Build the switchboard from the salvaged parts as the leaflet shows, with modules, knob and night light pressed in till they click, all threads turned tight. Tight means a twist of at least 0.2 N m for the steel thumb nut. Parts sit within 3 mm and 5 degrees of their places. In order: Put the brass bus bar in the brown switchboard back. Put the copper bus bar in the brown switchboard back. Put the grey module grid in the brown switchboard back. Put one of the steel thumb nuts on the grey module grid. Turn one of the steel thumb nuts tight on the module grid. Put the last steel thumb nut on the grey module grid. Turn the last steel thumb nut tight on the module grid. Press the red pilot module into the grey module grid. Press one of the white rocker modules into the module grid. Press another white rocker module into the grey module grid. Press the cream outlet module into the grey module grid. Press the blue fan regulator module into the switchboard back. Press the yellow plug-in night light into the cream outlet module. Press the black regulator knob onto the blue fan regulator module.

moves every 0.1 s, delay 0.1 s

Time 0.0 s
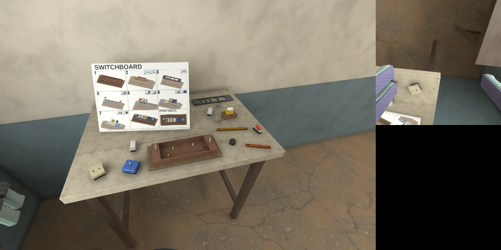C540 R413568273497599512406501467120e429549187 E480540

hold
R505501504500501501500e504494498
R513504511500503504460e509484498
R523506520501505507460e508482501
R531508527503507510460e503486505
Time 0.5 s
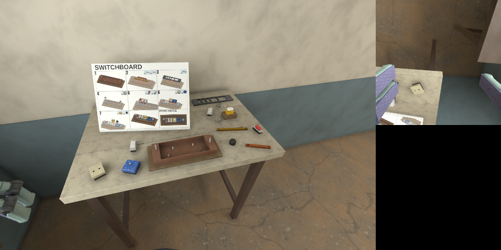C540 R417569276493599512405497469114e431546186 E480540

R536509531503509511460e493492512
R540510534503511510460e481498523
R541511536503513507460e475499532
R541511535502514503460e478494535
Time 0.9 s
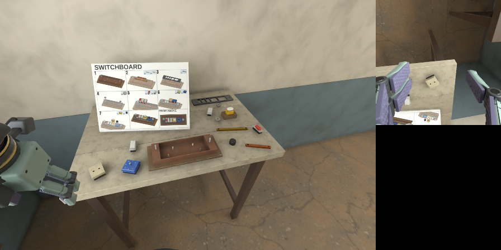C540 R435574291480596518403482485075e426541196 E480540

R542510535501515500460e474497544
R543511536500516499462e472500553
R542511536500517498500e478496553
R542511535500518498500e479501558
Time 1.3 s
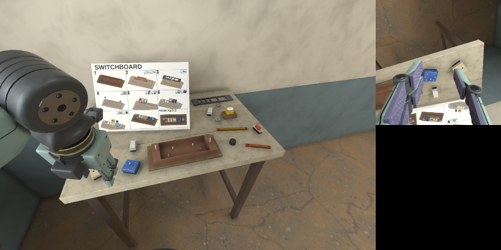C540 R451578304483596522402482505043e418539211 E480540

R542510534501519499500e481506560
R543511536503520500500e486506561
R542511537505519501500e489511562
R542510536507519502500e495509559
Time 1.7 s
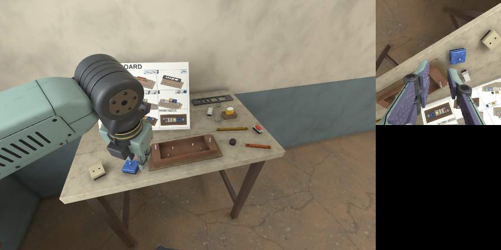C540 R469583319490596527407482531028e411539237 E480540

R542510536509520502500e501505551
R542510536511520503500e504503546
R542510536513519503500e503515550
R543510537514520503500e505518550
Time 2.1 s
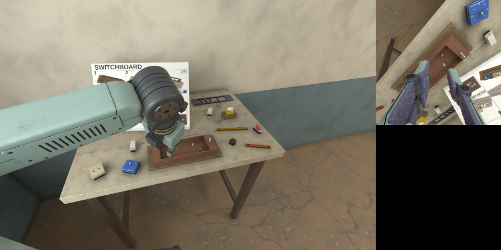C540 R487587334496591542420472553028e411541260 E480540

R542509536511519503500
R543509536507519503500
R542510536504518503500
R541511535503517504500
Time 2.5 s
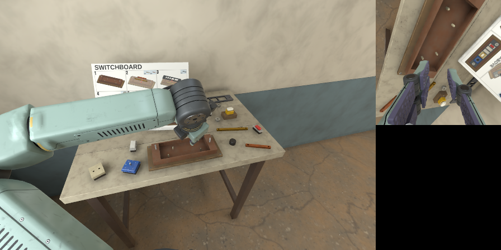C540 R508593351507585552441461571028e419545286 E480540

R541511535502517504500
R541511536500516505500
R540512536495515506500
R539512534490514507500
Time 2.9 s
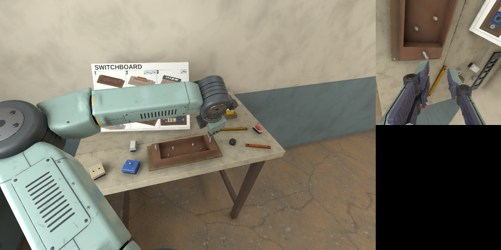C540 R526598365512587548463459583028e434545305 E480540

R535512531486513507500
R532512529484512507500
R531512527483510507500
R531512526483509508500
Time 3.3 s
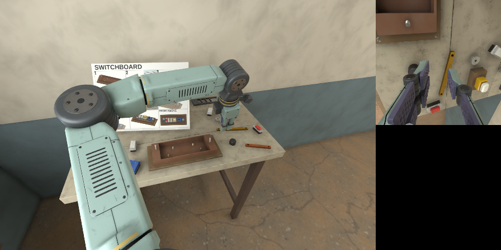C540 R541603377509597524482477596028e455548321 E480540

R530512525484509507500
R528511524487508506500
R524510520490506504500
R518508515494504503500
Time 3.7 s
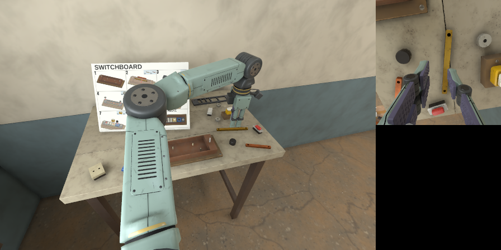C540 R553607386502600504494496600028e476553330 E480540

R510505510497502502500
hold
R500500501
hold
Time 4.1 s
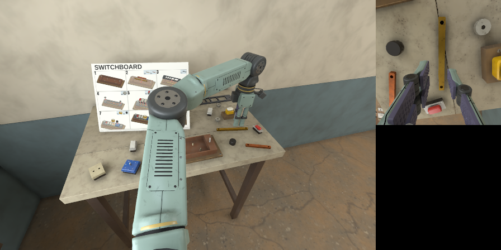C540 R556609389500600499497501600028e488556332 E480540

hold
R497505502
R491514503501500500500
R489521504501499499500
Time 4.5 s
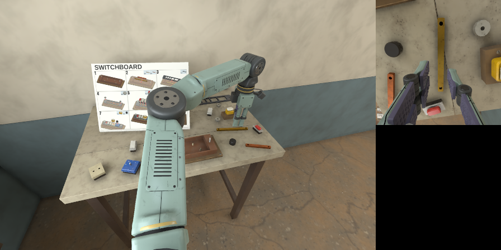C540 R555612390500600500497500600028e486557332 E480540

R490523503
R495522502
R498519501
R500512500
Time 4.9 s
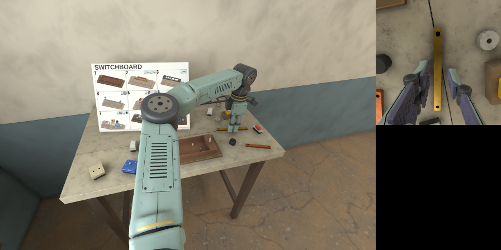C540 R552620391501600501496499600028e483560333 E480540

hold
R500505500500500500472
hold
hold
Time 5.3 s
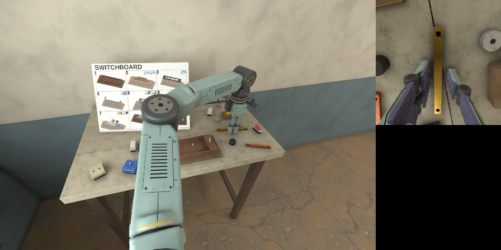C540 R552621391500600500496500600022e483561333 E480540

R499504502501500500500
hold
hold
hold
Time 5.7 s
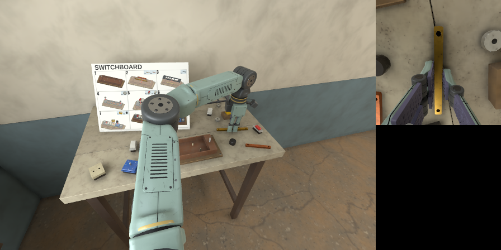C540 R552621391500600500496500600011e483561333 E480540

hold
hold
hold
R496494500503500499500
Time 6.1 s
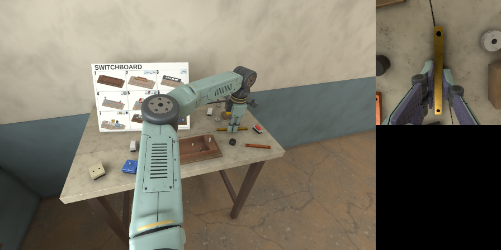C540 R552621391500600500496500600011e483561333 E480540

R492484497506500498500
R486477491509499496500e465478488
R480476486513498495500e452477482
R475481484515498495500
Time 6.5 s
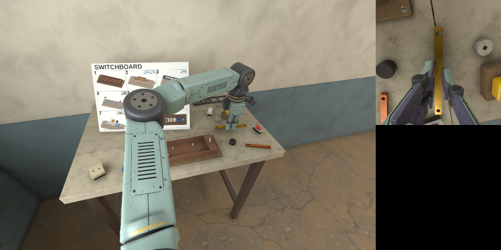C540 R548615388504599511495489599011e474556330 E480540

R473484483516498494500
R473486482517497494500
R472487481517497495500
R468488477516497497500e453498467
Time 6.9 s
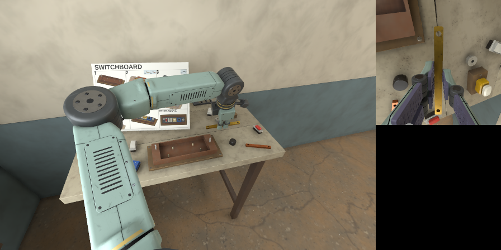C540 R535607380512591539488462592011e446548316 E480540

R463488474513496498500e452509466
R460489473502495500500
R462492475489495503500
R465495476482496505500
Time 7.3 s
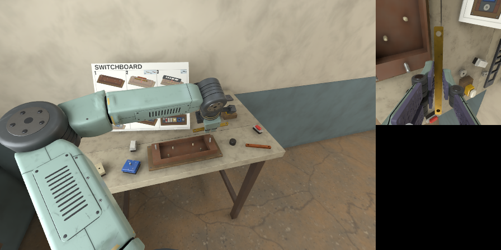C540 R518603369510589545482457589011e431548303 E480540

R468498478480497505500
R469501478480498504500
R471505479481498504500
R473510480482498503500
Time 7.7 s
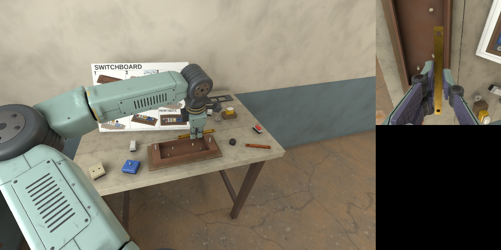C540 R505603360503598519480481596011e427547299 E480540

R476514482484498502500
R481516485488498501500
R489514490493499500500
R495509495496500500500
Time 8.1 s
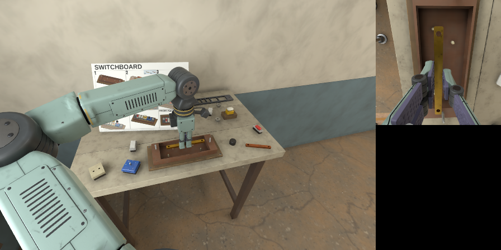C540 R497608354501600503478497597011e425549297 E480540

hold
R500500500
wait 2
R501501500
R502503499
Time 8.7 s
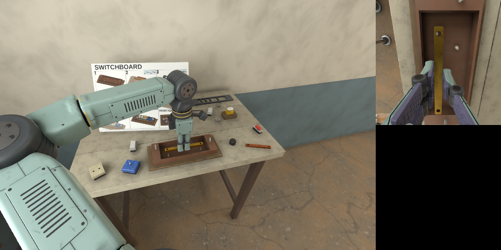C540 R496610353501600501478499598011e424551297 E480540

R502504499499500501500
R502504499
R502505500
R501508500
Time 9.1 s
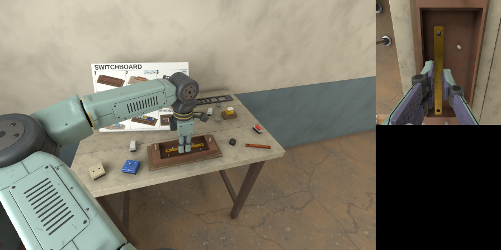C540 R497612353500600500478500598011e425551298 E480540

R500509500
R500509500
R500509500
R500511500
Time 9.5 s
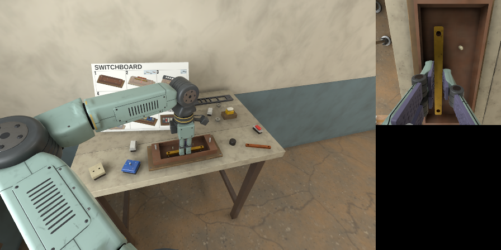C540 R497615353500600500478499598011e425553299 E480540

hold
hold
R500508500
R501504500
R501503500500499500500
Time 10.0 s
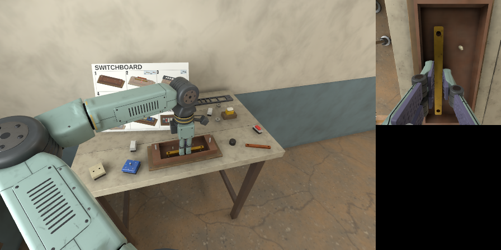C540 R497615353500600500478500598011e425553299 E480540

R500503501500498500500
hold
R499503501500501500500
R498503500500502500500
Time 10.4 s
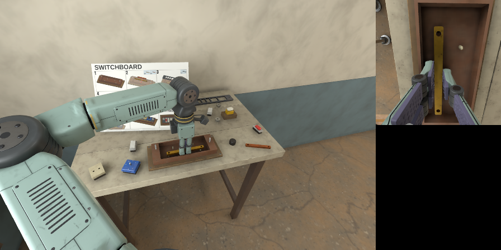C540 R497615353500600500477500597011e425552299 E480540

R498503499500502500500
hold
R499503498499499500500
R499503498499498500500
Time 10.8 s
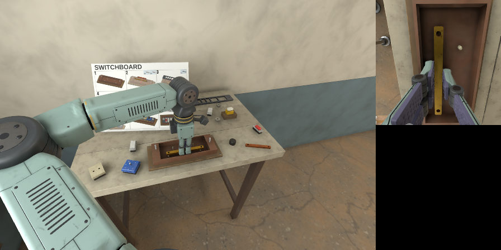C540 R497615353500600500478500598011e425553299 E480540

R499503498500498500500
R501501499
R502499499500501500500
R502499500499502500500
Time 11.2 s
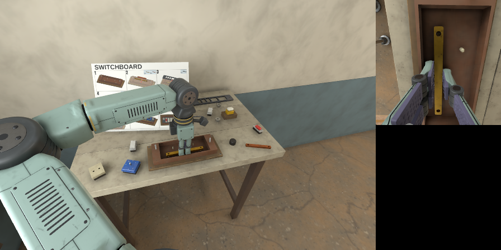C540 R497616353500600501478499597011e425553298 E480540

hold
hold
R502500501
R501500501500499499500
hold
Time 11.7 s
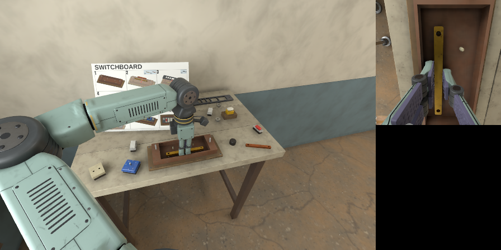C540 R497616353499600500478500598011e425553299 E480540

R501503500
R501507500
R501506500
hold
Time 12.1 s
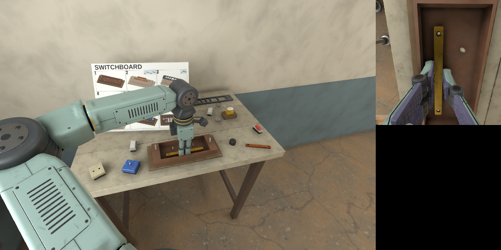C540 R497617353500600500477500597011e425554299 E480540

hold
R501501500500501500510
hold
R501501500500500500500
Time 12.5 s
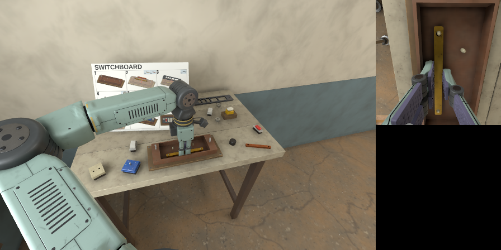C540 R497618353500600500478500598014e425554299 E480540

hold
R501496499
R501486499
R504478500502500500500
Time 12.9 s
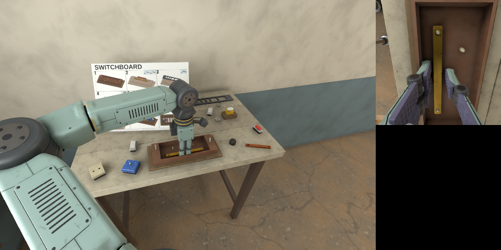C540 R497617353500600500478500597021e425553299 E480540

R510478502505501500500
R520482504509503500506
R529486506512503499500
R533489506515504497500
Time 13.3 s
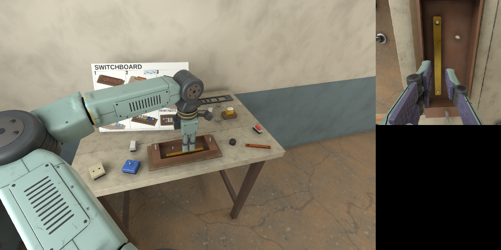C540 R502608354500600507480493598021e427549299 E480540

R534491506516505497500
R534493506516505496500
R535494506517505495500e506501507
R536495507517505494500
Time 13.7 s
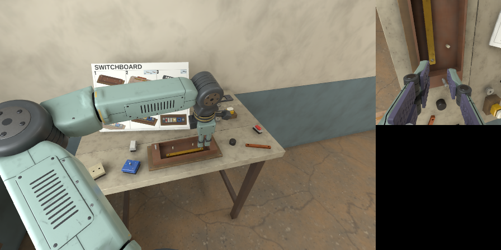C540 R518604356507594532486469594027e431546302 E480540

R538496507516506494500
R543497507511507495500
R547499507503508498500
R546502507495508501500
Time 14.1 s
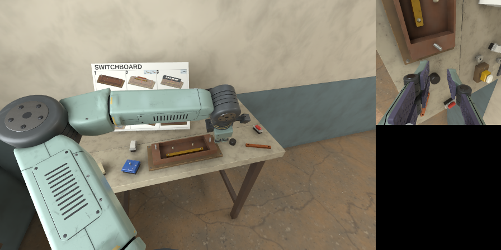C540 R535602359517586548491453588027e439546310 E480540

R543503506489507503500
R538505505485506505500
R534506504484505507500
R532507503485504508500
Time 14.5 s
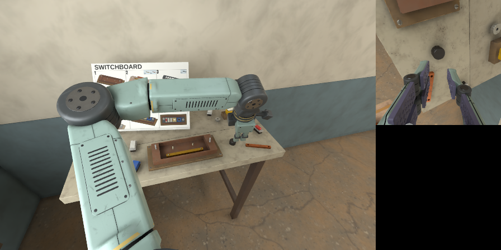C540 R553604362516594530503469595027e459547322 E480540

R532508503486504508500
R532511503486504507500
R530513503488504507500
R526513503490503506500
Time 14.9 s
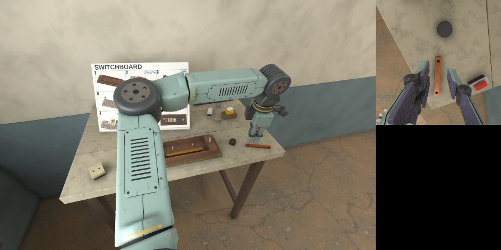C540 R565607363506599511510488599027e475549329 E480540

R521511503493502504500
R513507502497501502500
hold
R501500500
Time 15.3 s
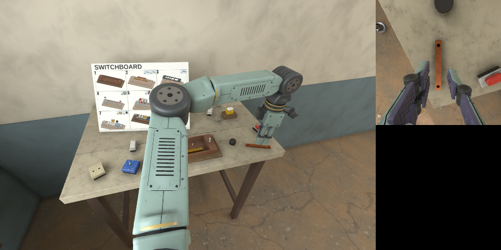C540 R575612363499600500514500599027e490553332 E480540

hold
hold
R500507500
R500513500
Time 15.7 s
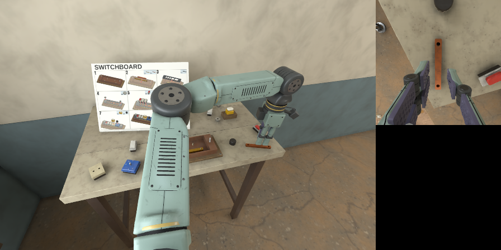C540 R575612363500600500514500599027e490554332 E480540

R499515500
R499514500500500499500
R500513500
R500511501
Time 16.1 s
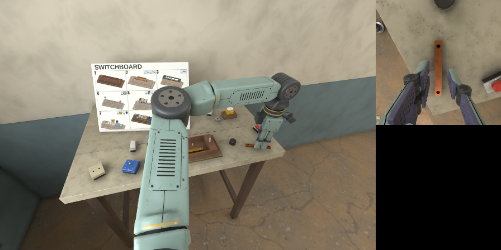C540 R575618363501600500514500599027e489557332 E480540

hold
R500502500
R500500500500500500472
hold
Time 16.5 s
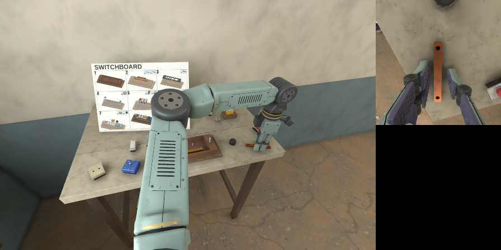C540 R575621364501600500514500599027e489558333 E480540

hold
hold
hold
hold
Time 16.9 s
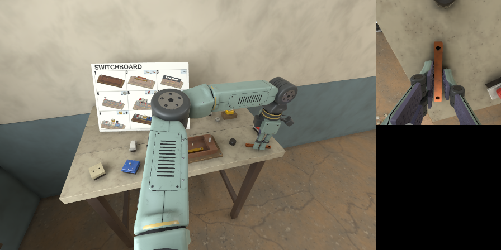C540 R575621364501600500514500599011e489557333 E480540

hold
hold
hold
hold
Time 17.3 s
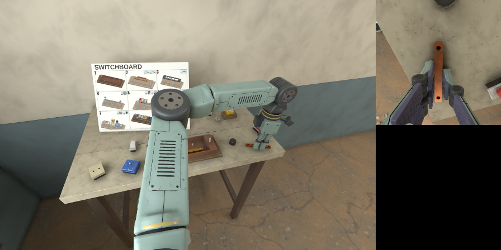C540 R575621364501600500514500599011e489557333 E480540

R497490500502499499500
R492480500504499498500
R482476499508498495500
R472477499511497493500
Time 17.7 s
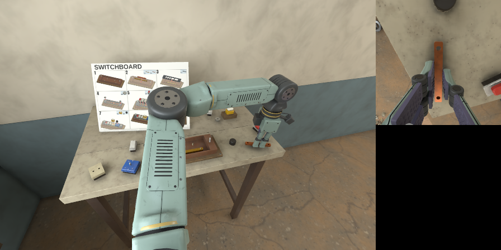C540 R572615364503600505513495599011e482553331 E480540

R466479500513496492500
R466481501515496492500
R467484500516495492500
R466485500516495492500e451493475
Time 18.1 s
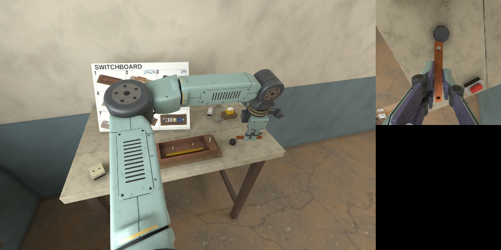C540 R560608364513596523506476597011e465548325 E480540

R462486499516495493500e451506476
R459487499514494495500e452515476
R454489499508492498500e458510474
R449493499501491501500
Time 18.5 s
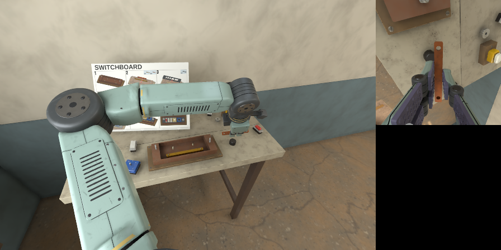C540 R542601364520586547493453588011e440550312 E480540

R450498498493492504500
R456502497486494506500
R460505497483494506500
R462506497482494505500
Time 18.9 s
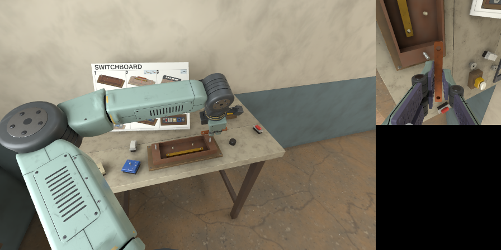C540 R521600363510592538486463592011e431549304 E480540

R463508497482495505500
R464510497482496504500
R465514497484496503500
R468516498486496502500
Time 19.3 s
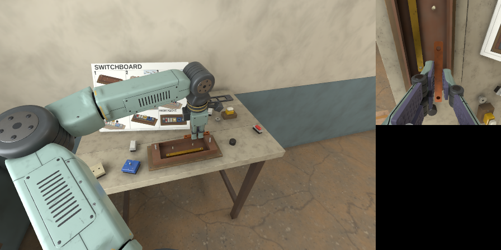C540 R505604362502599514481487597011e429551302 E480540

R475516499489497501500
R484514500493499501500
R491509500
hold
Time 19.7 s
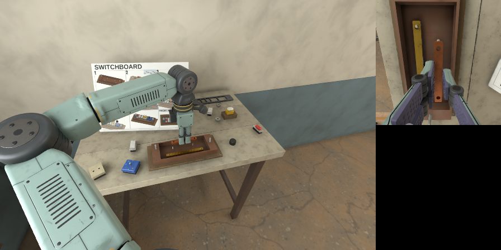C540 R496611361500600500478500598011e427554302 E480540

hold
hold
hold
R501500500500499500500
R501502500
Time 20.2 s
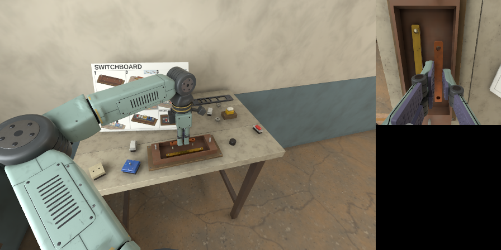C540 R495611361500600500478500598011e427554302 E480540

R501505500
R501508500
R501509500
R500509500
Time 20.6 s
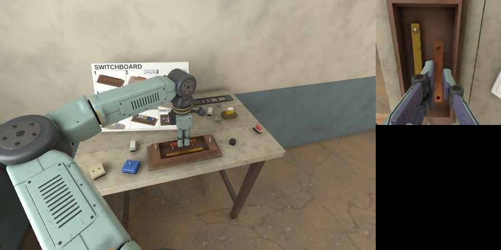C540 R496613361500600500477500597011e427556303 E480540

R500509500
R500509500
R500505500
hold
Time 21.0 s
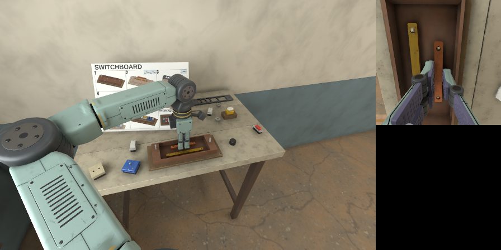C540 R496617361500600500477500597011e427557303 E480540

hold
R500500500500500500510
hold
hold
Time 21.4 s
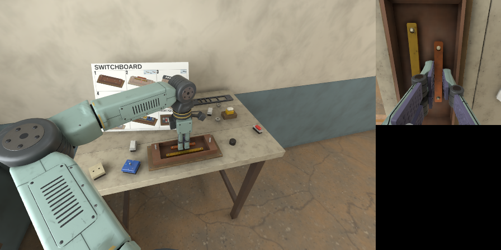C540 R496617361500600500477500597015e427557303 E480540

hold
hold
hold
R500495500
R500485500
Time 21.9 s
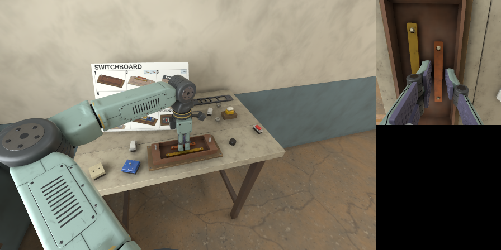C540 R496616361500600500477500597021e427557303 E480540

R498478501502500500500
R493478503505499500500
R488482505509498501540
R485485506513497502540
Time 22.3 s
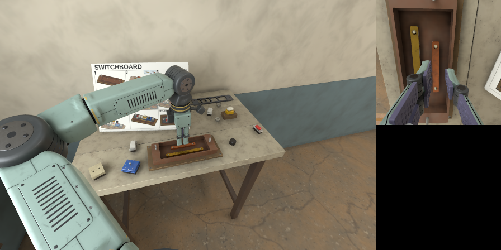C540 R493608363500600508476493597021e425552299 E480540

R485486507515497502540
R485487508517498502540
R484487508518497502540
R482487508518497502535
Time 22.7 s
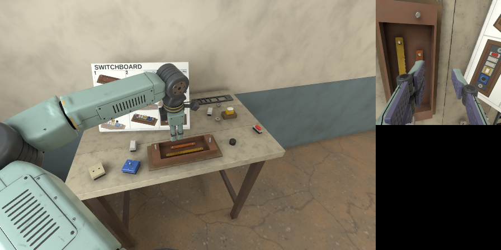C540 R486602366496595531472469591049e419549289 E480540

R482486508516497502500
R481486508515497501500
R481486508513498501500e489505480
R482487508509498501500
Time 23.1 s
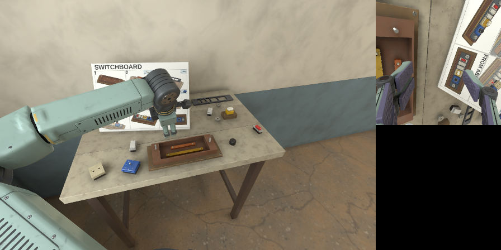C540 R479596369493585551469449580075e414550279 E480540

R486491506506498500500
R494496503
R498499501
hold
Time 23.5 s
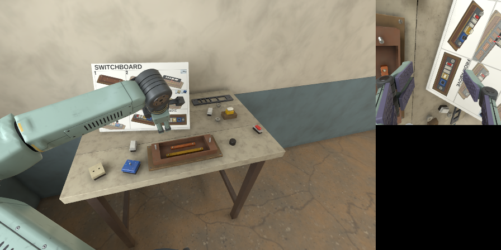C540 R475593371492583556468445577075e413550277 E480540

hold
B500499500
B501496498
B503491496
B505485494
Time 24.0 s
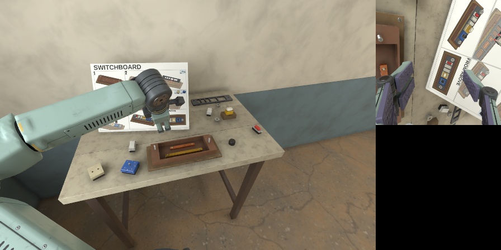C540 R475593371492583556468445577075e412550276 E480540

B506480493
B508476491
B509473489
B510469488
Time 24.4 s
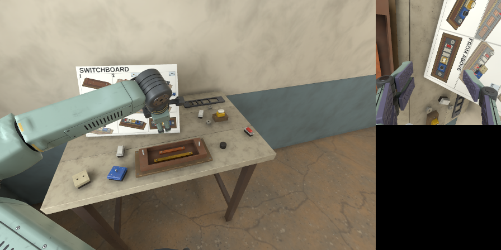C540 R475593371492583556468445577075e413550277 E480540

B510465487
B511462485
B512461484
B513459484
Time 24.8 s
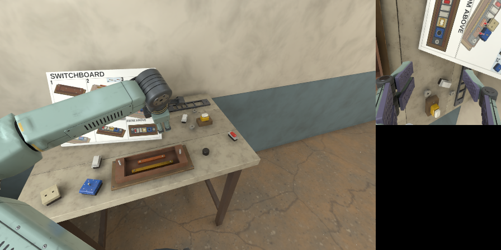C540 R475593371492583556468445577075e413550277 E480540

B513457483
B513455482
B513456483
B513457484
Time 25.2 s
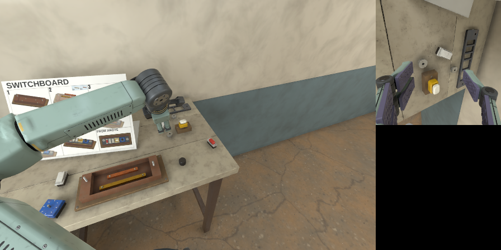C540 R475593371492583556468445577075e410550275 E480540

B513458483
B513459483
B512461484
B511463486
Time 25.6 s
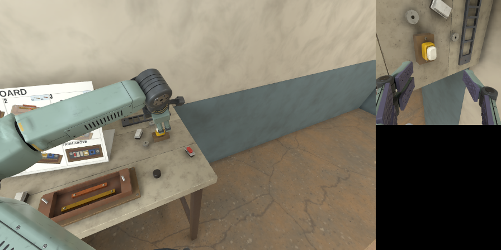C540 R475594371492583556468445577075e410550275 E480540

B510466487
B509470489
B508475490
B507479491
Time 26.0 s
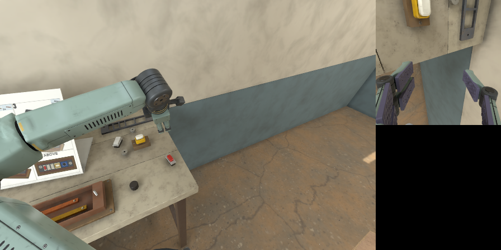C540 R475594371492583556468445577075e411550276 E480540

B506483493
B504487495
B503492497
hold
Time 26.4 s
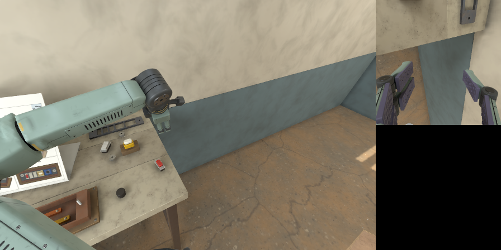C540 R475594371492583556468445577075e412550276 E480540

hold
hold
hold
hold
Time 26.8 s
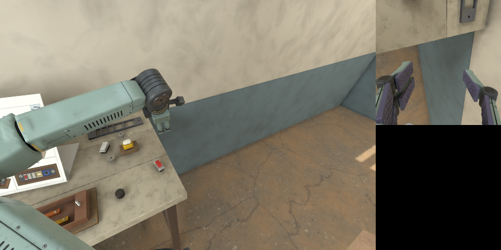C540 R475593371492583556468445577075e413550277 E480540

E510502
E535507
E566512
E587516
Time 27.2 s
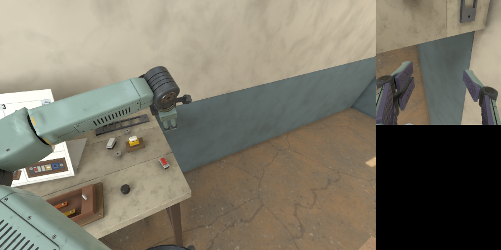C542 R492593373498583556477445580075e419550287 E487542

E587516
E564512
hold
hold
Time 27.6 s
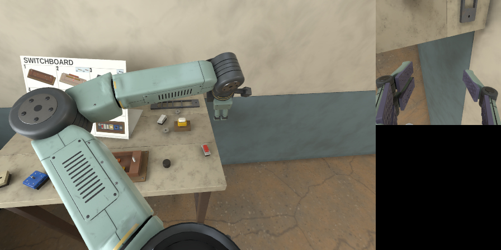C545 R536592369516583554502445583075e440549309 E504545

hold
hold
hold
hold
R493503507
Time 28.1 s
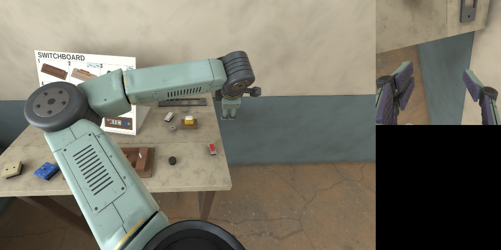C545 R538592369516583554504445583075e442549310 E505545

R486506516499499500500
R479509524497498501500
R474511529496498502500
R470513533497498503500
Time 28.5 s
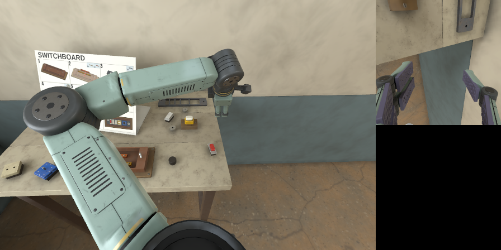C545 R530595378514585551503448585075e440552309 E505545

R468514536498497504500
R466514538499496504500
R466513537498496504500
R469512533493497504500
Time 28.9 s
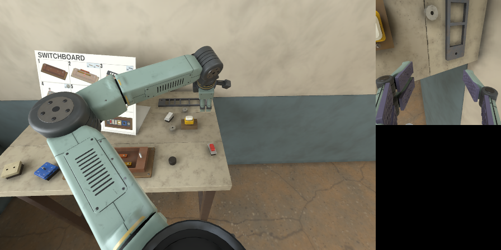C545 R518601392508587549502451587075e439554310 E505545

R473512529487497503500
R477511525484498502500
R480509522484498502500
R482508520483498502500
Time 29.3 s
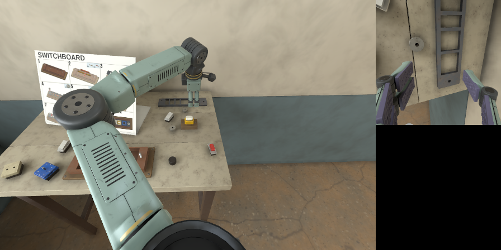C545 R506606406502596528500472596075e449557318 E505545

R483507518484499501500
R484507517485499501500
R484507517488499501500
R487506515491499501500
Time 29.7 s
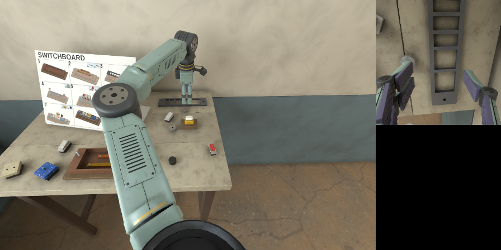C545 R500609412501600508500492600075e459558325 E505545

R488505513494499501500
R493502507
R497500503
R499499501500500501500
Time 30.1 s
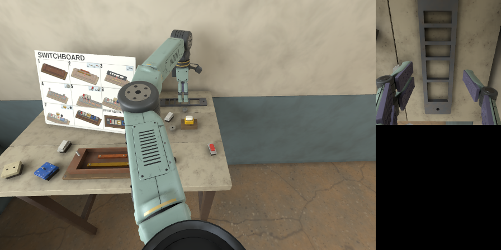C545 R496610417500600500499500600075e471560330 E505545

hold
hold
R499507499
R498513498501499500500
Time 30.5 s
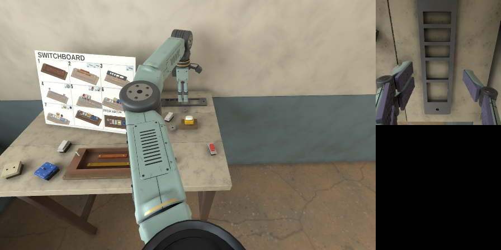C545 R496610417500600500499500600075e472560331 E505545

R498516499
R499515500
R500513500
R500510500
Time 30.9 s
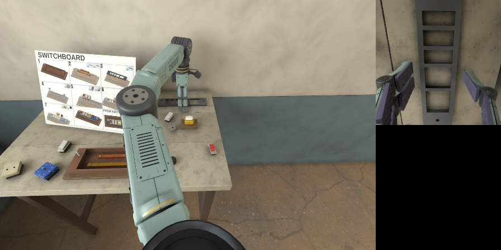C545 R495618416500600500498500600075e468563330 E505545

R500506500
hold
hold
R500499500500500500460
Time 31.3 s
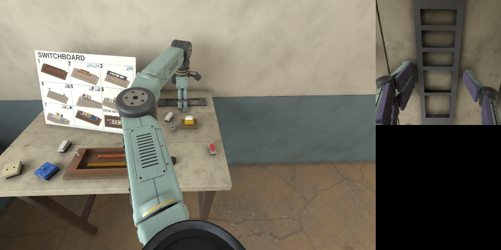C545 R495619416500600500498500600075e468564330 E505545

R500499500500500500460
R500500500500500500460
R500500500500500500460
R500500500500500500460
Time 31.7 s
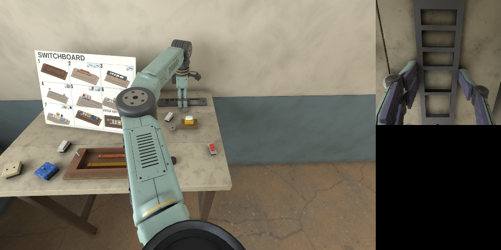C545 R495619416500600500498500600059e468564330 E505545

R500500500500500500490
R500500500500500500490
R500500500500500500490
hold
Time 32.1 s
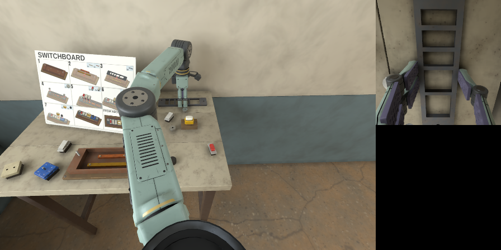C545 R495619416500600500498500600059e468564330 E505545

hold
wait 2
R500490497502500500500
R500480494504500500500
R499473484509500500500
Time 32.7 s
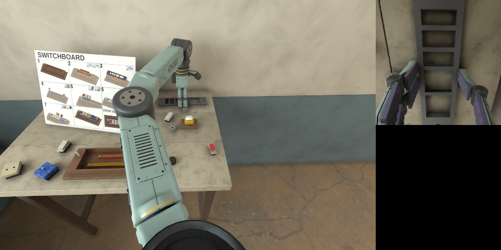C545 R495615415500600503498497600059e465562328 E505545

R499473475513500501500
R499476468516500501500
R500478466517500500500
R499481465518501500500e456491458
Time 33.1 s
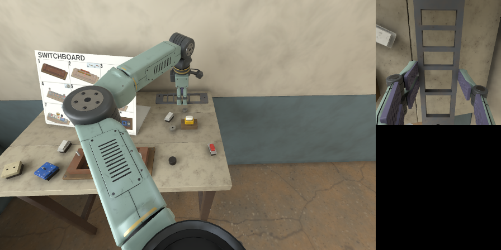C545 R495606405498597523498477597059e449556318 E505545

R499484465518501501500
R498484462518500501500
R498484460517500501500
R495485454514500502500
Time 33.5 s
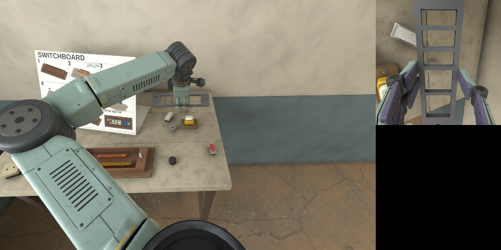C545 R494598389497587549499451587059e431551300 E505545

R492486450510500502500
R486488450504499503500
R479492453499499503500
R469497457496498505500
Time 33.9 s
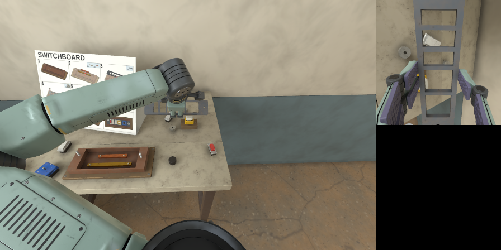C545 R489593368494580559501440580059e421548280 E505545

R461501463495498506500
R455504468493498506500
R452506472490497505500
R453507475485497502500e495506472
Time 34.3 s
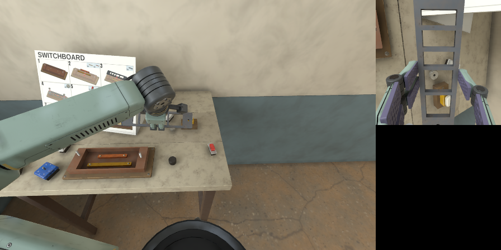C545 R470594352485584551503448586059e415548256 E505545

R457507477482498500500e497505481
R461506478481499497500e499502486
R464506477481499496500
R465506475481499494500
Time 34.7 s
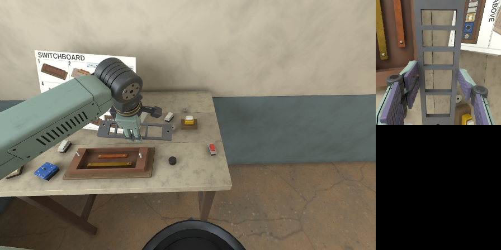C545 R453597342487595527500473596059e414549248 E505545

R466506475482500493500
R466506476485500493500
R469507477488500494500
R474506481491500495500
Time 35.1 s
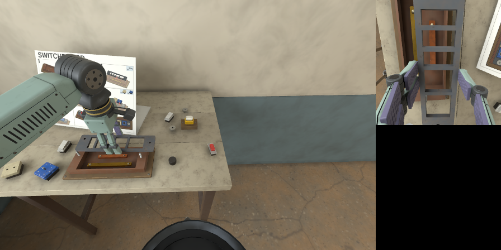C545 R439599331497600505499495600059e413552243 E505545

R482504488495500497500
R490502494
hold
R500500500
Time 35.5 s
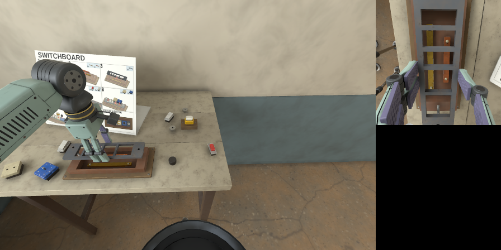C545 R434601328500600501498499600059e413554241 E505545

hold
hold
R500501500
R500503501
R500505501
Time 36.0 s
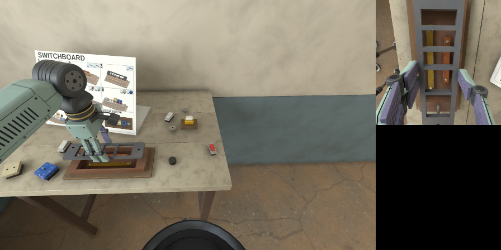C545 R433601328500600501498499600059e413554241 E505545

R500507500
R500508500
R500508500
R500508500
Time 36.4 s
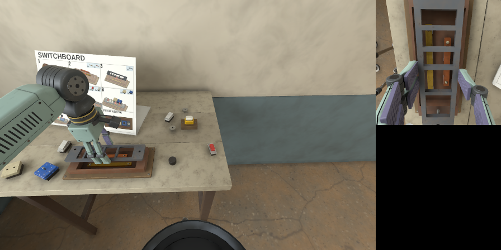C545 R433605328500600501498499600059e412556241 E505545

R501508500
R501509500
R501509500
R500508500
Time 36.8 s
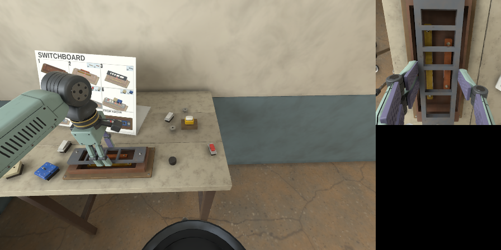C545 R434608328500600501498499600059e412557241 E505545

R500507500
R501505500
hold
hold
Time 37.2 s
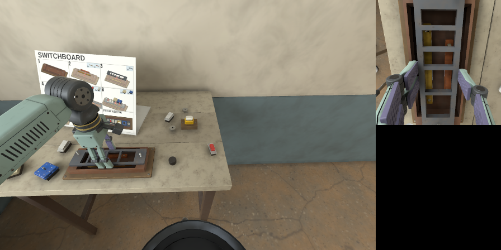C545 R434610328500600501498499600059e412558241 E505545

R501500500500500500510
hold
R500500500
hold
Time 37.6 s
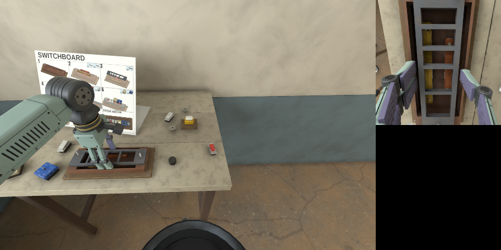C545 R434610328499600501498499600069e412558241 E505545

R500496501
R502488502
R507483506503498502472
R515484512506496504500
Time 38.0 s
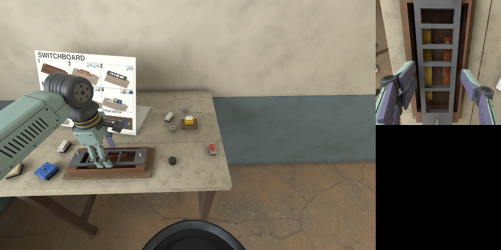C545 R435606329499600502497498600068e412556241 E505545

R522488518509495505500
R525490522512494506500
R526492523514493506500
R527493524516492505500
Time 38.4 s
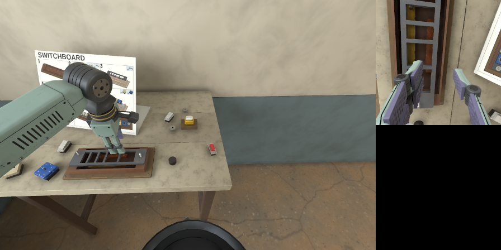C545 R444602337491598515491484598042e413553245 E505545

R528495525516491503500
R529498525516491500500
R531501525512491497500
R533504526503490492500
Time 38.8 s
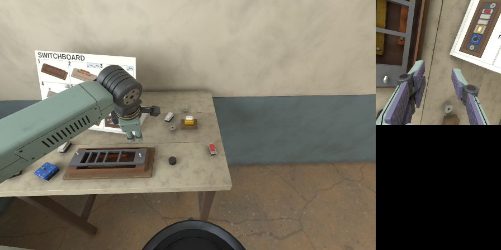C545 R458601348484592536477461589041e414550253 E505545

R533506526496490490500
R530508524490491490500
R528508521487492491500
R527508520486493492500
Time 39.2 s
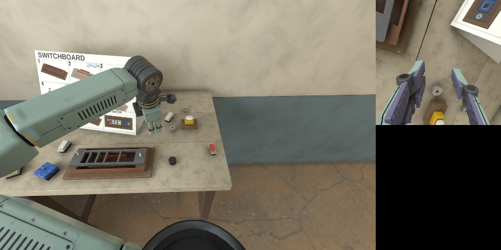C545 R471604358493597523460476588041e419549274 E505545

R527509520486493493500
R524510519487494495500
R522509516490495497500
R518507513493496498500
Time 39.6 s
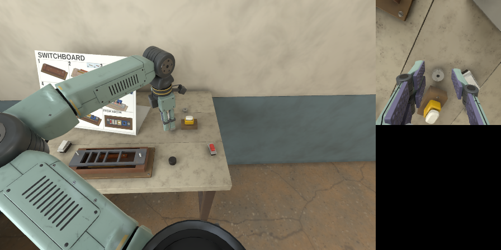C545 R482608366499600503450497587041e427550293 E505545

R512504509496498499500
R505502504
hold
hold
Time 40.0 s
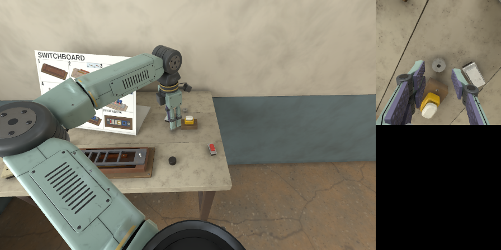C545 R485609369500600499449501586041e430551297 E505545

hold
hold
R499507500
R498514500
R499517500
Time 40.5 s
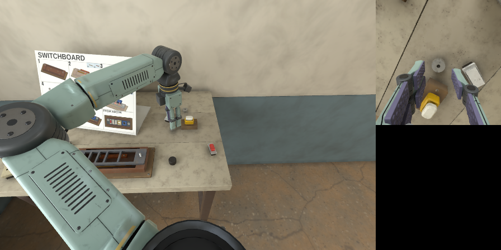C545 R485610369500600500449500586041e430551297 E505545

R500516500
R500513500501500500500
R500511500
R499507499
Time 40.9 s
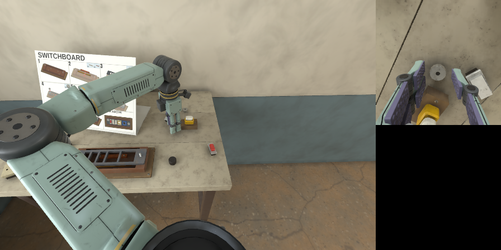C545 R485617369500600500449500586041e429555297 E505545

hold
R500500500
R500500500500500500460
hold
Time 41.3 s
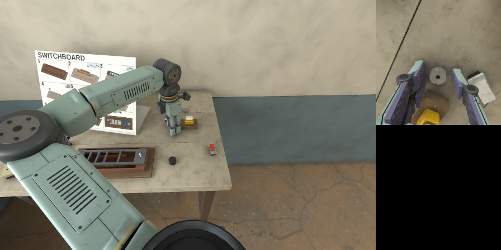C545 R485618369500600501449500586041e428555297 E505545

R500500500
hold
hold
hold
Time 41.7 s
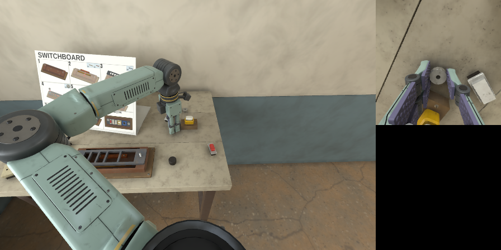C545 R485618369500600501449500586024e428555297 E505545

hold
hold
hold
hold
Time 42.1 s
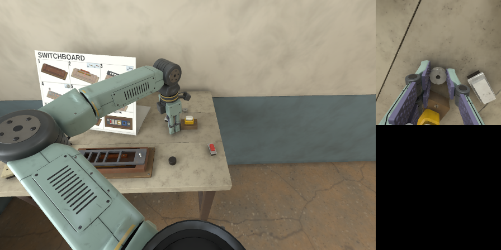C545 R485618369500600501449500586023e428555297 E505545

R498492498501493500500
R496484494503485500500
R493481488506474500500
R490484484508465499500
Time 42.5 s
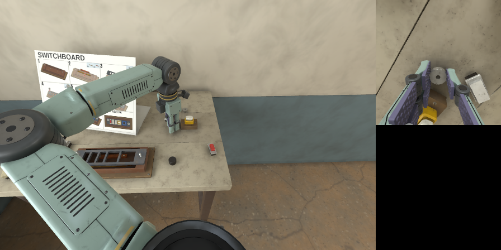C545 R483614367500600504437497577023e427551292 E505545

R488487482509458498500
R488488482510455496500
R489489482510454495500e488497469
R490490483509454493500e487506472
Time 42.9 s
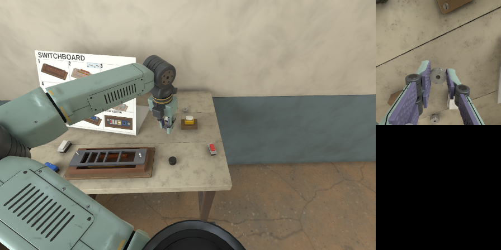C545 R479609360497599516406492533023e423545281 E505545

R489491484508453492500e491502475
R489491484507452491500
R490492483505453490500
R491493483503454489500e494505483
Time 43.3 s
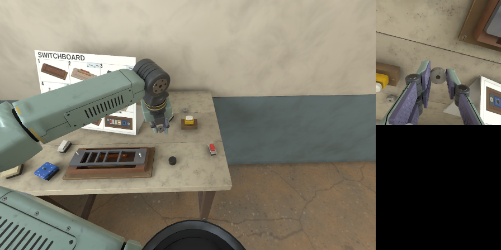C545 R474605353494597525407504464023e418545270 E505545

R491494483500455488500e494509487
R489495483497453488500e498499488
R489494482494454489500e502490489
R490495481493453490500e498499491
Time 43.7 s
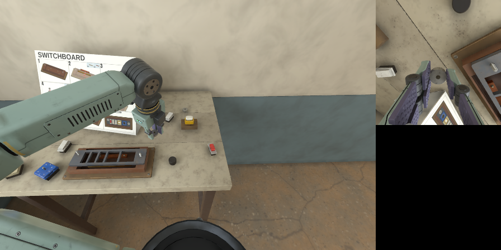C545 R470602346494597522452516414023e417546262 E505545

R489496480493453491500e497505492
R488498479492455492500e499499488
R488499478493459494500e501492483
R489501479494464496500
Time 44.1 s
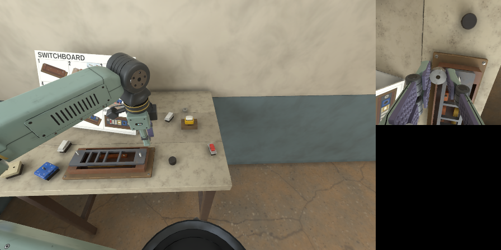C545 R465600337497600508520508402023e416545258 E505545

R490502482496472497500
R492503486497480498500
R496502492498489499500
hold
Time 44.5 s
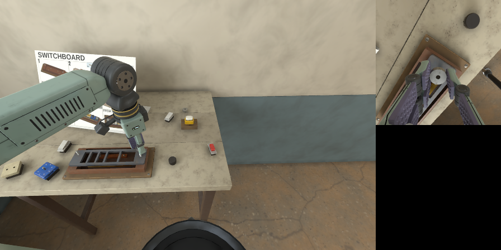C545 R461601329500600501559501419023e417542250 E505545

hold
hold
hold
R499501500
R498502500
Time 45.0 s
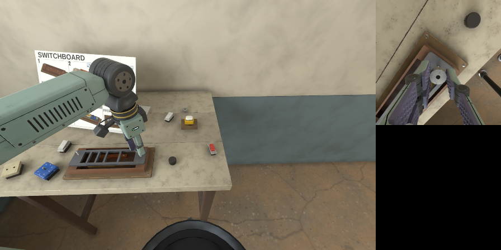C545 R460601329500600500562500421023e417541250 E505545

R499505499
R500507499
R500508500
R500508500
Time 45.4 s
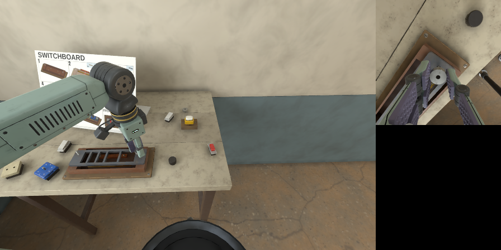C545 R460604329500600500562500421023e416543249 E505545

R500508500
R500508500
hold
hold
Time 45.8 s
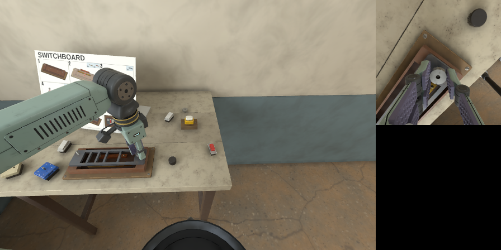C545 R460607329500600500562500421023e416544250 E505545

R500501500501523500500
R500501500501546500500e493521503
R500501500500555500500
R500501500500555501500
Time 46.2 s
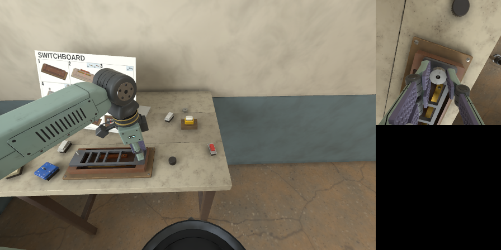C545 R460607329500600500514500401023e414550251 E505545

R500501500501555500500
R500501500500555500500e495523505
R500501500500557500500
R500501500500556500500
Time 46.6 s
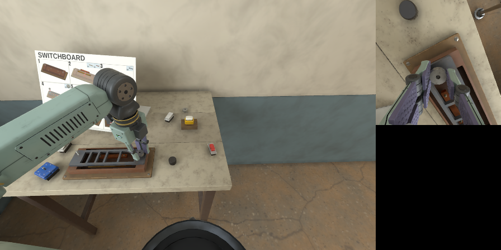C545 R460607329500600500437500422023e412558253 E505545

R500501500500555500500e500500500
R500501500500556500500
R500501500500555500500e500499499
R500501500500556500500e500499499
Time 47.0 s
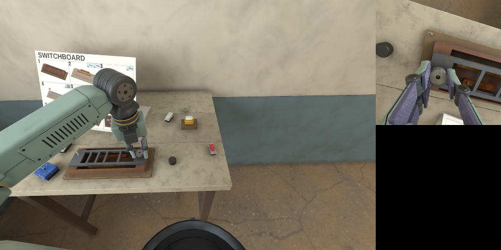C545 R460607329500600500400500493023e412560253 E505545

R500501500500555500500
R500501500500556500500e500499499
R500501500500555500500e500499499
R500501500500555501500
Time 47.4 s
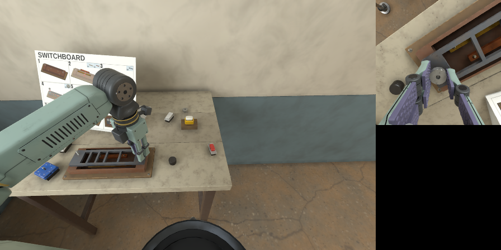C545 R460607329500600500427500568023e412559253 E505545

R500501500500556500500e500500500
R500501500500556500500e500497498
R500501500501556501500e500502500
R500501499500556500500e500500499
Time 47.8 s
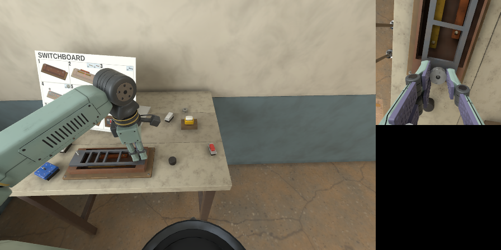C545 R460607329500600500500500600023e412560254 E505545

R500501499500555500500
R500501499500556501500e500499499
R500501500500556500500e500497498
R500501500500556500500
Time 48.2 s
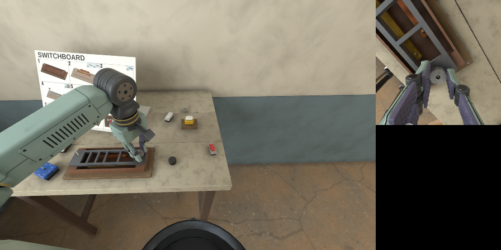C545 R460607329500600500573500568023e412560254 E505545

R500501500500555500500e500497498
R500501499500554500500
R500501500501555501500e499507501
R500501500500552500500
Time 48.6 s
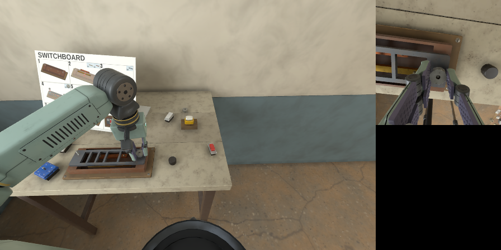C545 R460607329500600500600500493023e411561254 E505545

R500501500500532500500
R500501500500511500500
R500501500500502500500
hold
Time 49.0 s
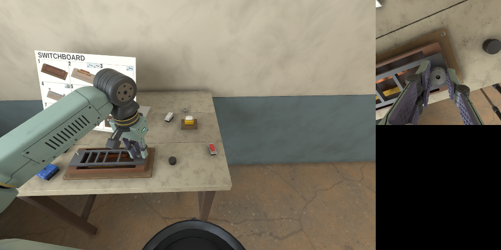C545 R460607329500600500594500465023e411564255 E505545

R500501500500496500510
R500501500500477500508
R500501500500456500500
R500500500500446500500
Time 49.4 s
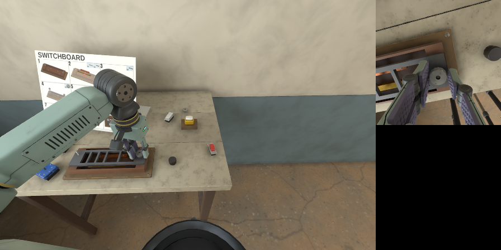C545 R460607329500600500600500497031e412561254 E505545

R500500500500446500500
R499500500500444500500e504479494
R499499500500444500500
R500499500501444500500
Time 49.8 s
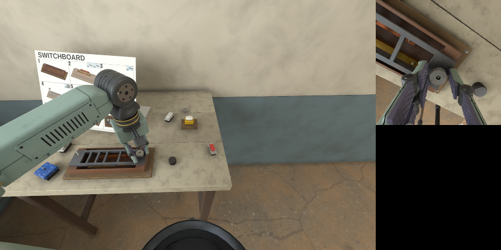C545 R460607329500600500571500570031e413553252 E505545

R500500500501444499500
R500500500500445499500
R500499500500445500500e504487498
R500500500500445500500e502494499
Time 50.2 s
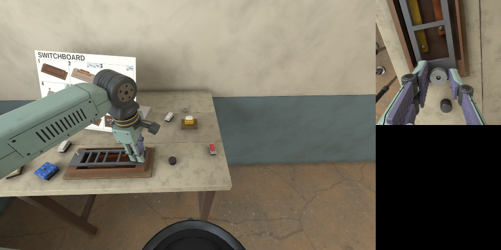C545 R460607329500600500497500600031e415546250 E505545

R500500500500445499500e499502499
R500500500500445499500e499503500
R500500500500445500500e501497499
R500500500500444500500e501499501
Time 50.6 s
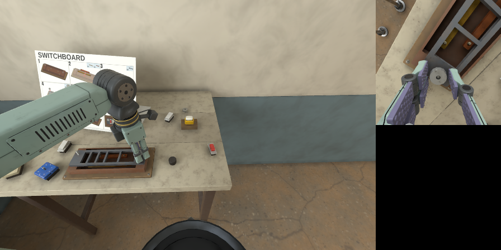C545 R460607329500600500425500566031e415545250 E505545

R500499500500445500500e500500500
R500500500500445500500e499502500
R500500500500446500500e501496499
R500500500500444500500e499501500
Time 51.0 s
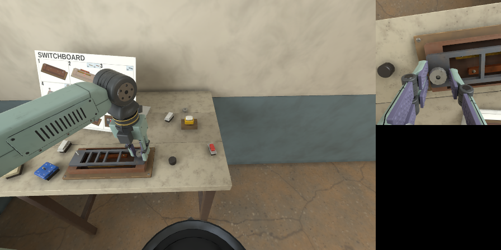C545 R460607329500600500400500501031e415546250 E505545

R500500500500444500500e500499499
R500500500500445500500e499503500
R500500500500445500500e500499499
R500500500500446499500e500500500
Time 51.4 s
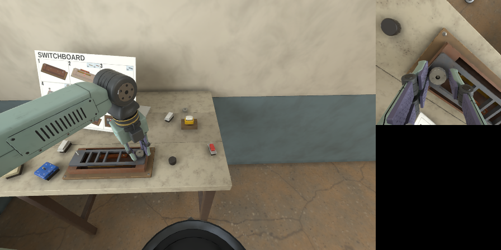C545 R460607329500600500438500421031e415545250 E505545

R500500500500445499500e500499499
R500500500500445500500e499502500
R500500500500445500468e500501501
R501500500500445500500
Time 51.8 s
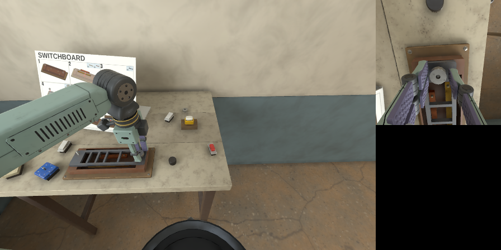C545 R460607329500600500514500401031e415546250 E505545

R500500500500451500500
R500499500500489500500e501498499
R500499500500532500500
R500500500500552500500
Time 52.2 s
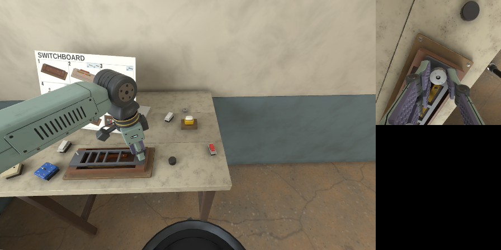C545 R460607329500600500531500405023e416545250 E505545

R500499500500556500500
R500499500500555500500
R500500500500556500500
R500500500500557500500e495522506
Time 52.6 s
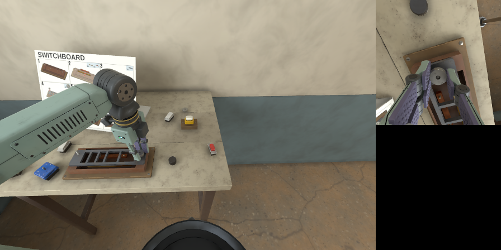C545 R460607329500600500452500413023e413553252 E505545

R500500500500556500500
R500500500500555500500
R500500500501556500500e500504501
R500500500501557500500
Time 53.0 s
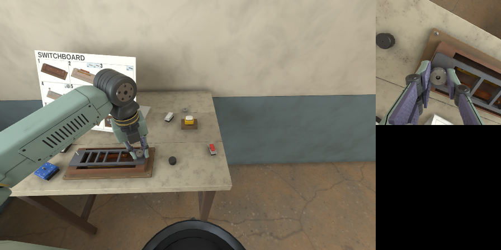C545 R460607329500600500406500466023e412560253 E505545

R500500500500557500500e500503502
R500500500500556500500e501495499
R500500500500557500500
R500500500500557500500e500500500
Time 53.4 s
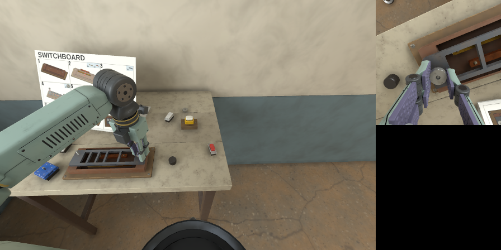C545 R460607329500600500411500546023e412560253 E505545

R500500500500557500500e500498499
R501500500500556501500
R500500500500556501500e500498500
R500500500500557500500e500499499
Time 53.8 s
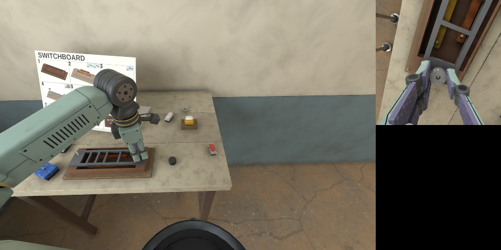C545 R460607329500600500484500599023e412560254 E505545

R500500500500557500500e499503499
R500500500500556500500e500498498
R500500499500557500500
R500500499500556500500e500500499
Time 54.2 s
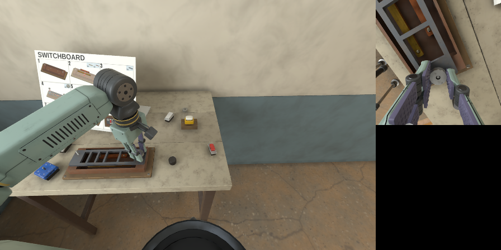C545 R460607329500600500562500578023e412560254 E505545

R500500499500556500500e500497498
R500500499500556500500
R500500499500556500500
R500500499500557500500
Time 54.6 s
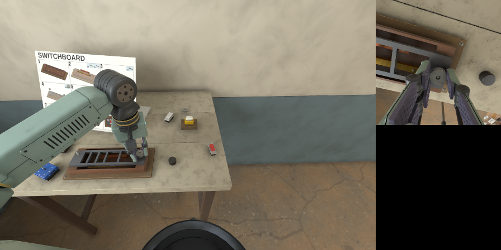C545 R460608329500600500600500507023e411563254 E505545

R500500500500553500500
R500500500500533500500
R500500500500512500500
hold
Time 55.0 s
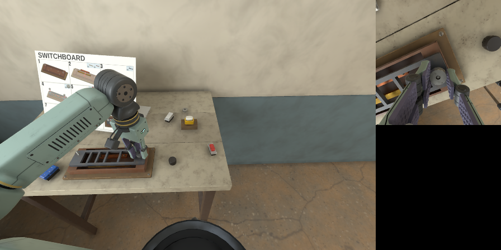C545 R460608329500600500591500459023e411567256 E505545

hold
R499500500500477500510
R499500500500454500508
R500499500500446500500e502479493
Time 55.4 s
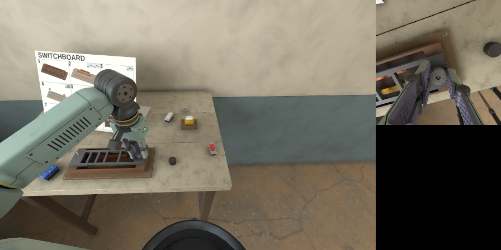C545 R460608329500600500599500489030e411565255 E505545

R500499500500444500500
R500500500500445500500
R500500500500444500500
R500500500500445500500
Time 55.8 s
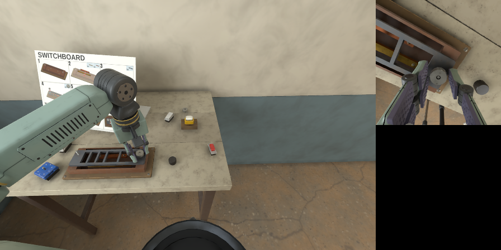C545 R460607329500600500576500565031e412556253 E505545

R500499500501443500500
R500500500501445499500
R500500500500445499500
R500500500500444499500
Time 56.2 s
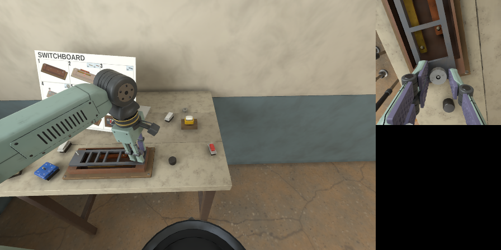C545 R460607329500600500503500600031e414548251 E505545

R500500500500444500500e503491498
R500499499500445500500e502495499
R500499500500445500500e499502500
R500500500500445500500e500500500
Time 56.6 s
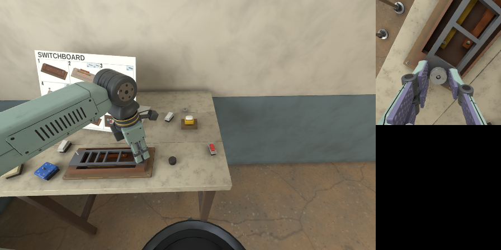C545 R460607329500600500436500577031e415545250 E505545

R500500500500444500500e498505501
R500500500500444500500
R500500500500444500500e500499499
R500500500500444500500e500500499
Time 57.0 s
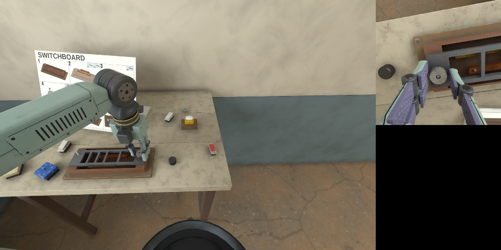C545 R460607329500600500400500495031e415545250 E505545

R500500501501444499500e499504500
R500500500500444500500e499501499
R500500499500445500500e499503501
R500500500500445500500e499501499
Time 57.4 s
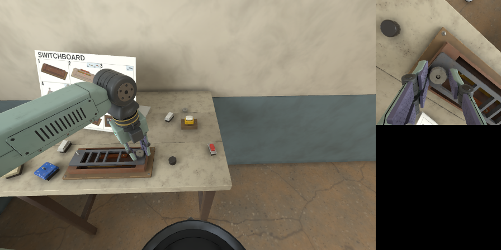C545 R460607329500600500436500423031e415546250 E505545

R500500500500444499500e501497499
R500500500500445499500e501499501
R500499500500444500468e502494499
R500500500500444500500
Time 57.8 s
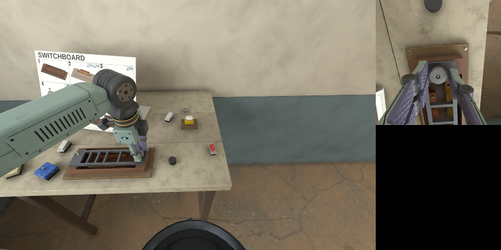C545 R460607329500600500503500400031e415545250 E505545

R500500500500452500500e503491499
R500500500500490500500e495514503
R500500501500532500500
R500500501500553500500
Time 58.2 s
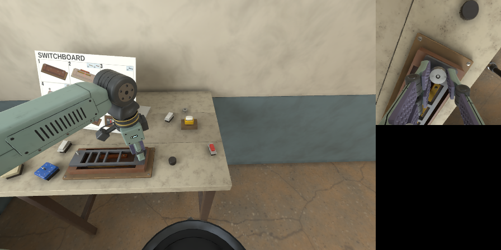C545 R460607328500600500531500405024e415547250 E505545

R500500500500557500500e495516503
R500500500500557500500
R501500500500557500500
R501500500500556500500
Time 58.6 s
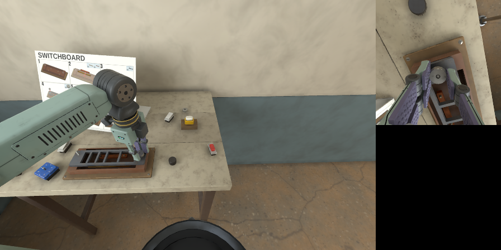C545 R460607329500600500459500409023e413552251 E505545

R501500500500556500500
R501500500500556500500
R501500500500556500500e498512503
R501500500500555500500e500498499
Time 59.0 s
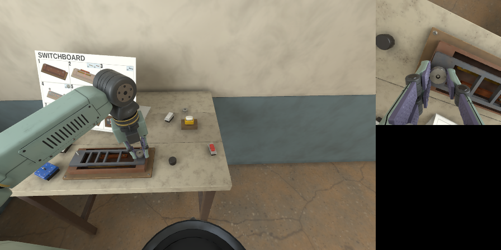C545 R460607329500600500403500477023e412561254 E505545

R501500499500557501500e501494499
R500500499500557501500
R500500499500556500500e501498500
R500500499500556501500e501495499
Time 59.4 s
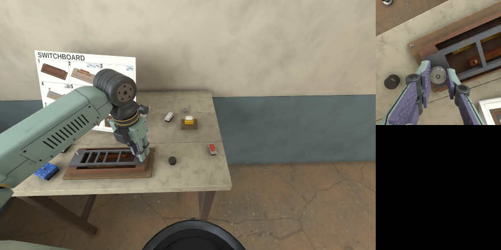C545 R460607329500600500418500557023e412560253 E505545

R500500499500555501500e500501501
R500500499500556501500e500498499
R500500499500556500500
R500500499500557501500e500499499
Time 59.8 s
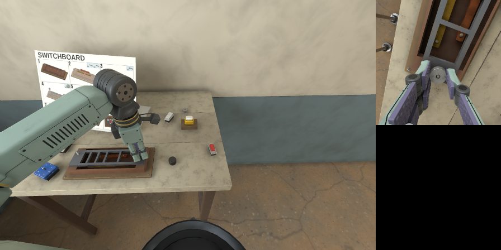C545 R460607329500600500486500599023e412561254 E505545

R500500499500556501500e500497498
R499500499500557500500
R499500500500556500500e500498498
R499500500500556500500e501495499
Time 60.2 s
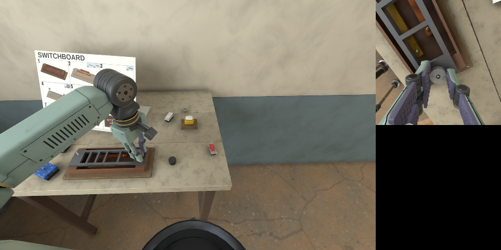C545 R460607329500600500556500583023e411561254 E505545

R499500500500555500500e499502499
R499500500501556501500e500499498
R499500500501556501500
R499500500500556500500
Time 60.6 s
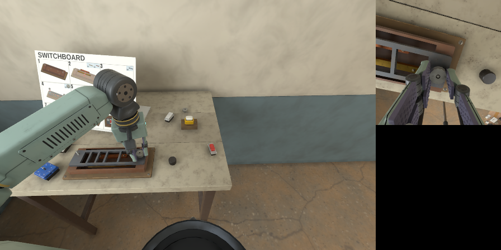C545 R460607329500600501600500504023e411561253 E505545

R500500500500551501500e499512505
R500500501500533501500
R500500501500513500500
hold
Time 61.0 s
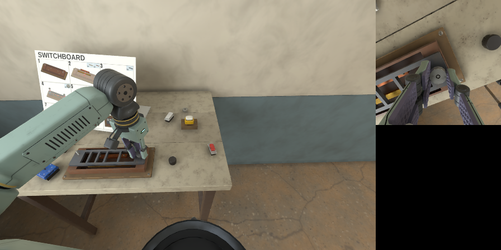C545 R460607329500600500590500457023e411564255 E505545

hold
R500500500500477500510
R500500501500454500507
R500500501500443500500
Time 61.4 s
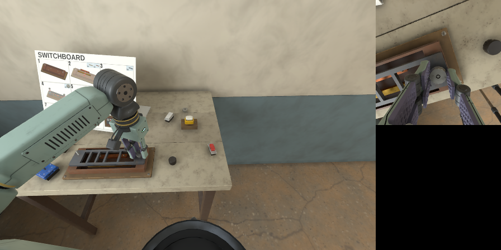C545 R460607329500600500599500487030e411562254 E505545

R500500500500443500500
R500500499500444500500
R500500499501444500500e504479492
R500499500501443499500
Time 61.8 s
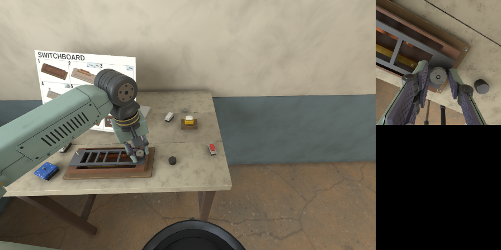C545 R460607329500600500583500556031e412556253 E505545

R500499500500443499500
R500500500500444499500
R500500500500443500500e504487497
R500500500500443500500e502494499
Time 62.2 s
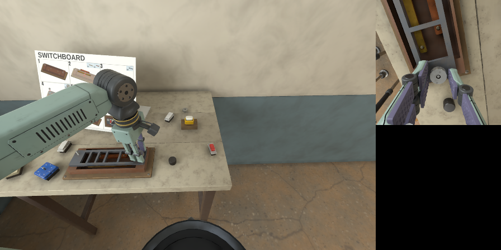C545 R460607329500600500503500600030e415546250 E505545

R500500500500445500500e502494499
R500500500500444499500e500500499
R500499500500444499500e500500499
R500500501500444500500e499503501
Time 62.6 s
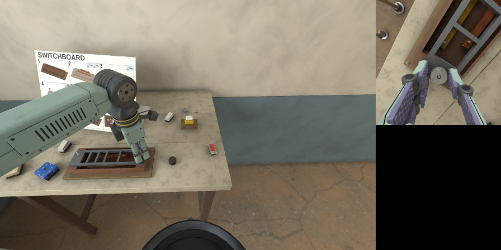C545 R460607329501600500428500570031e415545250 E505545

R500500500500444500500e500500500
R500500500500444500500e499502500
R499500500500443500500e501496499
R500500500500444500500e499502500
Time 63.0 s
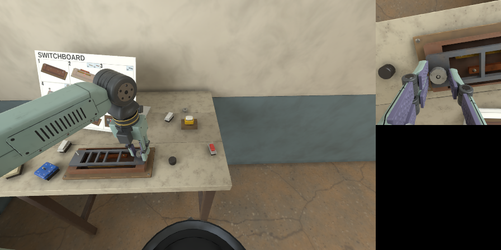C545 R460607329500600500400500504031e415545250 E505545

R500500500500444500500e500499499
R500500500500444500500e499503501
R500500500500443500500e501497500
R501500500500444499500e500500500
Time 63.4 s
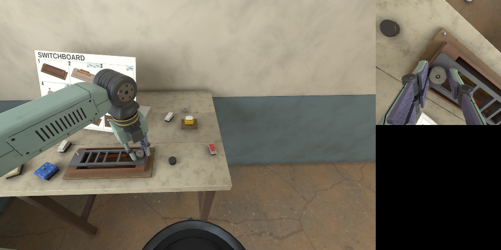C545 R460607329500600500437500422031e415545250 E505545

R500500500500444499500e500499499
R500499500500444500500e499502500
R500499500500443500469e500500500
R500500500500444500500
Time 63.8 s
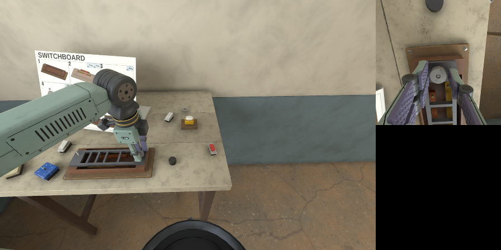C545 R460607329500600500504500400031e415545250 E505545

R500500500500451500500
R500500500500489500500
R500500500500531500500e494516502
R500500500500552500500
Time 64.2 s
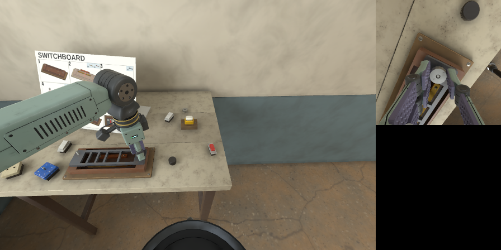C545 R460607329500600500541500409024e417541249 E505545

R500500500500556500500
R500500500500557500500
R500500500500555500500
R500500500500556500500e495522506
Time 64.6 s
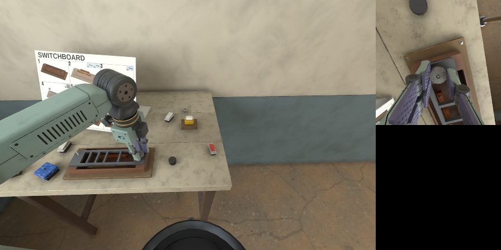C545 R460607329500600500452500412023e413553251 E505545

R500500500500556500500
R500500500500557500500
R500500500500555500500e499507502
R500500500500556501500e500500500
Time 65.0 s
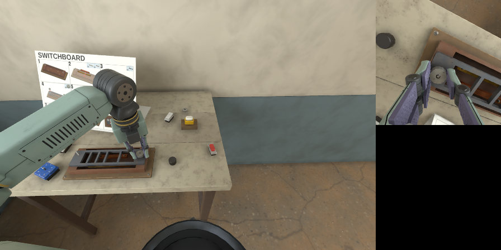C545 R460607329500600500406500467023e412560253 E505545

R500500500500556501500
R500500500500556501500e500497499
R500500500500556500500
R500500499500557501500e500501501
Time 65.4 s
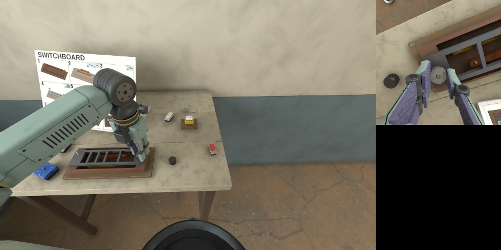C545 R460607329501600500417500555023e412561254 E505545

R500500499500556501500e500497498
R500500499500556500500e500499499
R500500500500557500500e500498499
R500500500501555500500e501497499
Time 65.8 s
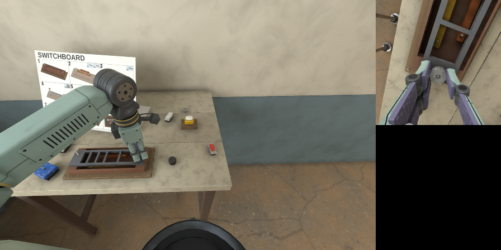C545 R460607329500600500484500599023e412560254 E505545

R500500500501556500500
R500500500501556500500e500499498
R500500500501557500500e500498497
R500500500501557500500e500501499
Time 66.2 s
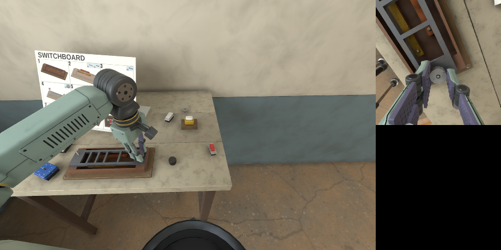C545 R460607329500600500563500578023e412560254 E505545

R500500500500555500500e500499499
R500500500501557500500
R500500500501557500500
R500500500500556500500e498514504
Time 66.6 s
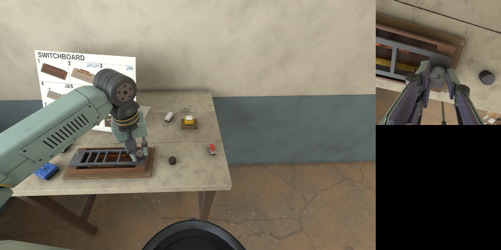C545 R460607329500600500600500507023e411563254 E505545

R500500500500553501500
R500500500500534501500
hold
R500500500500502500500
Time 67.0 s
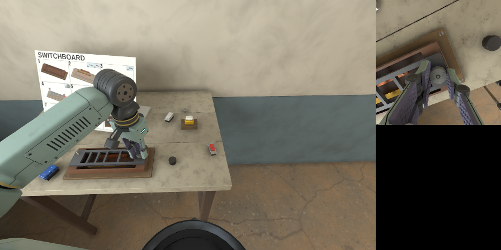C545 R460607329500600500591500459023e411566255 E505545

hold
hold
R500500500500477500510
R500500500500454500508
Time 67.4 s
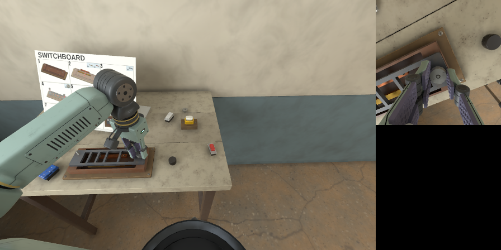C545 R460607329500600500595500470024e411565255 E505545

R500500500500445500500
R500500500500444500500
R500500500500444500500
R500500500500443500500
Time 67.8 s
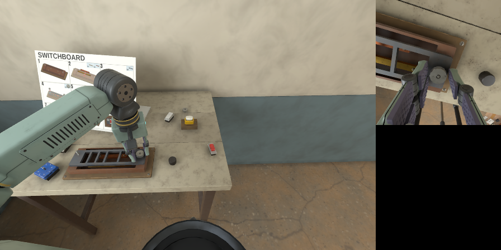C545 R460607329500600500592500540031e412560254 E505545

R500500500500445500500e504479494
R500500500500443500500
R500500500501445500500
R500499500501444499500
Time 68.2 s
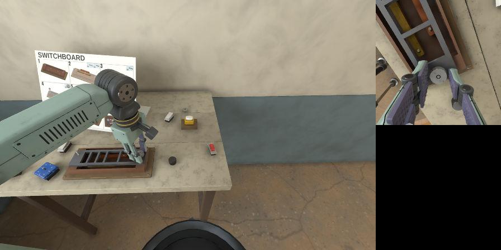C545 R460607329500600500523500597031e414549251 E505545

R500499500500444499500
R499500500500445499500e503493499
R500500500500444500500e500500499
R500500500500443500500e498505500
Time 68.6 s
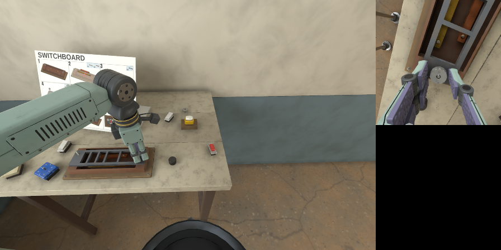C545 R460607329500600500453500589031e415545250 E505545

R500500500500443500500
R500500500500445500500e499501500
R500500500500444500500e500500500
R500500501500444500500e498505501
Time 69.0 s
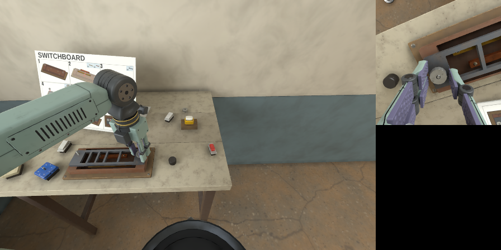C545 R460607329500600500403500525031e415545250 E505545

R500500500500444500500e500499499
R500500500500443500500e499500498
R500500499500444500500e501497499
R500500500500445500500e499502500
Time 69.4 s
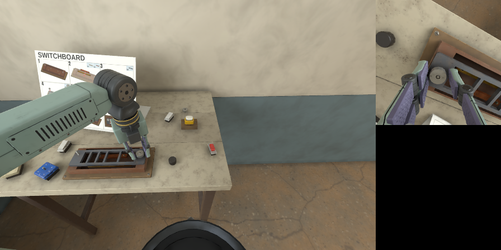C545 R460607329500600500422500437031e415545250 E505545

R500500500500445500500e499501500
R500500501500443499500e499503500
R500500500500444499500e500501500
R500500500500444500468
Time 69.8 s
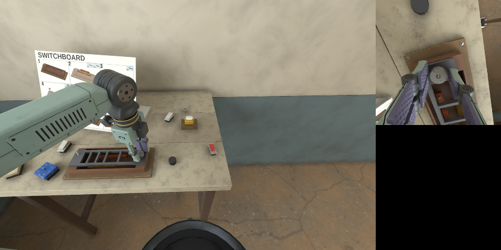C545 R460607329501600500484500401031e415545250 E505545

R500500500500444500500e505486498
R500500500500450500500e501499501
R500500500500491500500
R500500501500532500500e493521504
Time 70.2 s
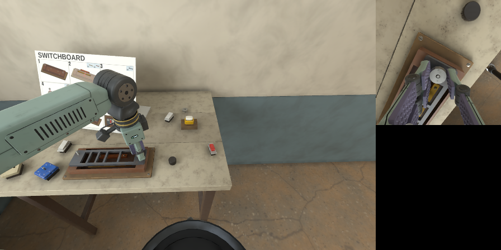C545 R460607329500600500552500414024e416543250 E505545

R500500500500553500500
R500500500500557500500e495516503
R500500500500559500500
R501500500500556500500
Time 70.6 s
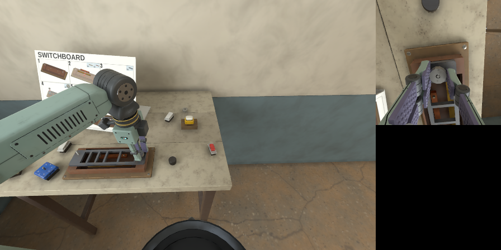C545 R460607329500600500469500405023e413552251 E505545

R501500500500557500500
R501500500500556500500
R501500500500557500500
R501500500500557500500e498511503
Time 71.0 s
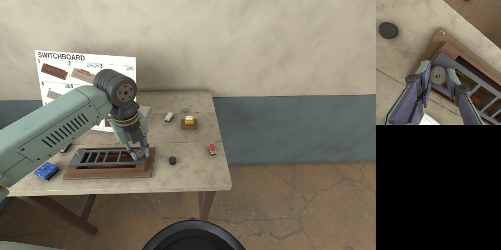C545 R460607329500600500413500450023e412558253 E505545

R501500500500557500500e499503500
R500500499500557500500e501495498
R500500499500558500500
R500500499500558500500e500499499
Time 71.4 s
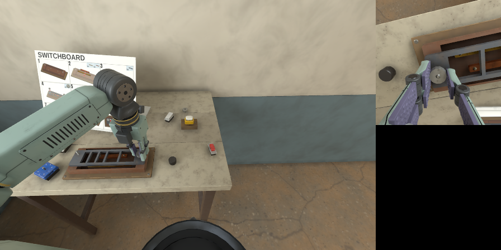C545 R460607329500600500405500531023e412560254 E505545

R500500499500556500500e500497498
R500500499500556501500
R500500499500556501500e500497498
R500500499500558500500e500498498
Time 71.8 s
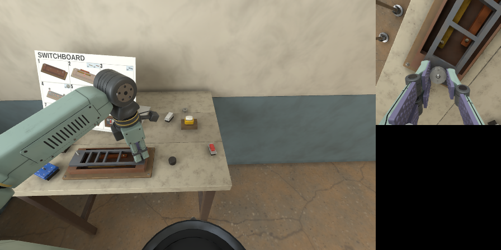C545 R460607329500600500468500595024e412560254 E505545

R500499500500558500500e500502501
R500500499500558500500e501498500
R499500500500558500500
R500499500500555500500e500502502
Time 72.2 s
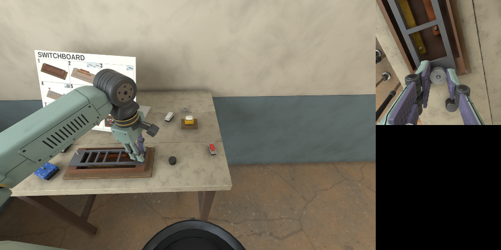C545 R460607329501600500540499592024e412560253 E505545

R499499500500535501500
hold
hold
R500500500500501500500
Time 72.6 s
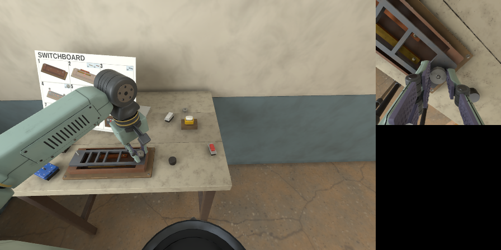C545 R460607329500600500573500568023e412561254 E505545

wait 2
R500500500500524500500e500499499
R500500500500547500500e501494498
R499500500500556500500
R499500500500555501500
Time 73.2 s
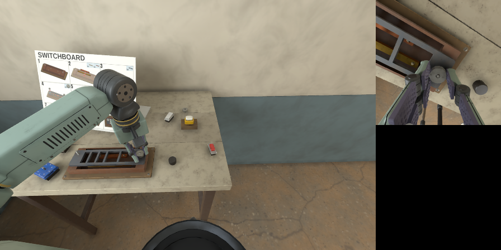C545 R460607329500600500595499531024e412561254 E505545

R500500500500534501500
R500500501500514500500
R500500500500503500500
hold
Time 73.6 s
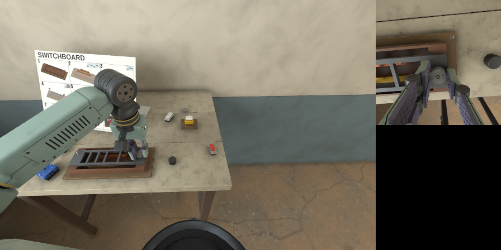C545 R460607329500600500600500492023e411564255 E505545

R499500500500500500511
hold
hold
hold
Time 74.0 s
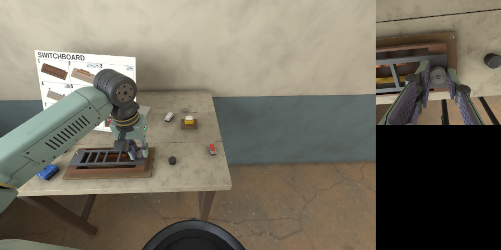C545 R460607329500600500600500491031e411564255 E505545

R501498500
R501490500
R501483502501498500506
R505484511503492501500
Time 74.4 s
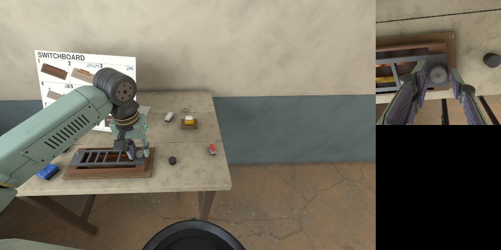C545 R460605329500600500600500492034e412562255 E505545

R509488521506485502500e504483513
R511493528510478502500
R513496532515472502500
R514498533518469500500
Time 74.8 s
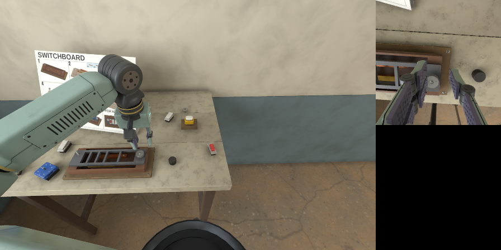C545 R463600336497600509599502512034e413557259 E505545

R514499534520467497500
R514500533522466494500
R515502534523464490500
R516503535522462485500
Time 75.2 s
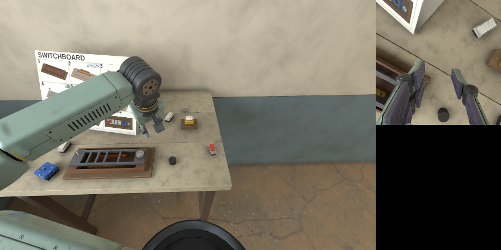C545 R470600353489593536578485561040e415553266 E505545

R517504536521461480500e501517521
R517505536515460476500
R516505536507460474500
R516505536498460474500
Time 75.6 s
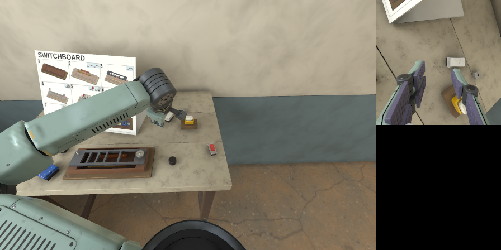C545 R478602368490585551524452584040e417560278 E505545

R518506536492459474500
R517506533488461478500
R517507531485464482500
R518507529484466486500
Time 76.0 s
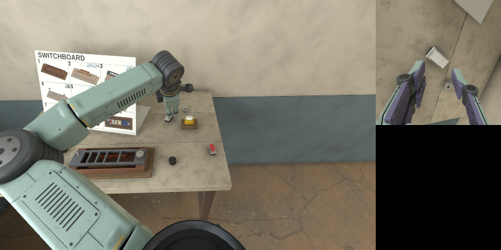C545 R484604381494593537465463586040e425561294 E505545

R519508528484468489500
R519509526486473493500
R518509524487477496500
R516508520490482498500
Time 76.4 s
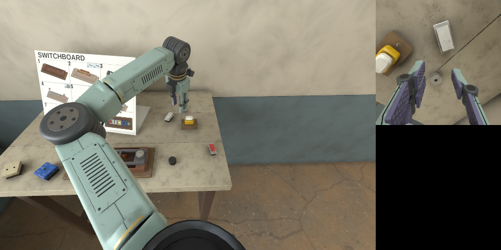C545 R492607393499599512424492565040e441562313 E505545

R512506515494487499500
R506503508498494500500
R502501503
hold
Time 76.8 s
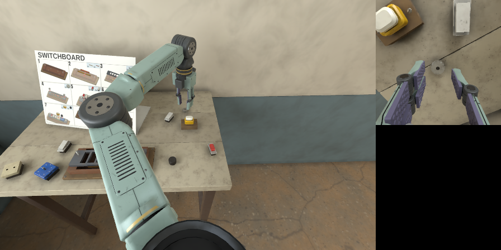C545 R498610399500600500413500549040e453562322 E505545

hold
hold
hold
R500506500500499500500
R500512500
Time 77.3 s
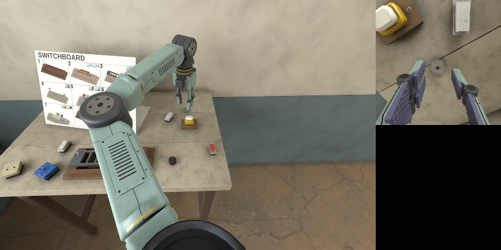C545 R498610399500600501413499549040e452563322 E505545

R500515500499500499500
R501513500
R500512500
R500510500
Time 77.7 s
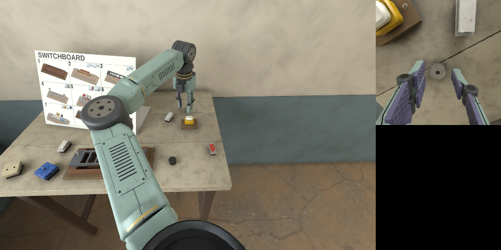C545 R498616399500600500413500549040e452566322 E505545

R500506499
hold
R500500500
R500500501500500500460
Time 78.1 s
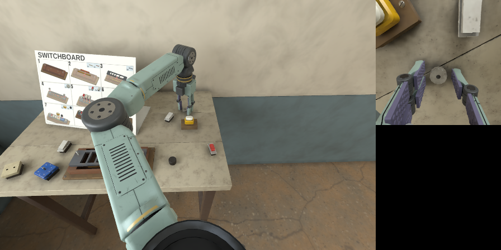C545 R498618399500600500413500549041e452566322 E505545

hold
R500500500
hold
hold
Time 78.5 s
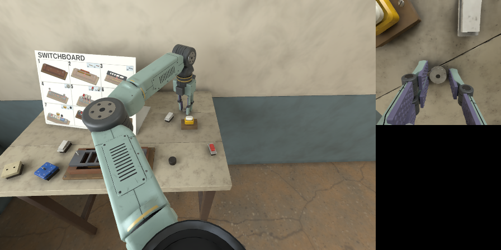C545 R498618399500600500413500549024e452566322 E505545

hold
hold
hold
hold
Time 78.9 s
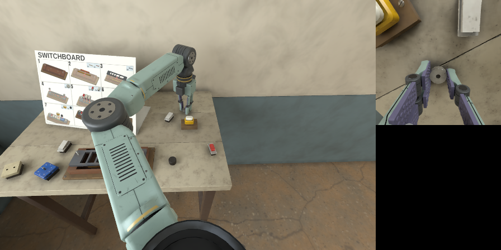C545 R498618399500600500413500549024e452566322 E505545

hold
R498490498502497500500
R494480495505493500500
R486475489509487500500e475492480
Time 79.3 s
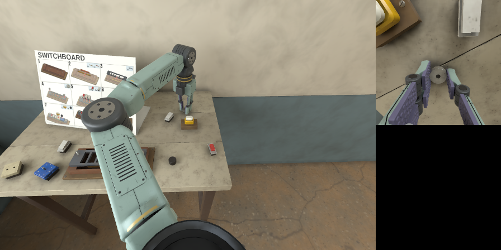C545 R497615398500600502411499546023e449564320 E505545

R479476482513482499500
R475480478516478498500
R474483476517476498500
R475486476517475496500
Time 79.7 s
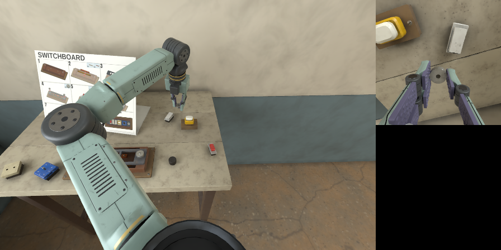C545 R490607392499598520403494523023e437562309 E505545

R474488475518473495500
R473489473519471493500
R471490470519468491500e473511451
R469490466517464486500
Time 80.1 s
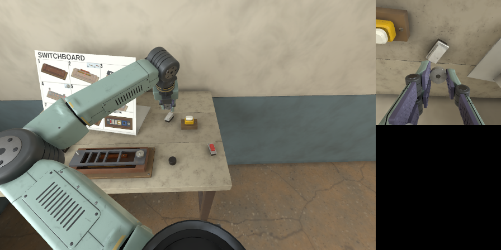C545 R477601380492588547403503477023e419564284 E505545

R467491464515460483500
R464493464511458481500
R462495465507457479500
R459498467507456478500
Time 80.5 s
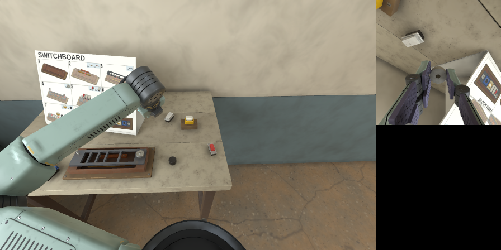C545 R462597365482580557436534431023e412571264 E505545

R458499471507457479500
R457501474503457478500
R456502475499457477500
R459503477495460478500e499492485
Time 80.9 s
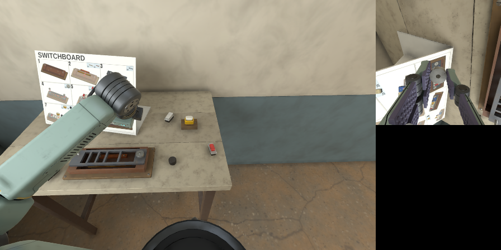C545 R446596354475582551494551414023e410577255 E505545

R462504478493463479500
R465503480491466481500
R465504480490468483500e502463485
R467504480489470485500e505443482
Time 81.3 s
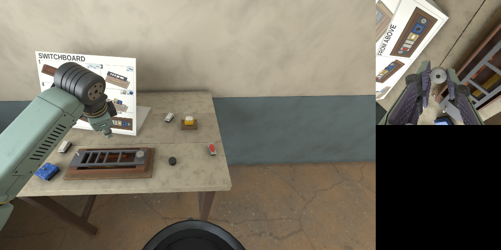C545 R429598344480594529555535424023e410576249 E505545

R465503478489470485500e506455486
R467504481491474487500e505473492
R468505481492478490500e504481494
R475504484494483493500e503489495
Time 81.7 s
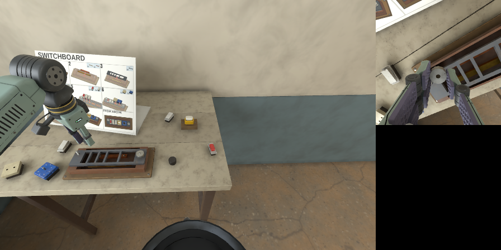C545 R413600335495600505589507455023e413555243 E505545

R482504489496489496500e502493497
R490502495e502493499
R497500498
R500500500500500500500
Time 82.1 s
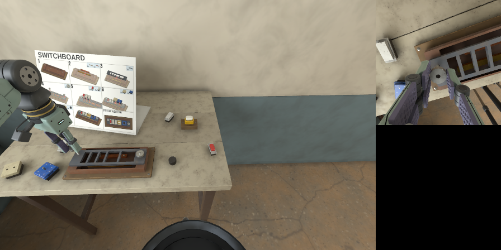C545 R406601331500600500595500468023e413552242 E505545

R501500500
hold
hold
R500501501
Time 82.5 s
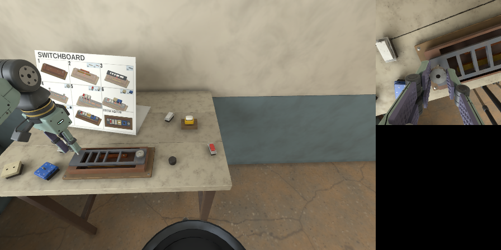C545 R406601331501600500595500468023e413552242 E505545

R500502502
R500505501
R500507500
R500508500
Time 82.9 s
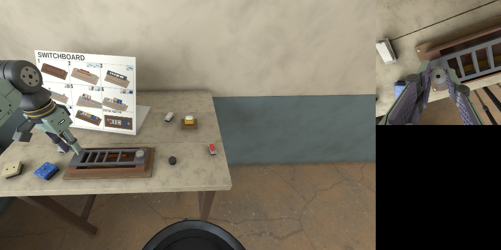C545 R406602331501600500595499468023e413553242 E505545

R500508500
R500508500
R500507500
R500504500
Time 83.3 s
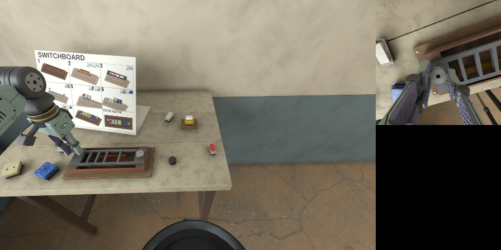C545 R406606331500600500595500468023e413555242 E505545

hold
hold
R500501500500523500500
R500501500500545500500
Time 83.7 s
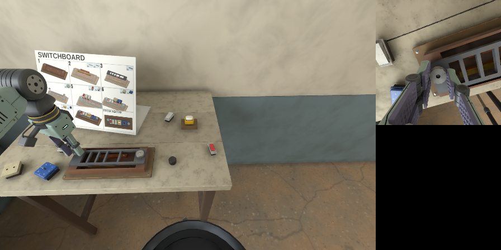C545 R406606331500600500594500465023e413555242 E505545

R501501500500555500500
R501501500500556500500
R501501500500557500500
R501501500500556500500
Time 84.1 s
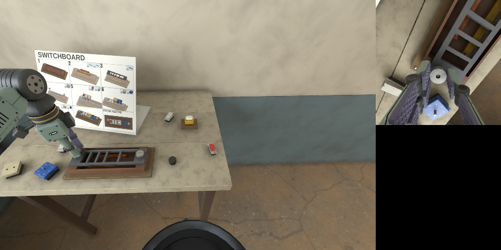C545 R406606331500600500531500405023e412559242 E505545

R501501500500557500500e498512501
R501501500500557500500e499504501
R501501500500556500500e501494498
R501501500500556500500
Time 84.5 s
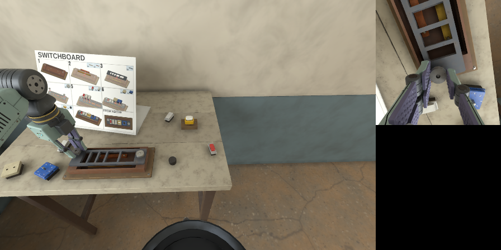C545 R406607332500600500452500412023e412560242 E505545

R501501500500557500500
R501501499500557500500
R501501499500556500500
R501501499499555500500e501494499
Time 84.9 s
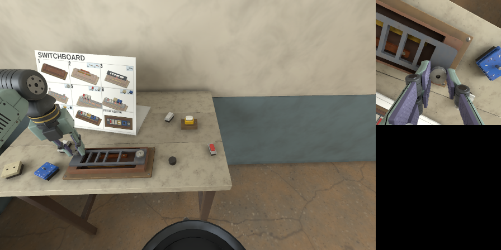C545 R406607332500600501403500476023e411562242 E505545

R501501499499555500500
R501501499499555500500
R501501499500556500500
R501501499500557500500e500501499
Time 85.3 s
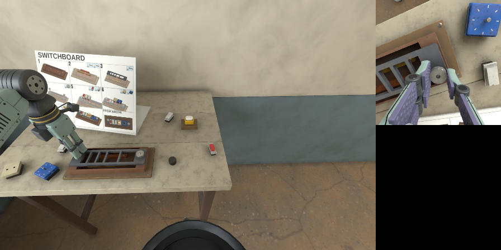C545 R406607332500600500416500554023e411562243 E505545

R501501499500557500500e502490498
R500501499500556500500
R500501499500556501500
R500501499500555501500
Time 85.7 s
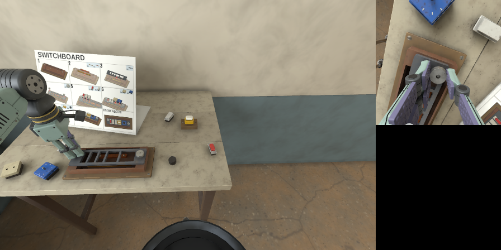C545 R406606332500600500483500599023e411560242 E505545

R500501499500555500500
R500501499500556500500e501494498
R500501500500557500500
R500501500500556500500
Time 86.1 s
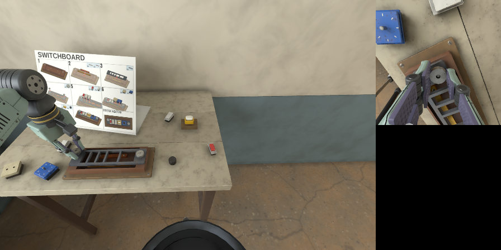C545 R406607332500600500551499586023e411561242 E505545

R500501500500556500500
R500501500500551501500
R500501500500532501500
R500501500500513500500
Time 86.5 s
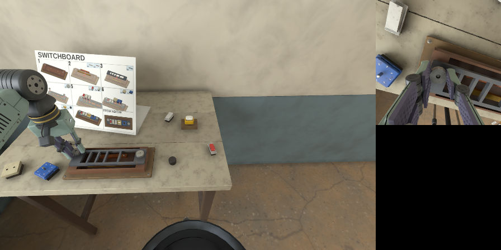C545 R406607331500600500597500524023e411563243 E505545

hold
hold
R500501500500477500510
R500501500500454500508
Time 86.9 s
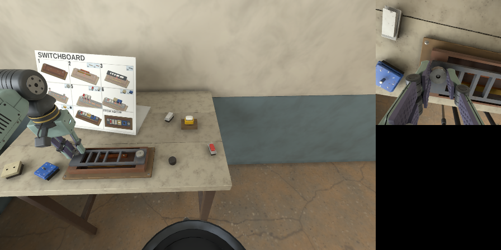C545 R406607331500600500594500533024e411563243 E505545

R500501500500444500500
R500500500500444500500
R500500500500444500500
R500500500500445500500e502489499
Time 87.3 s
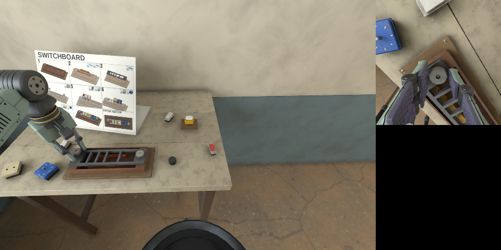C545 R406607331500600500540500592031e412559242 E505545

R500499500500443500500
R500499499500443500500
R500500500500444500500
R499500500500444500500
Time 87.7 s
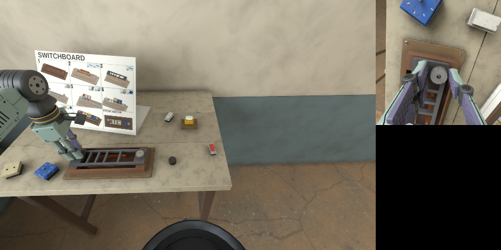C545 R406607331500600500460500592031e413555242 E505545

R500500500501443500500
R500500500501444500500
R500499500500445500500
R500500500500443499500
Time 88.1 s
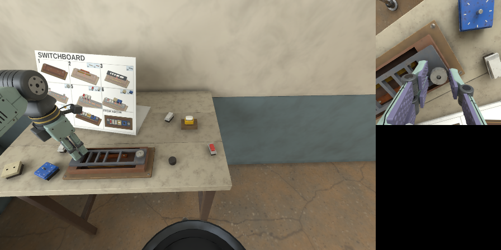C545 R406607331500600500405500532031e414550241 E505545

R500500500500444500500
R500500500500444500500
R500499500500445500500e501497500
R500500500500445500500
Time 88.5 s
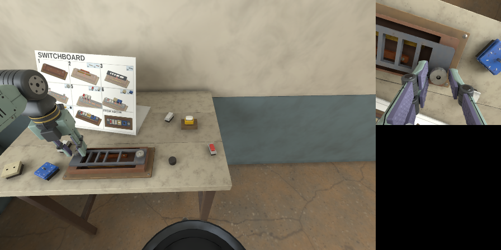C545 R406607331500600500412500452031e415546241 E505545

R500500500500444500500e501497500
R500499500500445500500e499503500
R500500500500444500500
R500501500500443500500e499503499
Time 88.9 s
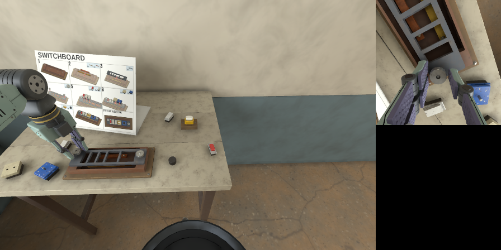C545 R406607331500600500476500403031e415545242 E505545

R500500500500444500500e499503499
R500500500500445500500
R500499500500444500500e501498500
R501499500500445500468e499503499
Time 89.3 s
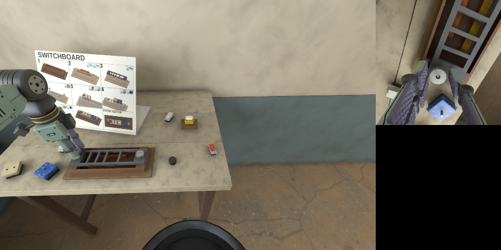C545 R406606331500600500555500417031e415545242 E505545

R500501500500445500500
R500500500500452500500
R500500500500489500500
R500500500500531500500
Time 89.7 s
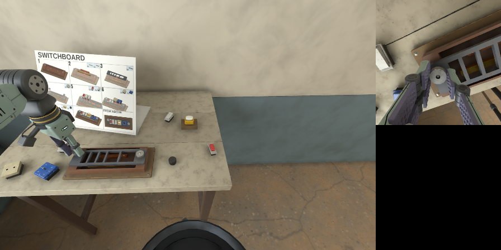C545 R406607331500600500591500458024e416543242 E505545

R500500500500552500500e494517499
R500500500500556500500
R500500500500557500500
R500500500500556500500
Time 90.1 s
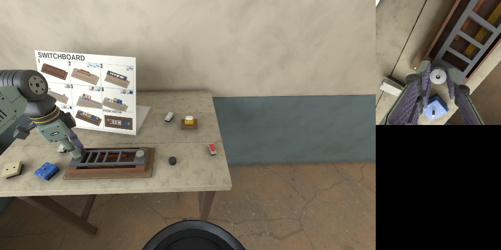C545 R406607331500600500534500406023e414550241 E505545

R501500500500556500500
R501500500500556500500
R501500500500556500500
R501500500500556500500
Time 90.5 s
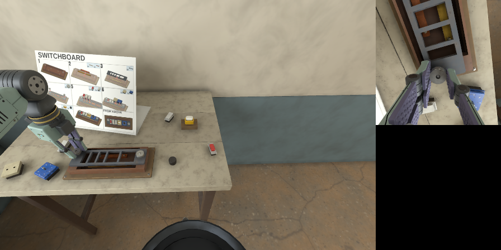C545 R406607331500600500453500411023e413555242 E505545

R501500500500556500500
R501500500500557500500
R501500500500556500500
R501500500500556500500
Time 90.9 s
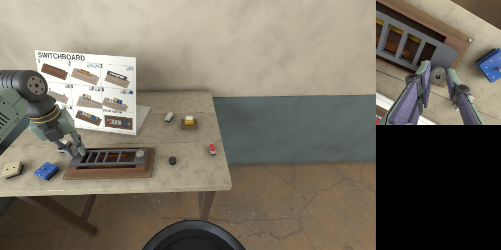C545 R406607331500600500406500465023e412558242 E505545

R501500499500556500500e498511502
R501500499500556500500
R501500499500557500500e500500500
R501500499500556500500e501493499
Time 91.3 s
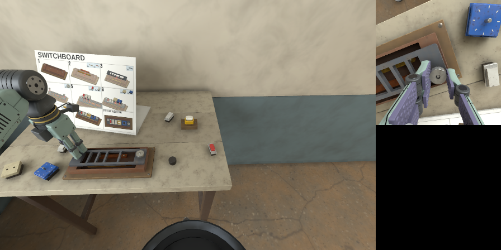C545 R406607332501600500415500553023e411561243 E505545

R501500499500557501500
R501500499500557501500
R501500499500555500500
R501500499500556500500e501496498
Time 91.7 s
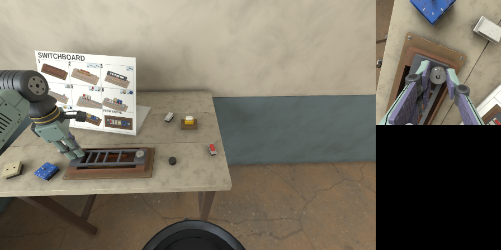C545 R406607332500600500473500596023e411561243 E505545

R500500499500555500500e502490497
R500500499500557500500
R500500499500556500500
R500500499500557500500
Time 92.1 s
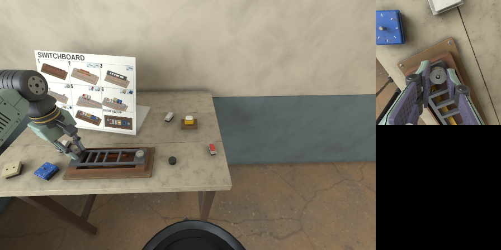C545 R406607331500600500552500585023e411560242 E505545

R500500499500555500500
R500500500500553500500
R500500500500534500500
hold
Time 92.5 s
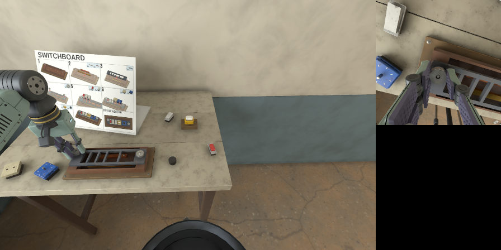C545 R406607331500600500597500522023e411564243 E505545

hold
R500500500500500500500
R500500500500496500510
R500500500500477500508
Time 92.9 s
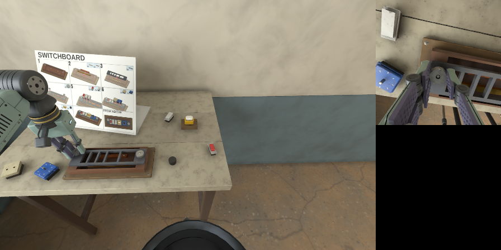C545 R406607331500600500598500521023e411564243 E505545

R500500500500457500500
R500499500500446500500
R500500500500444500500
R500500500500444500500
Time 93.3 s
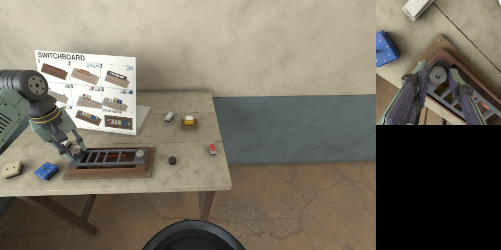C545 R406607332500600500559500581031e411561243 E505545

R500500499500444500500
R500500500500444500500
R500500500500444500500
R500499500500443500500
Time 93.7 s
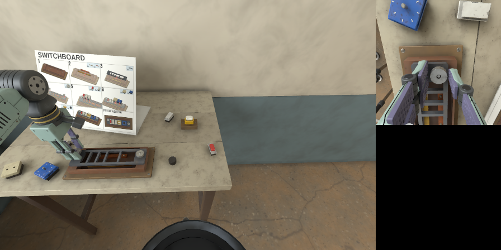C545 R406607331500600500491500600031e412558242 E505545

R500500500501443500500
R499500500501445500500
R500500500500444500500
R500499500500444500500
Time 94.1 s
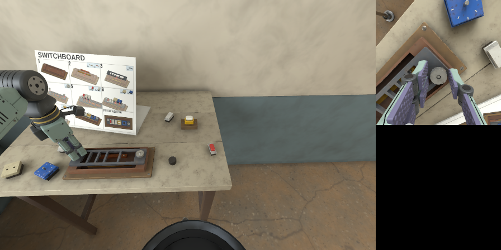C545 R406607331500600500414500552031e413553242 E505545

R500499500500444500500
R500500500500443499500
R500500500500444500500
R500500500500445500500
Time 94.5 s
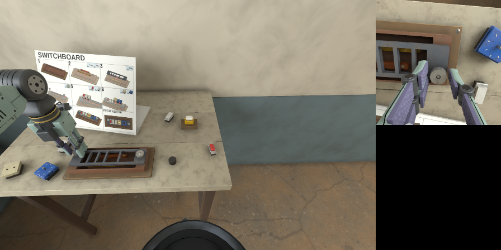C545 R406607331500600500404500472031e415547242 E505545

R500500500500444500500e502495499
R500500500500443500500e500501499
R500500500500444500500
R500499500500444500500e499502499
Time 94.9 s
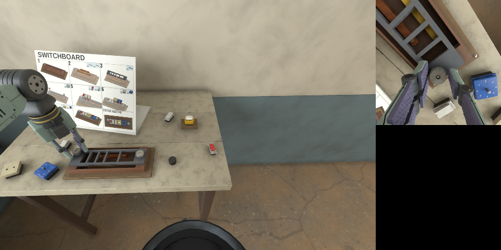C545 R406607331500600500446500416031e415546242 E505545

R500499500500444500500e499503499
R500501500500444500500
R500500500500443500500e500500500
R500499500500445500500e499503499
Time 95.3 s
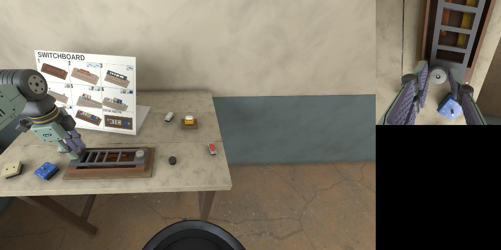C545 R406607331500600500527500404031e416545241 E505545

R500500500500445500468
R500500500500445500500
R501500500500451500500
R500500500500490500500
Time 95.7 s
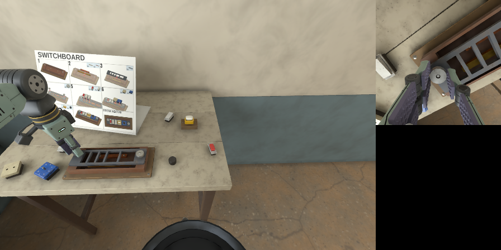C545 R406607331500600500592500460024e417541242 E505545

R500500500500532500500
R500500500500552500500
R500500500500556500500e493519499
R500500500500557500500
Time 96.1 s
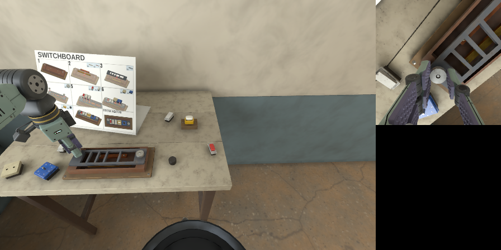C545 R406607331500600500560500420023e416544241 E505545

R501500500500555500500
R501500500500557500500
R501500500500556500500
R501500500500556500500
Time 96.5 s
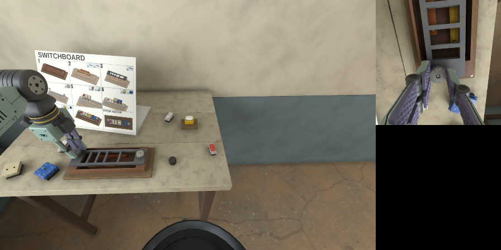C545 R406607331500600500482500402023e414551241 E505545

R501500500500556500500
R501500500500556500500
R501500500500557500500
R501500500500556500500
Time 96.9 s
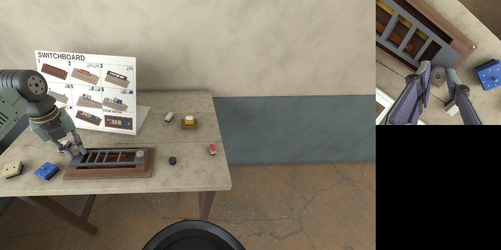C545 R406607331500600500411500455023e412556242 E505545

R501500500500557500500
R501500499500555500500
R501500499500556500500
R501500499500556500500
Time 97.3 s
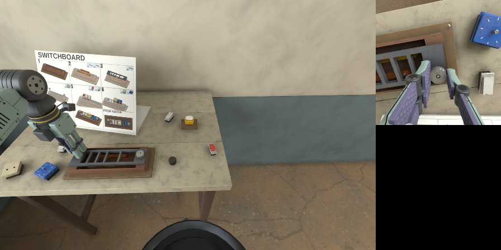C545 R406607331501600500407500536023e412560242 E505545

R501500499500557500500
R501500499500556501500e501495499
R501500499500557501500
R501500499500555500500
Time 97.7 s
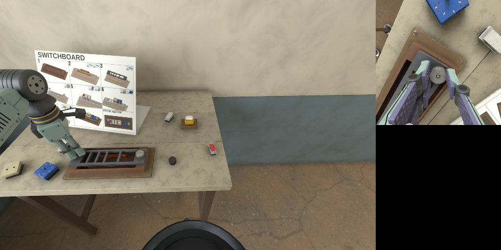C545 R406607332500600500463500593023e411560243 E505545

R500500499500556500500
R500500499500556500500e500501498
R500500499500556500500e501492499
R500500499500556500500
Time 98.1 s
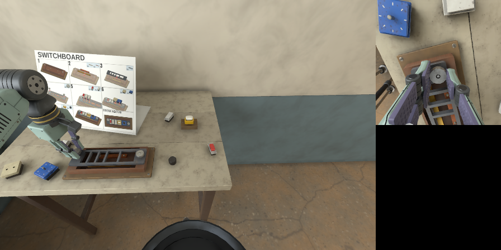C545 R406607332500600500544500590023e411561242 E505545

R500500499500556500500
R500500500500556500500
R500500500500553500500
R500500500500532500500
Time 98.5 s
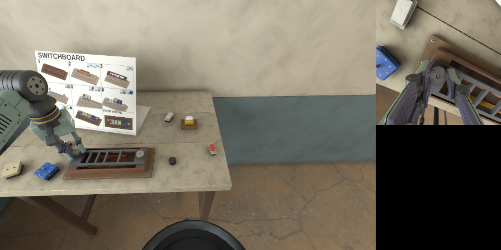C545 R406607331500600500592500539023e411563243 E505545

R500500500500513500500
hold
hold
R500500500500477500510
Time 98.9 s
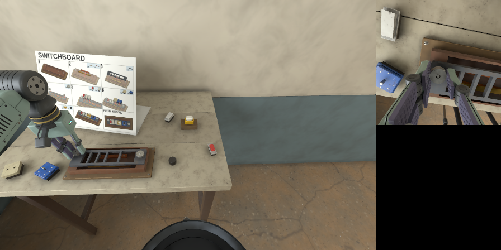C545 R406607331500600500598500520023e411564243 E505545

R500500500500454500508
R500500500500444500500
R500500500500445500500
R500500500500444500500
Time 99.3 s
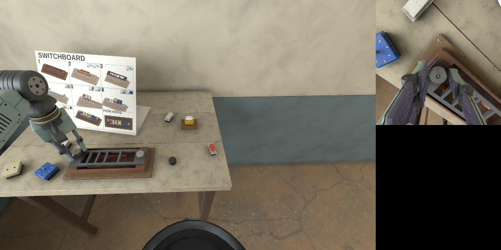C545 R406607332500600500567500574031e411562243 E505545

R500500500500444500500e503487497
R500500500500443500500
R500500499500444500500
R500500500501444500500
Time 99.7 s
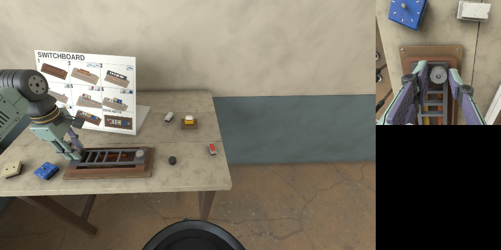C545 R406607331500600500480500598031e412555242 E505545

R500500500500445500500
R500500500500443499500
R500500500500444500500
R500500500500444500500
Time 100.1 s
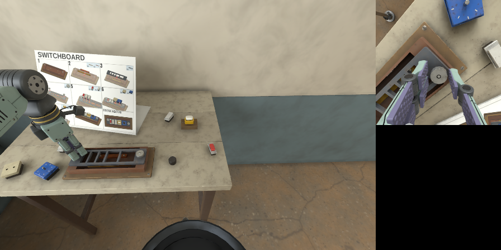C545 R406607331500600500414500551031e414551242 E505545

R500499500500445500500
R500500500500443500500
R500500500500443500500
R500500500501444500500e500499499
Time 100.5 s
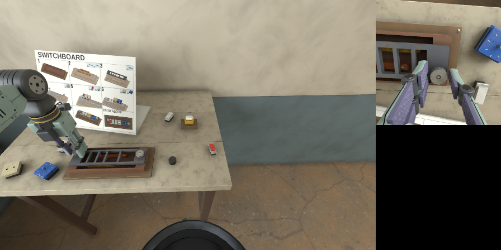C545 R406607331500600500402500482031e415546242 E505545

R500500500500445500500e499503499
R500500500500445500500
R500500500500445500500e500500500
R500500500500443500500e499503499
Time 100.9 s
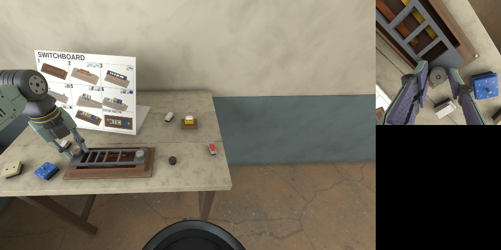C545 R406607331500600500447500415031e416545242 E505545

R500500500500444500500e500500500
R500499500500444500500e499502500
R500500500500445500500
R500501500500444500500e500501500
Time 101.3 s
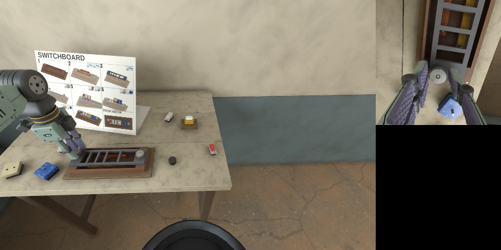C545 R406607331500600500537500407031e415546241 E505545

R500500500500445500468e499504500
R500500500500443499500
R500500500500452500500
R500500500500490500500
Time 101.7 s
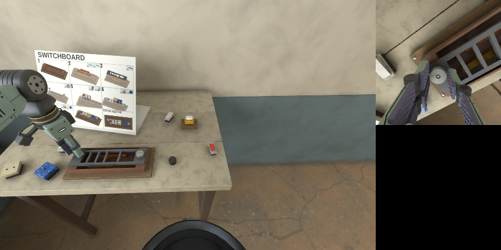C545 R406607331501600500588499453024e415545241 E505545

R500500500500531500500
R500500500500552500500
R500500500500556500500
R501500500500557500500e495516499
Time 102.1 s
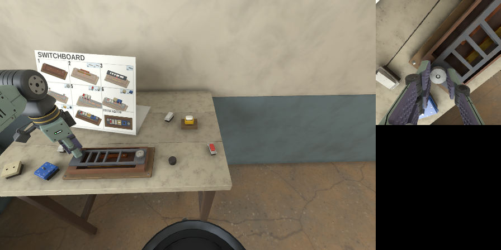C545 R406607331500600500552500415023e415548241 E505545

R501500500500556500500
R501500500500556500500
R501500500500557500500
R501500500500556500500
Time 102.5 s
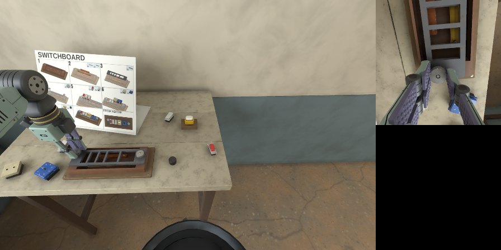C545 R406607331500600500483500401023e413552242 E505545

R501500500500557500500
R501500500500556500500
R501500500500556500500
R501500499500556500500
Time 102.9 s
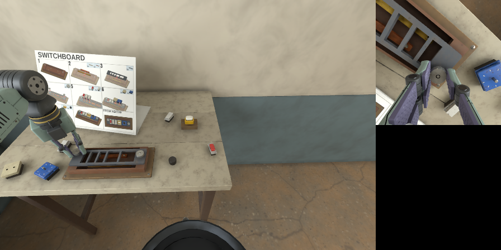C545 R406607332500600500416500446023e412557242 E505545

R501500499500557500500
R501500499500556500500
R501500499499556500500
R501500499499556500500
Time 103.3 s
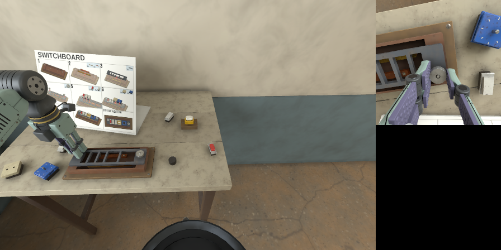C545 R406607332500600500403500526023e411560242 E505545

R501500499500556500500e501495498
R501500499500556500500
R500500499500556500500
R500500499500556500500
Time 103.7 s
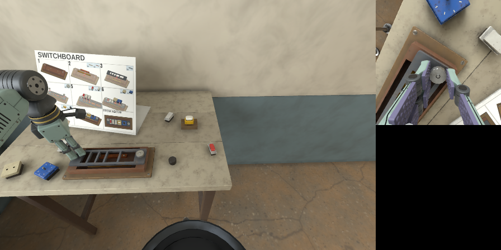C545 R406607332501600500464500593023e411561243 E505545

R500500499500555501500e500501499
R500500499500556501500e501493499
R500500499500556500500
R500500499500556500500
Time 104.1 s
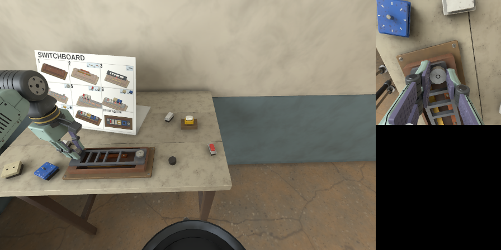C545 R406607332500600500534500594023e411561242 E505545

R500500499500556500500
R500500500500556500500
R500500500500552500500
R500500500500534500500
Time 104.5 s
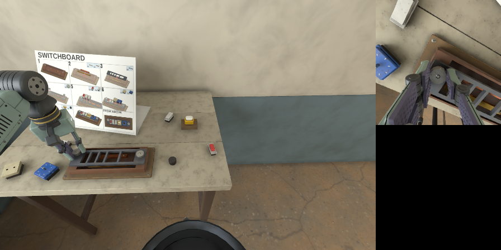C545 R406607331500600500595500531023e411564243 E505545

hold
hold
hold
R500500500500477500510
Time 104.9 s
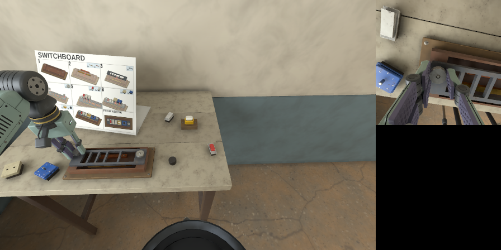C545 R406607331501600500598500520023e411564243 E505545

R500500500500454500507
R500500500500445500500
R500500500500444500500
R500500500500445500500
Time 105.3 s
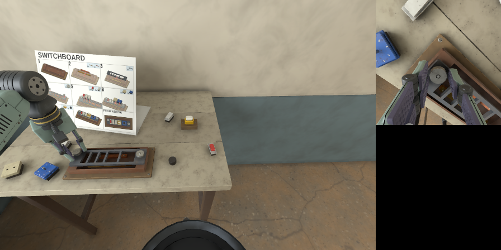C545 R406608331500600500559500581031e411562242 E505545

R500500500500444500500
R500500500500443500500e502489499
R500499500500443500500
R499499500500445500500
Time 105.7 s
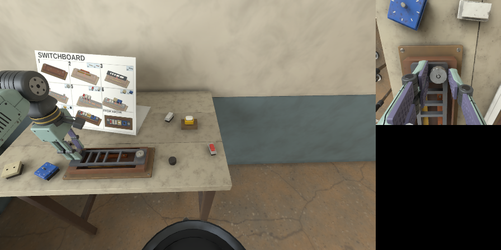C545 R406607331500600500480500598030e412557242 E505545

R500500500500444500500
R500500500500443500500
R500500499501443500500
R500500500501445500500
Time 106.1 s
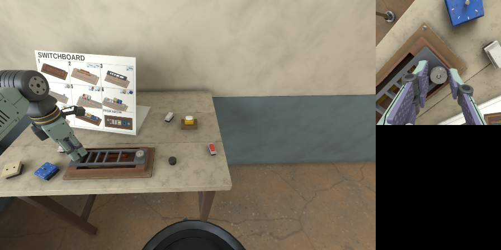C545 R406607331500600500414500552030e413553241 E505545

R500499500500444500500
R500500501500443500500
R500500500500444500500
R500500500500445500500
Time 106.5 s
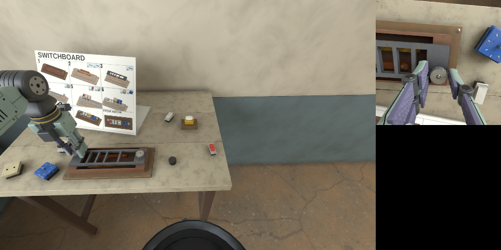C545 R406607332500600500402500482030e414549241 E505545

R500499500500444500500e503492498
R500500500501443500500e500500500
R500500500500444500500
R500500500500444499500e499502500
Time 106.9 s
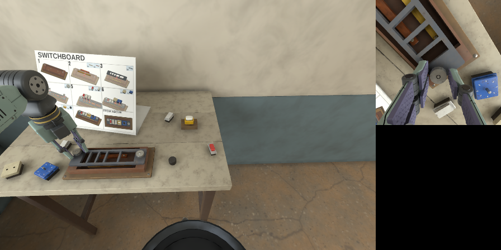C545 R406607331500600500455500411030e415545242 E505545

R500499500500443500500e499503499
R500500499500443500500
R500500500500444500500e500500500
R500500500500445500500
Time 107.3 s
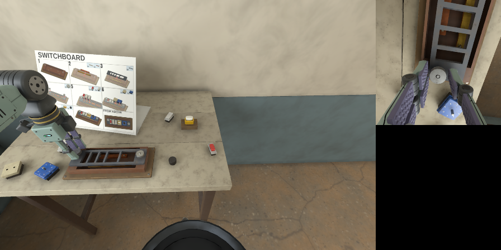C545 R406607331500600500536500407030e415546241 E505545

R500500500500444500469e502495500
R500499500500443500500
R500500500500451500500
R500500500500491500500
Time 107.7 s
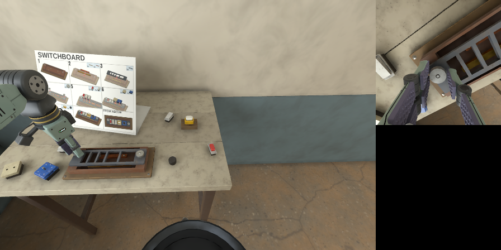C545 R406607331500600500588500453025e416543242 E505545

R500500500500533500500
R500500500500553500500
R500500500500556500500
R501500500500557500500
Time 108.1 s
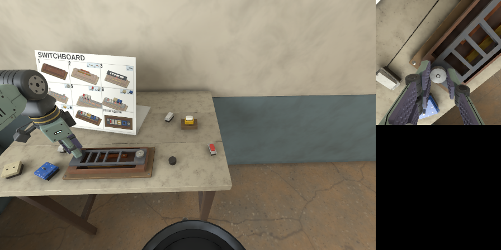C545 R406607331500600500551500414023e415546241 E505545

R501500500500557500500
R501500500500557500500
R501500500500558500500
R501500500500556500500e496515500
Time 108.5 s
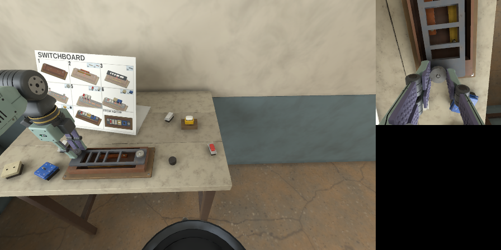C545 R406607331500600500470500405023e414551241 E505545

R501500500500557500500
R501500500500557500500
R501500500499557500500
R501500499499557500500
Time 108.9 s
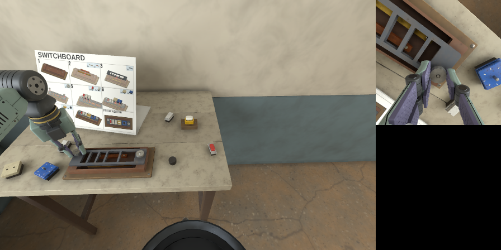C545 R406607332500600500414500449023e412556242 E505545

R501500499500557500500
R501500499500557500500
R501500499500558500500
R501500499500557500500
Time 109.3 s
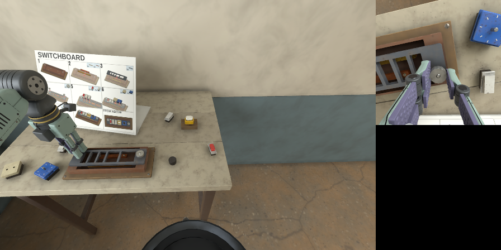C545 R406607332500600500408500539023e412560242 E505545

R501500499500558500500
R501500499500559500500e501495499
R500500498499559501500
R500500499500558500500
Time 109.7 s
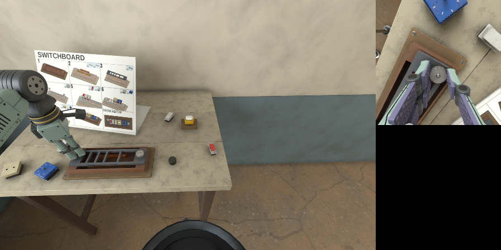C545 R406607332500600501467499594024e411560242 E505545

R500500499499554500500
R501500499499536500500
R501500499500514500500
hold
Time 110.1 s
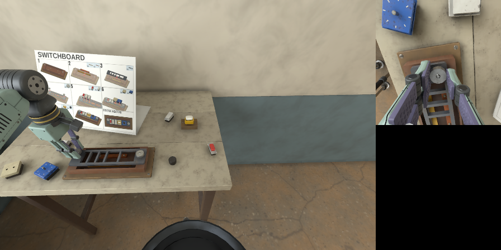C545 R406607331500600500517500598023e411562242 E505545

hold
R500500499500501500511
hold
hold
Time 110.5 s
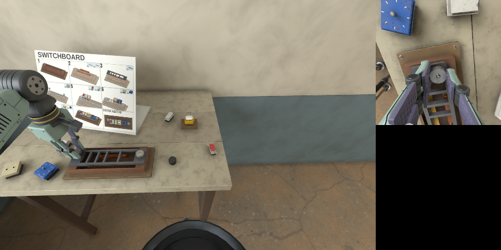C545 R406607331500600500518500598028e411562242 E505545

hold
R500498501
R501491501
R504484500500499501500e503483499
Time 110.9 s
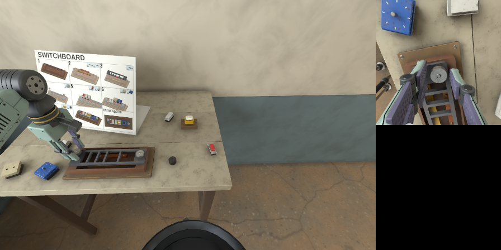C545 R406605331500600500519500598034e411561243 E505545

R512485499502497503500e504480493
R521490499505494505503e503488488
R528494500508492506500
R531496500510490507500
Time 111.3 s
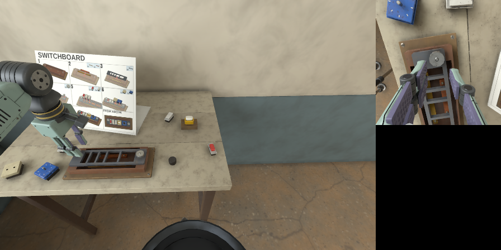C545 R413601331495600505513496599036e412556240 E505545

R533497500511489507500
R533497500512488506500
R535498500511486503500
R536498499508485499500
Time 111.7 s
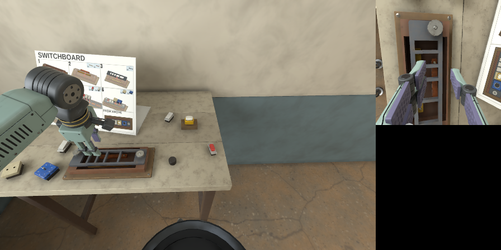C545 R429600331482596521494478597037e414554232 E505545

R537499499502486494500
R536501498497486490500
R534502498492487488500
R533502498490488488500
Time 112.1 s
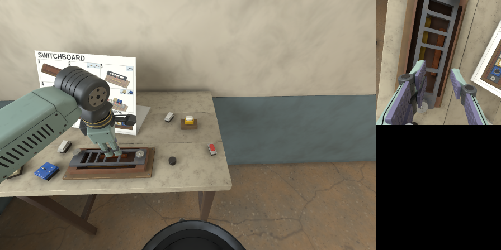C545 R444600330489598515472482594037e414551239 E505545

R533504499490489490500
R533506499491490492500
R528506499493493495500
R521505499496495497500
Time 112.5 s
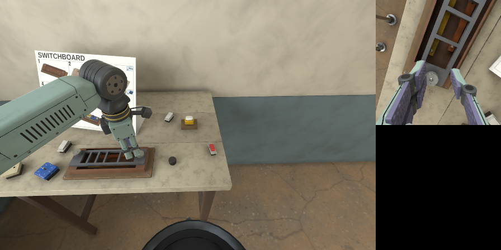C545 R456602329498600502458497591037e414548247 E505545

R512503499
hold
hold
hold
hold
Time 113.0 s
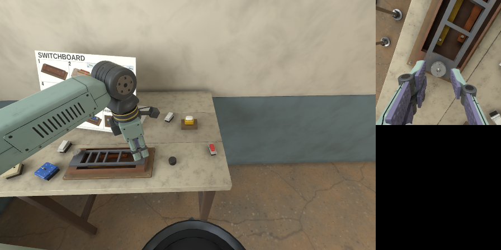C545 R460603329500600500455500590037e415547251 E505545

R499506500
R499511500
R499512500
R500510500500500499500
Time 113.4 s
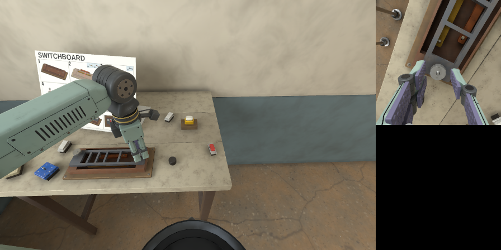C545 R460606329500600500455500590037e414549251 E505545

R500505500
hold
R500500500
R500500500500500500462
hold
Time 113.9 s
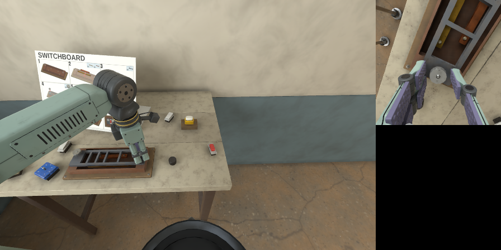C545 R460608329500600500455500590037e414550251 E505545

hold
hold
hold
hold
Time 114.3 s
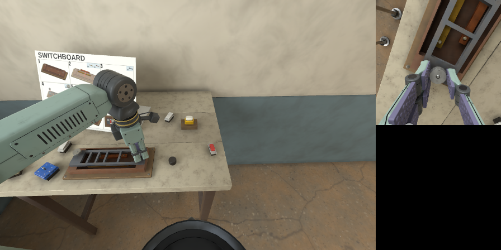C545 R460608329500600500455500590024e414550251 E505545

hold
hold
R500500500500510500500
R500500500500529500500
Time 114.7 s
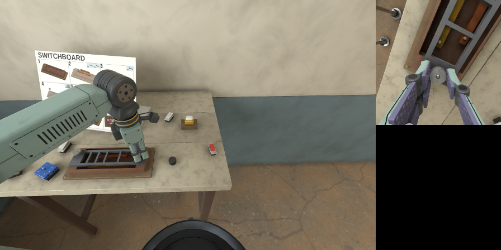C545 R460608329500600500455500590023e414550251 E505545

R500500500500543500500
R500500500500548501500
R500500500500549501500
R500500500500548500500
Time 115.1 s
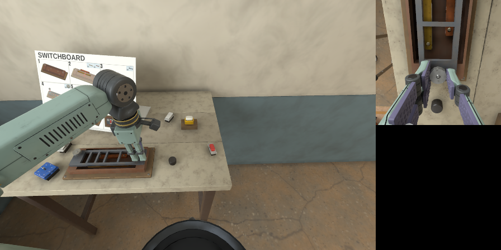C545 R460608329500600500515500599024e412557253 E505545

R499500500500538500500
R500500500500519500500
hold
hold
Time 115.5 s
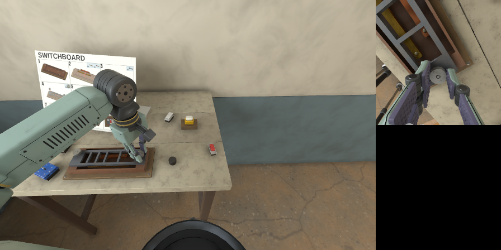C545 R460608329500600500554500584023e411561254 E505545

R500500500500501500511
hold
hold
hold
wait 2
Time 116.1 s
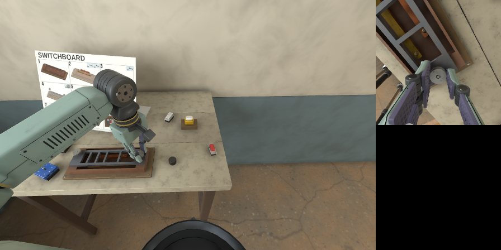C545 R460608329500600500555500584029e412561254 E505545

hold
hold
R500499500
R501491500
R503484501500499501511
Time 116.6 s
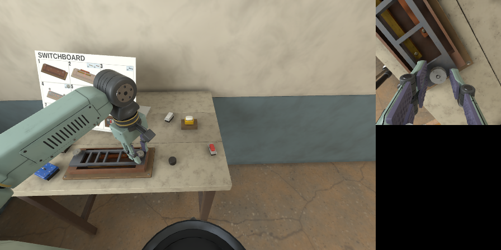C545 R460607329500600500555500583034e412561254 E505545

R511484503502497501500
R522489505504494501500
R535493507507489501500
R544496509509485501500
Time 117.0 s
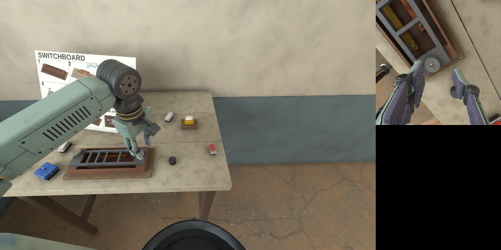C545 R467601330499600504549497587045e413555258 E505545

R550499511511481499500
R553502512511478497500
R554505511507477494500
R554506511501476492500
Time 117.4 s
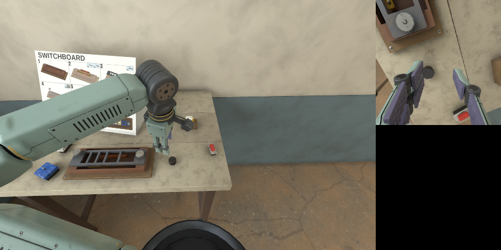C545 R485601334497599517527485595045e417548267 E505545

R554507511495477493500e524497557
R554508510491478494500e529501561
R548508509490482496500e532498553
R541506507491486498500e531503546
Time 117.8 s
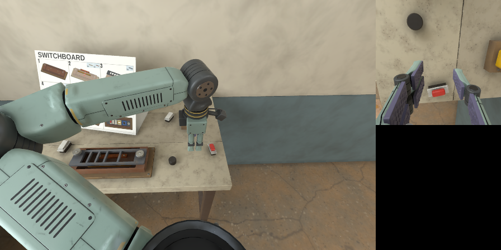C545 R508604338500599511492489599045e428545290 E505545

R531505506493490500500e523513537
R521504504496494500500e517512525
R512502502e509505512
hold
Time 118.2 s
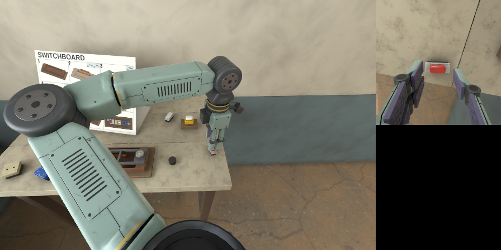C545 R523606340500600500476500597045e439547307 E505545

R500500500500500500500
hold
R500501500
R499506500500502500500
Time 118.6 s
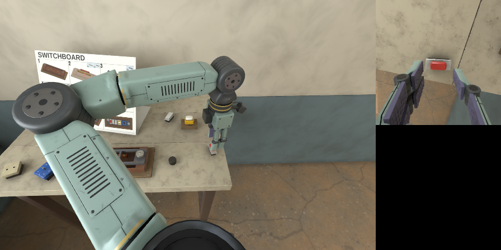C545 R523606340500600500476500597045e440547307 E505545

R498512500500504500500
R498515500500505500500
R499515500
R500513500500502499500
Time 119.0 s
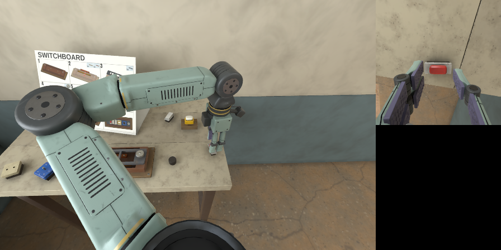C545 R523610340500600500480500598045e439550307 E505545

R500510500
R500506500500500500500
hold
hold
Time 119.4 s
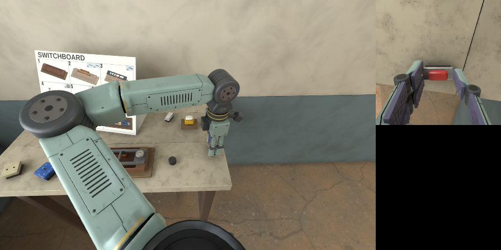C545 R523615341500600500482500598045e439552308 E505545

R500501500500500500490
R500500500500500500490
R500500500500500500490
R500501500500500500460
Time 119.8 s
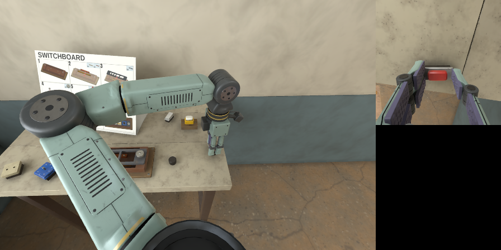C545 R523614341500600500481500598037e439552308 E505545

hold
hold
hold
hold
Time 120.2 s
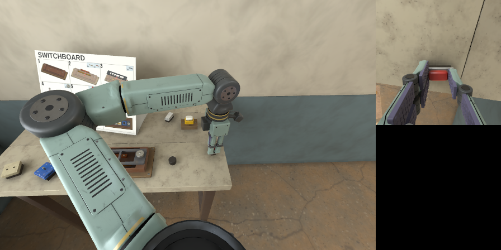C545 R523614340500600500481500598029e439552308 E505545

hold
hold
hold
hold
R496493500501500500500
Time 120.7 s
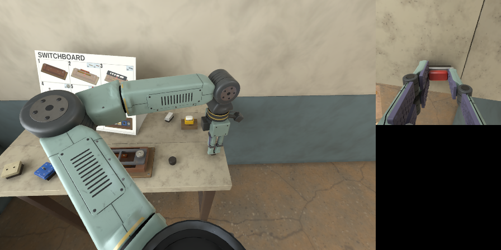C545 R523614340500600500481500598029e439552308 E505545

R490486500502500500500
R479482498505501499500
R467483497507501499500
R457484497510501500500
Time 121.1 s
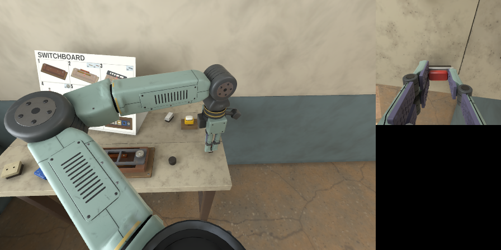C545 R516609340501600505482495598028e431550299 E505545

R450484497512502502500
R448484496513502504500
R446484496514502506500
R447485497514502507500
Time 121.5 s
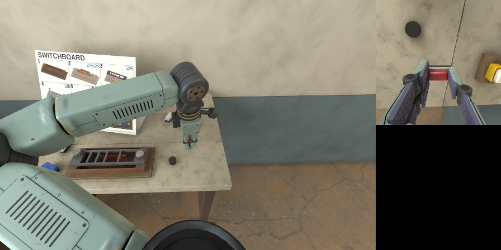C545 R495602339499597524485477596028e418551274 E505545

R448485497513502509500
R446487495510501510500
R445490494507501511500
R445493494504501511500
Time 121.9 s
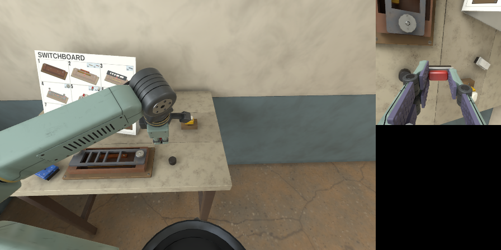C545 R475596338490591539491460591028e413554256 E505545

R445497493501501510500
R447500492494501506500
R449502491488501502500
R454504492484501497500
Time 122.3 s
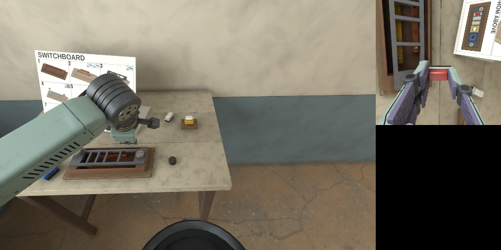C545 R449595335479590538499461592028e412558237 E505545

R456505492483501494500
R457506492483501492500
R458506492484501491500
R460506492487501492500e501492505
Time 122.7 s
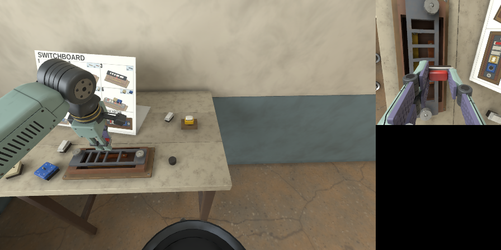C545 R430597331489598514498485599028e412558238 E505545

R463505493490501493500e502489504
R468503494493501494500e501493504
R478503497496501496500e501494504
R489502499498500499500e502492501
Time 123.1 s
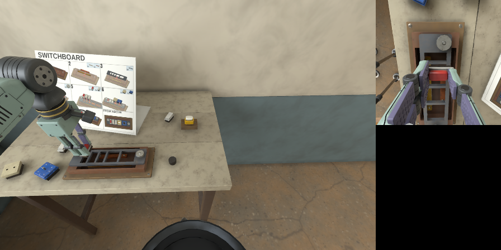C545 R416599329499600502499498600028e413556239 E505545

R497500499
hold
hold
hold
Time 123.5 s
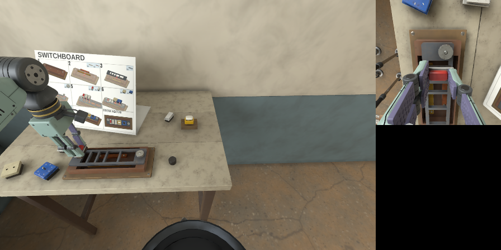C545 R413599328500600500499500600028e413553239 E505545

R500504500
R499508499
R499510499
R500508500
R500507500
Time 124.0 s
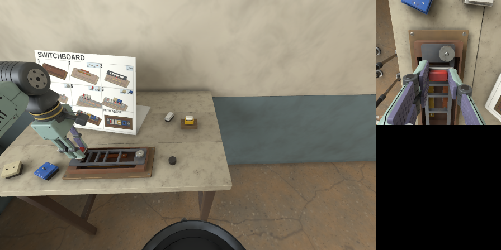C545 R413602328500600500499500600028e413555239 E505545

R500507500
R500508500
R500507500
R500506500
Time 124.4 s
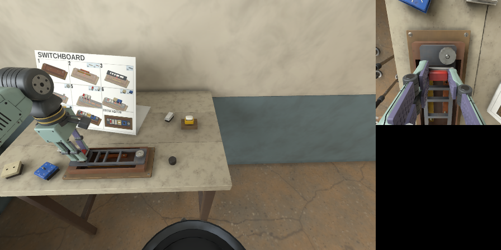C545 R413604328500600500499500600028e412556239 E505545

hold
hold
hold
hold
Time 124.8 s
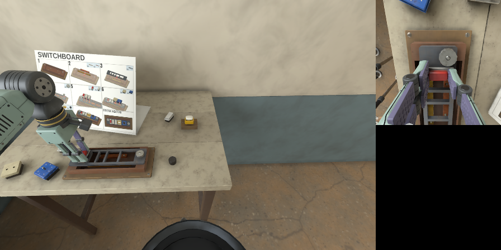C545 R413606328500600500499500600028e412557239 E505545

R500504500
R500508500
R500510500
R500512500
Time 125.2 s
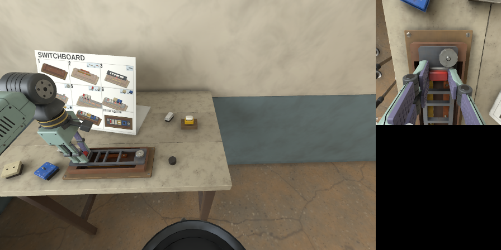C545 R413607328500600500499500600028e412558239 E505545

R500516500
R500520500
hold
hold
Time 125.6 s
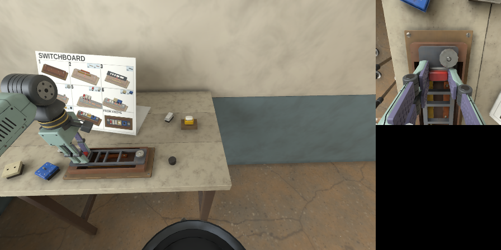C545 R413608329500600500499500600029e412558239 E505545

R500515501
R500509501
R500504501
R500499501
R500498501
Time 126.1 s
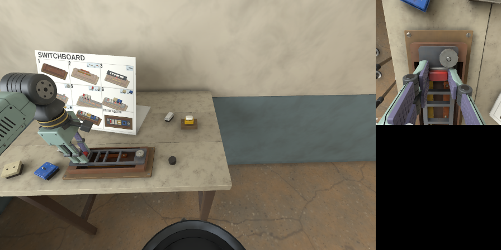C545 R413607328500600500499500600029e412558239 E505545

hold
hold
R500498501500500500510
hold
hold
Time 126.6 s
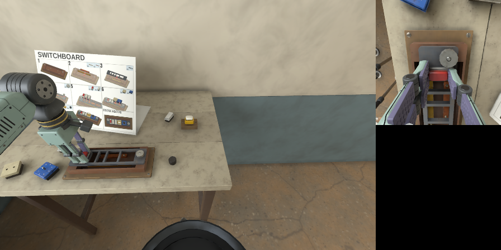C545 R413607328500600500499500600029e412558238 E505545

R500500500
hold
hold
R500496500
R499489500
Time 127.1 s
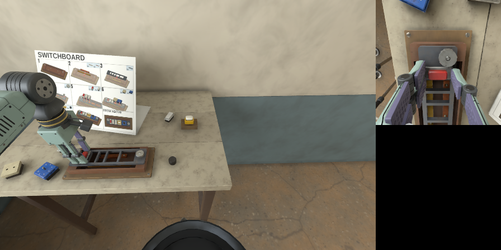C545 R413607328500600500499500600039e412557239 E505545

R494485503501501501515
R486487508502502503500
R477491513504502505500
R468492517506503507500
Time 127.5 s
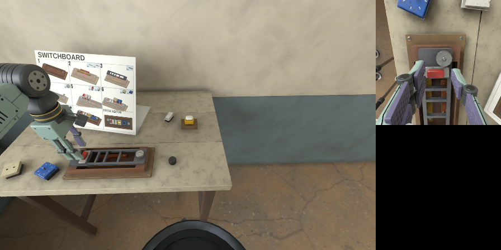C545 R409601331497600502501498600045e413555241 E505545

R463496519505504506500
R460502521501505502500
R462509520497504498500
R468514518495503495500
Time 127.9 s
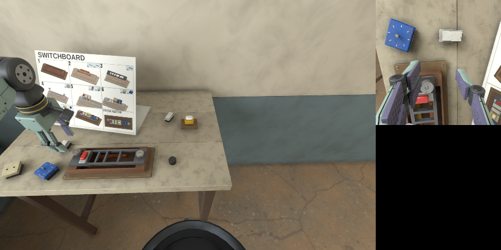C545 R393601339493600506507494600054e412556249 E505545

R476514514495502495500
R483512511497502496500
R490508507
R496503503499500500500
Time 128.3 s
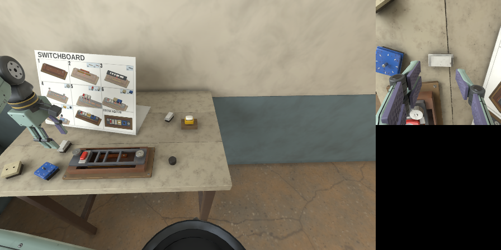C545 R384606345501600500510499600054e413559260 E505545

hold
R500500500
hold
hold
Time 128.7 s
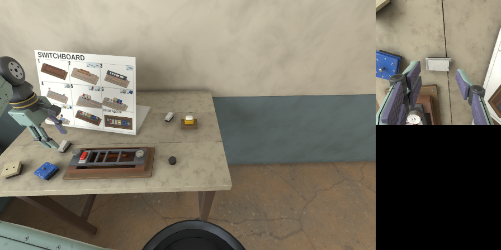C545 R384606345500600500510500600054e413559261 E505545

R500506501
R499513501
R499515501
R500514500501500500500
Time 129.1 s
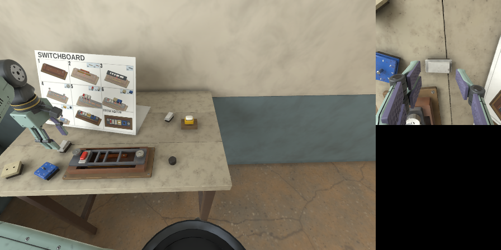C545 R383609345500600500509500600054e413560261 E505545

R500512500
R500511500
hold
hold
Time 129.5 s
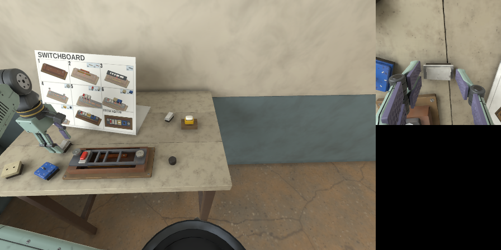C545 R383614345500600500510500600054e412563260 E505545

hold
R500500500500500500460
R500500500500500500460
R500500500500500500460
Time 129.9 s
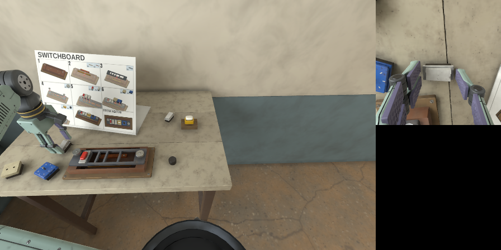C545 R383614345500600500509500600052e412563260 E505545

R500500500500500500460
R500500500500500500460
R500500500500500500490
R500500500500500500490
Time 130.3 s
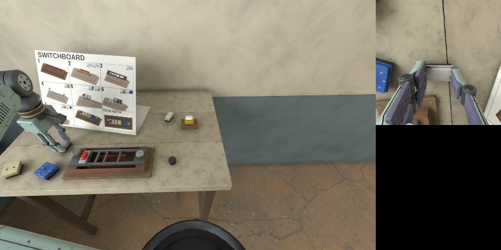C545 R383614345500600501509499600037e412563260 E505545

R500500500500500500490
hold
hold
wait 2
R502490499501500502500
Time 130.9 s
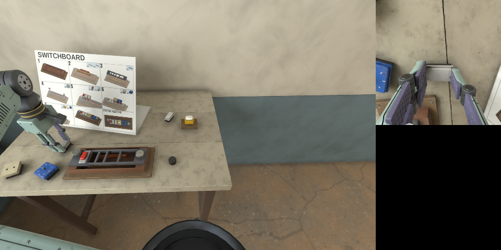C545 R383614345500600501509499600036e412563260 E505545

R506478497503499504500
R514470493507498508500
R522469488509498510500
R531469485510497511500
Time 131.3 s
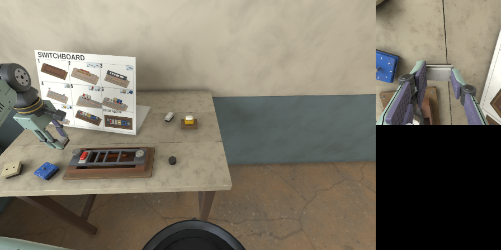C545 R387605343491599508508493599036e412557249 E505545

R537471482509497508500
R542482480502497499500
R545493479494496490500
R542503482490497487500
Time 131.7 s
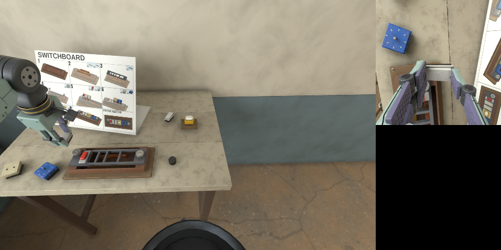C545 R401595336482597516505484599036e413552238 E505545

R537509485489498488500
R529510488492498491500
R521508492495499494500
R512505495
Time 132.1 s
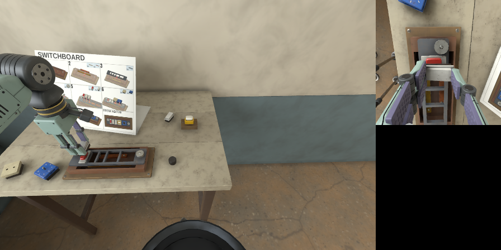C545 R418598329498600502499498600036e413552239 E505545

R504502499499500499500
R500500500
hold
hold
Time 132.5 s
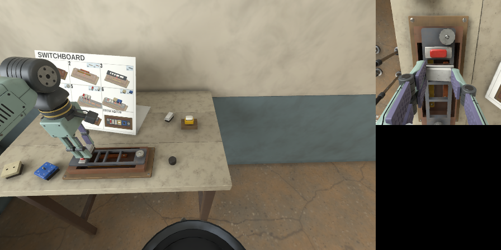C545 R420599328500600500499500600036e413552239 E505545

R500504501
R500508501
R500509501
R500508500
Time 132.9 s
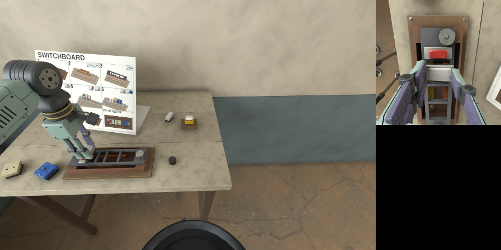C545 R420601328500600500499500600036e413553239 E505545

R500508500
R500508500
R500507500
R500506500
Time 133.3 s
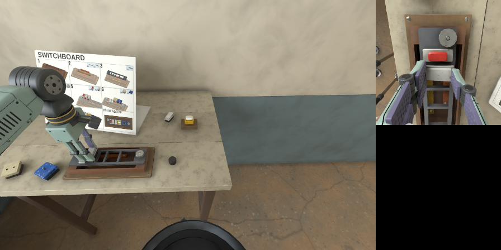C545 R420604328500600500499500600037e413555239 E505545

R500505500
hold
hold
hold
R500504500
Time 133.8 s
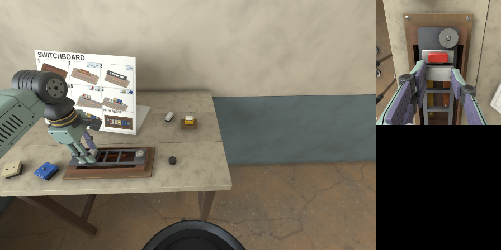C545 R420606328500600500499500600036e413556239 E505545

R500508500
R500510500
R500512500
R500516500
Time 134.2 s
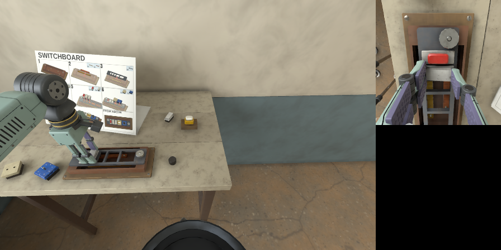C545 R420607329499600501499499600036e412556239 E505545

R500520500
hold
hold
R500514501
R500509501
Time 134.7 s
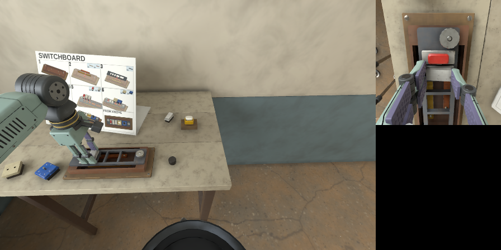C545 R420608329499600501499499600037e412557239 E505545

R500504500
R500499500
R500498500
hold
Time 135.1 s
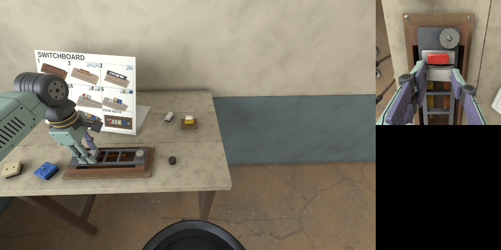C545 R420607328499600501499499600036e413556238 E505545

hold
R500498501500500499510
hold
hold
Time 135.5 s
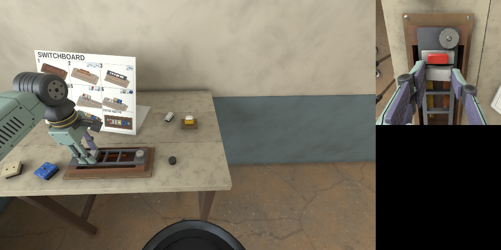C545 R420607328500600501499499600041e412556238 E505545

hold
R500496500
R501488500500501501500
R506485504501501502507
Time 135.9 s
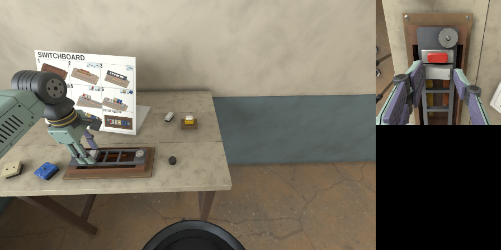C545 R420605328500600501500499600047e413555239 E505545

R514488511504502504500
R521493518507503506500
R525495521509504508500
R528496523512505509500
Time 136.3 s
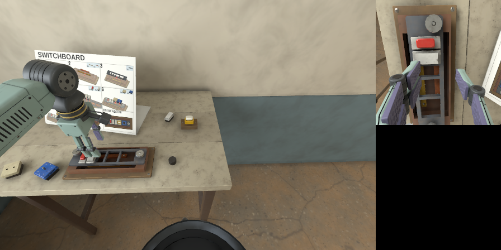C545 R428601335491599510504490599054e413552241 E505545

R528497523514505509500
R527498523514506508500
R527499523515506508500
R529500524515507508500
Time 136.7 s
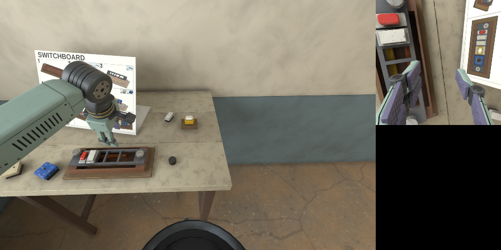C545 R440600345481593531514471595054e413551244 E505545

R531501526515508507500
R533502529511509504500
R535504532503509500500
R534505533495509497500
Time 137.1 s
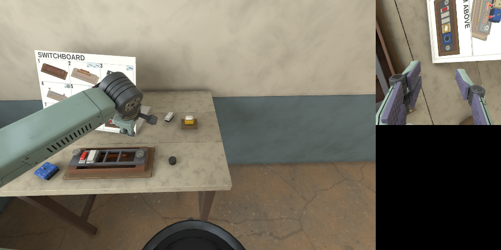C545 R452600355479586547527459587054e413552250 E505545

R531505531488509495500
R527505528485508494500
R524504525485506494500
R523505526484506494500
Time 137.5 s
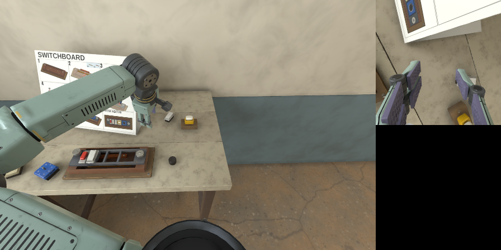C545 R467603369492595530535475590054e419550277 E505545

R522505526484506495500
R522505527484505496500
R521505525487504497500
R519505522490503498500
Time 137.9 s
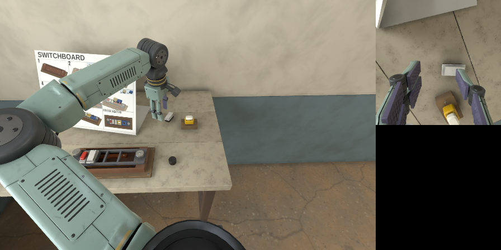C545 R476605380499600507541494591054e430552298 E505545

R515504519493502499500
R509502512496501500500
R504501505
R500500501
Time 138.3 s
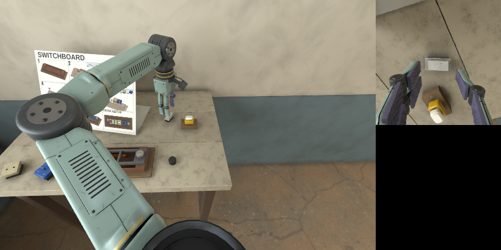C545 R481606385500600500543500590054e437553307 E505545

hold
hold
hold
R499507500500501500500
R499513500
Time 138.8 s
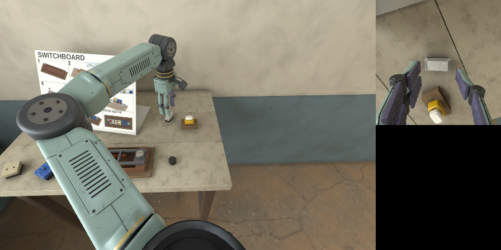C545 R481606386500600500543500590054e437553307 E505545

R499516500500501499500
R499514500
R500512500
R500510500
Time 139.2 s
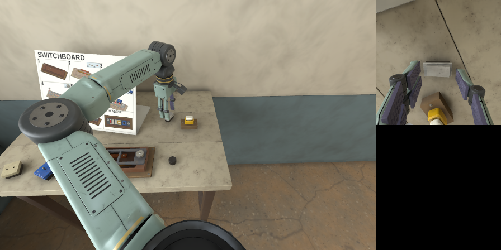C545 R480612386501600500545500590054e436557307 E505545

R500506499
R500502499
hold
R500500500500500500460
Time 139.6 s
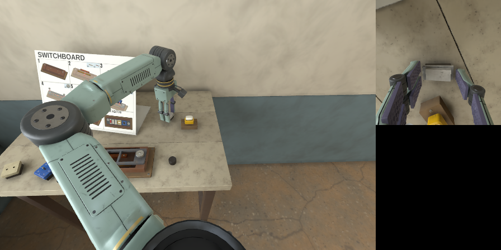C545 R480614385501600500545500590054e436557307 E505545

R500500500500500500460
R500500500500500500460
R500500500500500500460
R500500500500500500460
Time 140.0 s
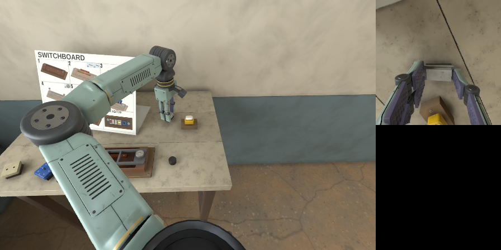C545 R480614385501600500545500589037e436557307 E505545

R500500500500500500462
hold
hold
hold
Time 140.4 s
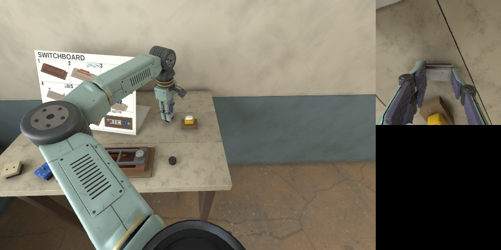C545 R480614385501600500545500589037e435557307 E505545

hold
R497492497502499501500
R494485493504499501500
R488482486508498501500
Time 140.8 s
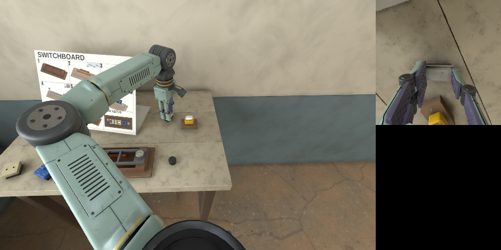C545 R479612384500600502544498590036e435556306 E505545

R483484480512496502500
R479486475514495503500e472494455
R480487474516495504500
R481489473517494504500
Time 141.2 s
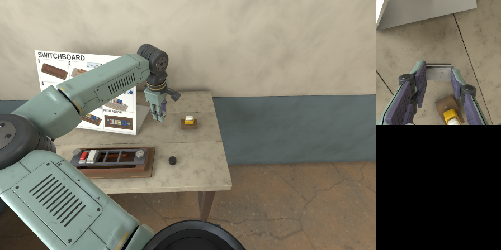C545 R471605374495597524538480590036e422552286 E505545

R482489472516494504500
R480489470516493504500
R478490468515492504500
R473492464509491503500
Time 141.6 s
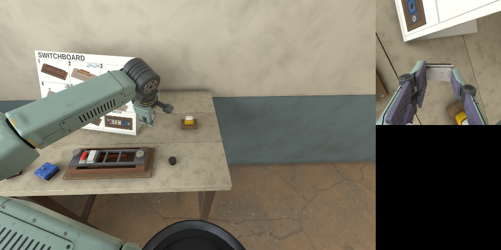C545 R462601362485588546531460586036e415551263 E505545

R469493463501490501500
R467495466493490498500
R469498470487491495500
R472500475484493493500
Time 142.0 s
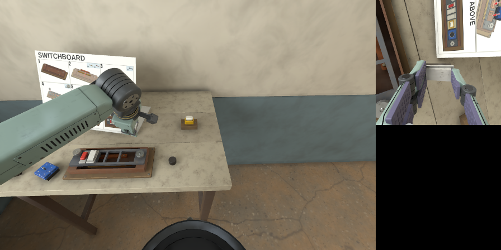C545 R449598347481590538518465592036e414550247 E505545

R472500475483493492500
R473500476483493491500
R472501476484494491500
R473502478486495491500
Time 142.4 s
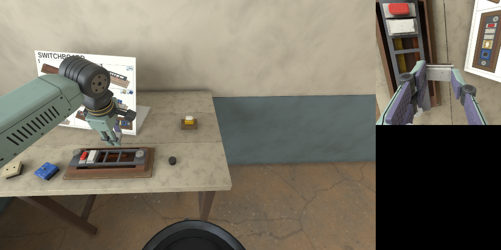C545 R437599337491599514505487599036e414549243 E505545

R474502479489495492500
R478502481492496494500
R483501485494498497500
R491500493497499499500
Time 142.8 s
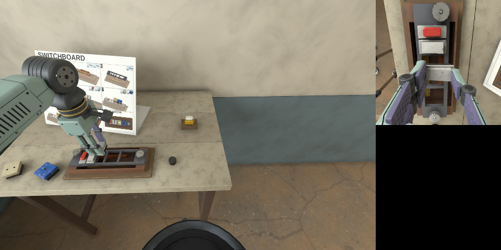C545 R427599329500600501499499600036e414551240 E505545

hold
hold
R500500500
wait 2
R501504500
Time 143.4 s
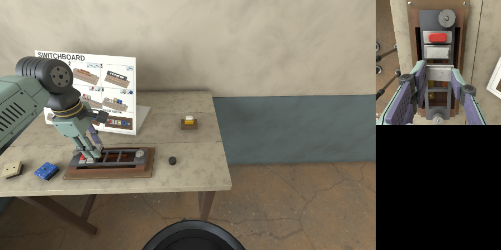C545 R427599328500600500499500600036e414551240 E505545

R502508499
R501509499
R500508500
R500508500
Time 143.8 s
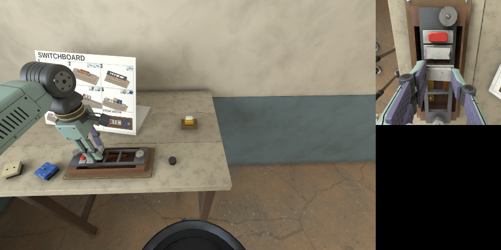C545 R427602328500600500499500600036e413552239 E505545

R500508500
R500507500
R500506500
R500504500
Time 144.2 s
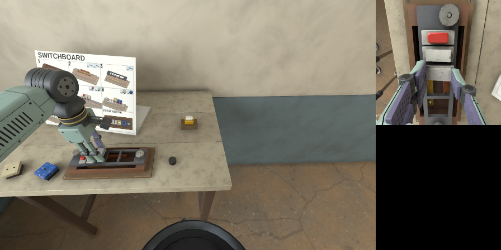C545 R427605328500600500499500600036e413553239 E505545

R500502500
hold
hold
R500504500
R500508500
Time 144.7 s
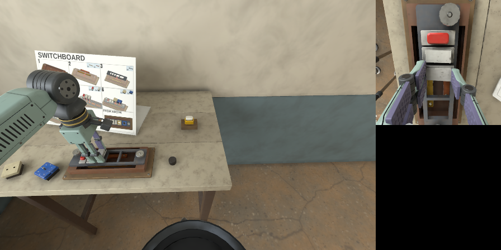C545 R427606328500600500499500600036e413554239 E505545

R500510500
R500514500
R500516500
R500519500
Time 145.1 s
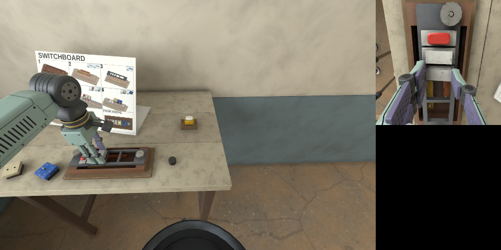C545 R427608329499600500498500600037e412555240 E505545

R500520500
R500519500
R500515500
R500509500
R500504500
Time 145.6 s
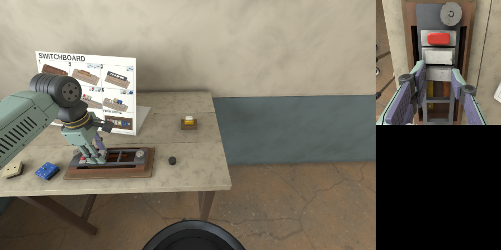C545 R427608329499600501498499600037e413555240 E505545

R500499500
R500498500
hold
hold
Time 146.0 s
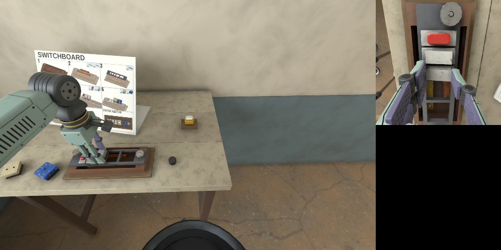C545 R427607328499600500498500600037e413554239 E505545

R500498500500501499510
hold
hold
hold
hold
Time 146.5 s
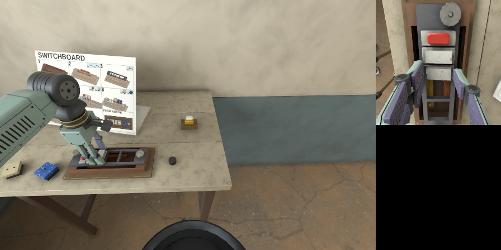C545 R427607328500600501499499600047e413555239 E505545

hold
R499496500
R498489500500499500500
R498487499e500500500
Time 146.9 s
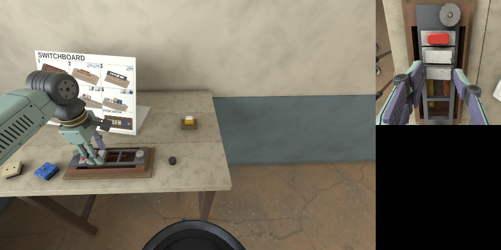C545 R427605328500600500499500600047e413554239 E505545

Re497512502
R499499500e495521503
R499500500500500501518e496520504
R490498498502499503500e500505495
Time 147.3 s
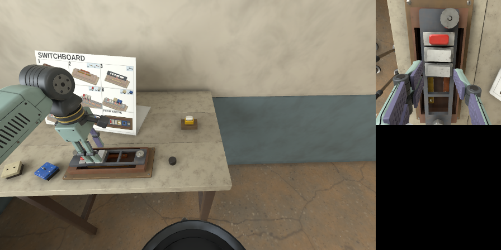C545 R426603328500600501498499600047e412558240 E505545

R479495497505498505500
R469494495508496509500
R466495495510496511500
R465496495511495512500
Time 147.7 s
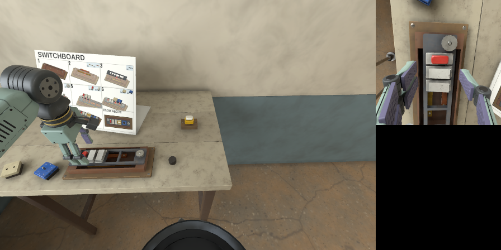C545 R417601327490599509495490599065e412559235 E505545

R464497495512494514500
R464498496511494514500
R463498496511494514500
R459500496509492512500
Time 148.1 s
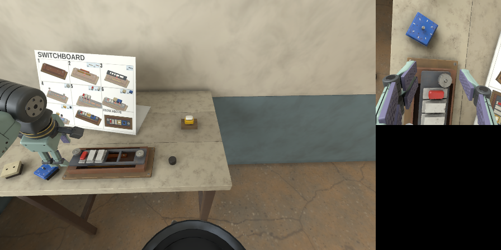C545 R399599325468591525490470595065e415562221 E505545

R455502496507491508500e501514490
R455504496501491499500e498505503
R457505496496492491500
R461506496493492486500
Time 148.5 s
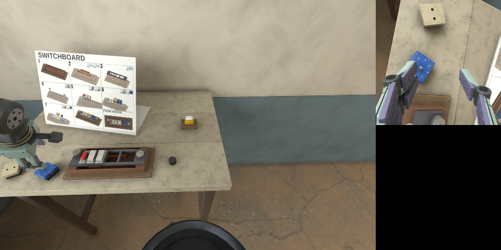C545 R382601323463589525480466592065e415565219 E505545

R465506497492493485500
R467506497491494485500
R468507497492495485500
R469507497493495486500
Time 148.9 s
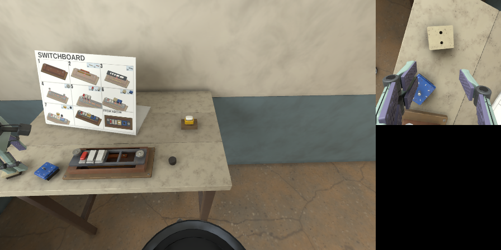C545 R365604322485599509464486592065e412562237 E505545

R471507497493496488500
R476506498495497491500
R480504498497497495500
R488502498498498498500
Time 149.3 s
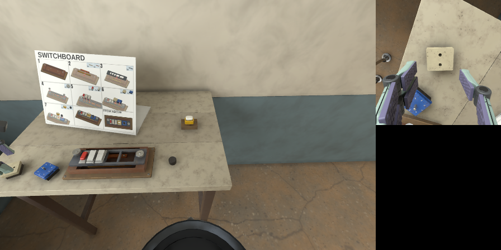C545 R354606321500600501458499591065e411562252 E505545

R495501500
hold
R500500500
hold
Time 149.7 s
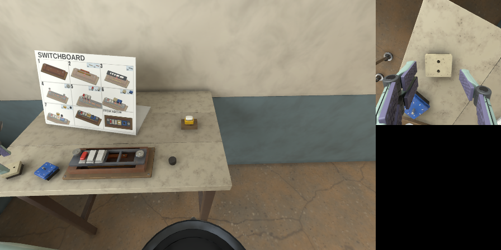C545 R353607321500600500458500591065e411562254 E505545

R500506500
R499512500
R499515500
R499514500
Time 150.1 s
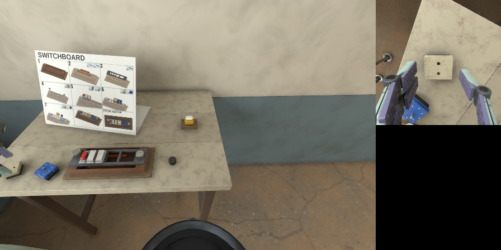C545 R353611321500600500458500591065e411564253 E505545

R500512500
R500510500
R500507500
hold
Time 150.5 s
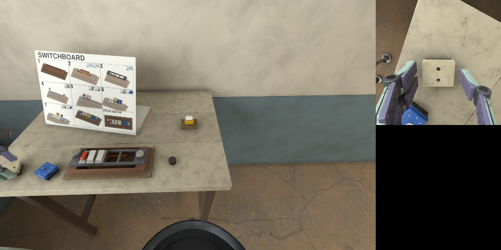C545 R353615321500600500458500591065e411566253 E505545

hold
R500500500500500500460
R500500500500500500460
R500500500500500500460
R500500500500500500460
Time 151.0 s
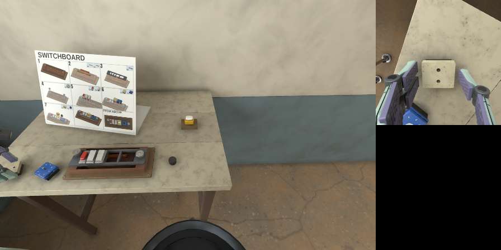C545 R353615321500600500458500591055e411566253 E505545

R500500500500500500460
R500500500500500500490
R500500500500500500490
R500500500500500500490
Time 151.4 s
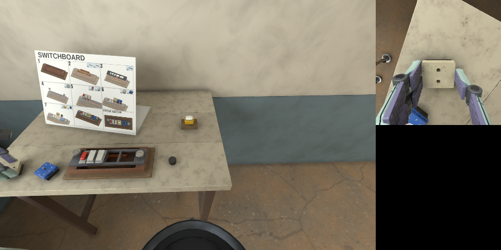C545 R353615321500600500458500591048e411566253 E505545

hold
hold
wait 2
R503489501501501502500
R507479501502502505500
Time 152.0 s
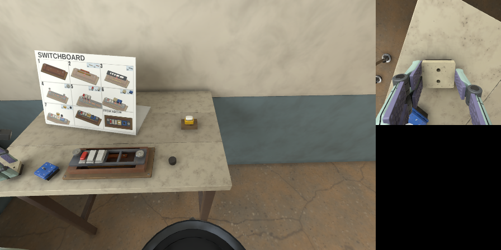C545 R353615321500600500458500591048e411566253 E505545

R515473502504503509500
R524474504506503511500
R530477505508504513500
R533480505508505515500e506497458
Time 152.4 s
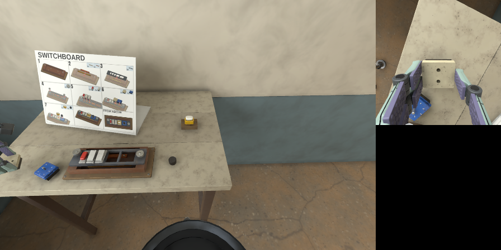C545 R361604322485599507463488592048e412561237 E505545

R535485504508506515500
R538488505509506515500
R540491505509506514500
R545493505508508513500
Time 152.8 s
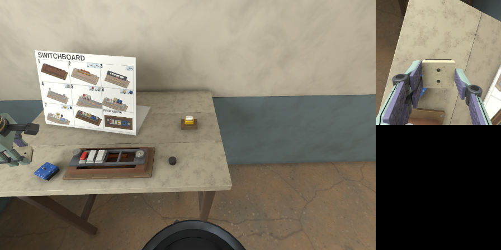C545 R374598324467592520474471592048e414561225 E505545

R549494505503509507500
R552495504499509499500
R548496504494508492500
R545498504490507488500
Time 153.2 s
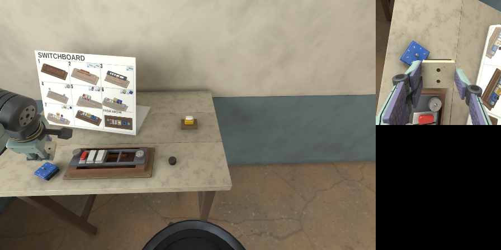C545 R397595325461587530489463592048e416558219 E505545

R542499504488506486500
R541500504488506485500e494495528
R542503504488506485500
R541505504488506486500
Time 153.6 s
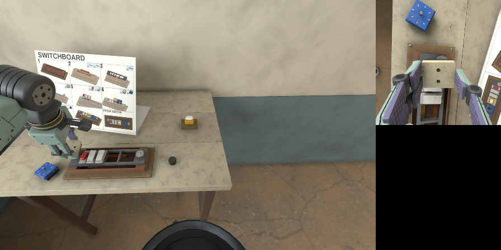C545 R413595326478596519492479597048e414555227 E505545

R541508504488505488500
R538509504490504490500
R531508503493503493500
R522506502496502496500
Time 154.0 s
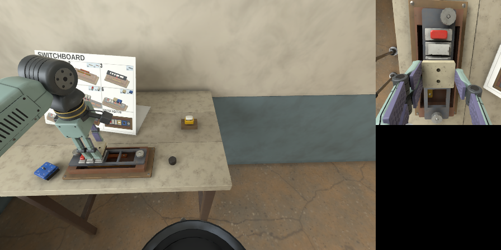C545 R432598328497600502498497600048e413554241 E505545

R512503501
R503501500
hold
hold
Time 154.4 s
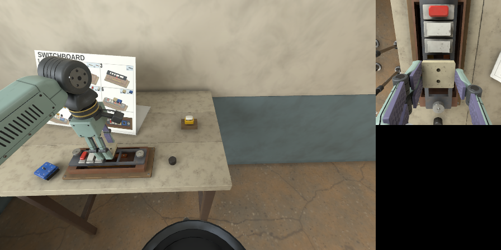C545 R436599328499600500499500600048e413554243 E505545

hold
R500504500
R500508500
R500510500
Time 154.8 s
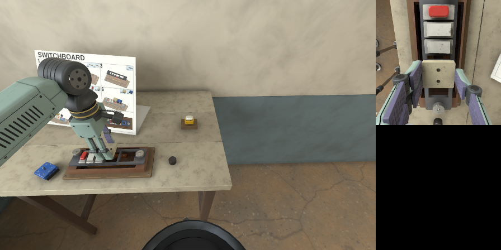C545 R436601328499600500499500600048e413555243 E505545

R499508500
R499507501
R500507501
R501508500
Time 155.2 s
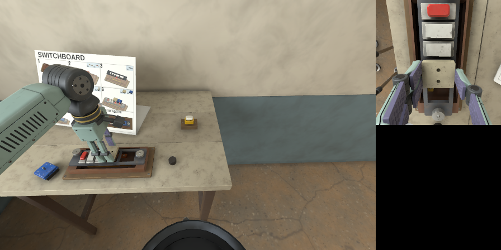C545 R436604328499600500499500600048e412557242 E505545

R500507499
R500505500
hold
hold
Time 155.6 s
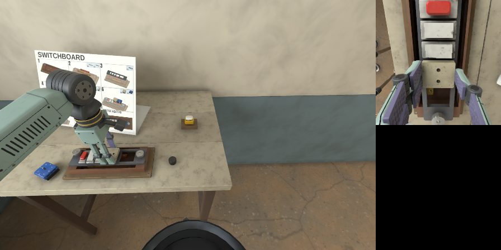C545 R436607328500600500499500600048e412558242 E505545

hold
R500503500
R500507500
R500509500
R500510500
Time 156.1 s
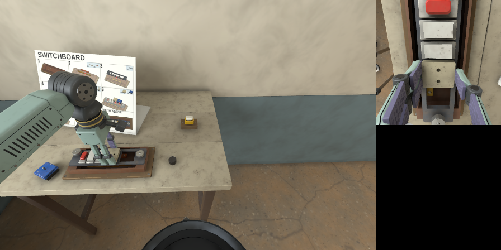C545 R436608329499600500499500600048e412559243 E505545

R500514500
R500516500
R500517500
R500516500
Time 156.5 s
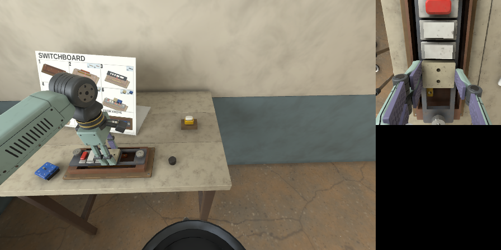C545 R436608329499600500499500600048e411559243 E505545

R500512500
R500508500
R500503500
R500499500
R500498500
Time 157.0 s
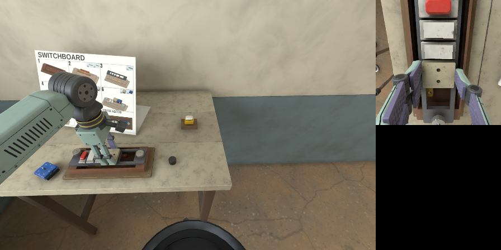C545 R436608328499600500499500600048e412559242 E505545

hold
hold
R500498500500499499510
hold
hold
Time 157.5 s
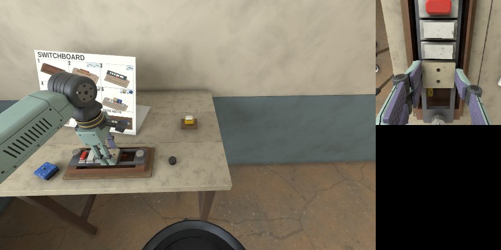C545 R436607328500600501498499600051e412559242 E505545

hold
hold
hold
R499496500
R497488499500501501500
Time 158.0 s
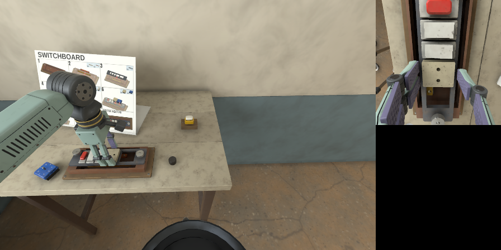C545 R436607328500600500498500600058e412559242 E505545

R489485498502502503503
R478488495505504505500
R470492494507506507500
R465494494509507510500
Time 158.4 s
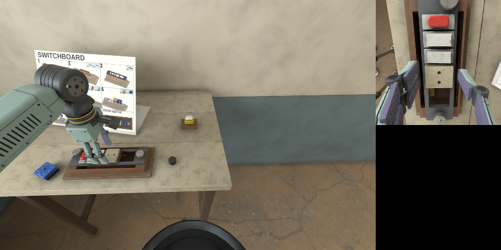C545 R430602327495600505502495600061e413557236 E505545

R461496494509509513500
R459496494508510515500
R457498494504511511500
R455501493497511504500
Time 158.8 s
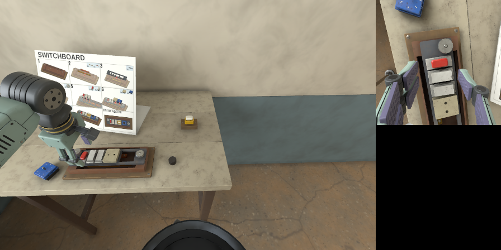C545 R413600325479596519518484597061e414560224 E505545

R455504492491511497500
R459506492488510492500
R464508493489509490500
R467510493490508490500
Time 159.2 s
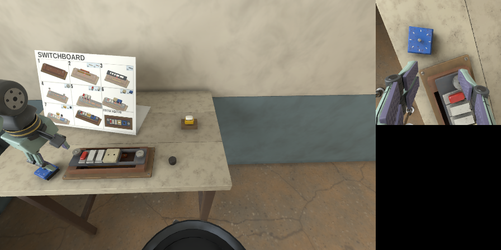C545 R394602322488599510533495594061e413561229 E505545

R473510494492506491500
R477509495495504493500
R485506497497502496500
R493503499
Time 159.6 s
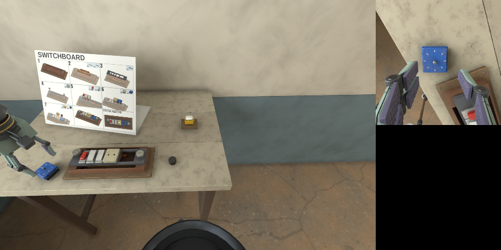C545 R383606319500600501540499592061e412562236 E505545

hold
R500500500500500501500
hold
R500503500
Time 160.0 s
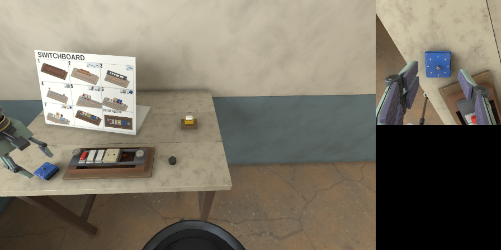C545 R382606319500600500541500591061e412562236 E505545

R500509500500499501500
R499514500500498501500
R499515501
R500513501
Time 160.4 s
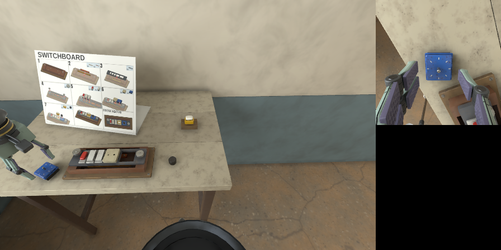C545 R382610319499600500539500592061e411564235 E505545

R500512500
R500509500
hold
hold
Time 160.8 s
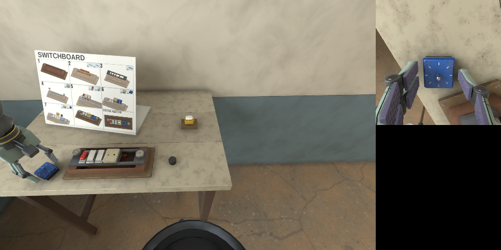C545 R382615320499600500539500592061e411566235 E505545

R500499500501500500460
R500500500500500500460
R500500500500500500460
R500500500500500500460
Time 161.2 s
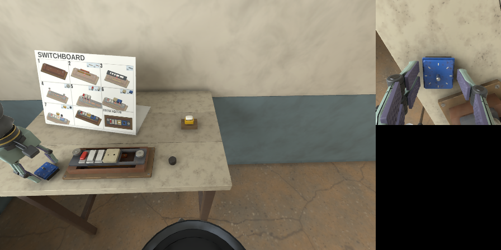C545 R382615320499600500539500592051e411566235 E505545

R500500500500500500460
R500501500500500500490
R500501500500500500490
R500501500500500500490
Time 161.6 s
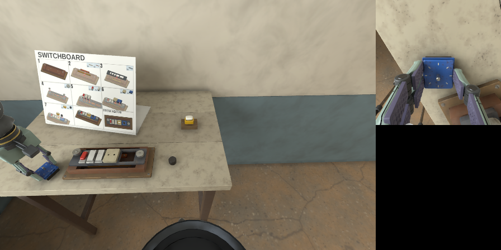C545 R382614320499600500539500592044e411566235 E505545

hold
hold
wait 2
R502491500501499502500
R504480501503499504500
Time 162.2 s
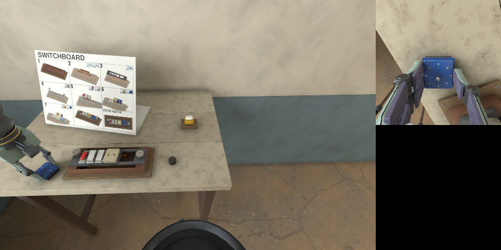C545 R382614320499600500539500592043e411566235 E505545

R510472502505498507500
R515472503507496510500
R520474504509495512500
R523476504510495513500
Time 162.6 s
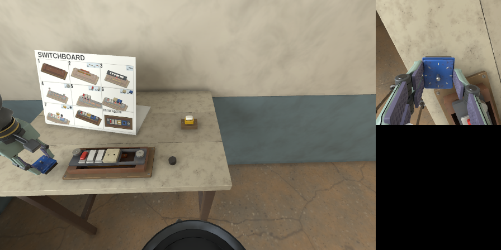C545 R387603321486599509535497594043e414560227 E505545

R526480505511495512500
R528484506512495511500
R532487506513495510500e503508484
R536490506513495508500e499519490
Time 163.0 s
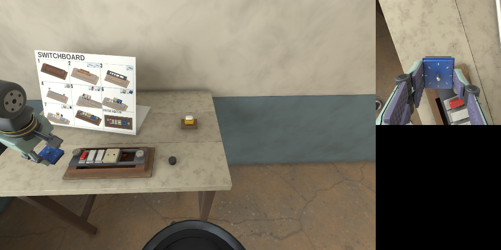C545 R397596322470593521530488595043e416557221 E505545

R541495507511494502500e499509498
R543499507506493495500
R543501506500494489500
R539502504495495485500
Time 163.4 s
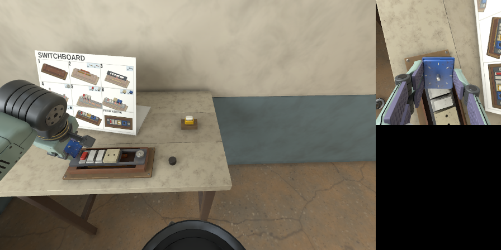C545 R414593325463587532522474594043e415561220 E505545

R534503504492495484500
R534505504490495484500
R534507504489495486500
R534508504489495487500
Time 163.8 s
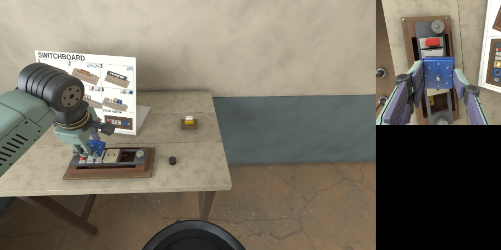C545 R430595326481596520509481598043e413558231 E505545

R533508504490495489500
R530508504491496491500e501489526
R525506504493498494500e501490519
R519505503496498496500e501495515
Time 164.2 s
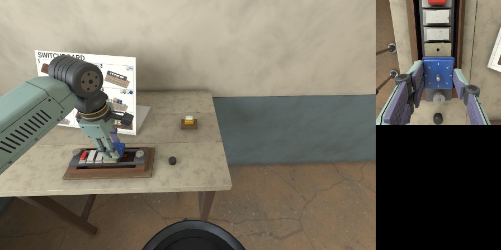C545 R445598328497600503500497600043e413553245 E505545

R511503502498499498500
R504501500
hold
hold
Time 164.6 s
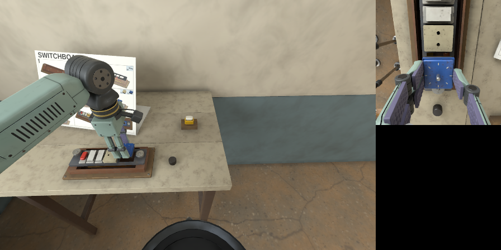C545 R449599328499600500499500600043e413553247 E505545

hold
R499503501
R499507501
R500508500
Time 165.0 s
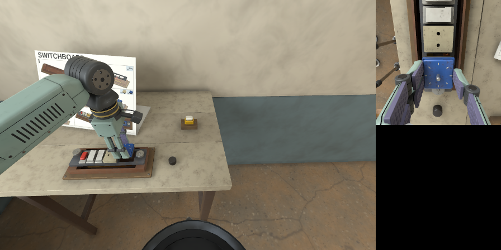C545 R449600329499600500499500600043e413553247 E505545

R500508500
R499507500
R500507500
R500507500
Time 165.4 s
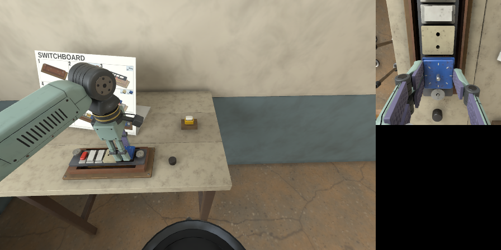C545 R449604329499600500499500600043e412555247 E505545

R500507500
R500505500
hold
hold
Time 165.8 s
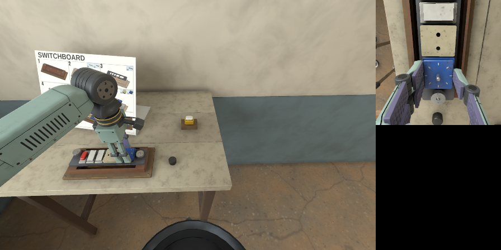C545 R449606329499600500499500600043e412556247 E505545

R500504500
R500508500
R500510500
R500512500
R500516500
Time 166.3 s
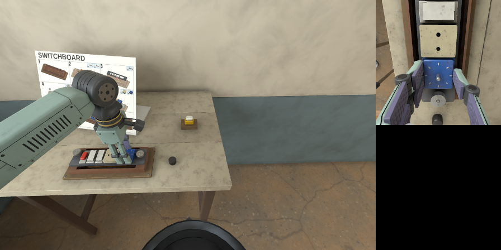C545 R449608329499600500499500600043e412557247 E505545

R500519500
R500519501
R500518501
R500514500
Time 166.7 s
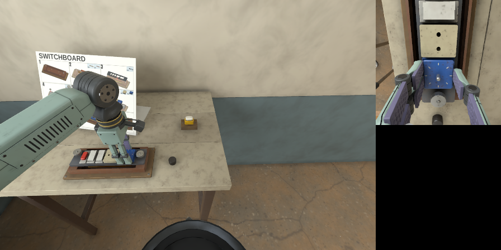C545 R449608329499600500499500600044e412558248 E505545

R499509500
R500503500
R500499500
R500498501
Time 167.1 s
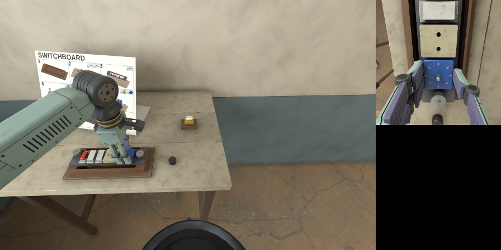C545 R449607329499600500499500600044e412557247 E505545

hold
hold
R500498500500500500510
hold
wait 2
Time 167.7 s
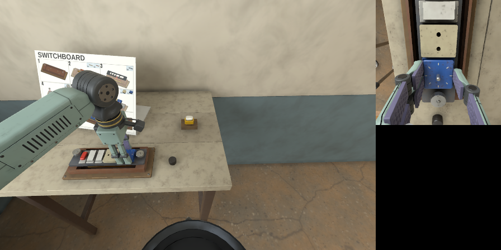C545 R449608328499600500499500600044e412557246 E505545

hold
hold
R500494500
R500484500
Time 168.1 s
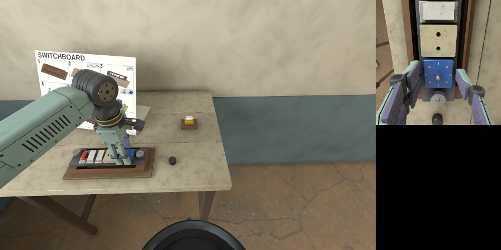C545 R449606328499600500499500600054e412556247 E505545

R503480504501500500500
R509482509503500502500
R517488516507500504488
R524492523511500505500
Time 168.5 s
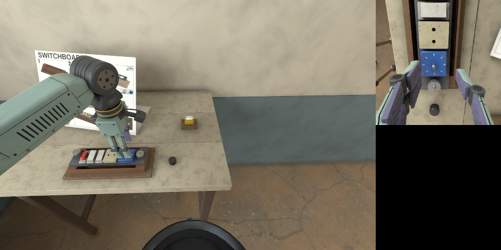C545 R452599332496600505499495600053e413552250 E505545

R528495527515500505500
R528497527518500505500
R529499527519501505500
R531500529519501504500
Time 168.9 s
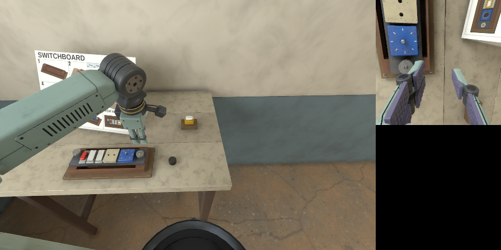C545 R465597343489595529500471596042e414549256 E505545

R534501531515501500500
R539502533508501496500
R539504533498501494500
R536505530489501494500
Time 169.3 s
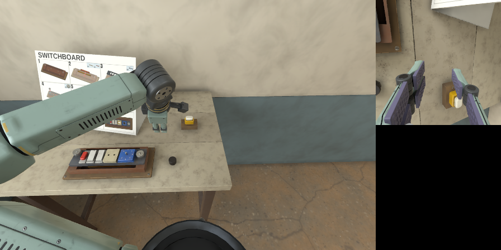C545 R480598357492591540500460592042e418548272 E505545

R533505528484500494500
R531506525482500495500
R529507522482501496500
R528508521484500498500
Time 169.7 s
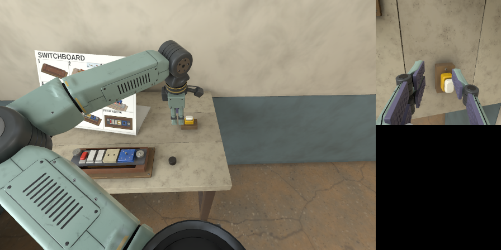C545 R494601368499599515499485599042e430548296 E505545

R524509519488500499500
R519508516492500499500
R511506510495500500500
R505503505
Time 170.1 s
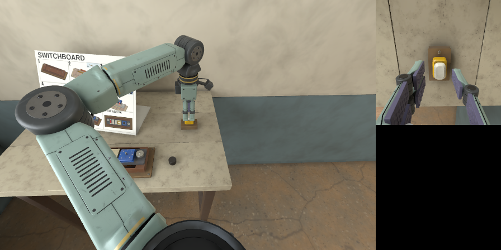C545 R502604374500600501498499600042e439549307 E505545

hold
hold
hold
hold
R499506499
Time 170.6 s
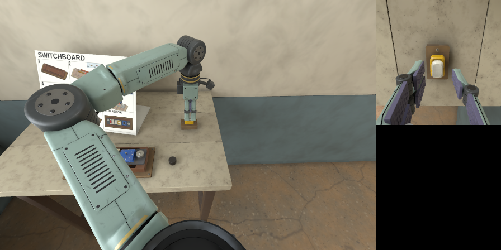C545 R503604375500600500498500600042e441550309 E505545

R498512499500500499500
R499515499
R500514499
R500512500
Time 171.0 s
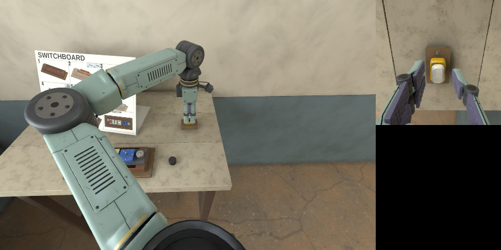C545 R503609374501600500498500600042e440552309 E505545

R499510500
R500507500
hold
hold
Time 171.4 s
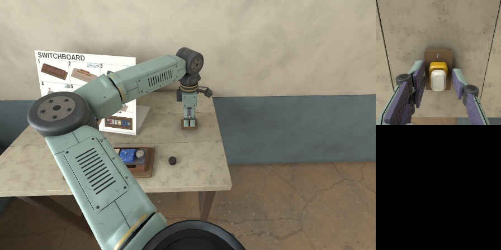C545 R502613374501600500498500600042e439554309 E505545

R500499500500500500460
R500499500500500500460
R500500500500500500460
hold
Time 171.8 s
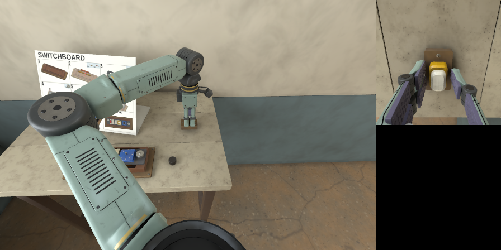C545 R502612374501600500498500600031e439554309 E505545

hold
hold
hold
hold
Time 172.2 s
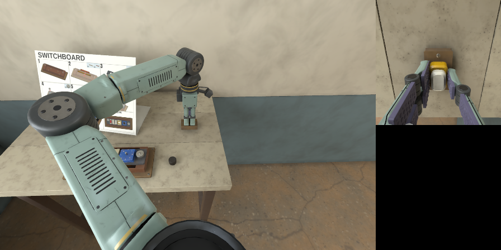C545 R502613374501600500498500600025e439554309 E505545

hold
hold
R500490500
R498480499501500500500
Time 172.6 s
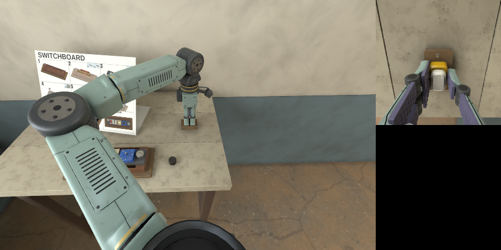C545 R502613374501600500498500600024e439554309 E505545

R492479495503500500500
R485484490506500500500
R478488485511500501500
R472489481515500502500
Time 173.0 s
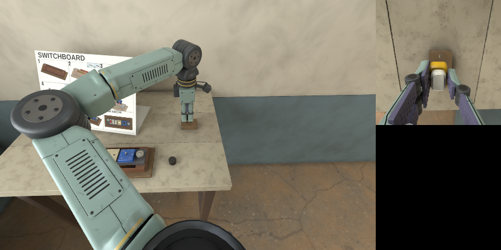C545 R499605372501600505498495600024e436550305 E505545

R469490479516500503500
R468490479517500504500
R468490479517500505500
R466490478517499506500
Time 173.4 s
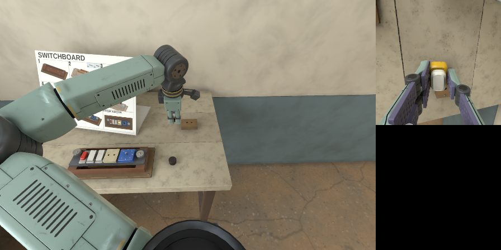C545 R486601364497596529499471596024e423547284 E505545

R462489475515499508500
R459488472511499508500
R458489470499498505500
R459491471487498502500
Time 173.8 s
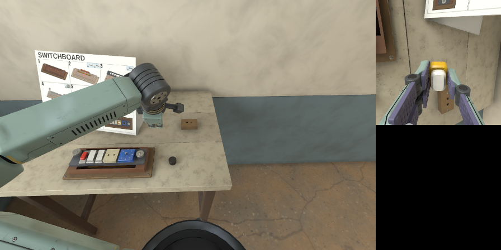C545 R468595352486586549502450587024e415548254 E505545

R463493473481499499500
R466496475480499496500
R468499476481499494500
R468502475481500493500
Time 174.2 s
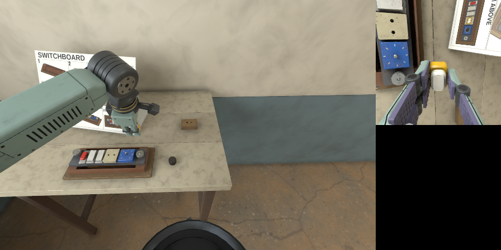C545 R452592340488596526500474596024e415547246 E505545

R469507476483500493500
R471510478486500493500
R477511483490500494500
R483509487494500496500
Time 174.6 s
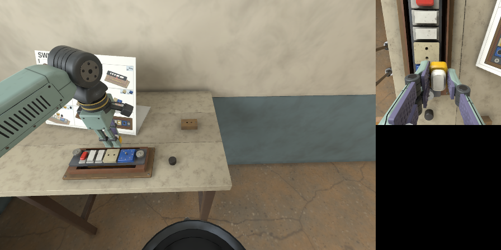C545 R441595332497600506499494600024e414549244 E505545

R492505494
R497502498499500500500
hold
hold
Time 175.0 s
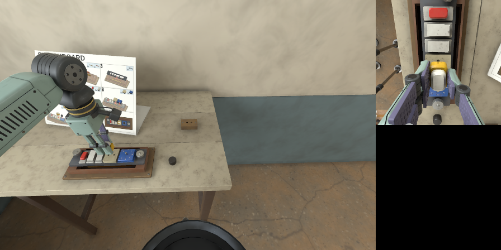C545 R436598328501600501498499600024e413551242 E505545

R501501500
R501502500
R501505500
R501508500
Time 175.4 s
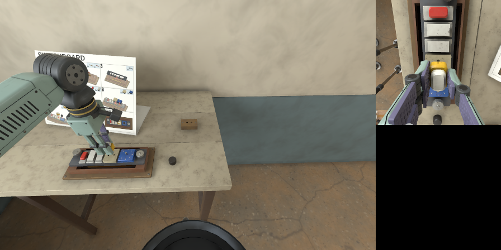C545 R436598328500600500499500600024e413552242 E505545

R500509500
R500509500
hold
R500502500
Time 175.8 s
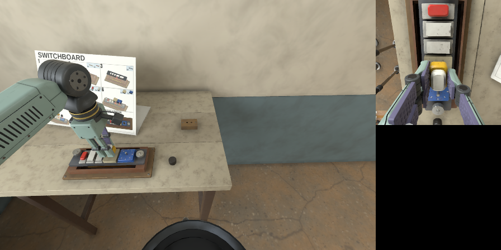C545 R436602328500600500499500600024e413553242 E505545

hold
hold
R500506500
R500511500
R500514501
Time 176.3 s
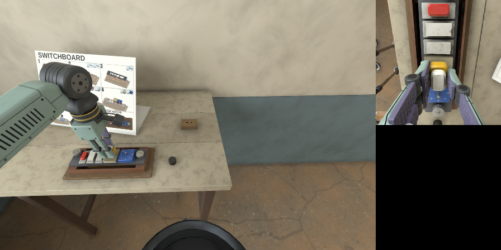C545 R436604328500600501499499600024e413554242 E505545

R500513501
R500517501
R500519501
R500517500
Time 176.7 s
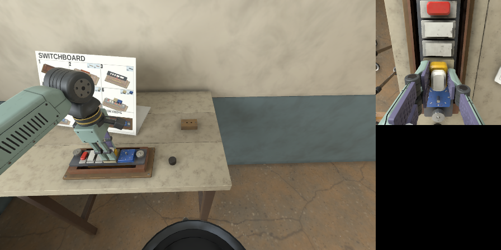C545 R436605329500600501499499600024e412555242 E505545

hold
R500513500
R500508500
R500504500
R500500500
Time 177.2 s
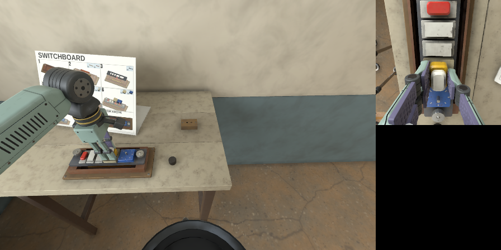C545 R436605328500600501499499600024e412555242 E505545

R500499500
hold
hold
R500499500500500500510
hold
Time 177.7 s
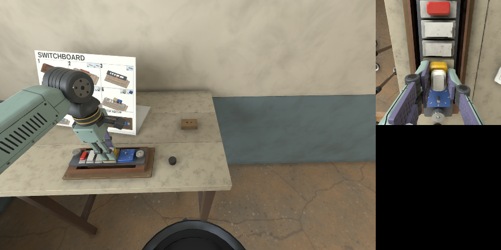C545 R436605328500600501499499600024e413555241 E505545

hold
hold
hold
hold
R500494500
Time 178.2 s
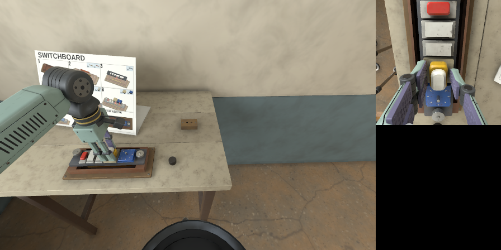C545 R436605328500600501499499600035e413555241 E505545

R500484500
R502479501
R505481501
R512486501503500502508
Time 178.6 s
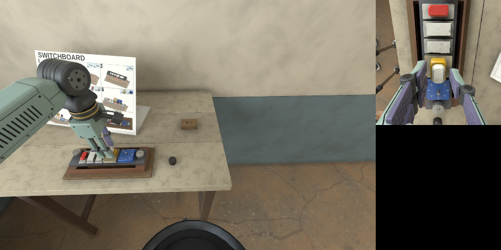C545 R437598329500600501499499600035e413551242 E505545

R523493501506500504500
R534497501508500506500
R544499502510500506500
R549502502509500503500
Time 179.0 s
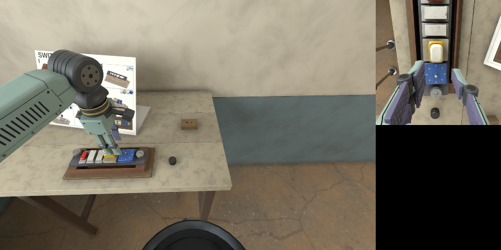C545 R448595329493599510499490599043e415548242 E505545

R551506501504500499500
R552512501497501496500
R551517501491501494500
R546522501489500494500
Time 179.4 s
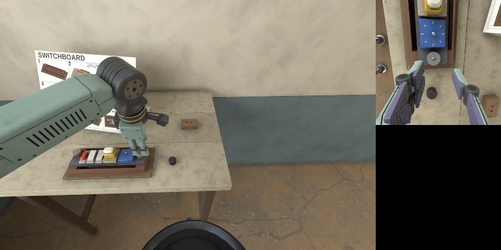C545 R467598329493599514499486599043e415545250 E505545

R537523500491499496500
R529522500494500497500
R520517500
R512511500499500499500
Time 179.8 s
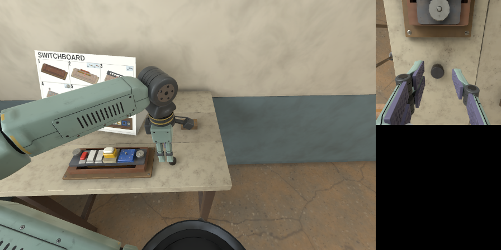C545 R485608329499600500499499600043e418545268 E505545

R505505500
R501501500
hold
hold
R499506500
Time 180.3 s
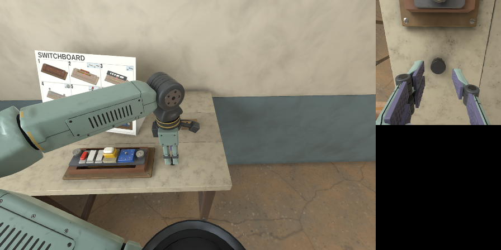C545 R487610329500600500499500600043e419545270 E505545

R499513500
R499515500
R500513500
R500512500
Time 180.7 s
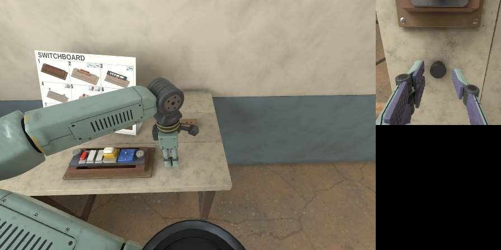C545 R487615329500600500498500600043e418547270 E505545

R500511500
hold
R500502500
hold
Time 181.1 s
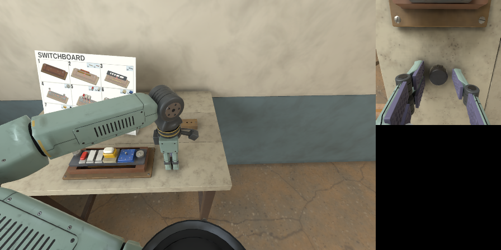C545 R487618329500600500499500600043e418549271 E505545

R500500500500500499460
R500500500500500499460
R500500500500500500460
R500500500500500500461
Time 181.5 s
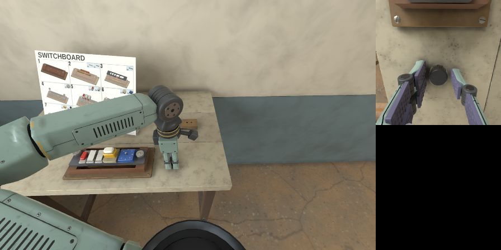C545 R487618329500600500498500600031e417549271 E505545

hold
hold
hold
hold
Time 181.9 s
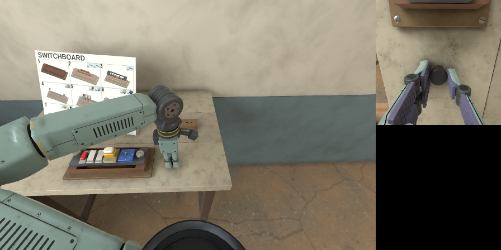C545 R487618329501600500499500600026e417549271 E505545

hold
hold
R498490500
R496479500501500501500
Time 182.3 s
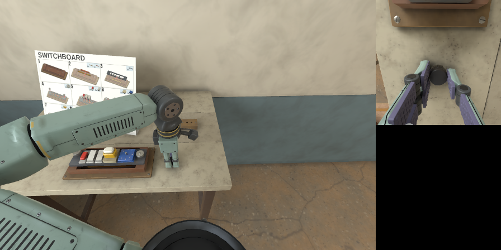C545 R486617329501600500499500600025e417549270 E505545

R488470500503500501500
R478466500505500502500
R468467500506500502500
R461471500506500503500
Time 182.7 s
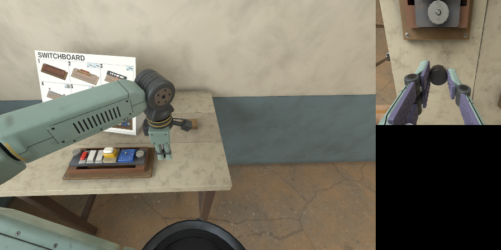C545 R480605329499600506499494600025e417545263 E505545

R455481499503500502500
R451490499498500501500
R454498499494500499500
R461502499493500498500
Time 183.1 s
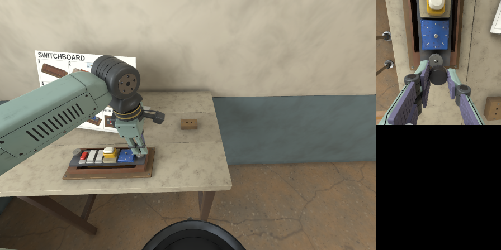C545 R460598329498600508499492600025e415547249 E505545

R471505499494500498500
R479504499496500499500
R489503500
hold
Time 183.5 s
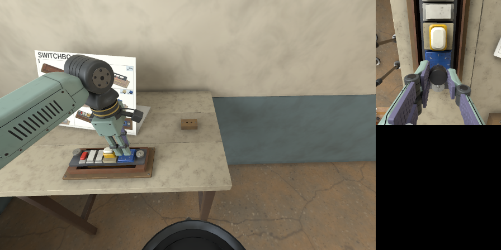C545 R449599329500600500499500600025e414550246 E505545

R500500500
hold
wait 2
R501501500
R502502500
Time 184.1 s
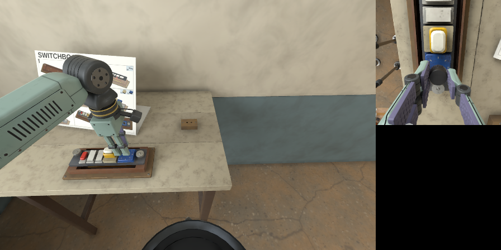C545 R449599329500600500499500600025e414550246 E505545

R502504500
R501506500
R500507500
R499507500
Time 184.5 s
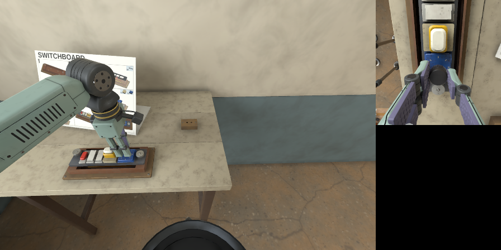C545 R449602329500600500499500600025e413551246 E505545

R499507500
R500506500
hold
hold
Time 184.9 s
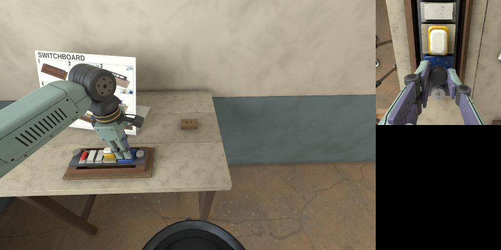C545 R449604329500600500499500600025e413552246 E505545

hold
R500505500
R500510500
R501512500
R501514500
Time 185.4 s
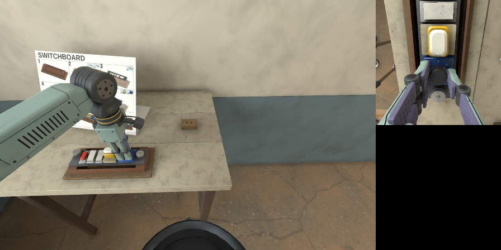C545 R449606329500600500499500600025e413553247 E505545

hold
hold
R501510500
R501506500
R501502500
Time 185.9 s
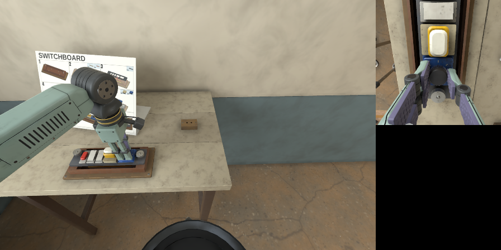C545 R449606329499600500499500600025e413553247 E505545

R501498500
hold
hold
hold
R501498500500500499510
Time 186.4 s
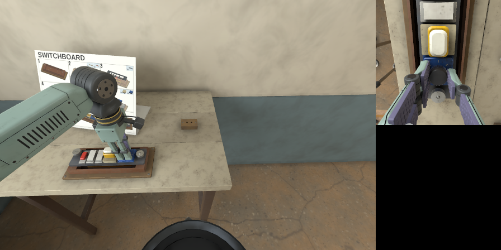C545 R449605328500600500499500600025e413553246 E505545

hold
hold
hold
hold
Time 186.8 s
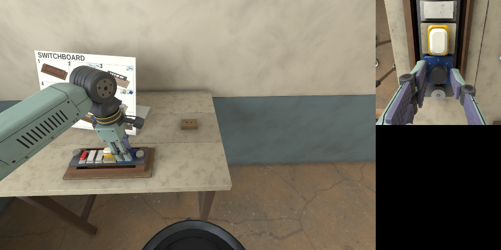C545 R449605329500600500499500600036e413553246 E505545

hold
R500494500
R500484500
R500477499503500502500
R501476497507500505500
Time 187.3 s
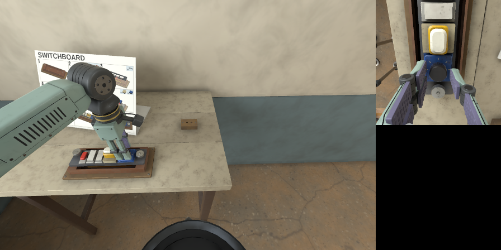C545 R449600329500600501499499600036e414551245 E505545

R502478496511500508540
R502482496514500509540
R503485496515500509540e505494473
R503485495515500510540
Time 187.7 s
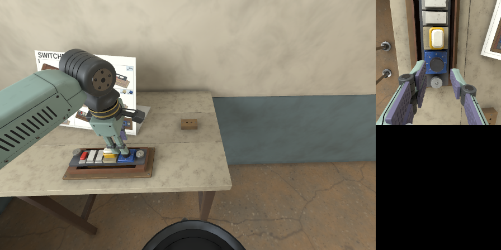C545 R450592327489598518500482598043e415547236 E505545

R502485495514500509540
R502486495512500508535
R503487495509500506500
R503487494506500504500
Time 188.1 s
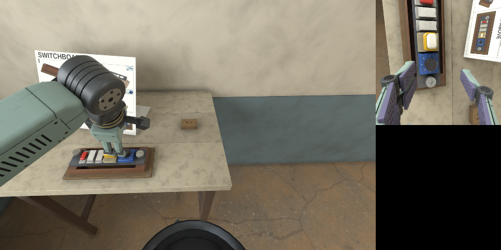C545 R451586325478591535503464593073e417546228 E505545

R502490495504500502500
hold
hold
hold
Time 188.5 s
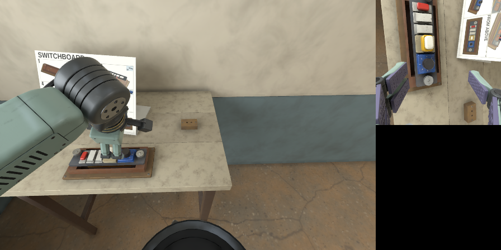C545 R452582323474587542504458591090e418546224 E505545

hold
hold
hold
hold
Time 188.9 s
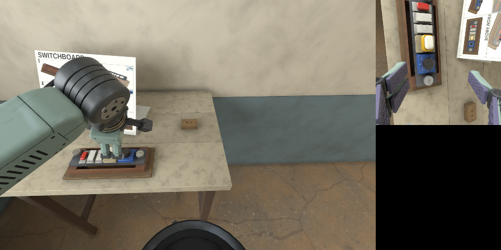C545 R452582323474587541504458591090e418546225 E505545

hold
hold
hold
hold
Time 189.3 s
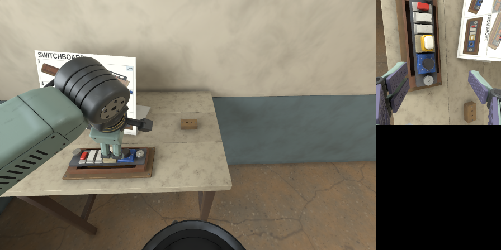C545 R452582323474587541504458591090e418546225 E505545

done
